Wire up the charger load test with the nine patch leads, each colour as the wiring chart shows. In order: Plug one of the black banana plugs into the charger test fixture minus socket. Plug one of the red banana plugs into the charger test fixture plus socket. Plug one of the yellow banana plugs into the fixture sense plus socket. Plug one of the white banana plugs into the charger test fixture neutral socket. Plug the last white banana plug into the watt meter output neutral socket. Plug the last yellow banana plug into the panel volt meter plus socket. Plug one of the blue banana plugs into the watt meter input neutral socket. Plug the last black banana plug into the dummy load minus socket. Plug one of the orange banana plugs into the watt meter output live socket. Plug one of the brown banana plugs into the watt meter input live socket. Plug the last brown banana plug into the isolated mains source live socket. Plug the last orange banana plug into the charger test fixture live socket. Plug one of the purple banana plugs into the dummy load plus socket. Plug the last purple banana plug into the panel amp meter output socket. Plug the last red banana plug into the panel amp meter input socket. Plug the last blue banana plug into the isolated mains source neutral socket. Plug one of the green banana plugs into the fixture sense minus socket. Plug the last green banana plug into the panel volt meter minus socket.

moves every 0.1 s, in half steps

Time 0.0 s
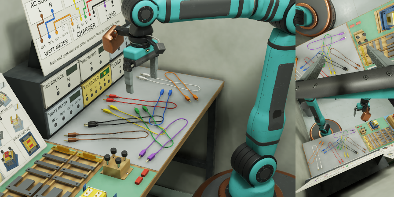C529 R493658553500600500441500419110

R503498500
E505510
E517535
E534570
E550603
E561625
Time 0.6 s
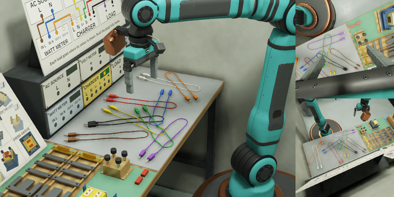C529 R493658553500600500441500419110

E563629
E556613
E540581
hold
hold
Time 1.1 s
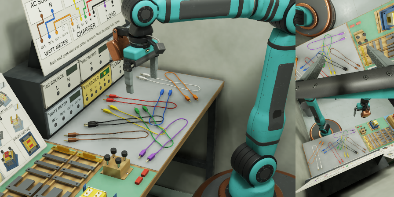C529 R493658553500600500441500419110

hold
hold
hold
hold
R501500502501500502460
R492510516504494505460
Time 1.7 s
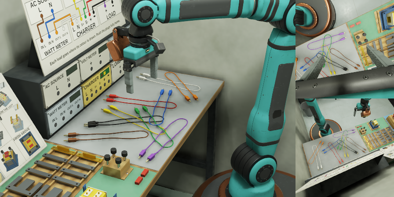C529 R493658553500600500441500419109

R480522534507486510460
R462538557510478517460
R452550571513474523460
R445560582514470527471
R443562585514468529500
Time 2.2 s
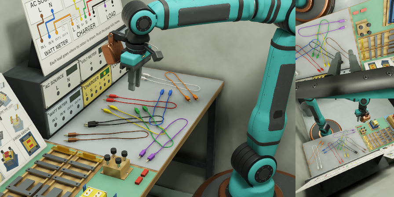C529 R484667565488599506454500411020

R441562586514466531500
R441560588512468532500
R440562588510468532500
R440562587509468533500
R441562587507466533500
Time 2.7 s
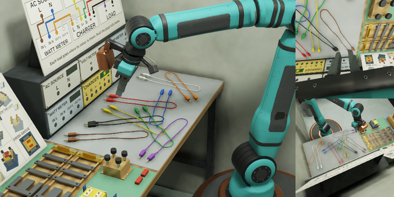C529 R471681584464593508478500402020

R442560587506466534500
R440560587504468534500
R440562587502468534500
R441564584500468532500
R445564579499470532500
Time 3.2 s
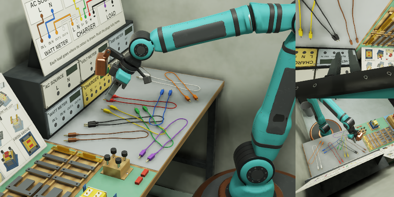C529 R459694600444583499501500400020

R454566566499472530500
R465568553498474528500
R477568539497480522500
R487558526497488516500
R496544511
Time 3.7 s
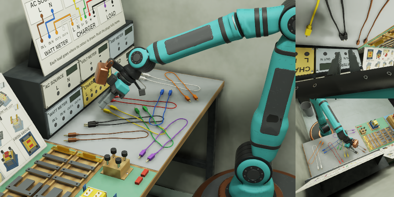C529 R450710613430570484522499402020

R500528502
R502516498
hold
R502500500
hold
hold
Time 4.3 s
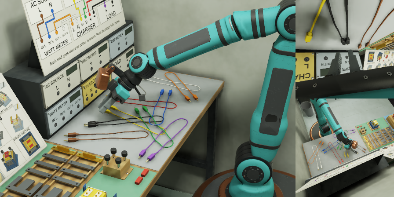C529 R449715614429569484522500402020

hold
hold
R502496498
R504494499
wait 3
R471502493500498500500
R440506486
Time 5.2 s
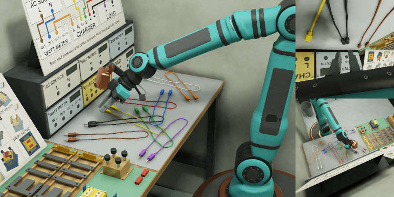C529 R449714614429569484522500402020

R406518479
R401528477500498500500
R422544482
R453554489
R484550496
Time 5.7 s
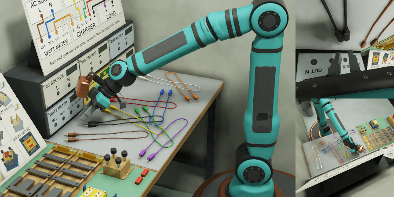C529 R431722610430569483524500403020

R500534498
R516514504
R529504507
R543498510
R547498511
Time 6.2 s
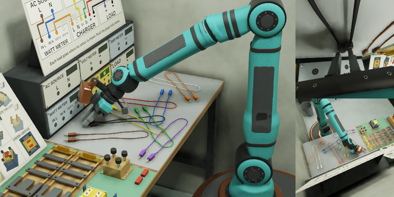C529 R434727610430569483524500403020

R543498510
R535500508
R523500506
R516500504
R508500502
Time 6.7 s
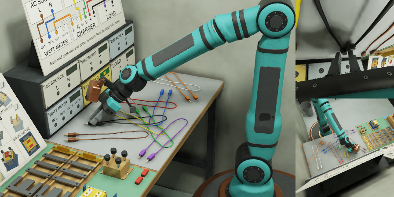C529 R440726612429569483523500403020

hold
hold
R502500499502498500481
hold
hold
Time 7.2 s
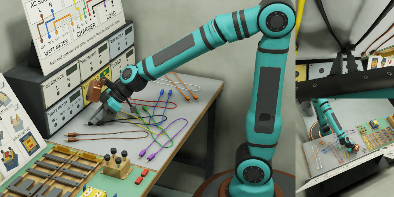C529 R441726612429568483524500403012

hold
hold
hold
hold
hold
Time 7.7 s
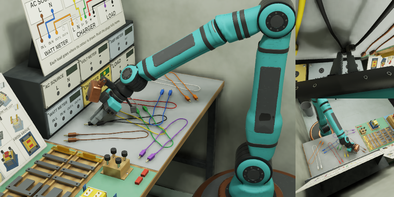C529 R441726612429568483524500403012

R517486504
R533472508
R548456512
R551448511
R537442509
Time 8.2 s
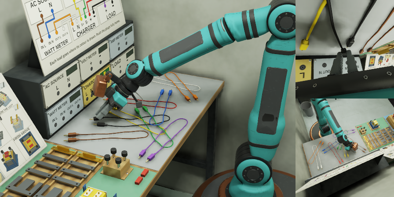C529 R446722614429569482524500403012

R519436505500502498500
R507420506500510498500
R504408516500520500500
R514414544500532502500
R521438578500540502500
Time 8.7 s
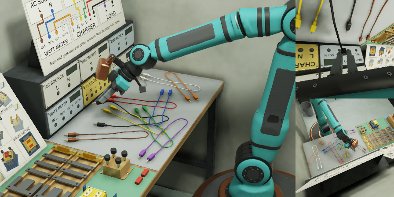C529 R450704617428569489515500401012

R527472605500544500500
R530492617502546500500
R532504619502546500500
R532506619502546500500
R532508619502546500500
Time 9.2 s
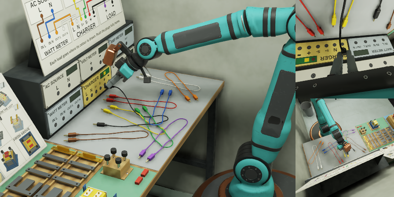C529 R456701641429569513481499402012

R533508620502544500500
R534508621502536499500
R532510622502524499500
R531520621
R527532613500506500500
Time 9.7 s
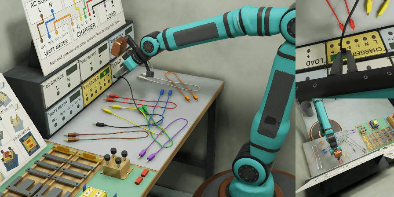C529 R463703667434569530459500409012

R514558586
R499578555
R483574530
R475546518
R479518512
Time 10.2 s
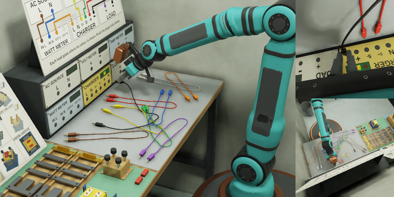C529 R463716680434569530458500409012

R485504507
R493498503
hold
R500498500
hold
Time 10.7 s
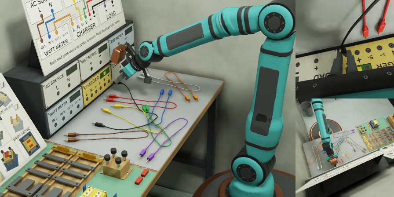C529 R460718681434569530458500409012

hold
R500498500
R496500502503500501500
R493500503
R490500502
R490498502501500502500
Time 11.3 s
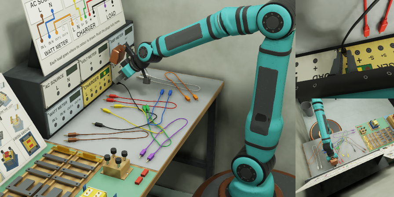C529 R459718682434568531458501409012

R491498504
R491498504
R489496505
R489496505
R487496506
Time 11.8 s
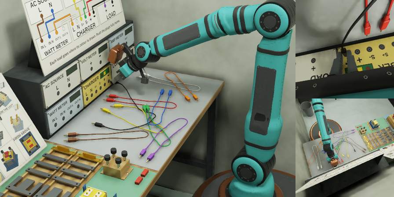C529 R456718683434568531458500409012

R485498507
R487498506
R487498506
hold
hold
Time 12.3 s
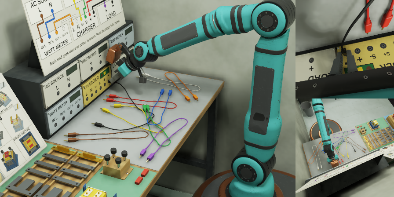C529 R455718684434568531458500409012

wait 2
R498498501
R500498500501500502510
R500496500501500502507
R502496499
R505492496
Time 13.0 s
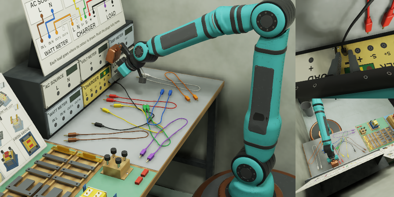C529 R454718684433568531458500409019

R510488493
R518478487
R528468476
R534462449500496500500
R533462423499490498500
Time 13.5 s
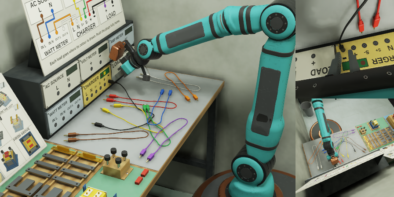C529 R459713678433568530459500409019

R525468401499486498500
R519478394499484498500
R513496395499484498500
R510514408497484499500
R506528439
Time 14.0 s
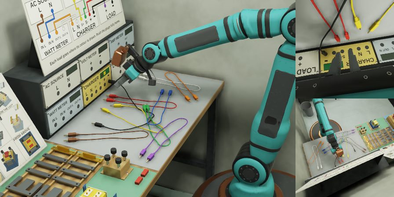C529 R463711657431569522470500405019

R503530470
R501524491500498500500
R502516499
hold
hold
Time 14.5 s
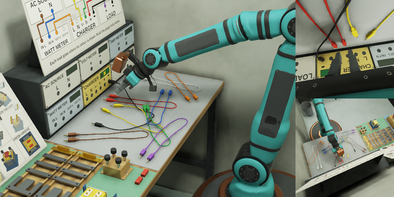C529 R463715655431569521471500404019

hold
R483508505500498500500
R464520511500496500500
R452536514500494500500
R456546513500494500500
R475542507
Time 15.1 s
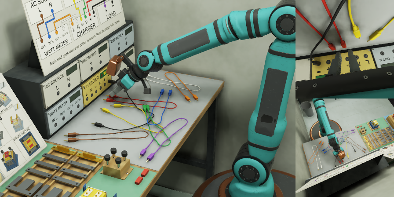C529 R456721657430569519474500403019

R488536503
R500522500
R502512499
R502504499
hold
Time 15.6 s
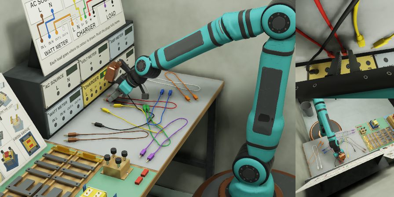C529 R454727658430569519475500403019

hold
R502498499500500500481
hold
hold
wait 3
R502478499
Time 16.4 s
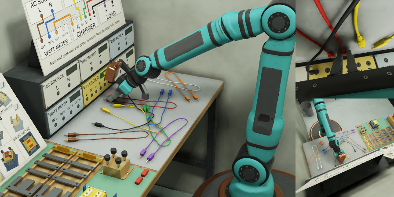C529 R454727658430569519475500403012

R502454499
R505422505500504500500
R512408515500510500500
R528422542500516500500
R540452568501520502500
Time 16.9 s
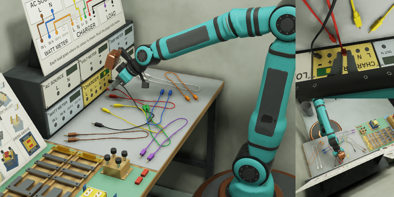C529 R456712660431569522470500405012

R535506573501522502500
R517542562500522500500
R494550541
R480534524
R479512512
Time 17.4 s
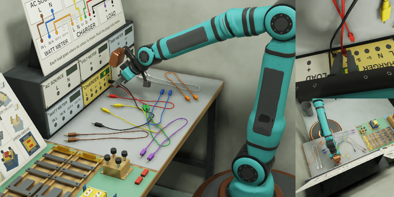C529 R459718672434569530458500409012

R485504507
R493500503
R498498501501502502500
hold
hold
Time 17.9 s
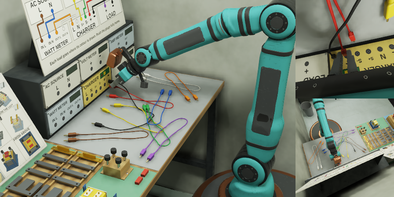C529 R456718673434569531458500409012

hold
hold
R498498501
R494498501
R490498502
R489498505
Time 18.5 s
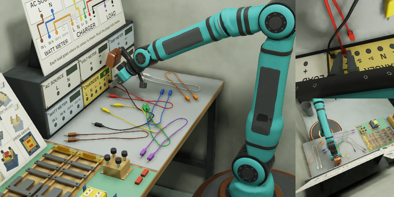C529 R455719674434569531458500409012

R489496505501500502500
R489496505
R491498504
R491498504
R489498505
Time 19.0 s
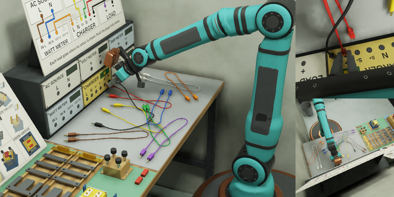C529 R453718675434568531458500409012

R487498506
R487498506
R487498506
hold
R489498505
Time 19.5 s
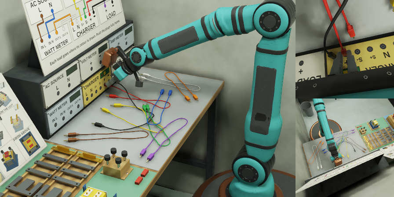C529 R451718676434569531458500409012

hold
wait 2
R498498501
R500498500501500502510
R500498500501500502507
R504496498
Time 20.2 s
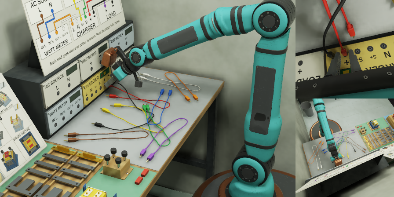C529 R450719676434568531458500409022

R507492497
R511488495
R520478491
R531464481500498500500
R542446463500492500500
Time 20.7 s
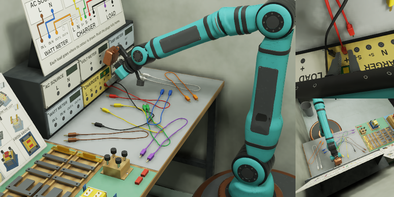C529 R453716675434568531458500409019

R547440445500484500500
R552452424499476498500
R555472410499470498500
R557488400499468498500
R556498400500468500500
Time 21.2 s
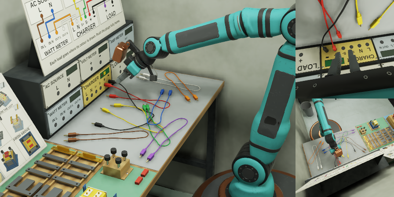C529 R465707659430569519474500403019

R547516413498470501500
R536532433498472500500
R521540460498480498500
R510538481
R503526494
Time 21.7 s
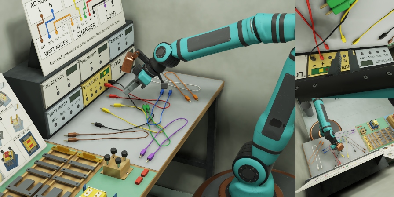C529 R472713645428569506491500400019

R502518498500500500500
hold
hold
hold
R482508502
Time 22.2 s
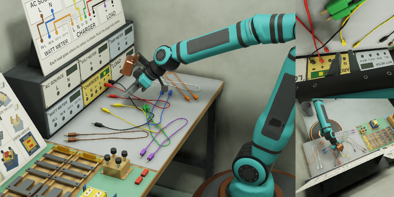C529 R472715645428569506491500400019

R464520505500498500500
R450538506
R456546506500498500500
R472544500
R490534499
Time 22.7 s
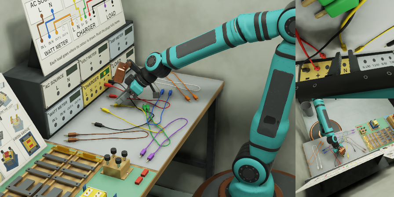C529 R463724646428569505493500400019

R500520498
R502512500
hold
hold
R502500498
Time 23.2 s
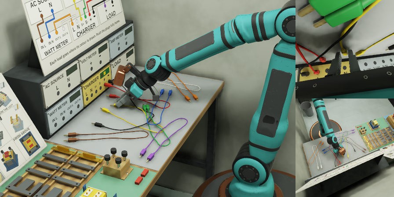C529 R463727646428569505493500400019

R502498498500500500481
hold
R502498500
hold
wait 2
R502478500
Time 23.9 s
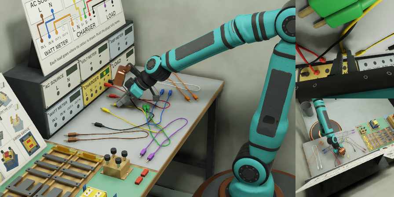C529 R463727646428569505493500400012

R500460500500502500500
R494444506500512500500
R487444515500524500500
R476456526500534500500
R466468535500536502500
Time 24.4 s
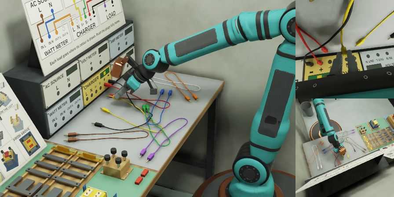C529 R462718648429569511484500401014

R460486538500536502500
R458500537500536502500
R460510533502530499500
R465512526503520501500
R473510518
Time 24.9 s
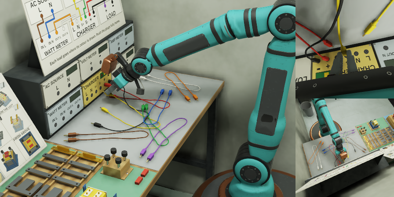C529 R452717656434569530459500409012

R482504508
R489500505
hold
hold
hold
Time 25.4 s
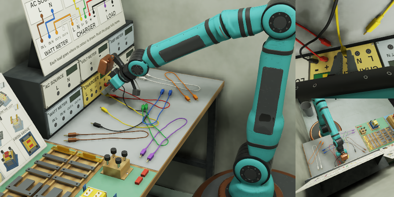C529 R449718658434569531458500409012

R511512495
R518526492
R520534491
R514532493
R507522497497500499500
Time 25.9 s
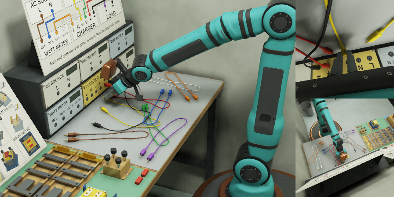C529 R452723656434569531458500409012

R504516498497500499510
R502508499500500500505
R504506498
R504504498
R504502498
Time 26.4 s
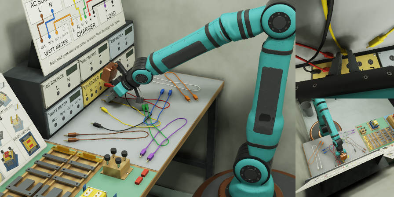C529 R452726656434569531458500409017

hold
hold
hold
R502498499498500501483
hold
hold
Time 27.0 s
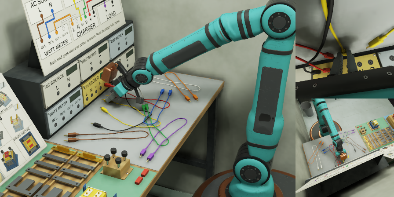C529 R452727656434569530458499409012

hold
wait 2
R502478499
R502458499
R504442498
R504446498
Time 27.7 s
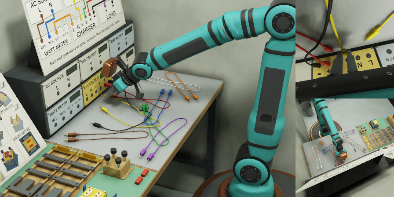C529 R452720656434569530458499409012

R495470503
R484492508
R480504509
R486504507
R495498503
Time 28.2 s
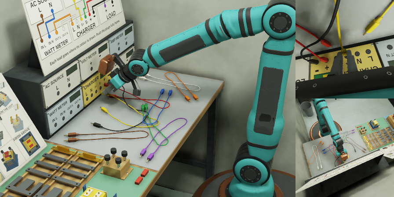C529 R449719657434569530458499409012

hold
hold
R500496500
R496496502
R493496503503500501500
R491498504
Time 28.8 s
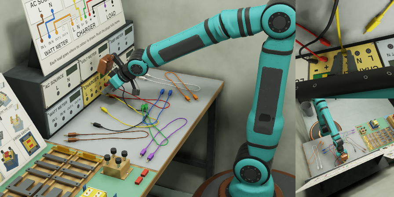C529 R449718658434569531458500409012

R491498504
R489498505
R489498505
R489498505
R489496505
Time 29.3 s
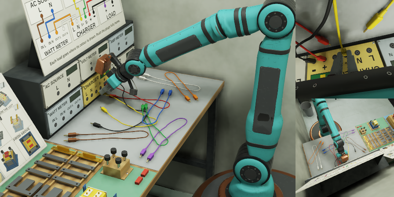C529 R446718659434569531458500409012

R489496505
R487498506
R489496505
R487496506
R487498506
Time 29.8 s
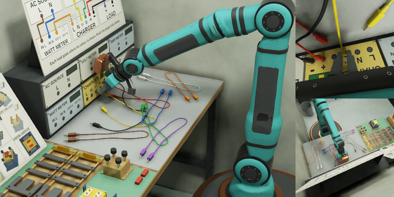C529 R444718660435569531457500410012

hold
hold
hold
R498498501
R500498500501500502510
R500496500501500502507
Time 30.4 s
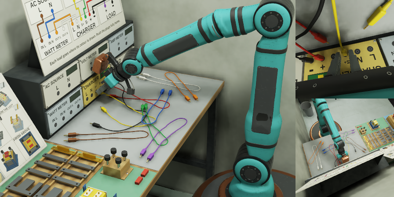C529 R443718660434569531457500409022

R502496499
R505492497
R511488495
R521476492
R534464493
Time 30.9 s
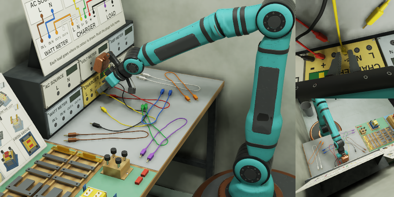C529 R445717659434569531457500409019

R553452510
R567448535
R575456562500502500500
R578470576
R577484585
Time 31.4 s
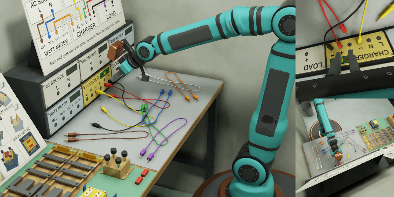C529 R460707669434568531457500410019

R580490588500502500500
R580494588500504500500
R581496588
R580500588
R581500588501504497500
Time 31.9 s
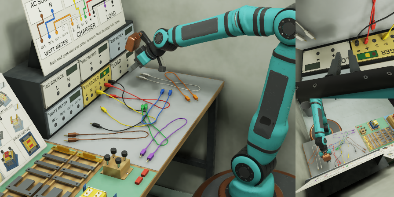C529 R477707689434568532456499410019

R581498587
R581496587
R580494587
R576494585500504500500
R565514570
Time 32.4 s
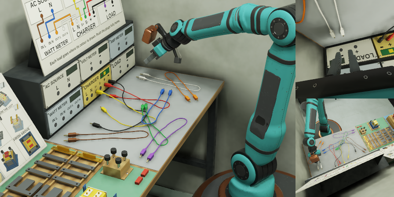C529 R494706708435568533454499411019

R549536552
R528550528501502497500
R513544511
R503528501
R501516497
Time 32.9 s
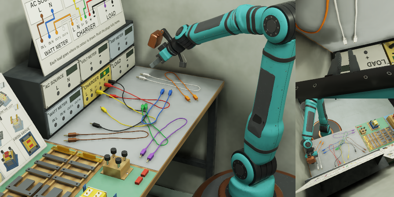C529 R499714713436569534453500412019

hold
R502502499
hold
hold
R482508505500502500500
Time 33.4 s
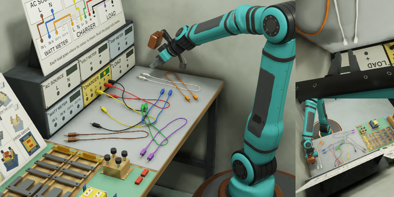C529 R499715713436569534453500412019

R465520512
R455538517500504500500
R461546516
R475544509
R490534503
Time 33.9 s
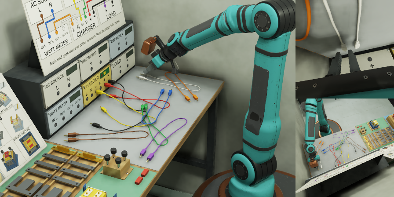C529 R491724716437569535451500413019

R497522499
R501512497
hold
hold
R502498499
R502498499500500500481
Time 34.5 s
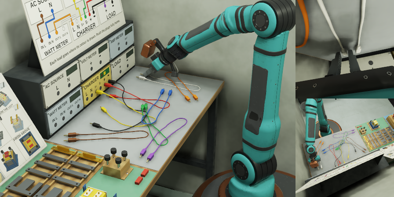C529 R491727716437569535451500413019

hold
hold
hold
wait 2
R500476500
R499454498
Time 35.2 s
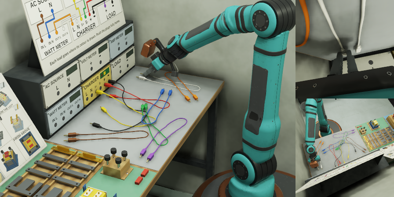C529 R491725716437569535451500413012

R501420497
R498404492
R489392476501498502500
R477400458
R462418432
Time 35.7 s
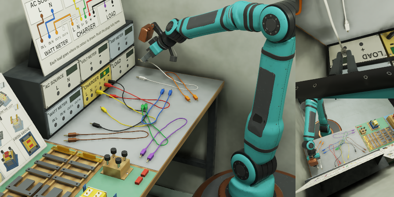C529 R488705712436569535452500412012

R452444412500498500500
R444470398500496500500
R442490395
R442500393498496501500
R441504393498496501500
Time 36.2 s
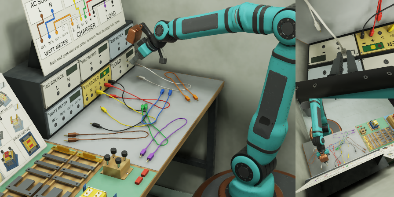C529 R476700690436569534453500412012

R441504393
R442504393
R442504393500496500500
R441504391
R441508393498496501500
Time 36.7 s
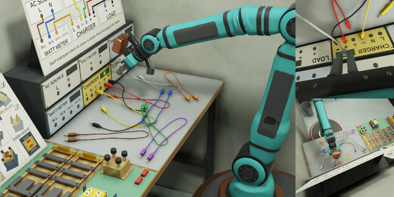C529 R463701667436569533455501411012

R440514394498496501500
R441526400
R446542409500496500500
R454566438498496501500
R465580470
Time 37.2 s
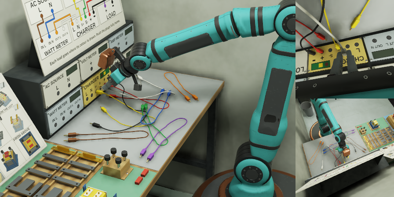C529 R450710648435569531457501410012

R471570499
R474544510
R478516510
R486504507
hold
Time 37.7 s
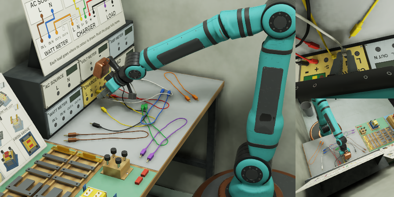C529 R446718649435569530458500409012

hold
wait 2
R498498501501500502500
R495498503
R491498504
R489498505501500502500
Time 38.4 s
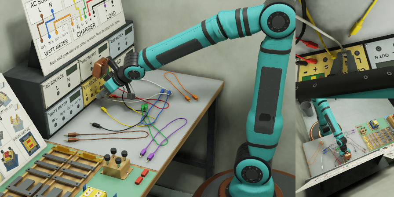C529 R444718650434569531458500409012

R489496505
R491496504
R491496504
R491496504
R487496506
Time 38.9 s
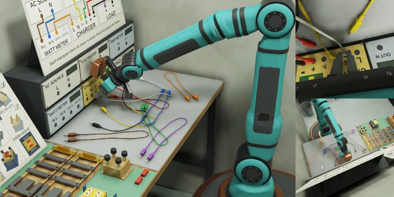C529 R442718651434569531457500409012

R486498507
R487498506
R487498506
R487498506
hold
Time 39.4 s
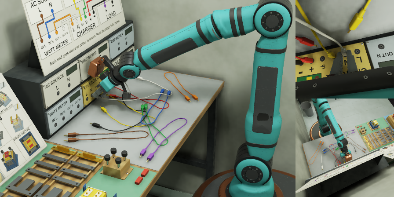C529 R440718652434569531457500410012

hold
hold
R498498501
R500498500501498502510
R500496500501498502507
R504496498
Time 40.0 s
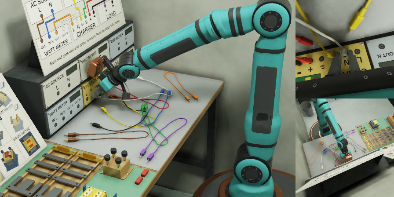C529 R439719652434568530458500409019

R507490497
R511488495
R523476494
R537462494500502500500
R558448515500504500500
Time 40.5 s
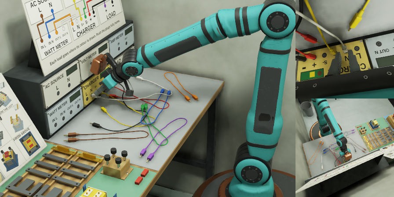C529 R444714651434568531458500409019

R570446543500508500500
R580458571500510500500
R584472586500512500500
R585484594500512500500
R586492595502514499500
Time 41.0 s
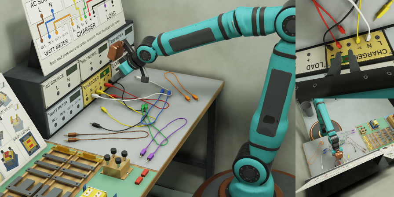C529 R461707667436568535451499413019

R586496595502514499500
R586500594501514497500
R585498596499512498500
R586498597500512500500
R586494597502514499500
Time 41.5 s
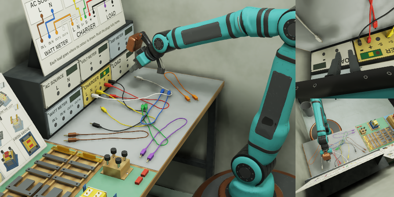C529 R479707688439568541444499417019

R584498593502514499500
R574512582500514497500
R561530567502512499500
R539542541
R519544518502506499500
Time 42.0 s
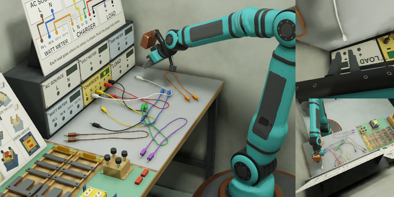C529 R492711703443568546437500422019

R505532503
R502522499
R502508499500500500500
hold
hold
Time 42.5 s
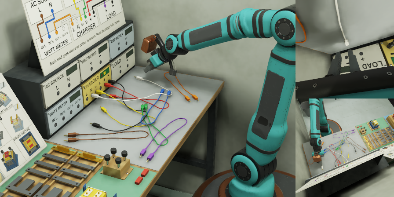C529 R493715703444569546436500423019

hold
R482508510
R464518519500498500500
R448536528500496500500
R452546526500496500500
R470546517500496500500
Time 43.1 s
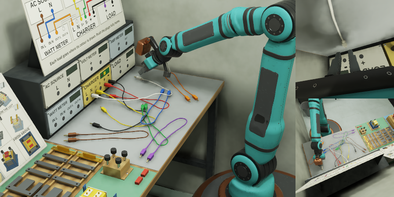C529 R485721707443569545438500422019

R486536508
R497522500
R500514497
hold
R502502499
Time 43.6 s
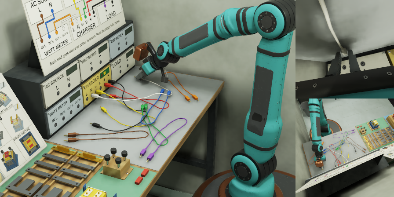C529 R483727708443569545438500421019

hold
R502498499500500500481
hold
hold
hold
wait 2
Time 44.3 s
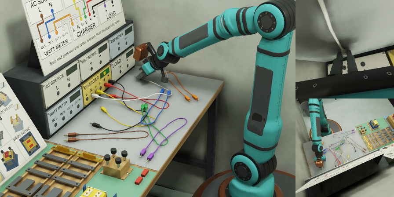C529 R483727708443569545438500421012

R502474499
R502450499
R502414499500498500500
R499396496500496500500
R490384480500494500500
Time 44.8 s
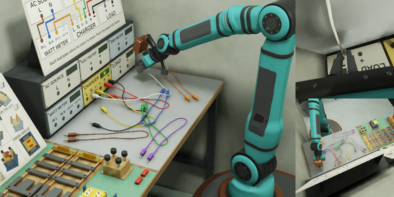C529 R483718708443569544439500421012

R481388459501494502500
R466410431501492502500
R455436409501492502500
R447466395498492501500
R445486387498492501500
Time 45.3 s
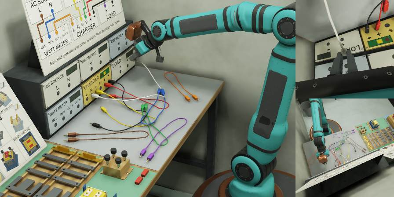C529 R476697694440569542443501418012

R443500386498492501500
R443506384500492500500
R443506384500492500500
R443506382498492501500
R443506383498492501500
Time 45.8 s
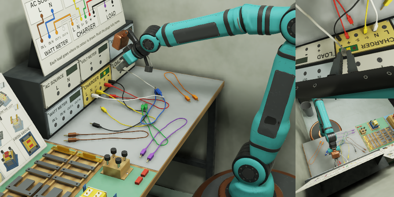C529 R464698671439569539447501415012

R442508383498492501500
R443508385498492501500
R444508385498492501500
R443510385498492501500
R443516385499492498500
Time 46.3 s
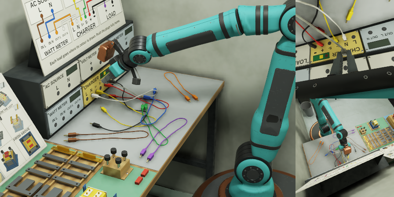C529 R451700644436568535452500412012

R442530390499492498500
R445546400498492501500
R455572431498492501500
R464590464498492501500
R471580494
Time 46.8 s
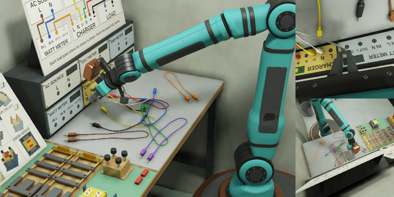C529 R439711625435569532457500410012

R473552508
R478520510
R486506509
hold
R499498503
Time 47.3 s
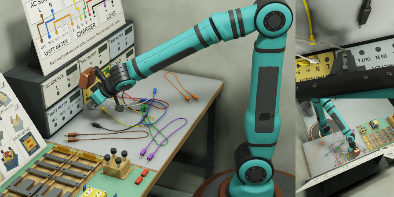C529 R434718627434569531458500409012

hold
hold
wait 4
R498498501501500502500
R495498503
R491498504
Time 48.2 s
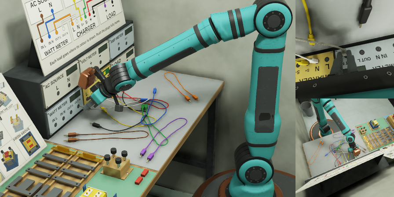C529 R434718627434568531458500409012

R489496505
R489496505
R489496505
R490498507
R489496505
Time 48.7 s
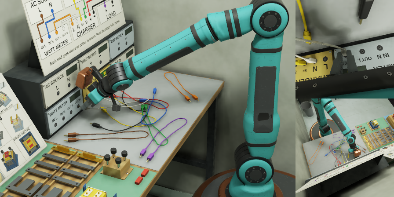C529 R431718628434569531458500409012

R487496506
R487496506
R487496506
R487496506
hold
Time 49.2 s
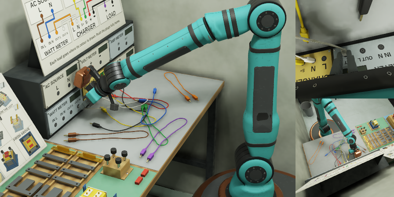C529 R429718629435569531457500410012

R491498504
hold
hold
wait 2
R498496501501500502510
R500496500501500502507
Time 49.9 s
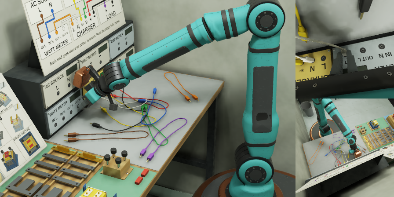C529 R429718629434569531458500409012

R503496501
R508492498
R512486497
R523474492
R534462488500498500500
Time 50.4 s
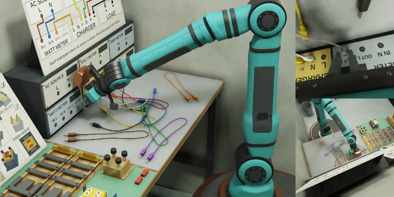C529 R430717629434568531458500409019

R536458492498486501500
R532462498500474500500
R523470507500466500500
R519478510500466500500
R516482512500468500500
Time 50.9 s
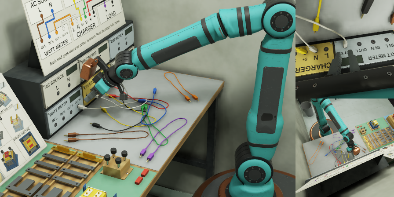C529 R436710628430568521471500404019

R516486512500470500500
R517486513500468500500
R519488515500466500500
R522492517500464500500
R521492519500462500500
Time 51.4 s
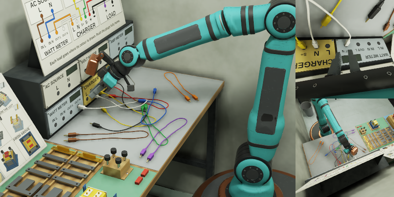C529 R440708632427569501498500400019

R524494520500458500520
R529494525500446500500
R537496530500436500500
R542496536500428502500
R543498538500426500500
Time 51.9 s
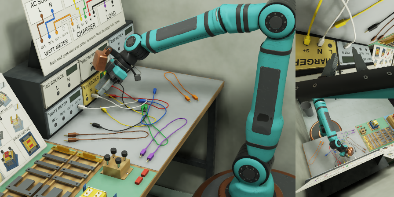C529 R446707638433569472538500408039

R541502537500426500500
R537508532499428497500
R528520523500434497500
R518530513500444497500
R508538503500464497500
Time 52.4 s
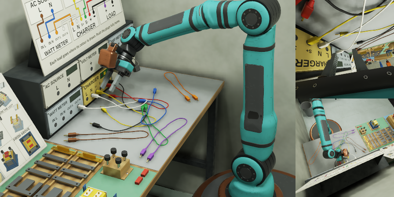C529 R453709644455569443579501439039

R504536499500480497500
R503526498
R502516499
R503508501500500500500
hold
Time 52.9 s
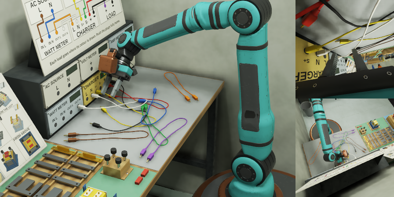C529 R453715644461569439584500446039

hold
hold
R501496494500518500480
R502496492500536500500
R504494488500556500500
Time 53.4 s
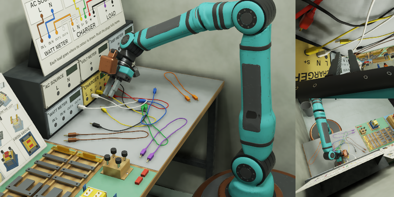C529 R453715644456569443579500439019

R501494489500564500500
R500494489500570500500
R501492487501570501500
R502492487502572501500
R503492486502572501500
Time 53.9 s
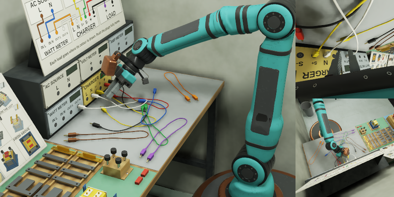C529 R453714641434569471540500408019

R503494488502568501500
R503494490502562501500
R502494492502554502500
R503494492500544502500
R502494492500538502500
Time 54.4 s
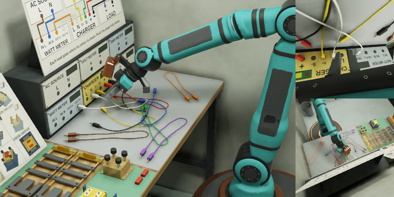C529 R454714639428569505493500400019

R502494494500532500500
R501496492500532500500
R501498494500532500500
R503496493500532500500
R503496495500530500500
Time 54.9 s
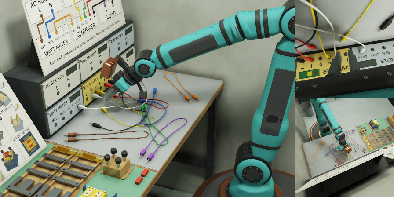C529 R454713638431569522469500405019

R502496493500530500500
R502496493500534500500
R501496493500542500500
R501496493500548500500
R501496493503554501500
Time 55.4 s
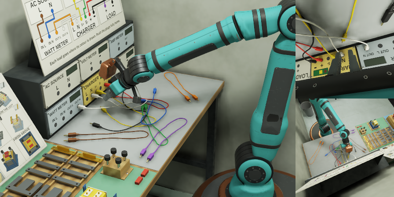C529 R454713636441569541443500418019

R501494490503560501500
R502494486501558502500
R502494485500552500500
R503502481500536500500
R503510477
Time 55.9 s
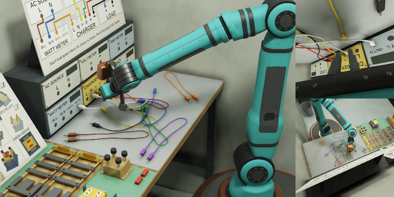C529 R454713633460569561417500445019

R503514478
R505514484
R504508493
hold
hold
hold
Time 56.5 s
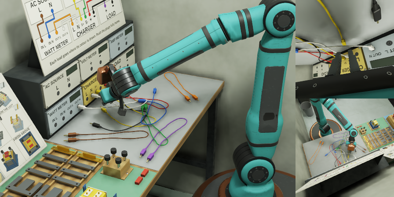C529 R454715630460569561416500445019

R492508516
R481520533
R474536543
R478546538
R487544523
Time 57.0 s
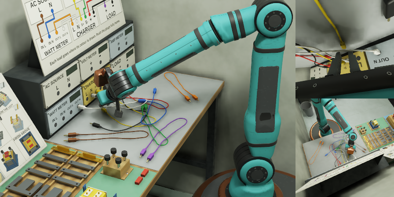C529 R450722637461569561416500445019

R495534511
R501522503
R503514499
hold
R503500499
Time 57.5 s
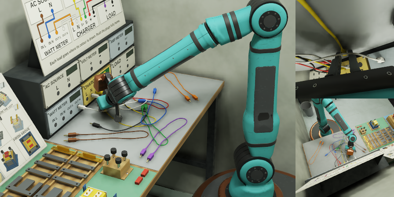C529 R449727638460569561416500445019

hold
R502496501500500500481
hold
hold
R503498499
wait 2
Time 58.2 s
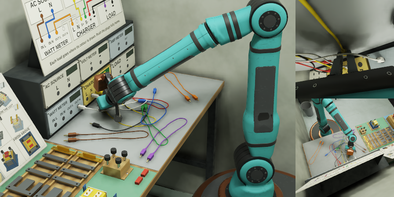C529 R449727638460569561416500445012

R510484488
R519468474
R529454459
R530450458
R521444471
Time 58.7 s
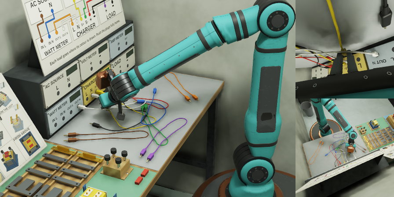C529 R453721632460569561416500445012

R512436489
R507420512
R506408528500498500500
R509412542500484500500
R510424547500470500500
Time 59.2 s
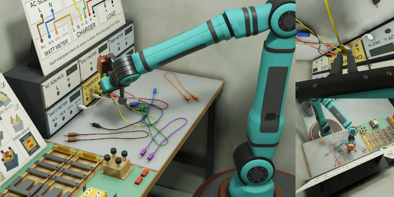C529 R455704634459569560418500443012

R513440552501460503500
R510446553500456503500
R506450556499456502500
R500454554500454500500
R484466551500456500500
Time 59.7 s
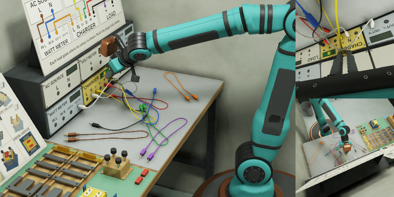C529 R456693646443570543440500420012

R466478545501458502500
R456490536501470502500
R457496526501482502500
R471498514
R484500508
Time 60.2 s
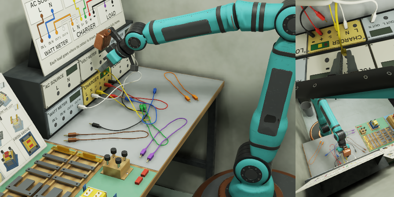C529 R448690653435569530457500409012

R495496503
hold
hold
hold
R500498500501500502500
R496498500
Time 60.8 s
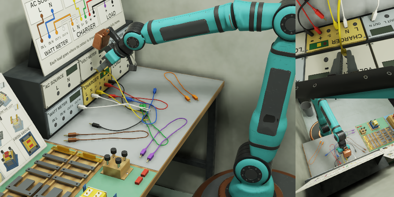C529 R447690654434569530458500409012

R494498501
R491498504501500502500
R491498504
R489498505
R491498504
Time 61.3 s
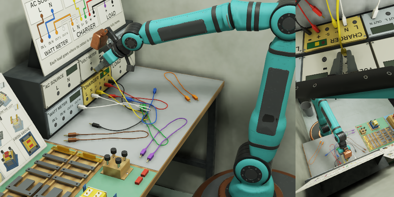C529 R444690655434568531458500409012

R491498504
R489498505
R487498506
R487498506
R489498505
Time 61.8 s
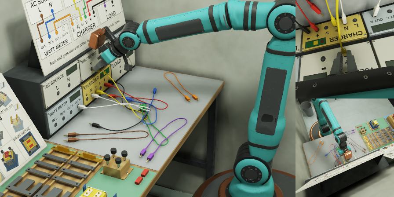C529 R443690656434568531458500409012

R487498506
hold
R491498504
hold
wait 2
R498498501501500502510
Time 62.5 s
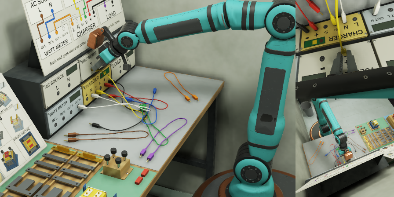C529 R441690656434569531458500409012

R500496500501500502507
R502496499
R507492497
R511488495
R524478491
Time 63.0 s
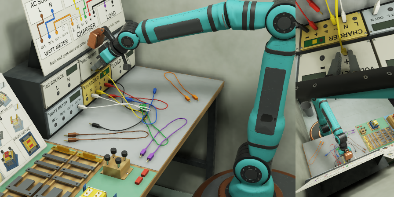C529 R442690656434568531458500409019

R542468487
R576464487
R601466488
R618480494
R624492497
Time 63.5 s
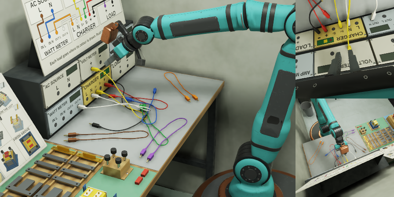C529 R458684654433568531458500409019

R619520500
R608546500499500498500
R581578500
R555602501
R532616498
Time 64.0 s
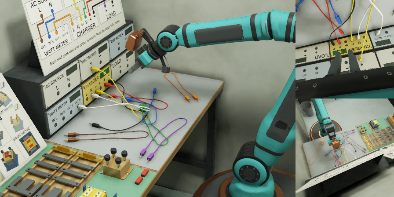C529 R479695654433568530458499409019

R520614500501502497500
R511592499
R506564499
R504536498
R502520499
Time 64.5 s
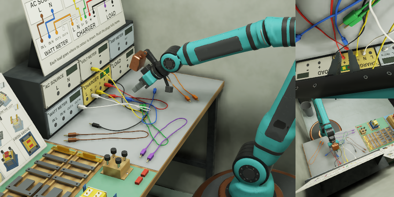C529 R481714654434569531457500410019

hold
R502502499
hold
hold
R489502501500490504500
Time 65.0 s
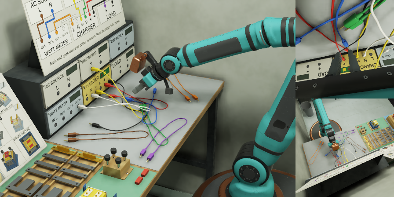C529 R481716654434569531457500410019

R478508504502482508500
R471512509502478510500
R473514509504478509500
R479516508504480511500
R483520506504480511500
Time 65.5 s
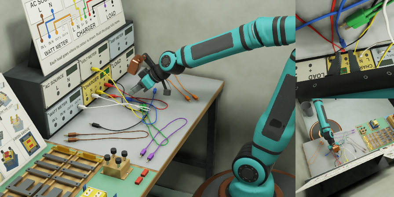C529 R476719655427564522471500404019

R485522507503484510500
R489526505502488506500
R494528501
R500524498500498502500
R502514498
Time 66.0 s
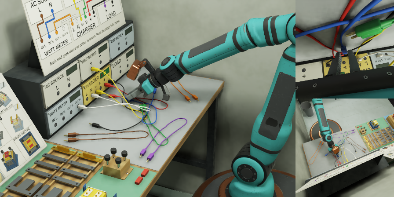C529 R474724656422561517479500402019

hold
hold
hold
R502498500500500500481
hold
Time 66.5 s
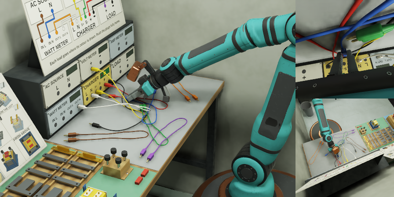C529 R474725656422560517478500402013

hold
hold
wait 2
R505500495499500494500
R510502492497500488500
R514502489496500482500
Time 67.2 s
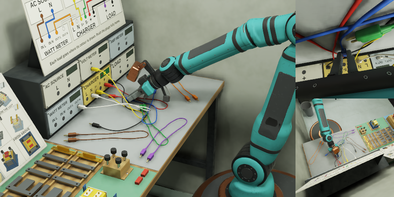C529 R474726656424563517478500402013

R516502490496500482510
R513502495497500488504
R508502498
hold
hold
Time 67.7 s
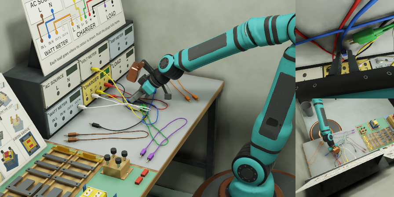C529 R476727655429569515478499402017

R502498500502500500484
hold
hold
hold
hold
hold
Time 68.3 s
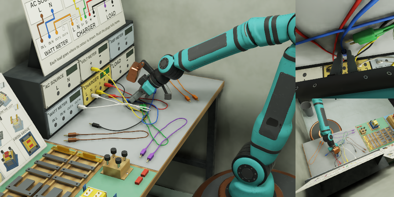C529 R476727655429569516478500402012

R502498498500500500510
R502498498500500500504
R498498498
R492498502
R490498502
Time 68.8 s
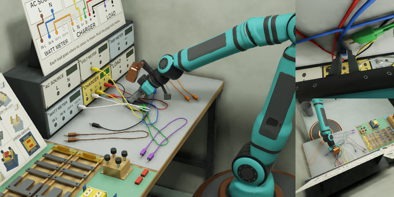C529 R475727655429569516478500402016

R492498502
hold
hold
R502498500500500500484
hold
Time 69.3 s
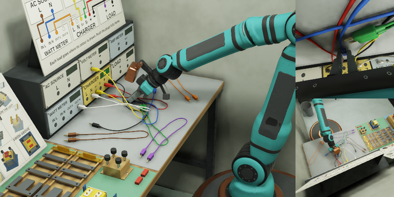C529 R475727655429569516478500402013

hold
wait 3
R509478496
R519456492
R530424485500502500500
R537406482
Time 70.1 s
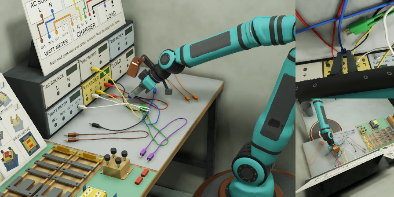C529 R478719654429569516478500402012

R539394475500504500500
R535392465500506500500
R515416439500508500500
R489444414500508500500
R467476395500506500500
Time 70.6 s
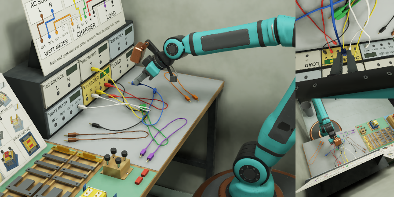C529 R482701644430569519473501404012

R455494390499506502500
R449504388499504502500
R447508386498506501500
R448508384
R447508385498506501500
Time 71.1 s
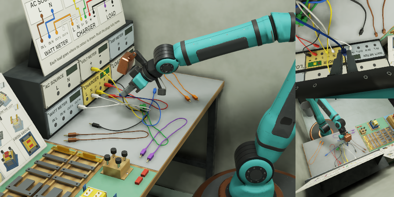C529 R472701620431569523469501405012

R447512385498506501500
R447512385498506501500
R441514392498506501500
R433518403500506500500
R417528439500506500500
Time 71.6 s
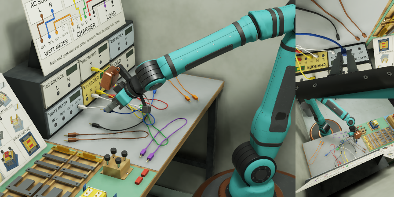C529 R459704596432569526464500407012

R405540481500506500500
R398548519498506501500
R397550540498506501500
R400544546500506500500
R405540547500506500500
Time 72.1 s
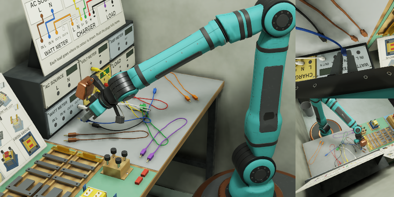C529 R437714598434569529460500409012

R423528538
R444518527501502502500
R470504516
R485500509
R494496505
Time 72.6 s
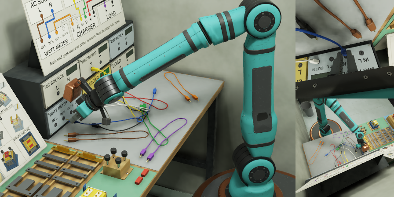C529 R424718604434569530458500409012

hold
hold
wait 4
R499498503501500502500
R495498504
R492498506
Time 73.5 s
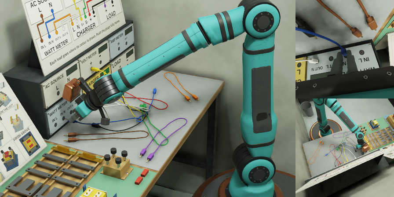C529 R423718604434568531458500409012

R490498507
R490498507
R490498507
R492496506
R489496505
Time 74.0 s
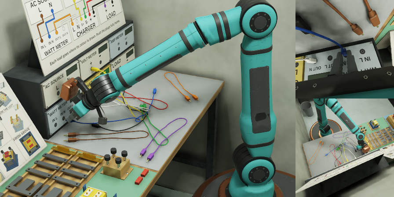C529 R421718606434569531458500409012

R489496505
R487498506
R489498505
R487498506
hold
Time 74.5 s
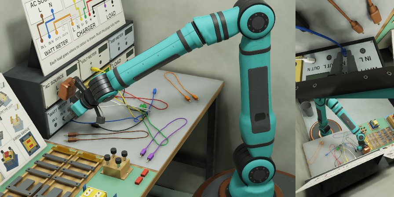C529 R419718606435569531458500409012

R489498505
hold
hold
R498498501
R500498500502500504510
R502496499501500502507
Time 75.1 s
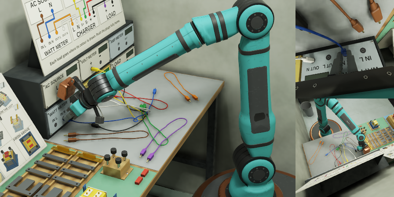C529 R418718607434569531458500409012

hold
R508490498
R512488497
R521476493
R532466487
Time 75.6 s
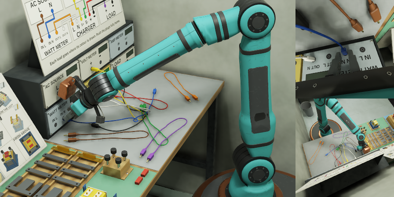C529 R419717606434568531458500409019

R550448488499502503500
R567442489498506501500
R585450493500508500500
R599470495499510498500
R608488498499510498500
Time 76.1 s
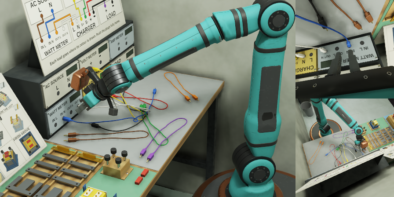C529 R434707604435568533454500411019

R609498498499510498500
R590516499500508500500
R565534498500508500500
R534542499
R514538501
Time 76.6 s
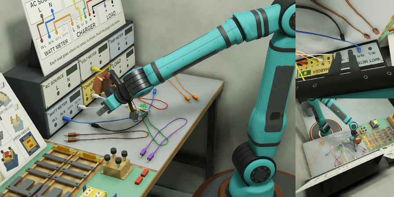C529 R452712603437568537449499414019

R504524500
R503514501
R502504499
hold
hold
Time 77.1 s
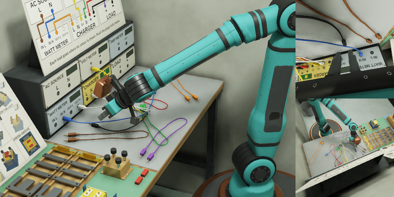C529 R452716604438569537448500414019

hold
R478500513
R452502529
R425514545
R419526548500498500500
R440540536500498500500
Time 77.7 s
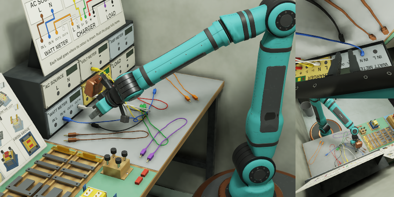C529 R441718610438569537449500414019

R467550520
R492544507
R503530501
R513514495
R523504489
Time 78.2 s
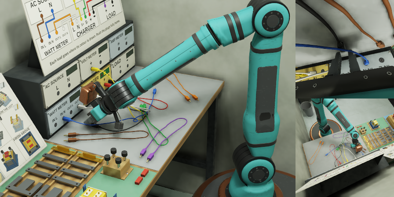C529 R437727612438569537449500414019

R530498484
R534498482
R528498484
R522496487
R515496494
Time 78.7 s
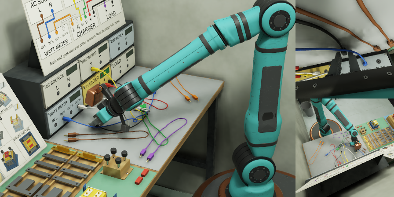C529 R443727609437569537449500414019

R511498496
hold
hold
hold
R502498499500500500481
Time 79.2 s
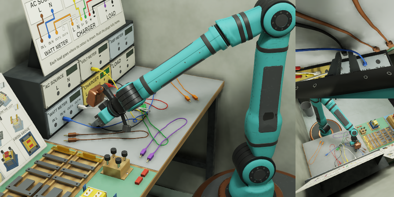C529 R444727608437569537449500414019

hold
hold
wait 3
R517482493
R530468484
R544452476
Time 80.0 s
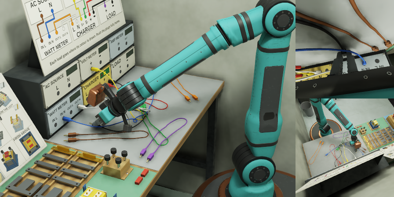C529 R445726607438569537449500414012

R546450475
R534446482
R518438492
R506420499
R501402502
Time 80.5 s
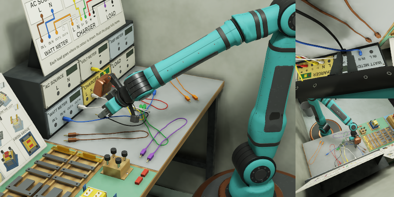C529 R452712604437569537449500414012

R504390511500498500500
R510390529
R519416561
R528448588500498500500
R534478607
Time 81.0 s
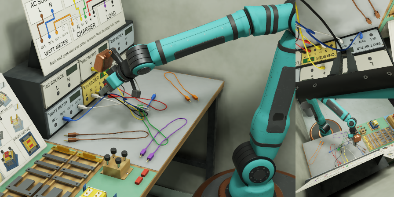C529 R454693612437569536450500413012

R535490614501498502500
R535496616
R536498617503498501500
R535498618
R537498617502498499500
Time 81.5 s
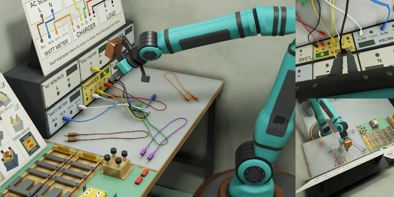C529 R461692638436569534452500412012

R536498617
R536498617
R535498617502500499500
R535500617
R535500617502498499500
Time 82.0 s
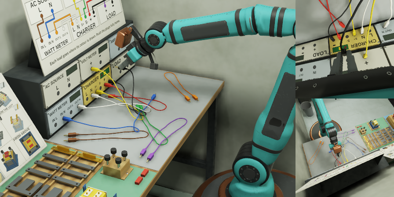C529 R469692663436569534453500412012

R535500617
R536498617500498500500
R535498617
R535500617500498500500
R535498617
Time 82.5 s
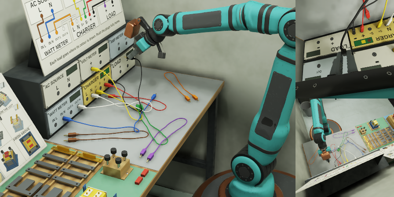C529 R476692689435569532455499411012

R533498615
R534502615502500499500
R532518609502498499500
R528540598
R516570570
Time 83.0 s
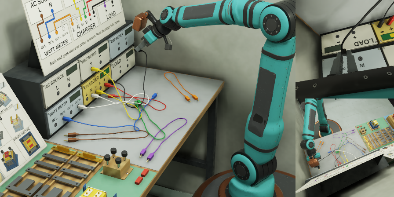C529 R483695714435569531457500410012

R506596539501498502500
R494608516
R488604508
R479574508
R476544509
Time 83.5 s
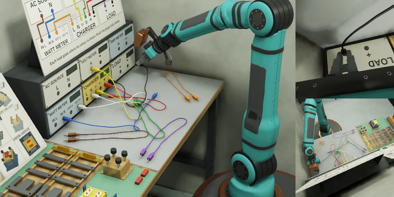C529 R482716720434569531458500409012

R479516508
R486504504
R494498501
hold
hold
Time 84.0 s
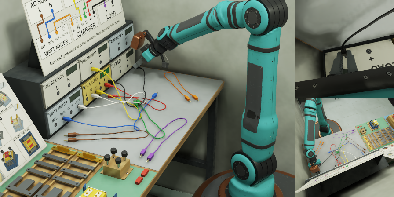C529 R479719721434569531457500410012

hold
hold
hold
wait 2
R496496500
R492496502
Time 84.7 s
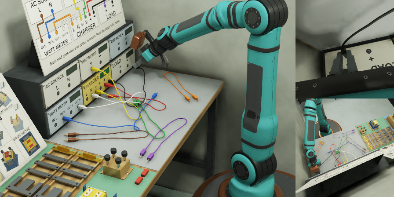C529 R478718721434569531457500410012

R488498503
R488498503
R488498503
R488496503
R489498505
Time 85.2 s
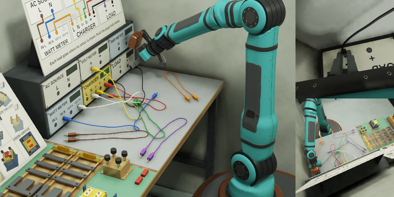C529 R476718722434569531457500410012

R489498505503500501500
R487498506
R487498506
R489498505
R487498506
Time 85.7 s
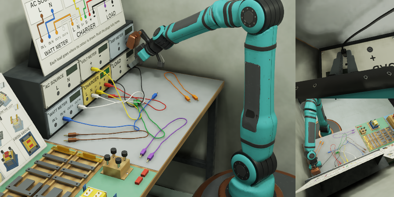C529 R474718723434569531458500409012

R489498505501500502500
hold
R495498503
hold
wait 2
R498498501
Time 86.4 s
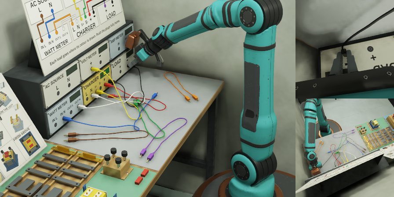C529 R473718724434569531458500409012

R500498500501500502510
R500496500501500502507
R504496498
R506492495
R510488493
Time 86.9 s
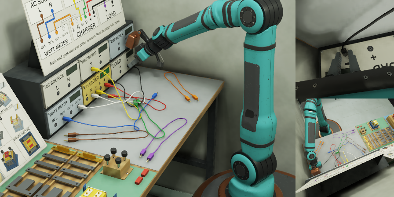C529 R473718724434568531458500409019

R520478486
R532468474
R544464449
R552468423
R554476402
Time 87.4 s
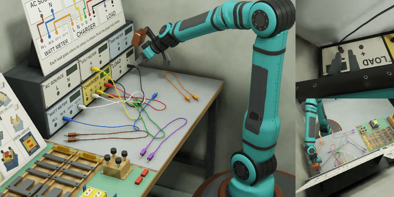C529 R481712714434568531458500409019

R553480396
R547486401499494498500
R541490413499486498506
R534492425499468498500
R531492435500452500500
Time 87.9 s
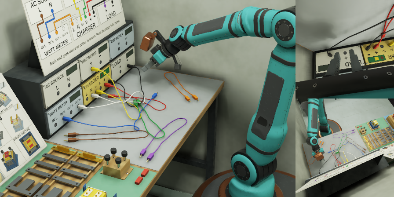C529 R491710694431568524468501405025

R528490438498440501500
R530492439498432501500
R531492437498430500500
R532492435498428500500
R531490435498428500500
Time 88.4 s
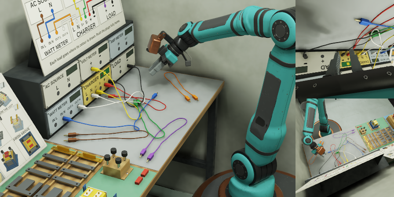C529 R497709680428568487518500402025

R534490436498428498500
R538490437499428498500
R540490440498428499500
R545490444498428499500
R549490451498428499500
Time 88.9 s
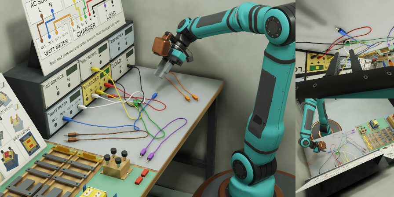C529 R505707668443569456561500421025

R558488459498426499500
R563488469499426499500
R567498478499428498500
R564506484499430498500
R551524490499436498500
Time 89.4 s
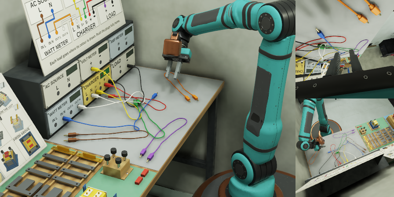C529 R519707661477569432595500468025

R532534494497444499500
R516540498498462499500
R506538499
R502528500500492500500
R502518498
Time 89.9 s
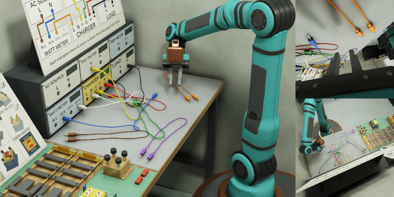C529 R522715661493569428599500490025

hold
hold
hold
R523506494502492500500
R547516487502482500500
R567532482500472500500
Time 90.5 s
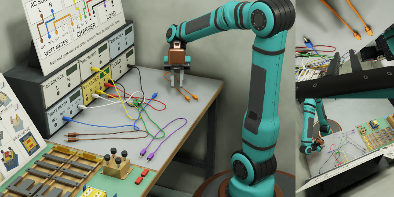C529 R524716660495569428600500492025

R567542482500470500500
R550546487500478500500
R528540493
R510528499
R502518500500498498500
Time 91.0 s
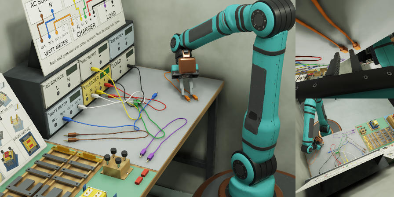C529 R535725658506569428600500508025

hold
R500502498
hold
R500498498500500500475
hold
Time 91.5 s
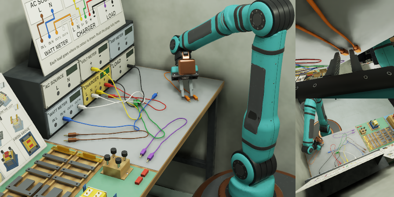C529 R535727658507569428600499509020

hold
hold
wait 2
R502500498502500502510
R502500498502500502504
R502500496
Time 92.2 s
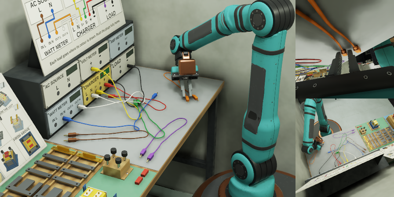C529 R535727658506569428600500509016

R501498492500500500500
R501498490
hold
hold
hold
R500498498500500500484
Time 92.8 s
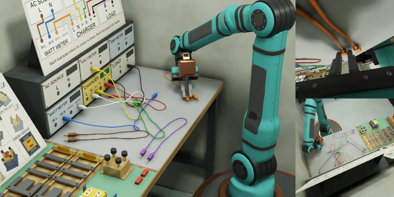C529 R535727657506569428600500509016

hold
hold
hold
hold
hold
R502484500500512500500
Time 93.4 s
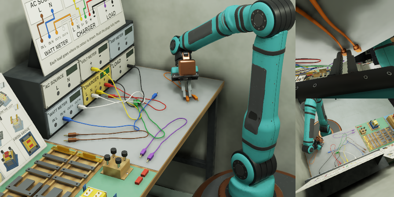C529 R535727657506569428600500509012

R502472500500522500500
R502462498500534500500
R500460496500536500500
R496452496500534500500
R489440493500532500500
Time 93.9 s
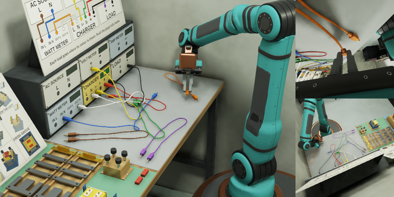C529 R534718656489569428599500485012

R476424487500536500500
R459414477500544500500
R436420464500550502500
R414436451501552502500
R398462443501554502500
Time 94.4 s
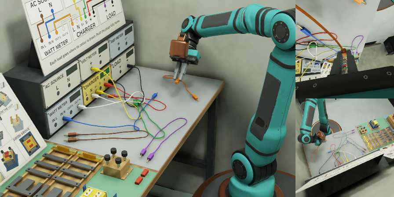C529 R522702650467570436588499453012

R392478439499554503500
R391490437499556503500
R390496438501556504500
R390500438501556504500
R391500439501554504500
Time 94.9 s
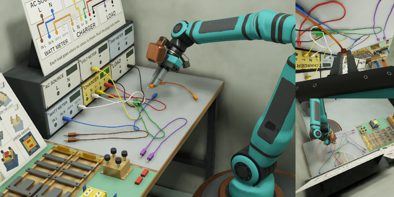C529 R497701637444570455562499421012

R393500440500554503500
R397500441500552503500
R400500444501550503500
R402502445501548503500
R406504449501546503500
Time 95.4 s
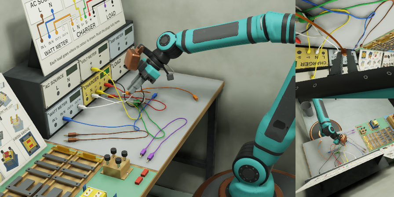C529 R475702624431570480527500404012

R410508452501544503500
R416510455501540502500
R422514460502536502500
R430520464500534502500
R438522470500530502500
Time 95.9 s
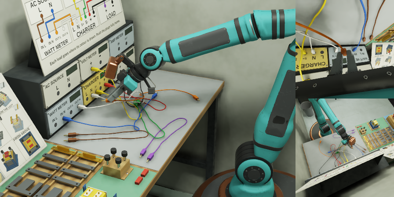C529 R457705616428569501498500400012

R440524472500530500500
R441528476500530500500
R440534481500532500500
R440538486500532502500
R430538496500536502500
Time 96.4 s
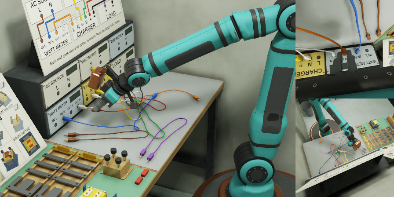C529 R444713612430569518475500403012

R420540510500540502500
R423534522501534502500
R440522523501522502500
R464506517
R481498511
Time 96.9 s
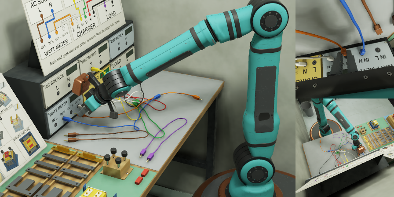C529 R430719615435569531458500409012

R492498506
hold
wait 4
R500496500
R497496504
R494496505501500502500
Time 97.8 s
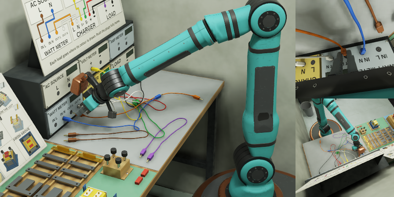C529 R429719616434569531458500409012

R492496506
R490496507
R490496507
R490498507
R489498505
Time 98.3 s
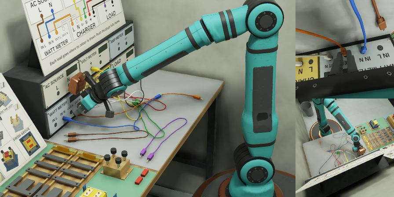C529 R426718617434568531458500409012

R490498507
R488498508
R488498508
R488498508
R486498509
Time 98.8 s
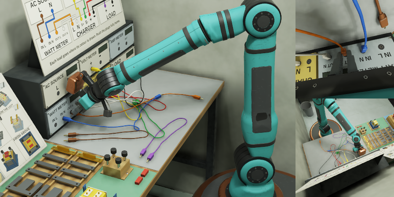C529 R424718618434569531458500409012

hold
hold
hold
R497498504
R499498503501500502510
R501498502501500502507
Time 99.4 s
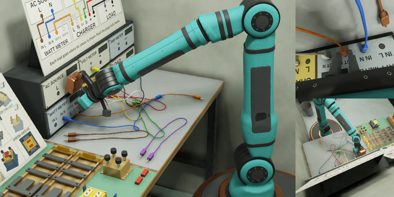C529 R423718618434569531458500409022

R503496501
R507492497
R511486495
R524476489
R540464481
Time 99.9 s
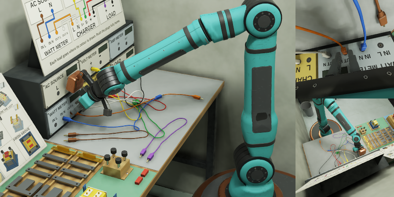C529 R425716617434568531458500409019

R564454466
R579454452
R583460437500490500500
R575468430500478500500
R558480421500466500500
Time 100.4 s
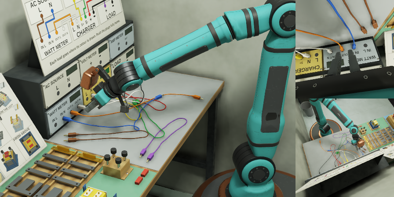C529 R441708605432568526465501406019

R540486417499458498500
R507496421499454498500
R476500436498454499500
R454510464498460498500
R447518493498464498500
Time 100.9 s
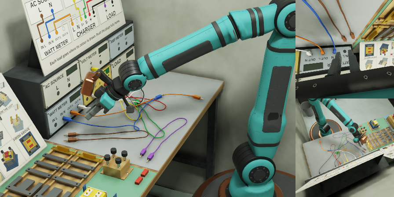C529 R439708592428569504496500400019

R449524512500470500500
R464530511500478502500
R484530506500488502500
R498526502
R502516500
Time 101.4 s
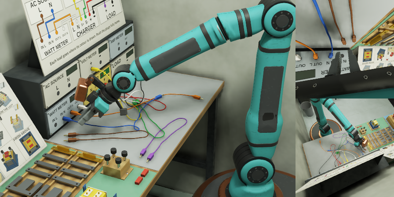C529 R433715593428569494508500400019

R502508500
hold
hold
hold
R482506499500498500500
R464518497500496500500
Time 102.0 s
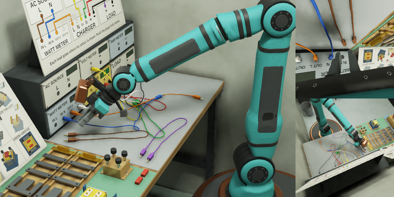C529 R433716593428569494508500400019

R452536496
R458546496500496500500
R474542497
R490534499
R500520500
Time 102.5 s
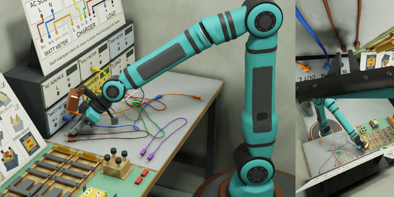C529 R425725593428569492511500401019

R504512500
hold
hold
hold
R502496500500500500481
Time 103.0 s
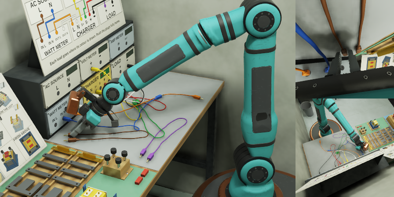C529 R425727593428569492511500401019

hold
hold
hold
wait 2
R502478500500502500500
R502460500500504500500
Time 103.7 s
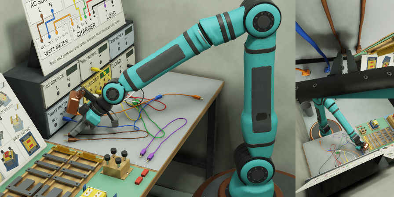C529 R425727593428569492511500401012

R502456498500512500500
R504470498500520500500
R502482498500526500500
R502484500500530502500
R500482500500532502500
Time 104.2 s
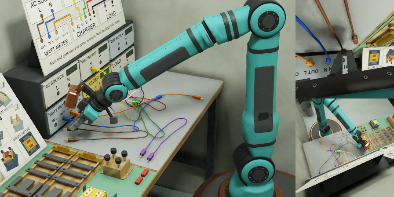C529 R425720593428570501499500400012

R500480500500536502500
R498480498500540500500
R495480497500544500500
R491486494500542500500
R486494494501536502500
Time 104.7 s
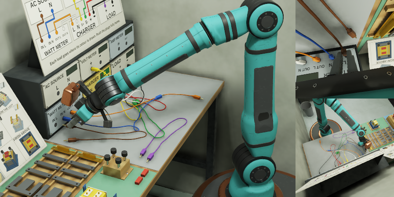C529 R424717592432569524467500406012

R479504501501524502500
R475512508
R479510512
R486504509
hold
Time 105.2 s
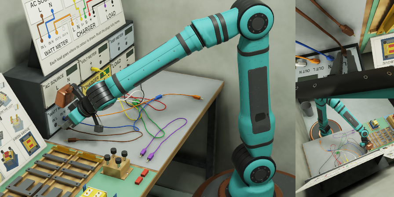C529 R419719593434569531457500410012

hold
hold
hold
R498496501
R495496503
R491496504501500502500
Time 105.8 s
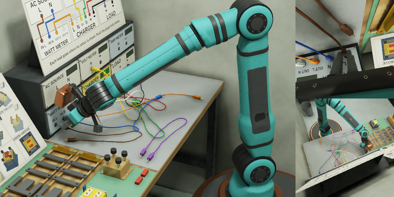C529 R418719593434569531457500409012

R491496504
R491496504
R491496504
R492496506
R490496507
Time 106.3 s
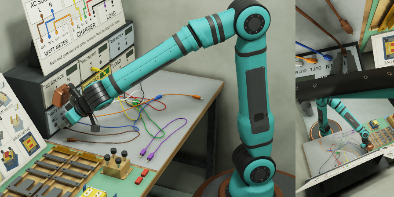C529 R416719594434568531457500410012

R488496508
R486498507
R487498506
R487498506
R487498506
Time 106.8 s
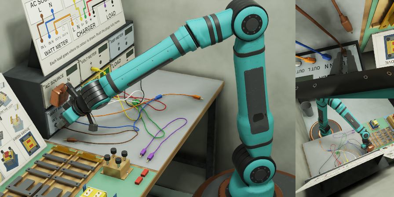C529 R414718595435569531457500410012

hold
hold
hold
R498498501
R500498500501498502510
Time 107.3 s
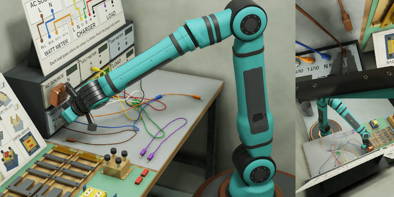C529 R413718595434569531457500410012

R500496500501498502507
R504496500
R508490498
R512486497
R523474492
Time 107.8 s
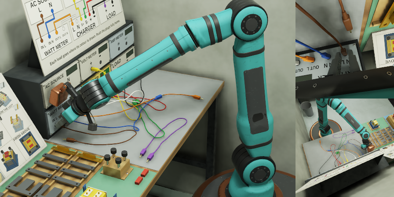C529 R413718595434568531458500409019

R535460486
R554438475500498500500
R565422470500494500500
R574410464500492500500
R576406464497490499500
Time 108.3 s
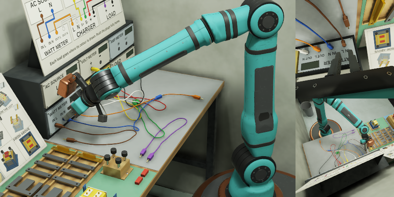C529 R424705590433568529460501408019

R580410459497490499500
R582422453499490498500
R583456448500490500500
R570494448500490500500
R526542472500490500500
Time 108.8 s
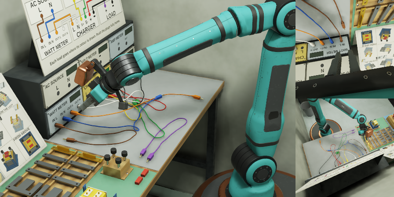C529 R442692579431568524467500405019

R480576498499490498500
R447596519499492498500
R448598522499492498500
R467576516
R486556508
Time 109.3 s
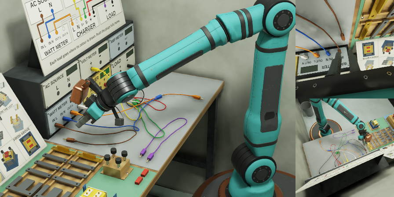C529 R435709581431569520473500404019

R499532502
R502518499
hold
hold
hold
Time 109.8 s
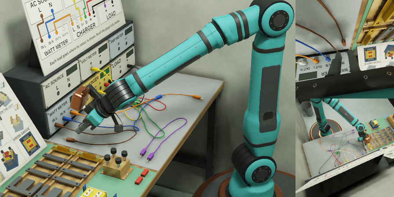C529 R434715581430569519474500404019

R483508507
R464518512498502501500
R450536516498504501500
R456546512
R473544508
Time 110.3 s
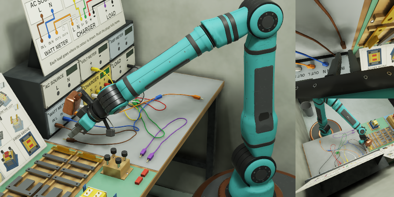C529 R426721583431569520472500404019

R488534503501502502500
R500520500
R502512499
hold
R502502501
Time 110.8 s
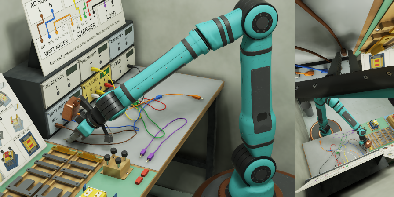C529 R425727584430569521471500404019

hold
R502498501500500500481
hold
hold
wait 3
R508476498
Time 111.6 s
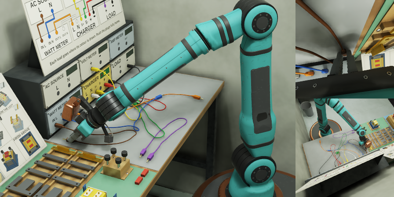C529 R425727584431569521471500404012

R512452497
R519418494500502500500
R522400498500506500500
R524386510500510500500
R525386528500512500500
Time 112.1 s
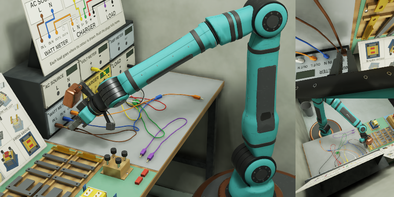C529 R428711583431569523469500405013

R524392553500512500500
R520404569500512500500
R499424577500514500500
R474446572500514500500
R459472554
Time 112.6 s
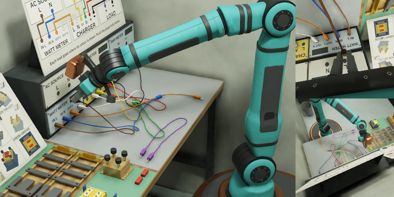C529 R430693595433569528461499408012

R459488536
R473494517
R484496509
R495496504501500502500
hold
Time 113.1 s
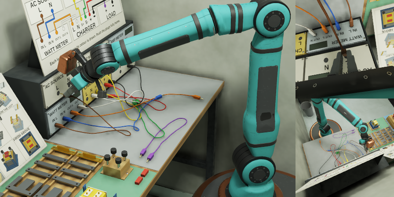C529 R423691602434569530458500409012

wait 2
R502498499
hold
R500498500
R497498503501500502500
R494498505
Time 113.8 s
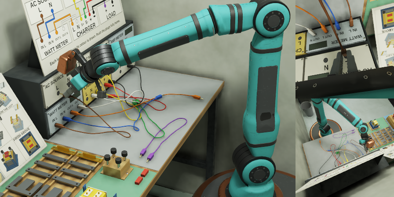C529 R422691602434569530458500409012

R492498506
R492496506501500502500
R492496506
R492496506
R490496507
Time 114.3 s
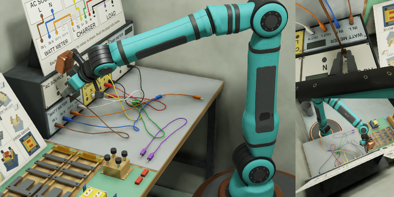C529 R420691603434568531458500409012

R490496507
R488496508
R488498508
R488498508
R488498508
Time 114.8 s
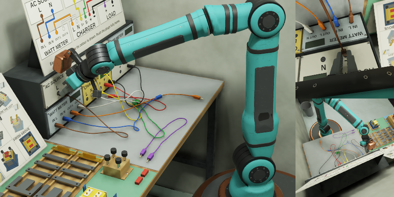C529 R419691604434569530458500409012

hold
hold
hold
R499498503
R501498502501500502510
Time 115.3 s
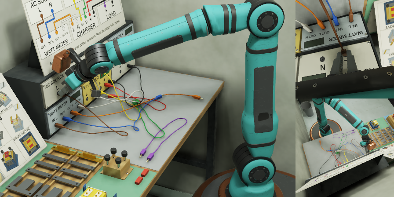C529 R418691604434569530458500409012

R501496502501500502507
R504494498
R507490497
R512488497
R524480495
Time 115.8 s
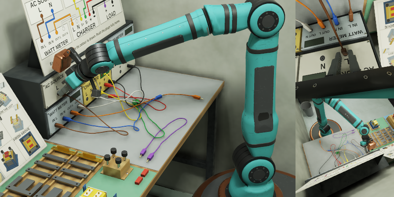C529 R418690604434568531458500409019

R540474497500502500500
R561478507500514500500
R573492524500530500500
R583510542500546500500
R589520554500558500500
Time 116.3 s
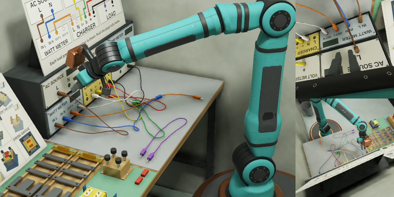C529 R430688607438568540446500416019

R597528561500566500500
R599530565500570500513
R599530566501570499500
R598530567501570498500
R599532568499570497500
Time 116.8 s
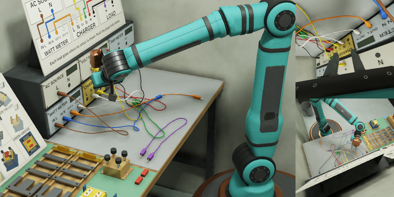C529 R453695622468568566410499457032

R601530566499570497500
R603526564501570498500
R605524560501570498500
R609520559500572498500
R610516553500572498500
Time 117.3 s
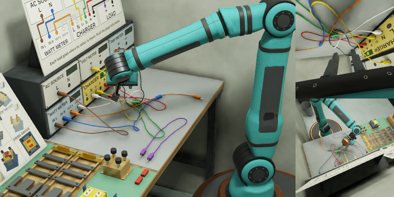C529 R475701636505569572400499508032

R613510551500572498500
R613506547500570498500
R616504546500570498500
R616502545499570498500
R617502544499570498500
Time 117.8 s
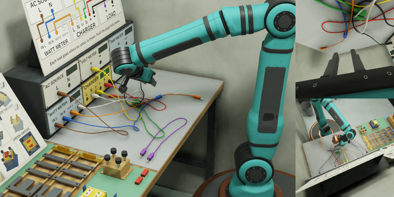C529 R500703646541569560418499557032

R616502546499570498500
R616502545500570497500
R615504545501570499500
R614508544501570498500
R610516541500570500500
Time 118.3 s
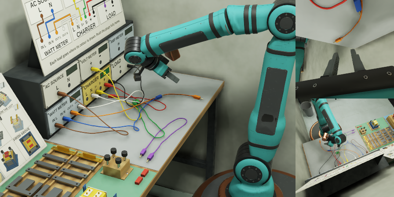C529 R524704656565569531458499591032

R593532534498564499500
R569546526498554499500
R539550516501536498500
R517544506
R504530501
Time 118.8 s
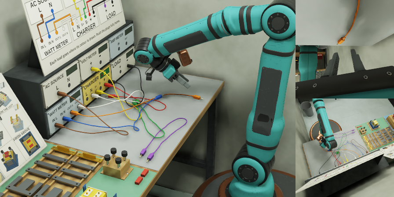C529 R536713661572569509487500599032

R502516498
R502506498
R502502498
hold
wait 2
R522508501500512502500
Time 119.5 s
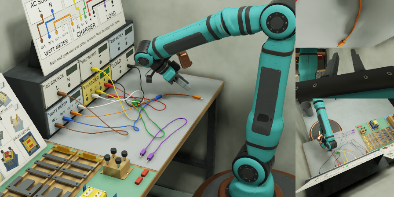C529 R536716661572569509487500599032

R542520501500522502500
R554536502500530500500
R548544501500528500500
R532544501
R516536500500508500500
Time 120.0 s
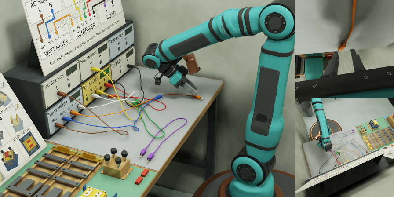C529 R544722661572569497504500600032

R506522498
R500514498
hold
hold
R502500500
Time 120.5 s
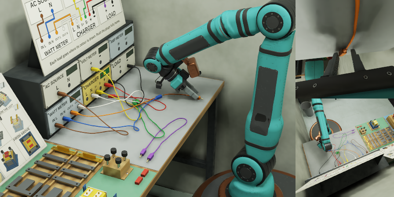C529 R545727661572569496506500600032

R502500500500500500468
hold
hold
hold
hold
hold
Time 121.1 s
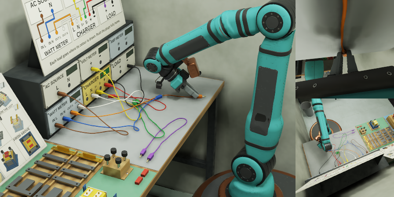C529 R545727661573569496506500600012

R502498498500500502510
R502498498500500502504
R504498498
R510498499
R512498499
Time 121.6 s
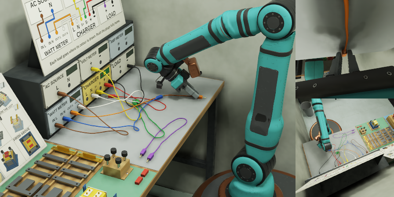C529 R546727661572569496506500600016

hold
hold
hold
R502498498500500500492
R502498498500500500492
R502498498500500500494
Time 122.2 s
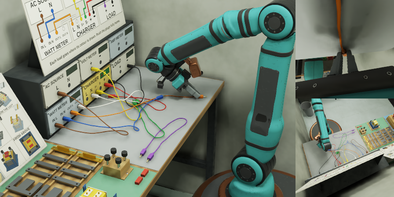C529 R547727661572569496506500600013

R500498500500500500494
R500498500500500500494
hold
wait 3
R486484499500492500500
R470470500500482500500
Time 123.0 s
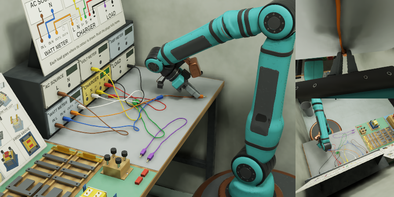C529 R546726661572569496505500600013

R454456502500472500500
R452452503500468500500
R460446503500466500500
R472440504500466500500
R479424507500458500500
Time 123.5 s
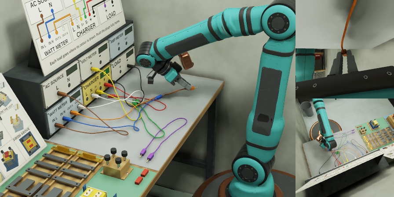C529 R537716662571569513481500598013

R476408510500450500500
R465396508502442500500
R456392504502438501500
R445394500502436501500
R437398494500436500500
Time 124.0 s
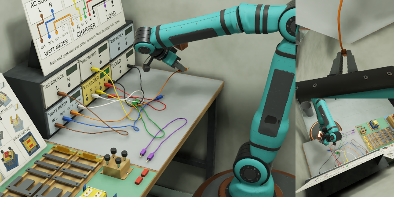C529 R529694663559569541442500582013

R427410483502436501500
R418428466502436501500
R413456447501436501500
R410480431500436500500
R410498422498436501500
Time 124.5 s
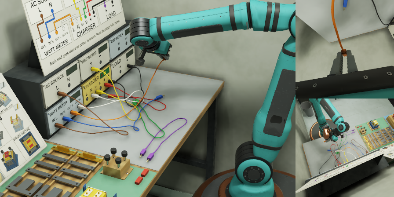C529 R511680655533568565411500545012

R409504418498436501500
R410506419499436503500
R411510419499436502500
R409518427498436502500
R404530436498436502500
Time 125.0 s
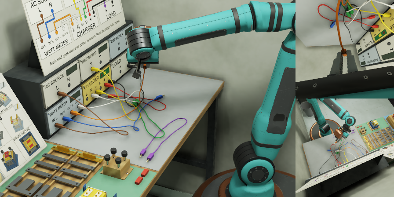C529 R491682638499569573400500499012

R403548455498436502500
R405564471498434502500
R407574485500434502500
R408576492499434502500
R410580501499436502500
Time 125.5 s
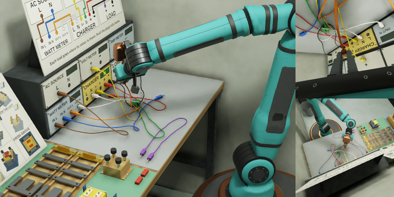C529 R469694631466569564412501452012

R413582509499436502500
R419582522498436503500
R425582534497436503500
R433574541499440501500
R440562541498448501500
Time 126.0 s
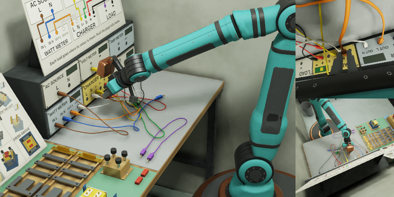C529 R451712636440569540445501417012

R451540535499466503500
R461524529
R475510517
R485504509
hold
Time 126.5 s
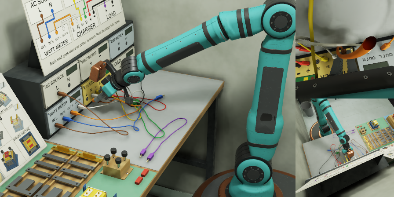C529 R443718641434569531458500409012

hold
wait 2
R500498500
R496498502
R492498502501500502500
R491498504
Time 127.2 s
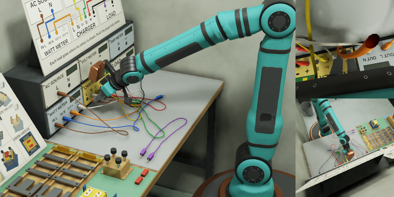C529 R441718642434569531457500409012

R491496504
R490496507
R489496505
R490498507
R490496507
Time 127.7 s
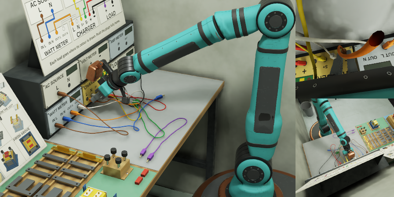C529 R439718643434568531458500409012

R488496508
R488496508
R488496508
R486498509
hold
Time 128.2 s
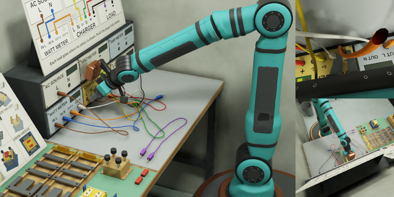C529 R437718644434569531458500409012

hold
hold
R497498504
R499496503501500502510
R501496502501500502507
R503496501
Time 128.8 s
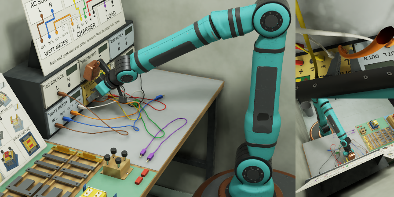C529 R436718644434568531458500409022

R507492497
R511488495
R524476489
R536462483500498500500
R547450473500488500500
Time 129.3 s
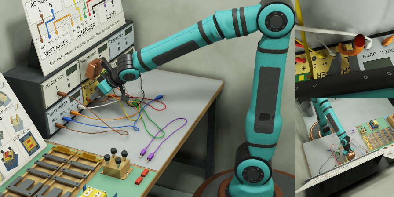C529 R439716643434568531458500409019

R553448467500476500500
R554448463500466500500
R554450462500462500500
R554450461500460500500
R557452451500456500500
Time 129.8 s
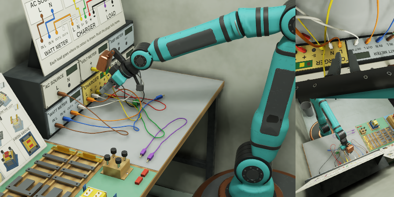C529 R451704635428568515479500402019

R565454437500450500500
R572460421498444500500
R576472409498440500500
R574486399498438500500
R570500393500438498500
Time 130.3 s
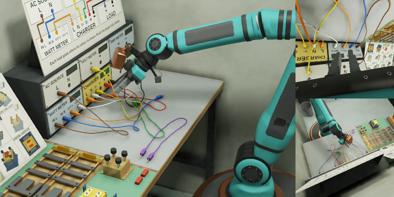C529 R465697620428568489515500401019

R569510392500436498500
R567514391501436498500
R568518392498436499500
R567518391498438499500
R566518392498438499500
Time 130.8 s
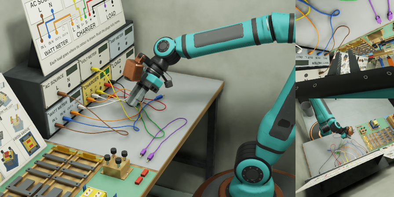C529 R481700595442568455562501422019

R566522391500436497500
R561532398500436497500
R556548412500440497500
R543558433499450498500
R525558460499466498500
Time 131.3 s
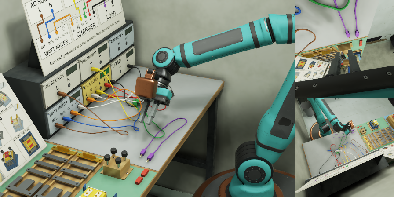C529 R492706575465569436588501453019

R512548483499482498500
R503534497
R502520499
hold
hold
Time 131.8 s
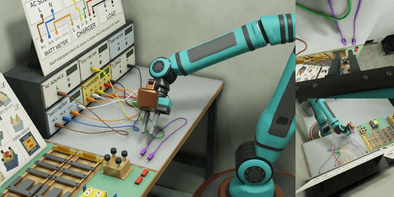C529 R494715572473568432593500464019

hold
R496508480
R489520461500498500500
R485536450
R485546455
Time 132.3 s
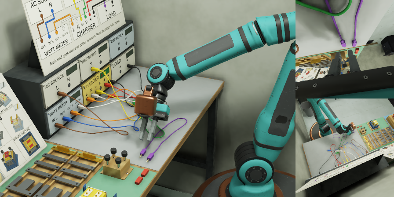C529 R492718567474569432593500464019

R490544469
R496538484500500500500
R500524496
R502514499
hold
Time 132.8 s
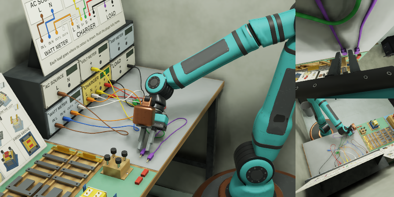C529 R491726563474569432593500464019

hold
hold
R503498501500500500481
hold
hold
hold
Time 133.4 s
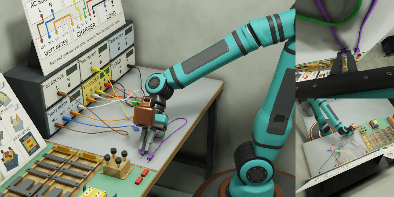C529 R491727563474569432593500464012

hold
hold
R510480498
R523458500500502500500
R539430502500510500500
R553416510500520500500
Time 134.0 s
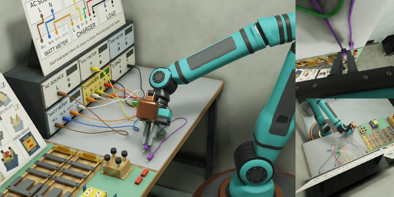C529 R495719563472569433592499461012

R563414529500530500500
R571426552501538502500
R573444575501542502500
R571462588501544502500
R570472598502546499500
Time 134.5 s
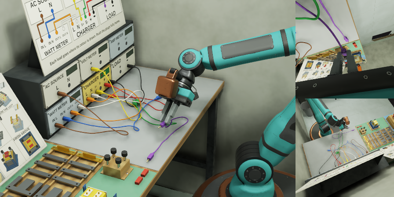C529 R510705577454568443577500437012

R565476599502546499500
R559474597502544499500
R549476593503540500500
R536474595503538497500
R526472598502538497500
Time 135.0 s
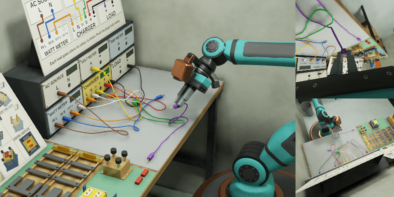C529 R522700598439568460554500416012

R519468603501540498500
R518466606503542499500
R517464610503544499500
R517462615501544498500
R516462619501544498500
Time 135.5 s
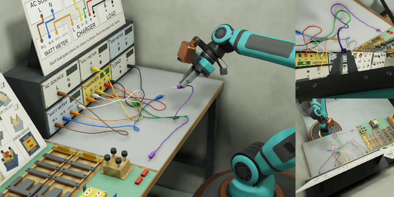C529 R526692621429568481525499403012

R519462620501544498500
R518462621502546498500
R519460621502546500500
R515462622502546500500
R510466624502546500500
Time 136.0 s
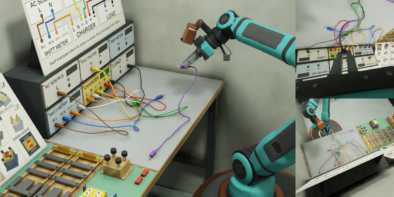C529 R530683647427569506492499400012

R496474622502546498500
R474486618502546500500
R450498611500542500500
R432510605500534500500
R423516599502524499500
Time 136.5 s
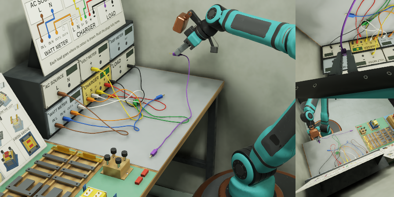C529 R524681669433569526463499407012

R419520596503514501500
R417520595
R416526591
R416534585
R418552569
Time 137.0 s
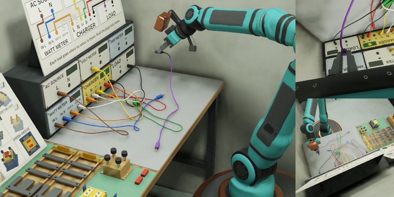C529 R504688691434569531458500409012

R419568553
R422584536
R426592526
R427594523
R425592524
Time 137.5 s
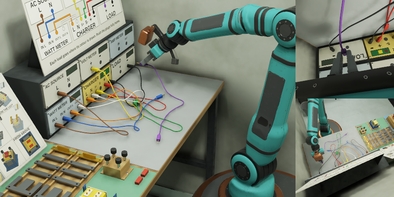C529 R487706699434569531458500409012

R422582527
R423564529
R436540528
R454520519
R473506513
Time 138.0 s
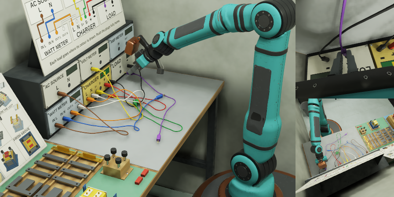C529 R473718704434569531458500409012

R485498507
hold
hold
hold
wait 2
R497498499
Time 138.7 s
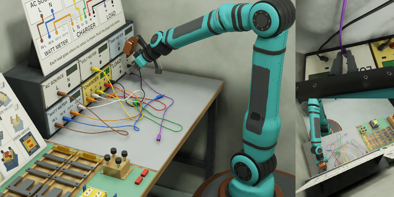C529 R471718705434569531458500409012

R494498501
R490498502501500502500
R489498505
R489496505
R489496505
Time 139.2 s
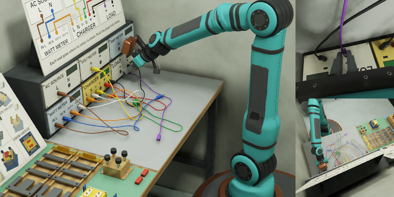C529 R469718706434568531458500409012

R490496502
R489498505
R487498506
R485498507
R487496506
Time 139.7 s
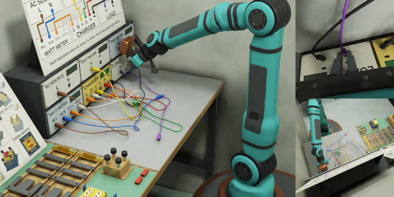C529 R467718707434569531458500409012

R487498506
R487498506
hold
hold
hold
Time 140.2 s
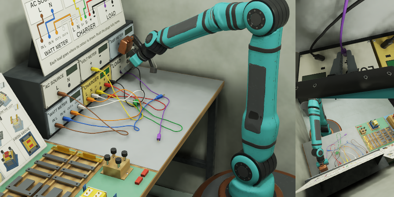C529 R466718708434569531458500409012

hold
R498498501501500502510
R500496500501500502507
R502496499
R507492497
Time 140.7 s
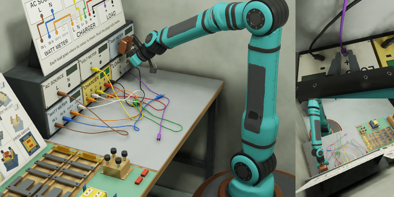C529 R465718708434568531458500409019

R510486493
R520476486
R533464476
R547454454
R555448433
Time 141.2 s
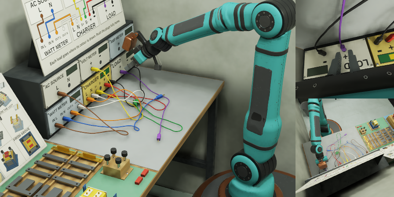C529 R472712703433568531458500409019

R559450413
R558454402
R554460398
R550468393
R545476393500498500500
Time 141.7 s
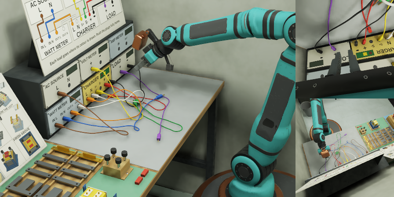C529 R483704684433568531458500409019

R539484394499492498500
R532492403499476498500
R526496412499458498500
R523500408498442501500
R522498402498434501500
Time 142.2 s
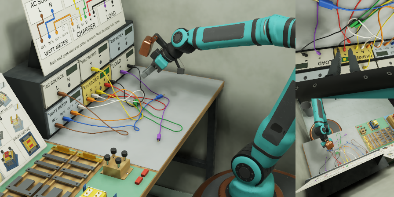C529 R490702660428569514482500402019

R525500396498430500500
R524500396500428500500
R525500395498426500500
R524500396498426500500
R526500395498426500500
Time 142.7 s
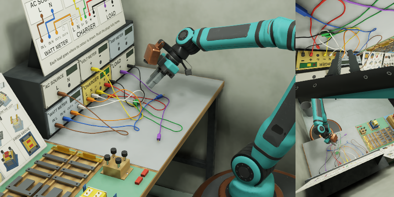C529 R496703637432569475535501406019

R526502395498426499500
R526502394498426499500
R525502395497426501500
R526500396497426500500
R526502397497426500500
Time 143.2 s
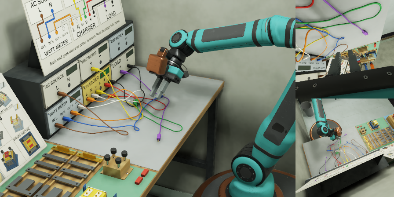C529 R501704614455569444578501438019

R523508397499426499500
R523516401497428500500
R519530419497434499500
R516540439498444501500
R508546466498462501500
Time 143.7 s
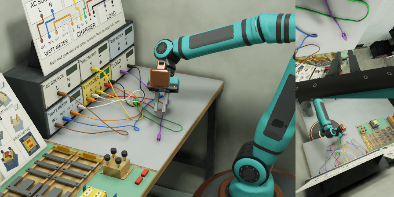C529 R506710596487570429598500482019

R503540485498478500500
R501530496
R502518498
hold
hold
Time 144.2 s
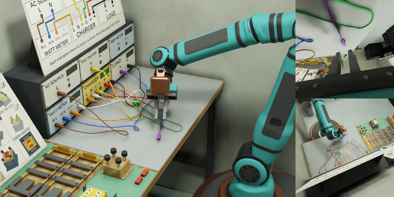C529 R506715595491569428599500488019

R500498500
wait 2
R500508480
R497520462
R496538448
R494546452
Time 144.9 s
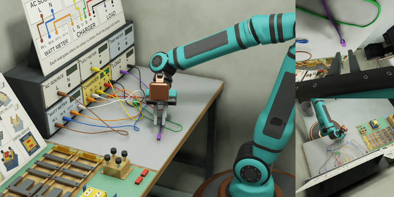C529 R505720589492569428599500488019

R496546468
R498536486
R502522496
R502514500
hold
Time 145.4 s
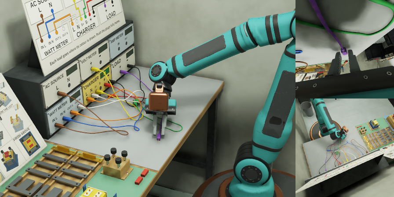C529 R504726586491569428599500488019

hold
hold
R502498500500498500481
hold
hold
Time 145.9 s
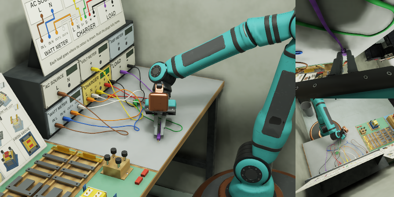C529 R504727586492569428599500489012

hold
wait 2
R504478504500502500500
R509454507500506500500
R516424516500522502500
R521410526500538502500
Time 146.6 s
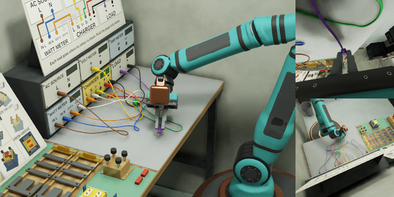C529 R505720587489569428599500485012

R526408549500552500500
R530414571500560500500
R533430592500564500500
R535442605502564499500
R535456611502564499500
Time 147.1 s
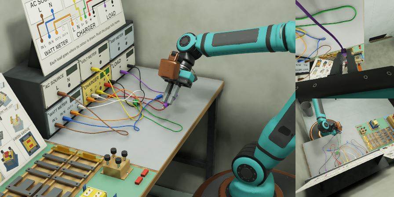C529 R513702606457568441580499440012

R532464616502564499500
R534470617503566500500
R534472619503566500500
R534472619503564500500
R534472621501564498500
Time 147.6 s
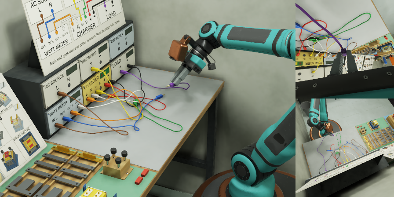C529 R520695631434568468543500410012

R532472622501564498500
R529472623501566498500
R522472624503566499500
R513474625502566498500
R499478627502566498500
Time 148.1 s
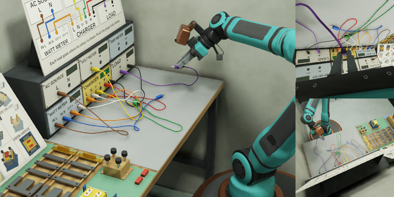C529 R525689658428569503495499400012

R488482626502564500500
R477488619502560500500
R469490610502552500500
R458492608502536499500
R447496610
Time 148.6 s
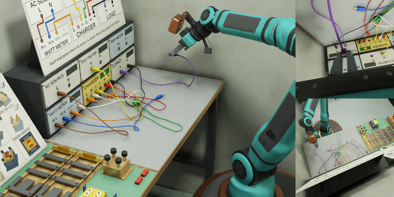C529 R519686683434569530458499409012

R438498613
R432502609
R427502603
R420504597
R410508586
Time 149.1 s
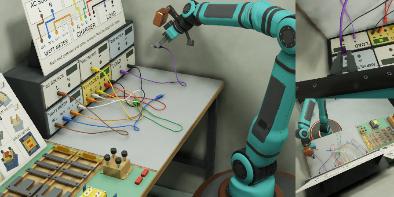C529 R505687704435569530457500409012

R403512576
R400514565
R403514557
R418510543
R440504528
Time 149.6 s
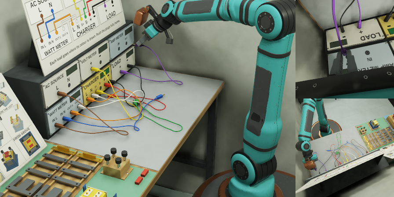C529 R482690720435570530457500410012

R465498514
R483496506
hold
R497498499
hold
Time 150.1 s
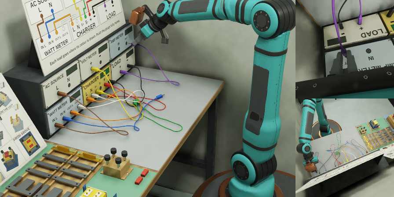C529 R479690721434569531457500410012

hold
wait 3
R500498500
R496498502501500502500
R490498502
R488498503
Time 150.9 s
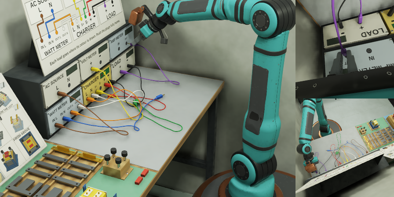C529 R478690722434569531457500410012

R488498503503500501500
R489496505
R488496503
R489496505
R489498505501500502500
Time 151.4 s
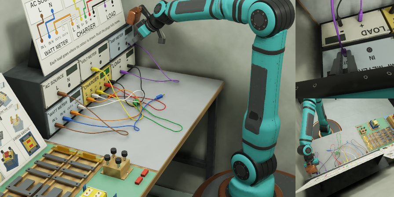C529 R475690723434568531458500409012

R487498506
R487498506
R487498506
R487498506
hold
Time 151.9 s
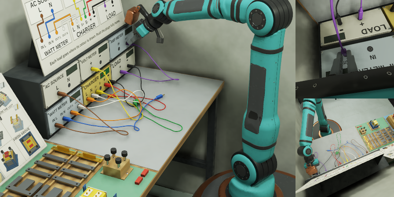C529 R474690723434569531458500409012

hold
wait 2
R498498501
R500498500501500502510
R502496499501500502507
R504496498
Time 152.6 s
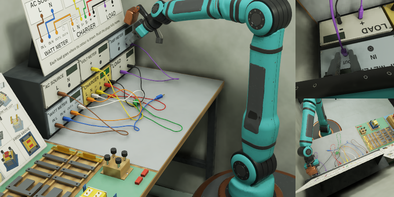C529 R473690724434568531458500409022

R507492497
R511488495
R520476486
R528464474
R520462442500494500500
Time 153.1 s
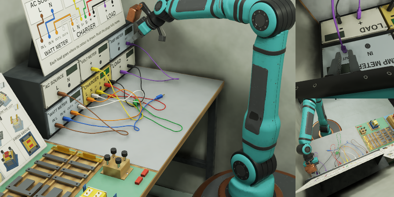C529 R476686721433568531458500409019

R502474413500488500500
R483502391500482500500
R474524385500480500500
R471540384499478498500
R469548386499478498500
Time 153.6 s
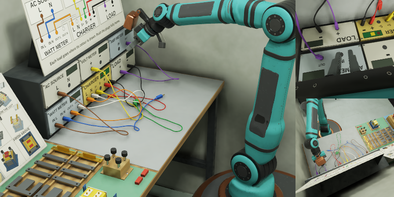C529 R472689698430568522470500404019

R471550387499478498500
R471552388498478501500
R471554390498478501500
R472558394498478500500
R476570405500478500500
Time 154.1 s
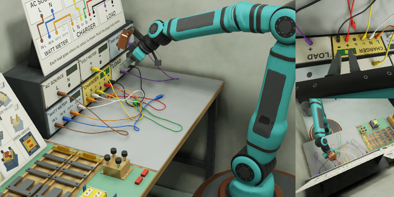C529 R466701674428569510486500401019

R481578420500478500500
R488572451
R496556476498492500500
R502536494
R502520498
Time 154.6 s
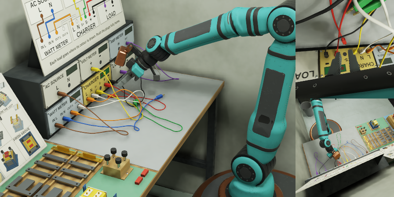C529 R464715666427569504494500400019

R502510500500498500500
hold
R502498500
hold
hold
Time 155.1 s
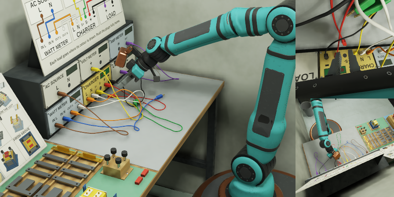C529 R464715666427569504495500400019

R482508501500498500500
R462520502500496500500
R450538502500494500500
R454546502500494500500
R472542499500494500500
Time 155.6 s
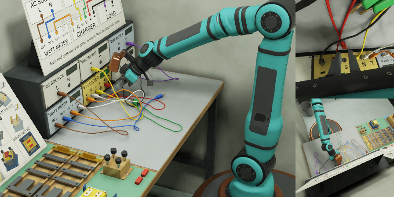C529 R456722667428569501498500400019

R486534500
R498524498
R500516500
R502508498
hold
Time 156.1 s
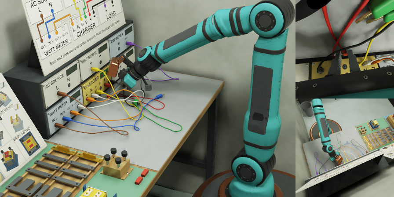C529 R455727667428569500500500400019

hold
R502498500500500500481
hold
hold
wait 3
R500496500500500500510
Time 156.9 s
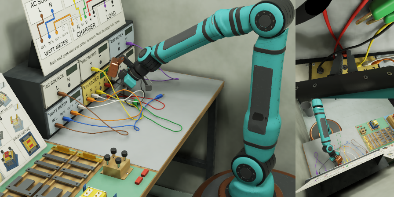C529 R455727667428569500500500400012

R500496500500500500504
R498496498
R494498498
R492498498
R494498500
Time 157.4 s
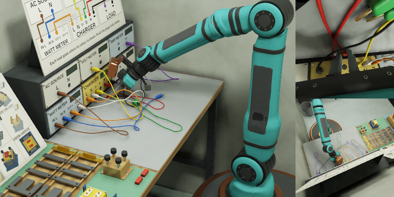C529 R454727666428569500500500400016

hold
hold
R502498500500500502484
hold
hold
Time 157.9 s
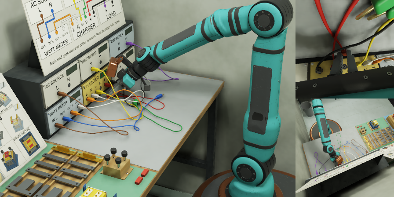C529 R453727667427569500499500400012

hold
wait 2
R510482494
R522464490
R536438482500504500500
R546422480500510500500
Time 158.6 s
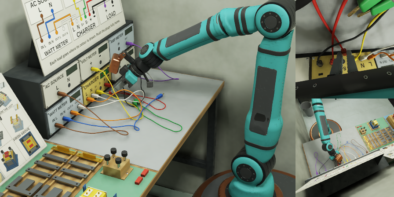C529 R456722665427569501499500400012

R554410486500516500500
R558406500500518500500
R558416531500520498500
R553430560500522498500
R545444584500524498500
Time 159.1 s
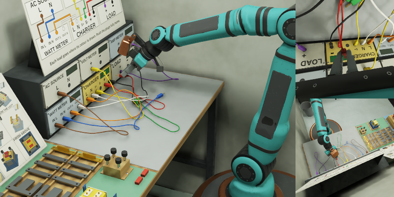C529 R468704668428569510486500401012

R544452595500524500500
R540456598502522500500
R541458602502522500500
R538458602502522500500
R530460599502524499500
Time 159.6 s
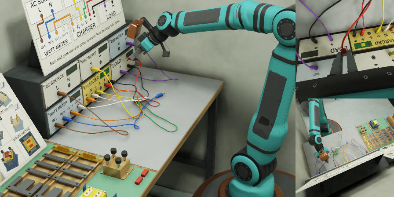C529 R477694689431569522469499405012

R504470589502522499500
R473482573502520499500
R458494551
R460496528501506502500
R475496514
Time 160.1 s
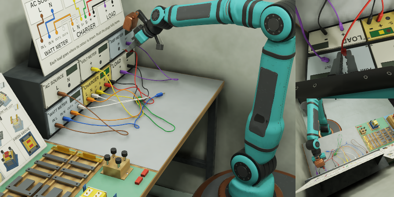C529 R473691705435569530458500409012

R486496504
R495498503
hold
hold
hold
hold
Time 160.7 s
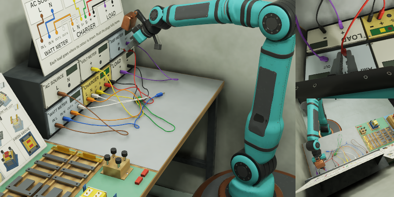C529 R471690705434569531458500409012

R497498499
R494498501501500502500
R490498502
R488498503
R488496503
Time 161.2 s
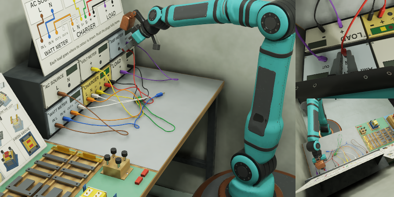C529 R469690706434568531458500409012

R489496505
R491496504
R489498505
R487498506
R486498507
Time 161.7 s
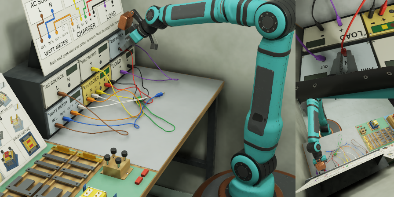C529 R467690707434569531458500409012

R487496506
R487498506
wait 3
R496498502
hold
hold
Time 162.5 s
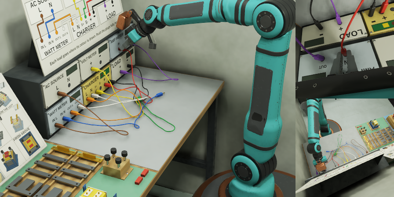C529 R466690708434569531458500409012

R498498501
R500498500503500501510
R502496499503500501507
hold
R505492497501500502500
R510488493
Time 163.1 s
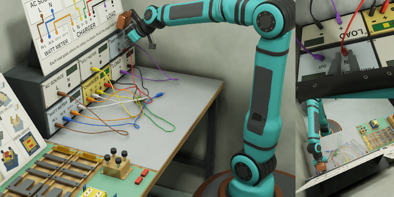C529 R465690708434569531458500409019

R520480486
R532472474
R543472451500510500500
R549480426500520500500
R550492405500530500500
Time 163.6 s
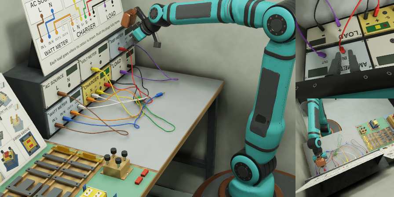C529 R471686703435568533455500411019

R546502399500534500500
R541510397500536500500
R539514397499536498500
R538518394499536498500
R536522394499538498500
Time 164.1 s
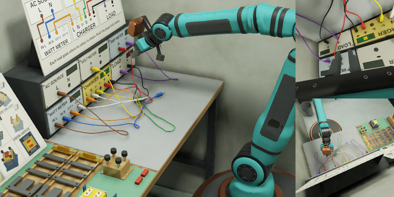C529 R482688678447569550432500427019

R530530395500538500500
R527538396499538501500
R521544397499538502500
R519550399498538499500
R512548410498534499500
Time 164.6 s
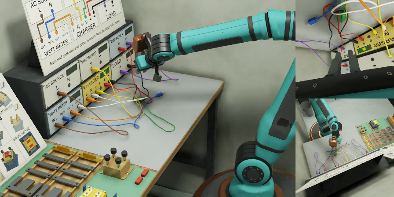C529 R487696655463568563414500449019

R510542424498528499500
R508530446
R506520463
hold
R503502493498502499500
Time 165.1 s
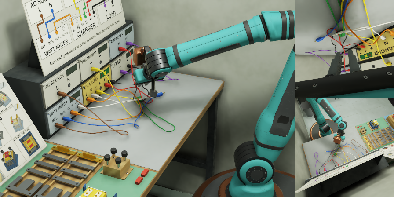C529 R489703644471568567408500460019

R501500498
hold
hold
R512514481500496500494
R525530461500494500500
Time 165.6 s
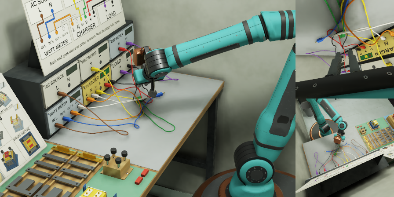C529 R489703643472569567408500461019

R537554440500490500500
R540570435500488500500
R531588451498486499500
R518594471498488499500
R507578490498492499500
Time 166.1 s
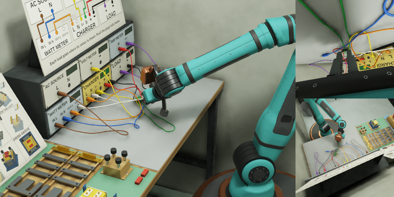C529 R496719632466569564412500453013

R502554496
R500528500
R502516501
hold
hold
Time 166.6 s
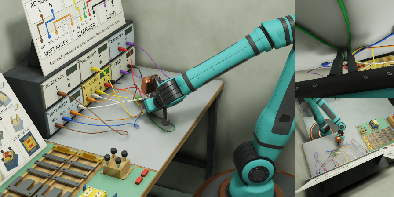C529 R495727632465569563412500452013

hold
R501498498500500500487
hold
hold
hold
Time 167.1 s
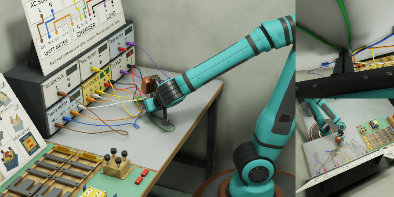C529 R495728632465569563412500452003

hold
hold
R510490487
R516484475
R523476462
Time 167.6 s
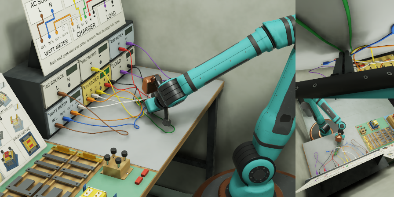C529 R497726629465569564412500452003

R522476460
R520478463
R516484470
R512490482
hold
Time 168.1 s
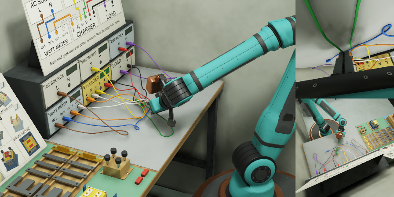C529 R501723623465569563413500452003

hold
hold
hold
hold
hold
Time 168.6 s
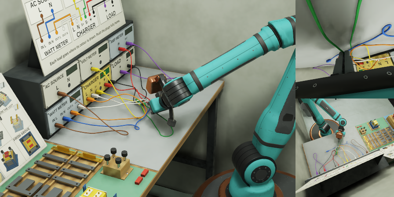C529 R501723623465569563412500452003

hold
R510484483500504500500
R517466469500508500500
R524446461500512500500
R525436466500514500500
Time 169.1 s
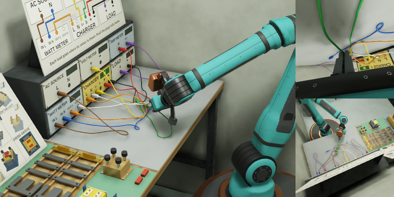C529 R503718619467569565411500455003

R519426480500516500500
R511422496500516500500
R503418512500516500500
R501420522501516498500
R505424526501514498500
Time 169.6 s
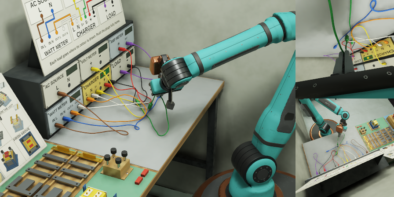C529 R505701618475569568406500465003

R507432526502512501500
R508446520
R506464513
R505480504
hold
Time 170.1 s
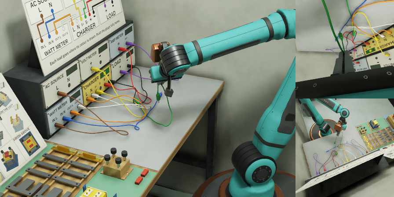C529 R506691622478569569405500470003

hold
hold
hold
hold
hold
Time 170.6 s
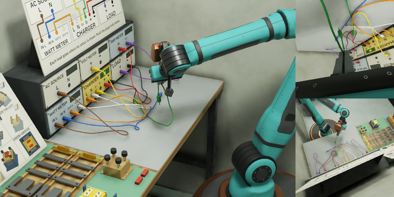C529 R506691622478569569405500470003

R501500498
hold
hold
hold
hold
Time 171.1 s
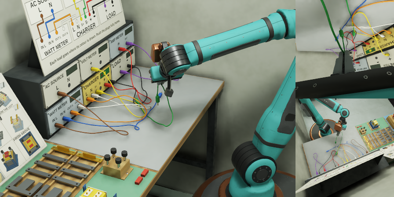C529 R506691622478569569405500470003

hold
hold
hold
hold
hold
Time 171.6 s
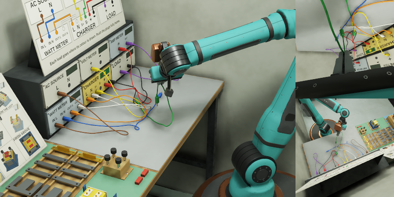C529 R506691622478569569405500470003

hold
hold
R509516492500502500500
R516534484500504500500
R519546466500506500500
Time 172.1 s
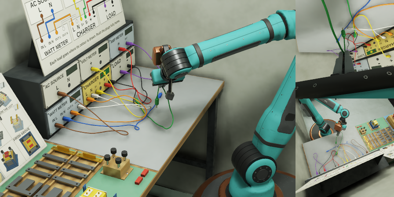C529 R508694621479569570404500472003

R517546451500506500500
R514542437499506498500
R512544435499506498500
R511546437499506498500
R511550441498508499500
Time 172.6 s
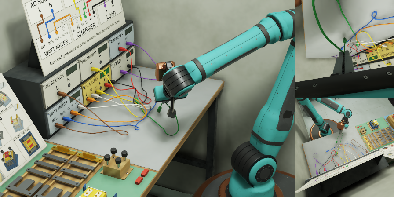C529 R511704608482569571403500476003

R512554445
R510560449500506500500
R510564455500506500500
R509566461500508500500
R506566471
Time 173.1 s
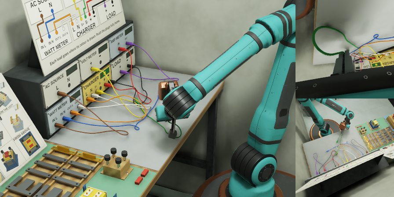C529 R512717599486568572402500480003

R504562478498504500500
R505550487
R503534493498502500500
hold
R502506498
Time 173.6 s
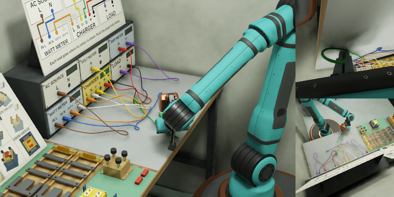C529 R513727596487569571402500482003

hold
hold
hold
R502498498500500500500
hold
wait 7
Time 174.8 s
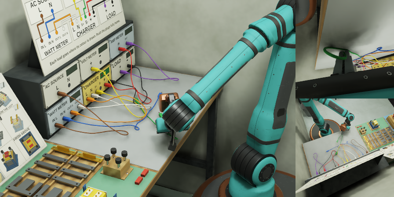C529 R513727595487569572402500483003

R502498498500500500517
hold
hold
hold
R500492498
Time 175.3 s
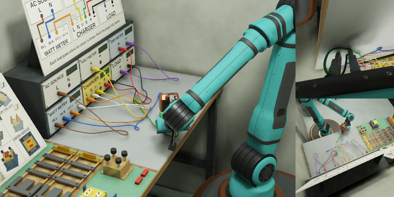C529 R513727595487569572402500483020

R501472496
R502450502500502500500
R498428522500508500500
R496424548500514500500
R489436579500520500500
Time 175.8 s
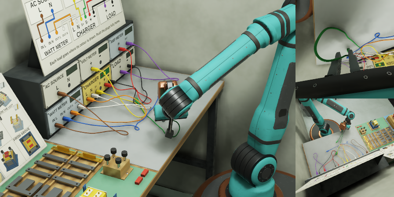C529 R512715600491569572401500488020

R488454599500522500500
R484470613502524500500
R484478615502524500500
R484482615502524500500
R484482616502522500500
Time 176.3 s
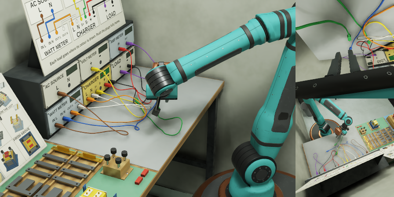C529 R509710622503570572400501504020

R485480617502522500500
R485482617504522500500
R484486616502522502500
R484498611502522502500
R487520598502522502500
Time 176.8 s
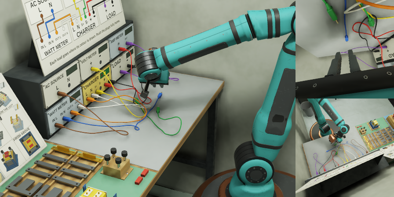C529 R505707650516570570403500523020

R490538576504518499500
R494544543
R499538517502504499500
R502526501
R502514499
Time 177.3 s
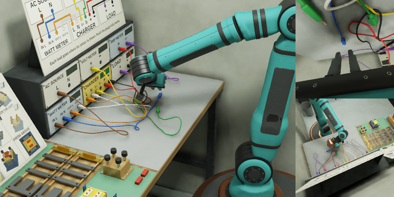C529 R504715658522569569404501529020

R502506499
hold
hold
hold
R507508517
R513518536
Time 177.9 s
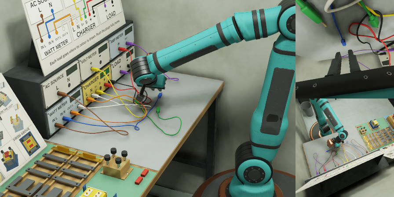C529 R504716658521569569404500529020

R516536547
R513544544501500502500
R508544527
R505536511
R502522501
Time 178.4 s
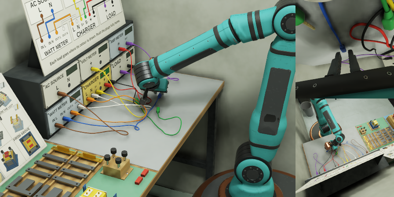C529 R506725666521569569404500529020

R502514499
hold
hold
hold
R502498499500500500481
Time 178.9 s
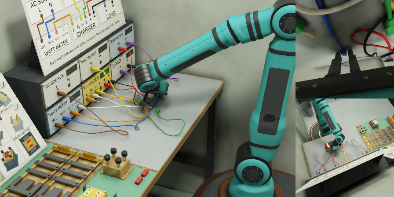C529 R506727666521569569404500529020

hold
hold
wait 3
R503476497500498500500
R505450494500496500500
R506416492500484500500
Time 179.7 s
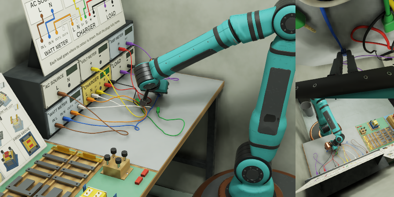C529 R506724666520569570404500528012

R507396488500472500500
R501384475500462500500
R495382458500460502500
R485390440500458502500
R479402426500458500500
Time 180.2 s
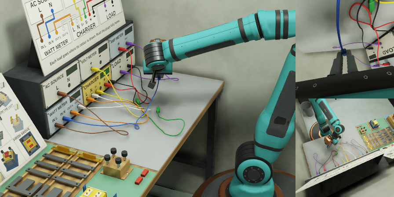C529 R506702660504569572400500506012

R471416411500458500500
R464428403500458500500
R450440400500458502500
R437452400500458502500
R423466406500458500500
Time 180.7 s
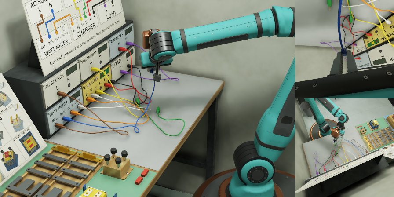C529 R497684639479568570404500471012

R412476411498456499500
R401490421498456499500
R395498427497456501500
R390508435499458502500
R387510440499458502500
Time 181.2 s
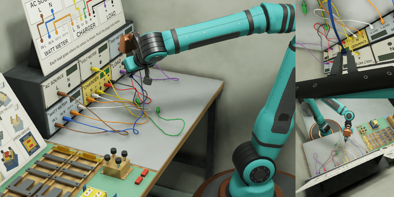C529 R476682621459569560418501442012

R383516447499456502500
R381518453499456502500
R380522468499456501500
R379526486499458501500
R381528508500458503500
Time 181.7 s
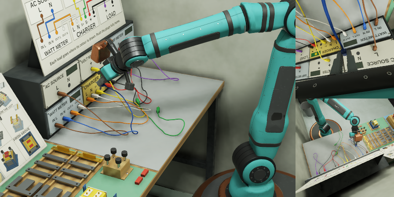C529 R452685613444569545438501421012

R389530524500460503500
R412522530499472503500
R438512528499484503500
R466504517
R483500510
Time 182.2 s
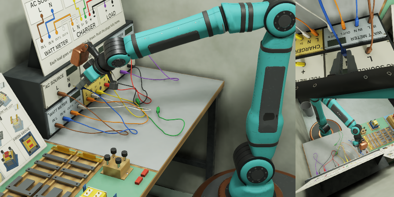C529 R432690617434569531458500409012

R492500506500500500500
hold
R501498502
hold
hold
hold
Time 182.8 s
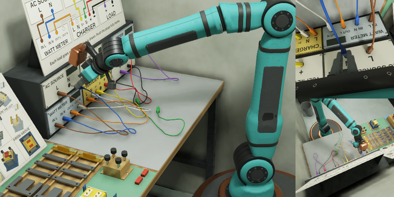C529 R430691618434569531458500409012

hold
R504496500
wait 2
R501498502
R495498504501500502500
R492498506
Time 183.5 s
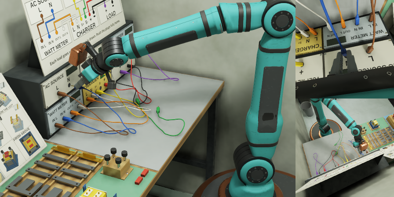C529 R430691618434569531458500409012

R492496506
R492496506
R492496506
R489498505
R490498507
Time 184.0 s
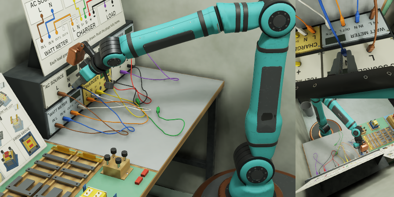C529 R428690619434568531458500409012

R490498507
R490498507
R488498508
R488498508
R488498508
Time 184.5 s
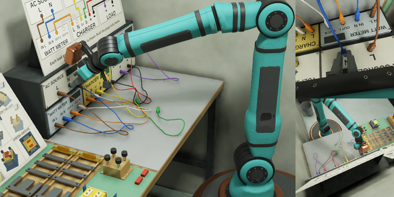C529 R426690620434569531458500409012

hold
hold
hold
R499498503
R501498502501500502510
R503498501501500502507
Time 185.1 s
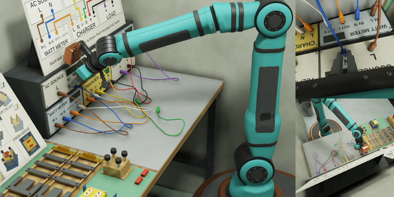C529 R424690621434569531458500409016

R504496500
R508492498
R512486497
R523478492
R539468484500502500500
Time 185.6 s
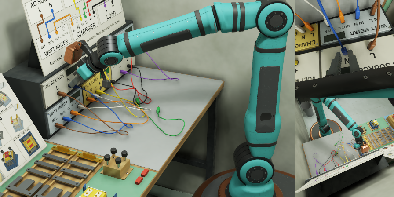C529 R426689620434568531458500409019

R563462473500506500500
R582464462500512500500
R599470457500518500500
R607476455500520500500
R612482463500522500500
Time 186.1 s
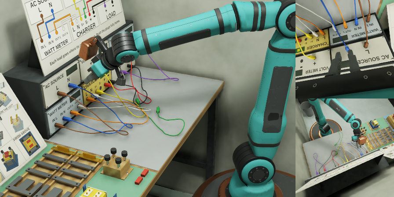C529 R443682612437568537450500414019

R614486469499522498500
R616492475499522498500
R618494481499522498500
R620496485499522498500
R621498490499522498500
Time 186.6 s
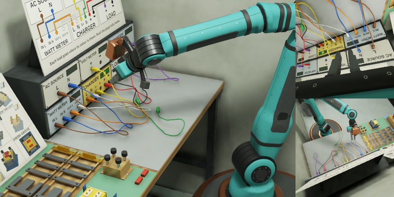C529 R466681607443568546438500422019

R620500491499522498500
R620502490499522499500
R618510491499522499500
R613522491500522497500
R599550494500522497500
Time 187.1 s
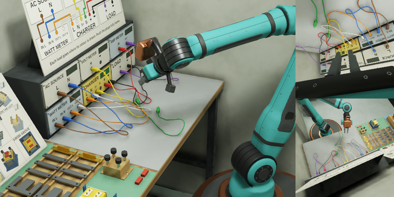C529 R491681605451568554426499433019

R578574493500524497500
R545598495500524497500
R521610496500522497500
R505614496498520499500
R502606497498518499500
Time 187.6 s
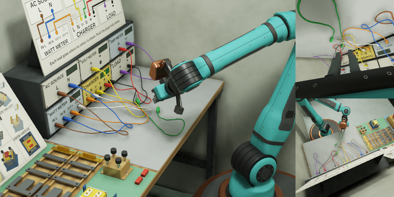C529 R504700604461568562415500447019

R501582498500514500500
R503556499
R501532498
R503516499
R501506498
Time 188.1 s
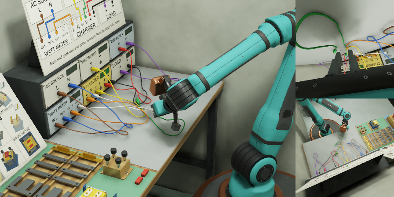C529 R504715604466568564412500453019

hold
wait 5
R499500497
hold
hold
hold
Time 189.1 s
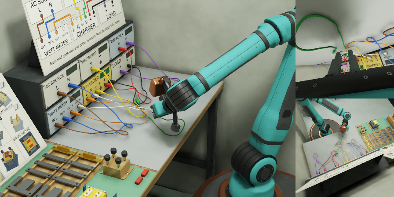C529 R504716604466569564412500453019

hold
R491508522500504500496
R479522543500508500500
R472542558500512500500
R476552551500512500500
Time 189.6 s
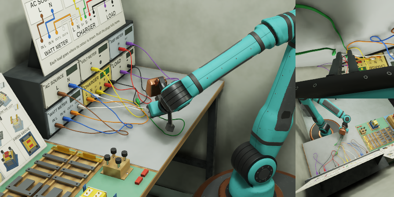C529 R501719610468569565410500457015

R486550533
R495538515
R499522502
R501512498
hold
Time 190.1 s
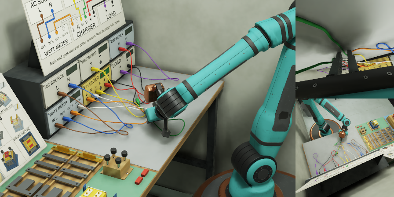C529 R499727614471569566408500460015

hold
R503498499
R503498499500500500485
hold
hold
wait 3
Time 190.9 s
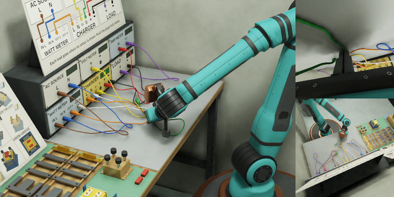C529 R499727614471569566408500460002

R511494481
R521488463
R529486443
R532486438
R532490433
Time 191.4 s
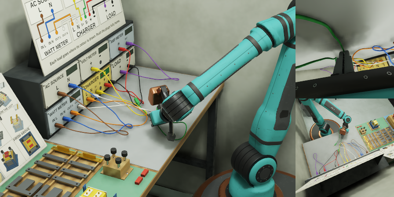C529 R504725605470568567409500460002

R534492434
R535494432
R534496434
R532498433
R530498437
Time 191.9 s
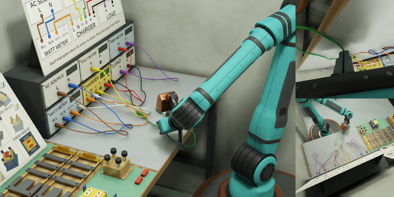C529 R510724592470568567409500459002

R525498448
R520498461
R512498477
R507498490
hold
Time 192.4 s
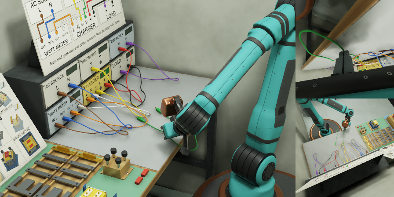C529 R514724584471569566408500460002

hold
hold
R508500477
R511500455
R515502432
R511504426
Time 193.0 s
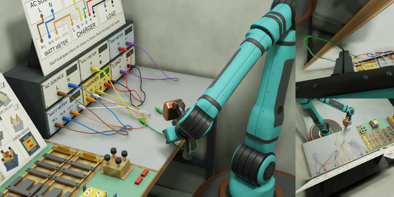C529 R515725576470568567409500460002

R505506424
R499506423
R494508425
R491508431
R490508448
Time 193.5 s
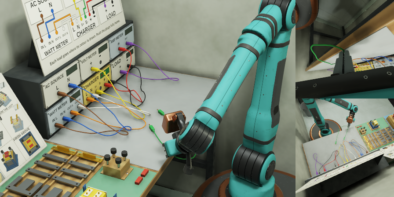C529 R515727560471569567408500460002

R494504464
hold
hold
R503498499
hold
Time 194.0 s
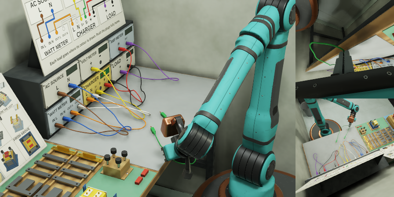C529 R514727557471569566408500460002

hold
hold
hold
hold
hold
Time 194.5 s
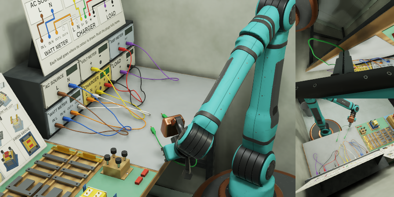C529 R514727556471569566408500460002

hold
hold
hold
hold
hold
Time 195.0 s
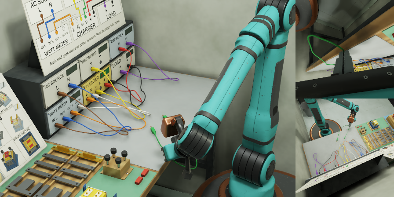C529 R514727556471569566408500460002

hold
hold
hold
R485494500500488500500
R468490499500476500500
R452486498500466500500
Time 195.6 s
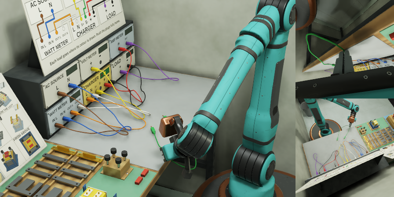C529 R511727556467569565411501454002

R446486499499464502500
R445490503499462502500
R442494508499460502500
R444498511499460502500
R446502515500460503500
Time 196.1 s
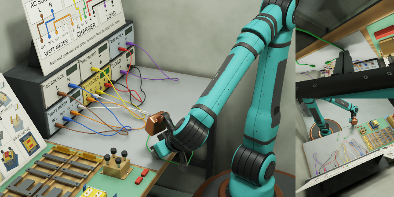C529 R500725557452569554425501434002

R451506517500468503500
R457508519500476503500
R466506516498486501500
R476504512
R488500504500498500500
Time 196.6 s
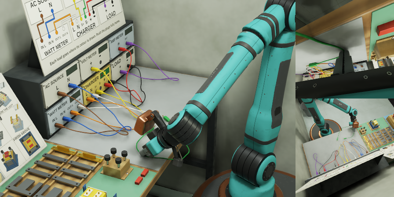C529 R489727561442569543440500420002

hold
hold
R503498500
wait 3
R503498500
hold
hold
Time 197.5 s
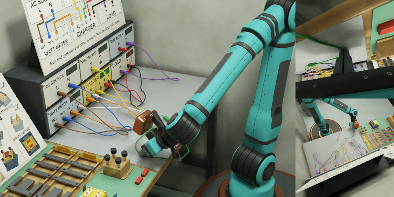C529 R489727561442569544440500420002

R503498500500500500517
hold
hold
hold
R504486499
R508464497
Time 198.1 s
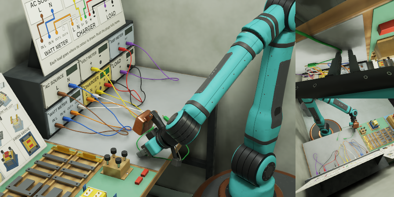C529 R489727561442569544440500420019

R510436503
R515414516
R514416532500506500500
R514434539500518500500
R510460543501534502500
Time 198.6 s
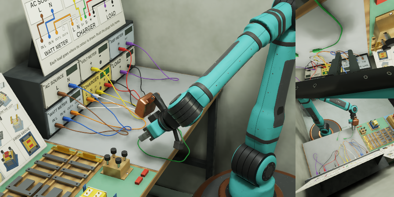C529 R491712565444569545437500422019

R508474542501550502500
R506482543501562501500
R505482544500570500500
R504486544501572498500
R505486545501572498500
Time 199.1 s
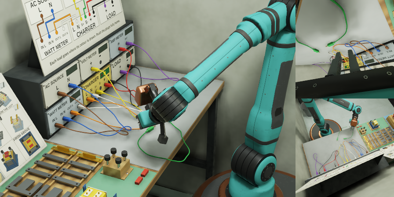C529 R492707575468570565410499457019

R503488546503572499500
R502490547502572501500
R501492548502572500500
R500498548502572500500
R499506546502572498500
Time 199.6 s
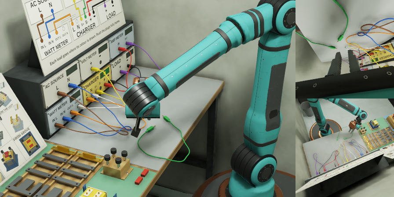C529 R493706585506570572400499509019

R498516542502572498500
R499524535502568500500
R500528525502562499500
R500530515500548500500
R499530510500530500500
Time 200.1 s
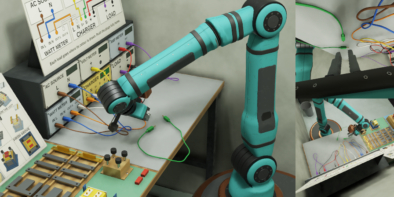C529 R492711592540569560417500555019

R500526507500514500500
R502520506
hold
R503504500
hold
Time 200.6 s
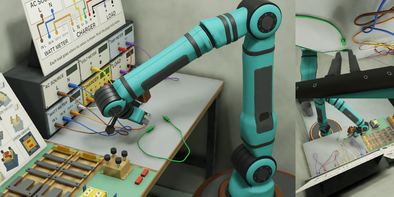C529 R492715593544569558420500560019

hold
R512508516500502500500
R523520530500504500500
R530536540500508500500
R528546534
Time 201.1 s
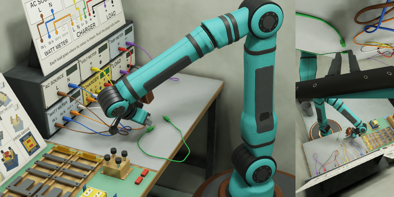C529 R495720598545569556422500563019

R519544521500506500500
R510536510
R504522505
R501514502
hold
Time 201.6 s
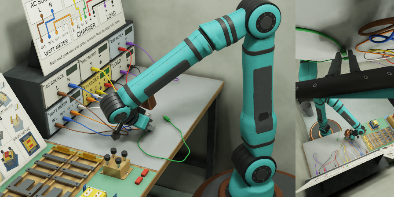C529 R496727600547569556423500564019

hold
hold
R503498500500500500481
hold
hold
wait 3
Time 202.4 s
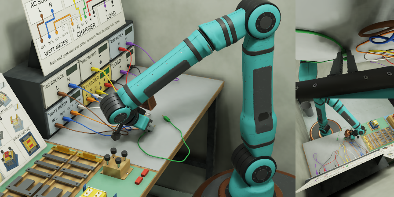C529 R496727600547569556423500564012

R503482500500496500500
R503466500500492500500
R503448500500480500500
R503438500501466502500
R503422500501450502500
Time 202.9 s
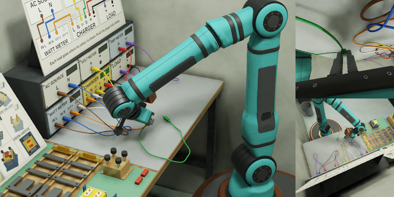C529 R496718600538569562415500553012

R502408503501438502500
R498398513500430500500
R494400527500426500500
R490410547500426500500
R484426566500426502500
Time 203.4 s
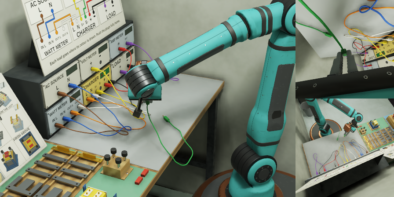C529 R495698605502569572400501502012

R478446584500426502500
R475466593500426502500
R474482597500428502500
R475492595501430504500
R475496589500436504500
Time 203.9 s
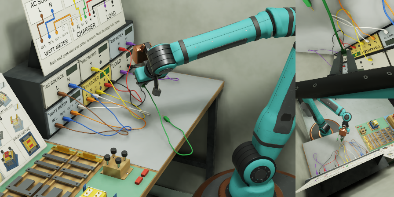C529 R489692625465570563413501450012

R477498580501442503500
R477500573501446503500
R477504566500450503500
R476508562500452503500
R476510559499454501500
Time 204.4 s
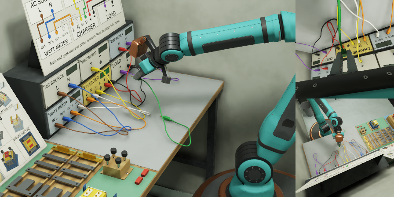C529 R484693641443569544440500420012

R471516560501458502500
R466520563500464503500
R451536567501476502500
R437552570
R426570563
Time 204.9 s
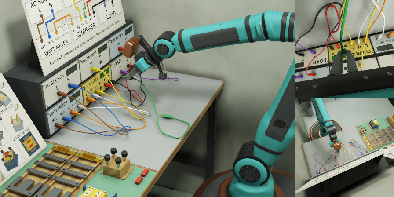C529 R473701655434569530458500409012

R421580552
R420580542
R420576537
R433556531
R447536525
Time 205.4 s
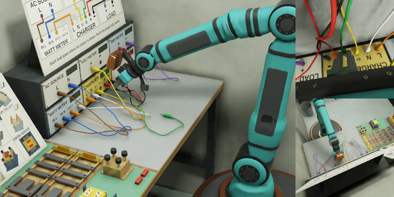C529 R457716663435569531458500409012

R467514515
R482504508
R491500504
hold
hold
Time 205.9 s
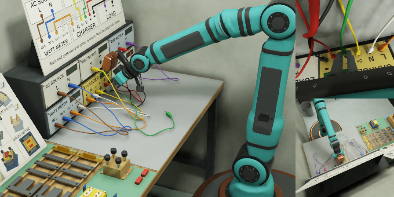C529 R452719666434569531458500409012

hold
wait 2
R498496501501500502500
R492496502
R488496503
R489498505
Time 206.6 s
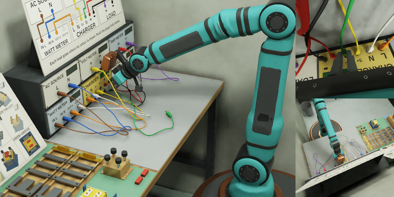C529 R451718666434568531457500409012

R491498504
R491498504
R489498505
R489498505501500502500
R487498506
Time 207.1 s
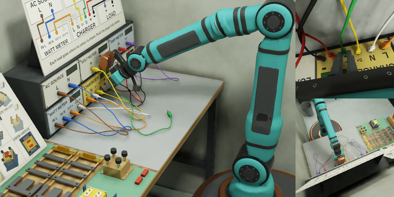C529 R449718667434569531458500409012

R487498506
R489498505
R487498506
hold
R489498505
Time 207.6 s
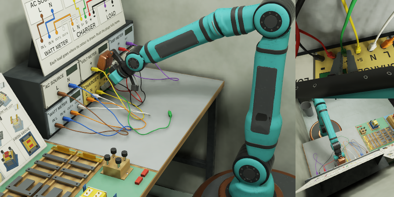C529 R447718668434568531458500409012

hold
hold
R498498501
R500498500501500502510
R502496499501500502507
hold
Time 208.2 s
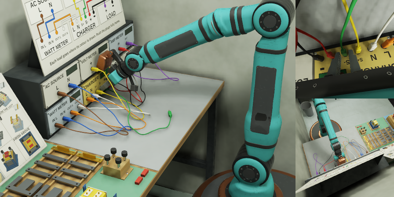C529 R447719668434568531458500409019

R507492497
R509488496
R524478489
R538468482
R552464474500510500500
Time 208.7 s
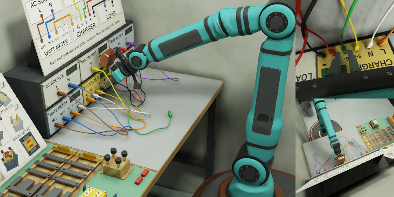C529 R451715666433568531458500409019

R556468469500520500500
R558476468499530498500
R563478465499534498500
R570480461499540498500
R579480453500546500500
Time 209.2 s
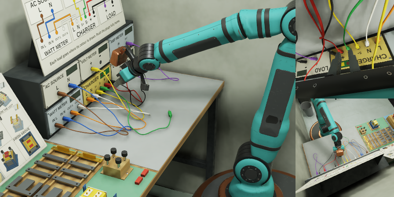C529 R463710659442569544440500420019

R589480446500552500500
R598482439500558500500
R603486433500562500500
R603492429500562500500
R603496427498562499500
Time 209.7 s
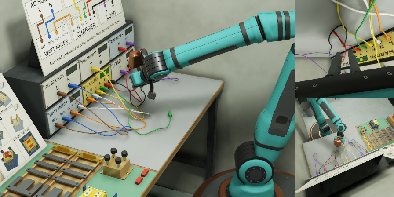C529 R486707645467568566410499456019

R601500428499562497500
R595500432497558497500
R589502432497548497500
R592500431497530497500
R599500427498516498500
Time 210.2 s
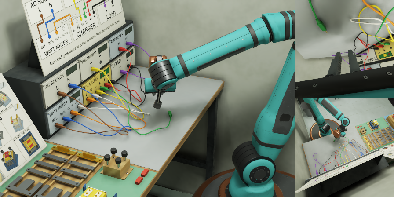C529 R504707631491568573401499489019

R601498423
R583504430
R539520451
R500536474
R483546490
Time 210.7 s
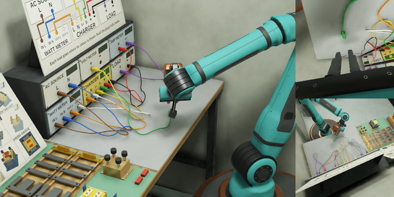C529 R517710619493568573400499491019

R490542495
R500530498
R502516498
hold
hold
hold
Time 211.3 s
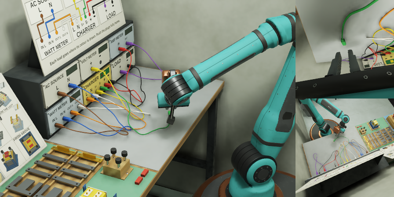C529 R516715619494569572400500491019

R501510516500498500500
R499522534500496500500
R498538546
R498546540500496500500
R497544526
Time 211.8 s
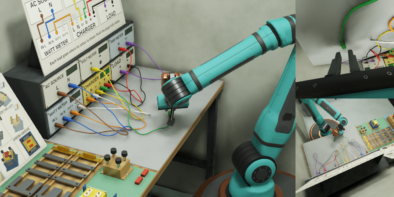C529 R516721625492569572401500490019

R499536512
R500522502500498500500
R502514498
hold
R502502498
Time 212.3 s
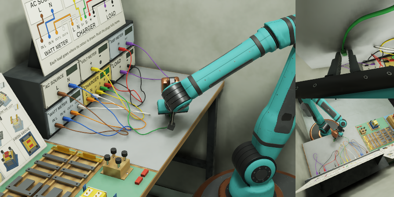C529 R516727627492569572401500488019

hold
R502498498500500500481
hold
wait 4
R500476500
R500452500
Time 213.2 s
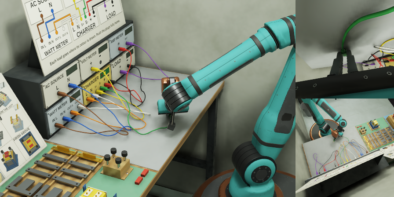C529 R516727627492569572401500488012

R494420503
R485404510
R464402528
R444410544
R429430554502494500500
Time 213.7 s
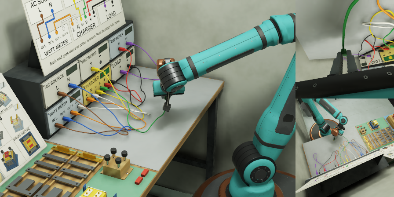C529 R512709630492570571401500488012

R421448557502484500500
R418460562502466502500
R414466564502450502500
R409466567502440502500
R405468569501434502500
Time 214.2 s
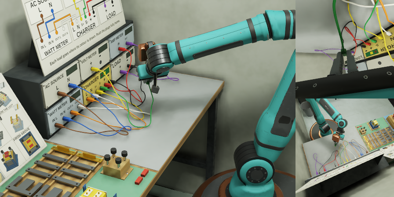C529 R494699643478570568405501468012

R404468570501434503500
R407468569501434503500
R414470564501438503500
R420474559500444503500
R425478553502448504500
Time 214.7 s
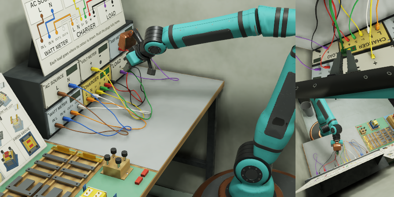C529 R472692659447570547434500425012

R428486548501452504500
R428492544501456504500
R437496536501470502500
R450498525501484502500
R469498513
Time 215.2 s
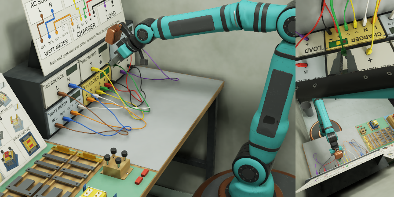C529 R458691668435569531457500410012

R484498508
hold
hold
hold
R500498500
R496498502
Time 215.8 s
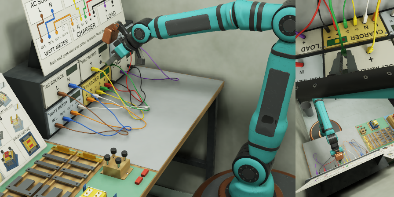C529 R454691670434569531458500409012

R493498503501500502500
R491498504
R489498505
R489496505
R489496505
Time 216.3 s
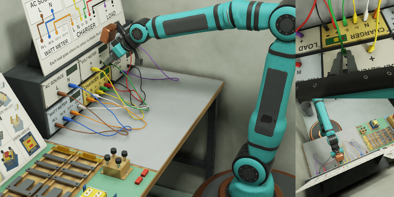C529 R452691671434568531458500409012

R491496504
R489498505
R489498505
R487498506
R489498505
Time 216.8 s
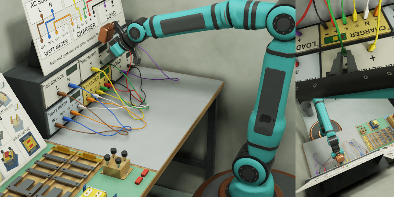C529 R450691671434569531458500409012

R485498507
hold
hold
hold
R498498501
R500498500501500502510
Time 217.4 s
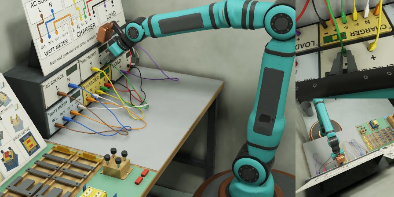C529 R449690672434569531458500409012

R500498500501500502507
R502496499
R505494497
R511488495
R522480490
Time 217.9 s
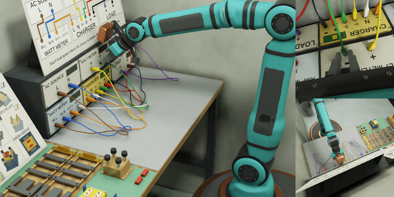C529 R449690672434568531458500409019

R536470483
R560464472
R579466461
R593472454
R600478449
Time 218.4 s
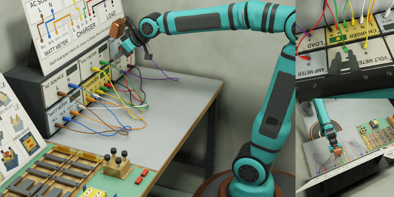C529 R462684666434568531458500409019

R603482450
R603484450
R603484450
R602484448
R600484449
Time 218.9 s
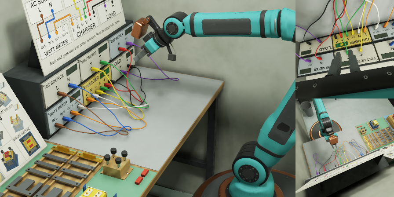C529 R484680655433568531458500409019

R593486453
R575488463
R552492474
R527494487
hold
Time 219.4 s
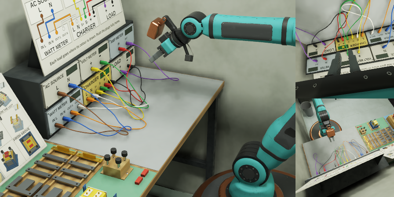C529 R499678647433568531458500409019

R502498499
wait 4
R499500498
hold
hold
hold
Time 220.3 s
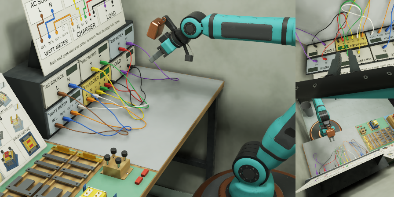C529 R499678647434568531458500409019

hold
hold
hold
hold
hold
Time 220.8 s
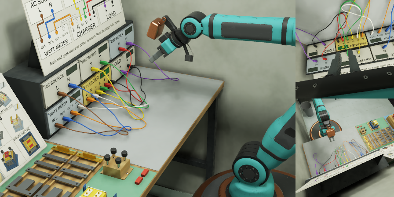C529 R499678647434568531458500409019

hold
hold
hold
hold
hold
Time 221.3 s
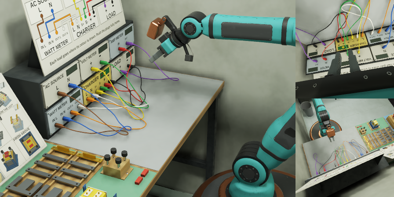C529 R499678647434568531458500409019

done
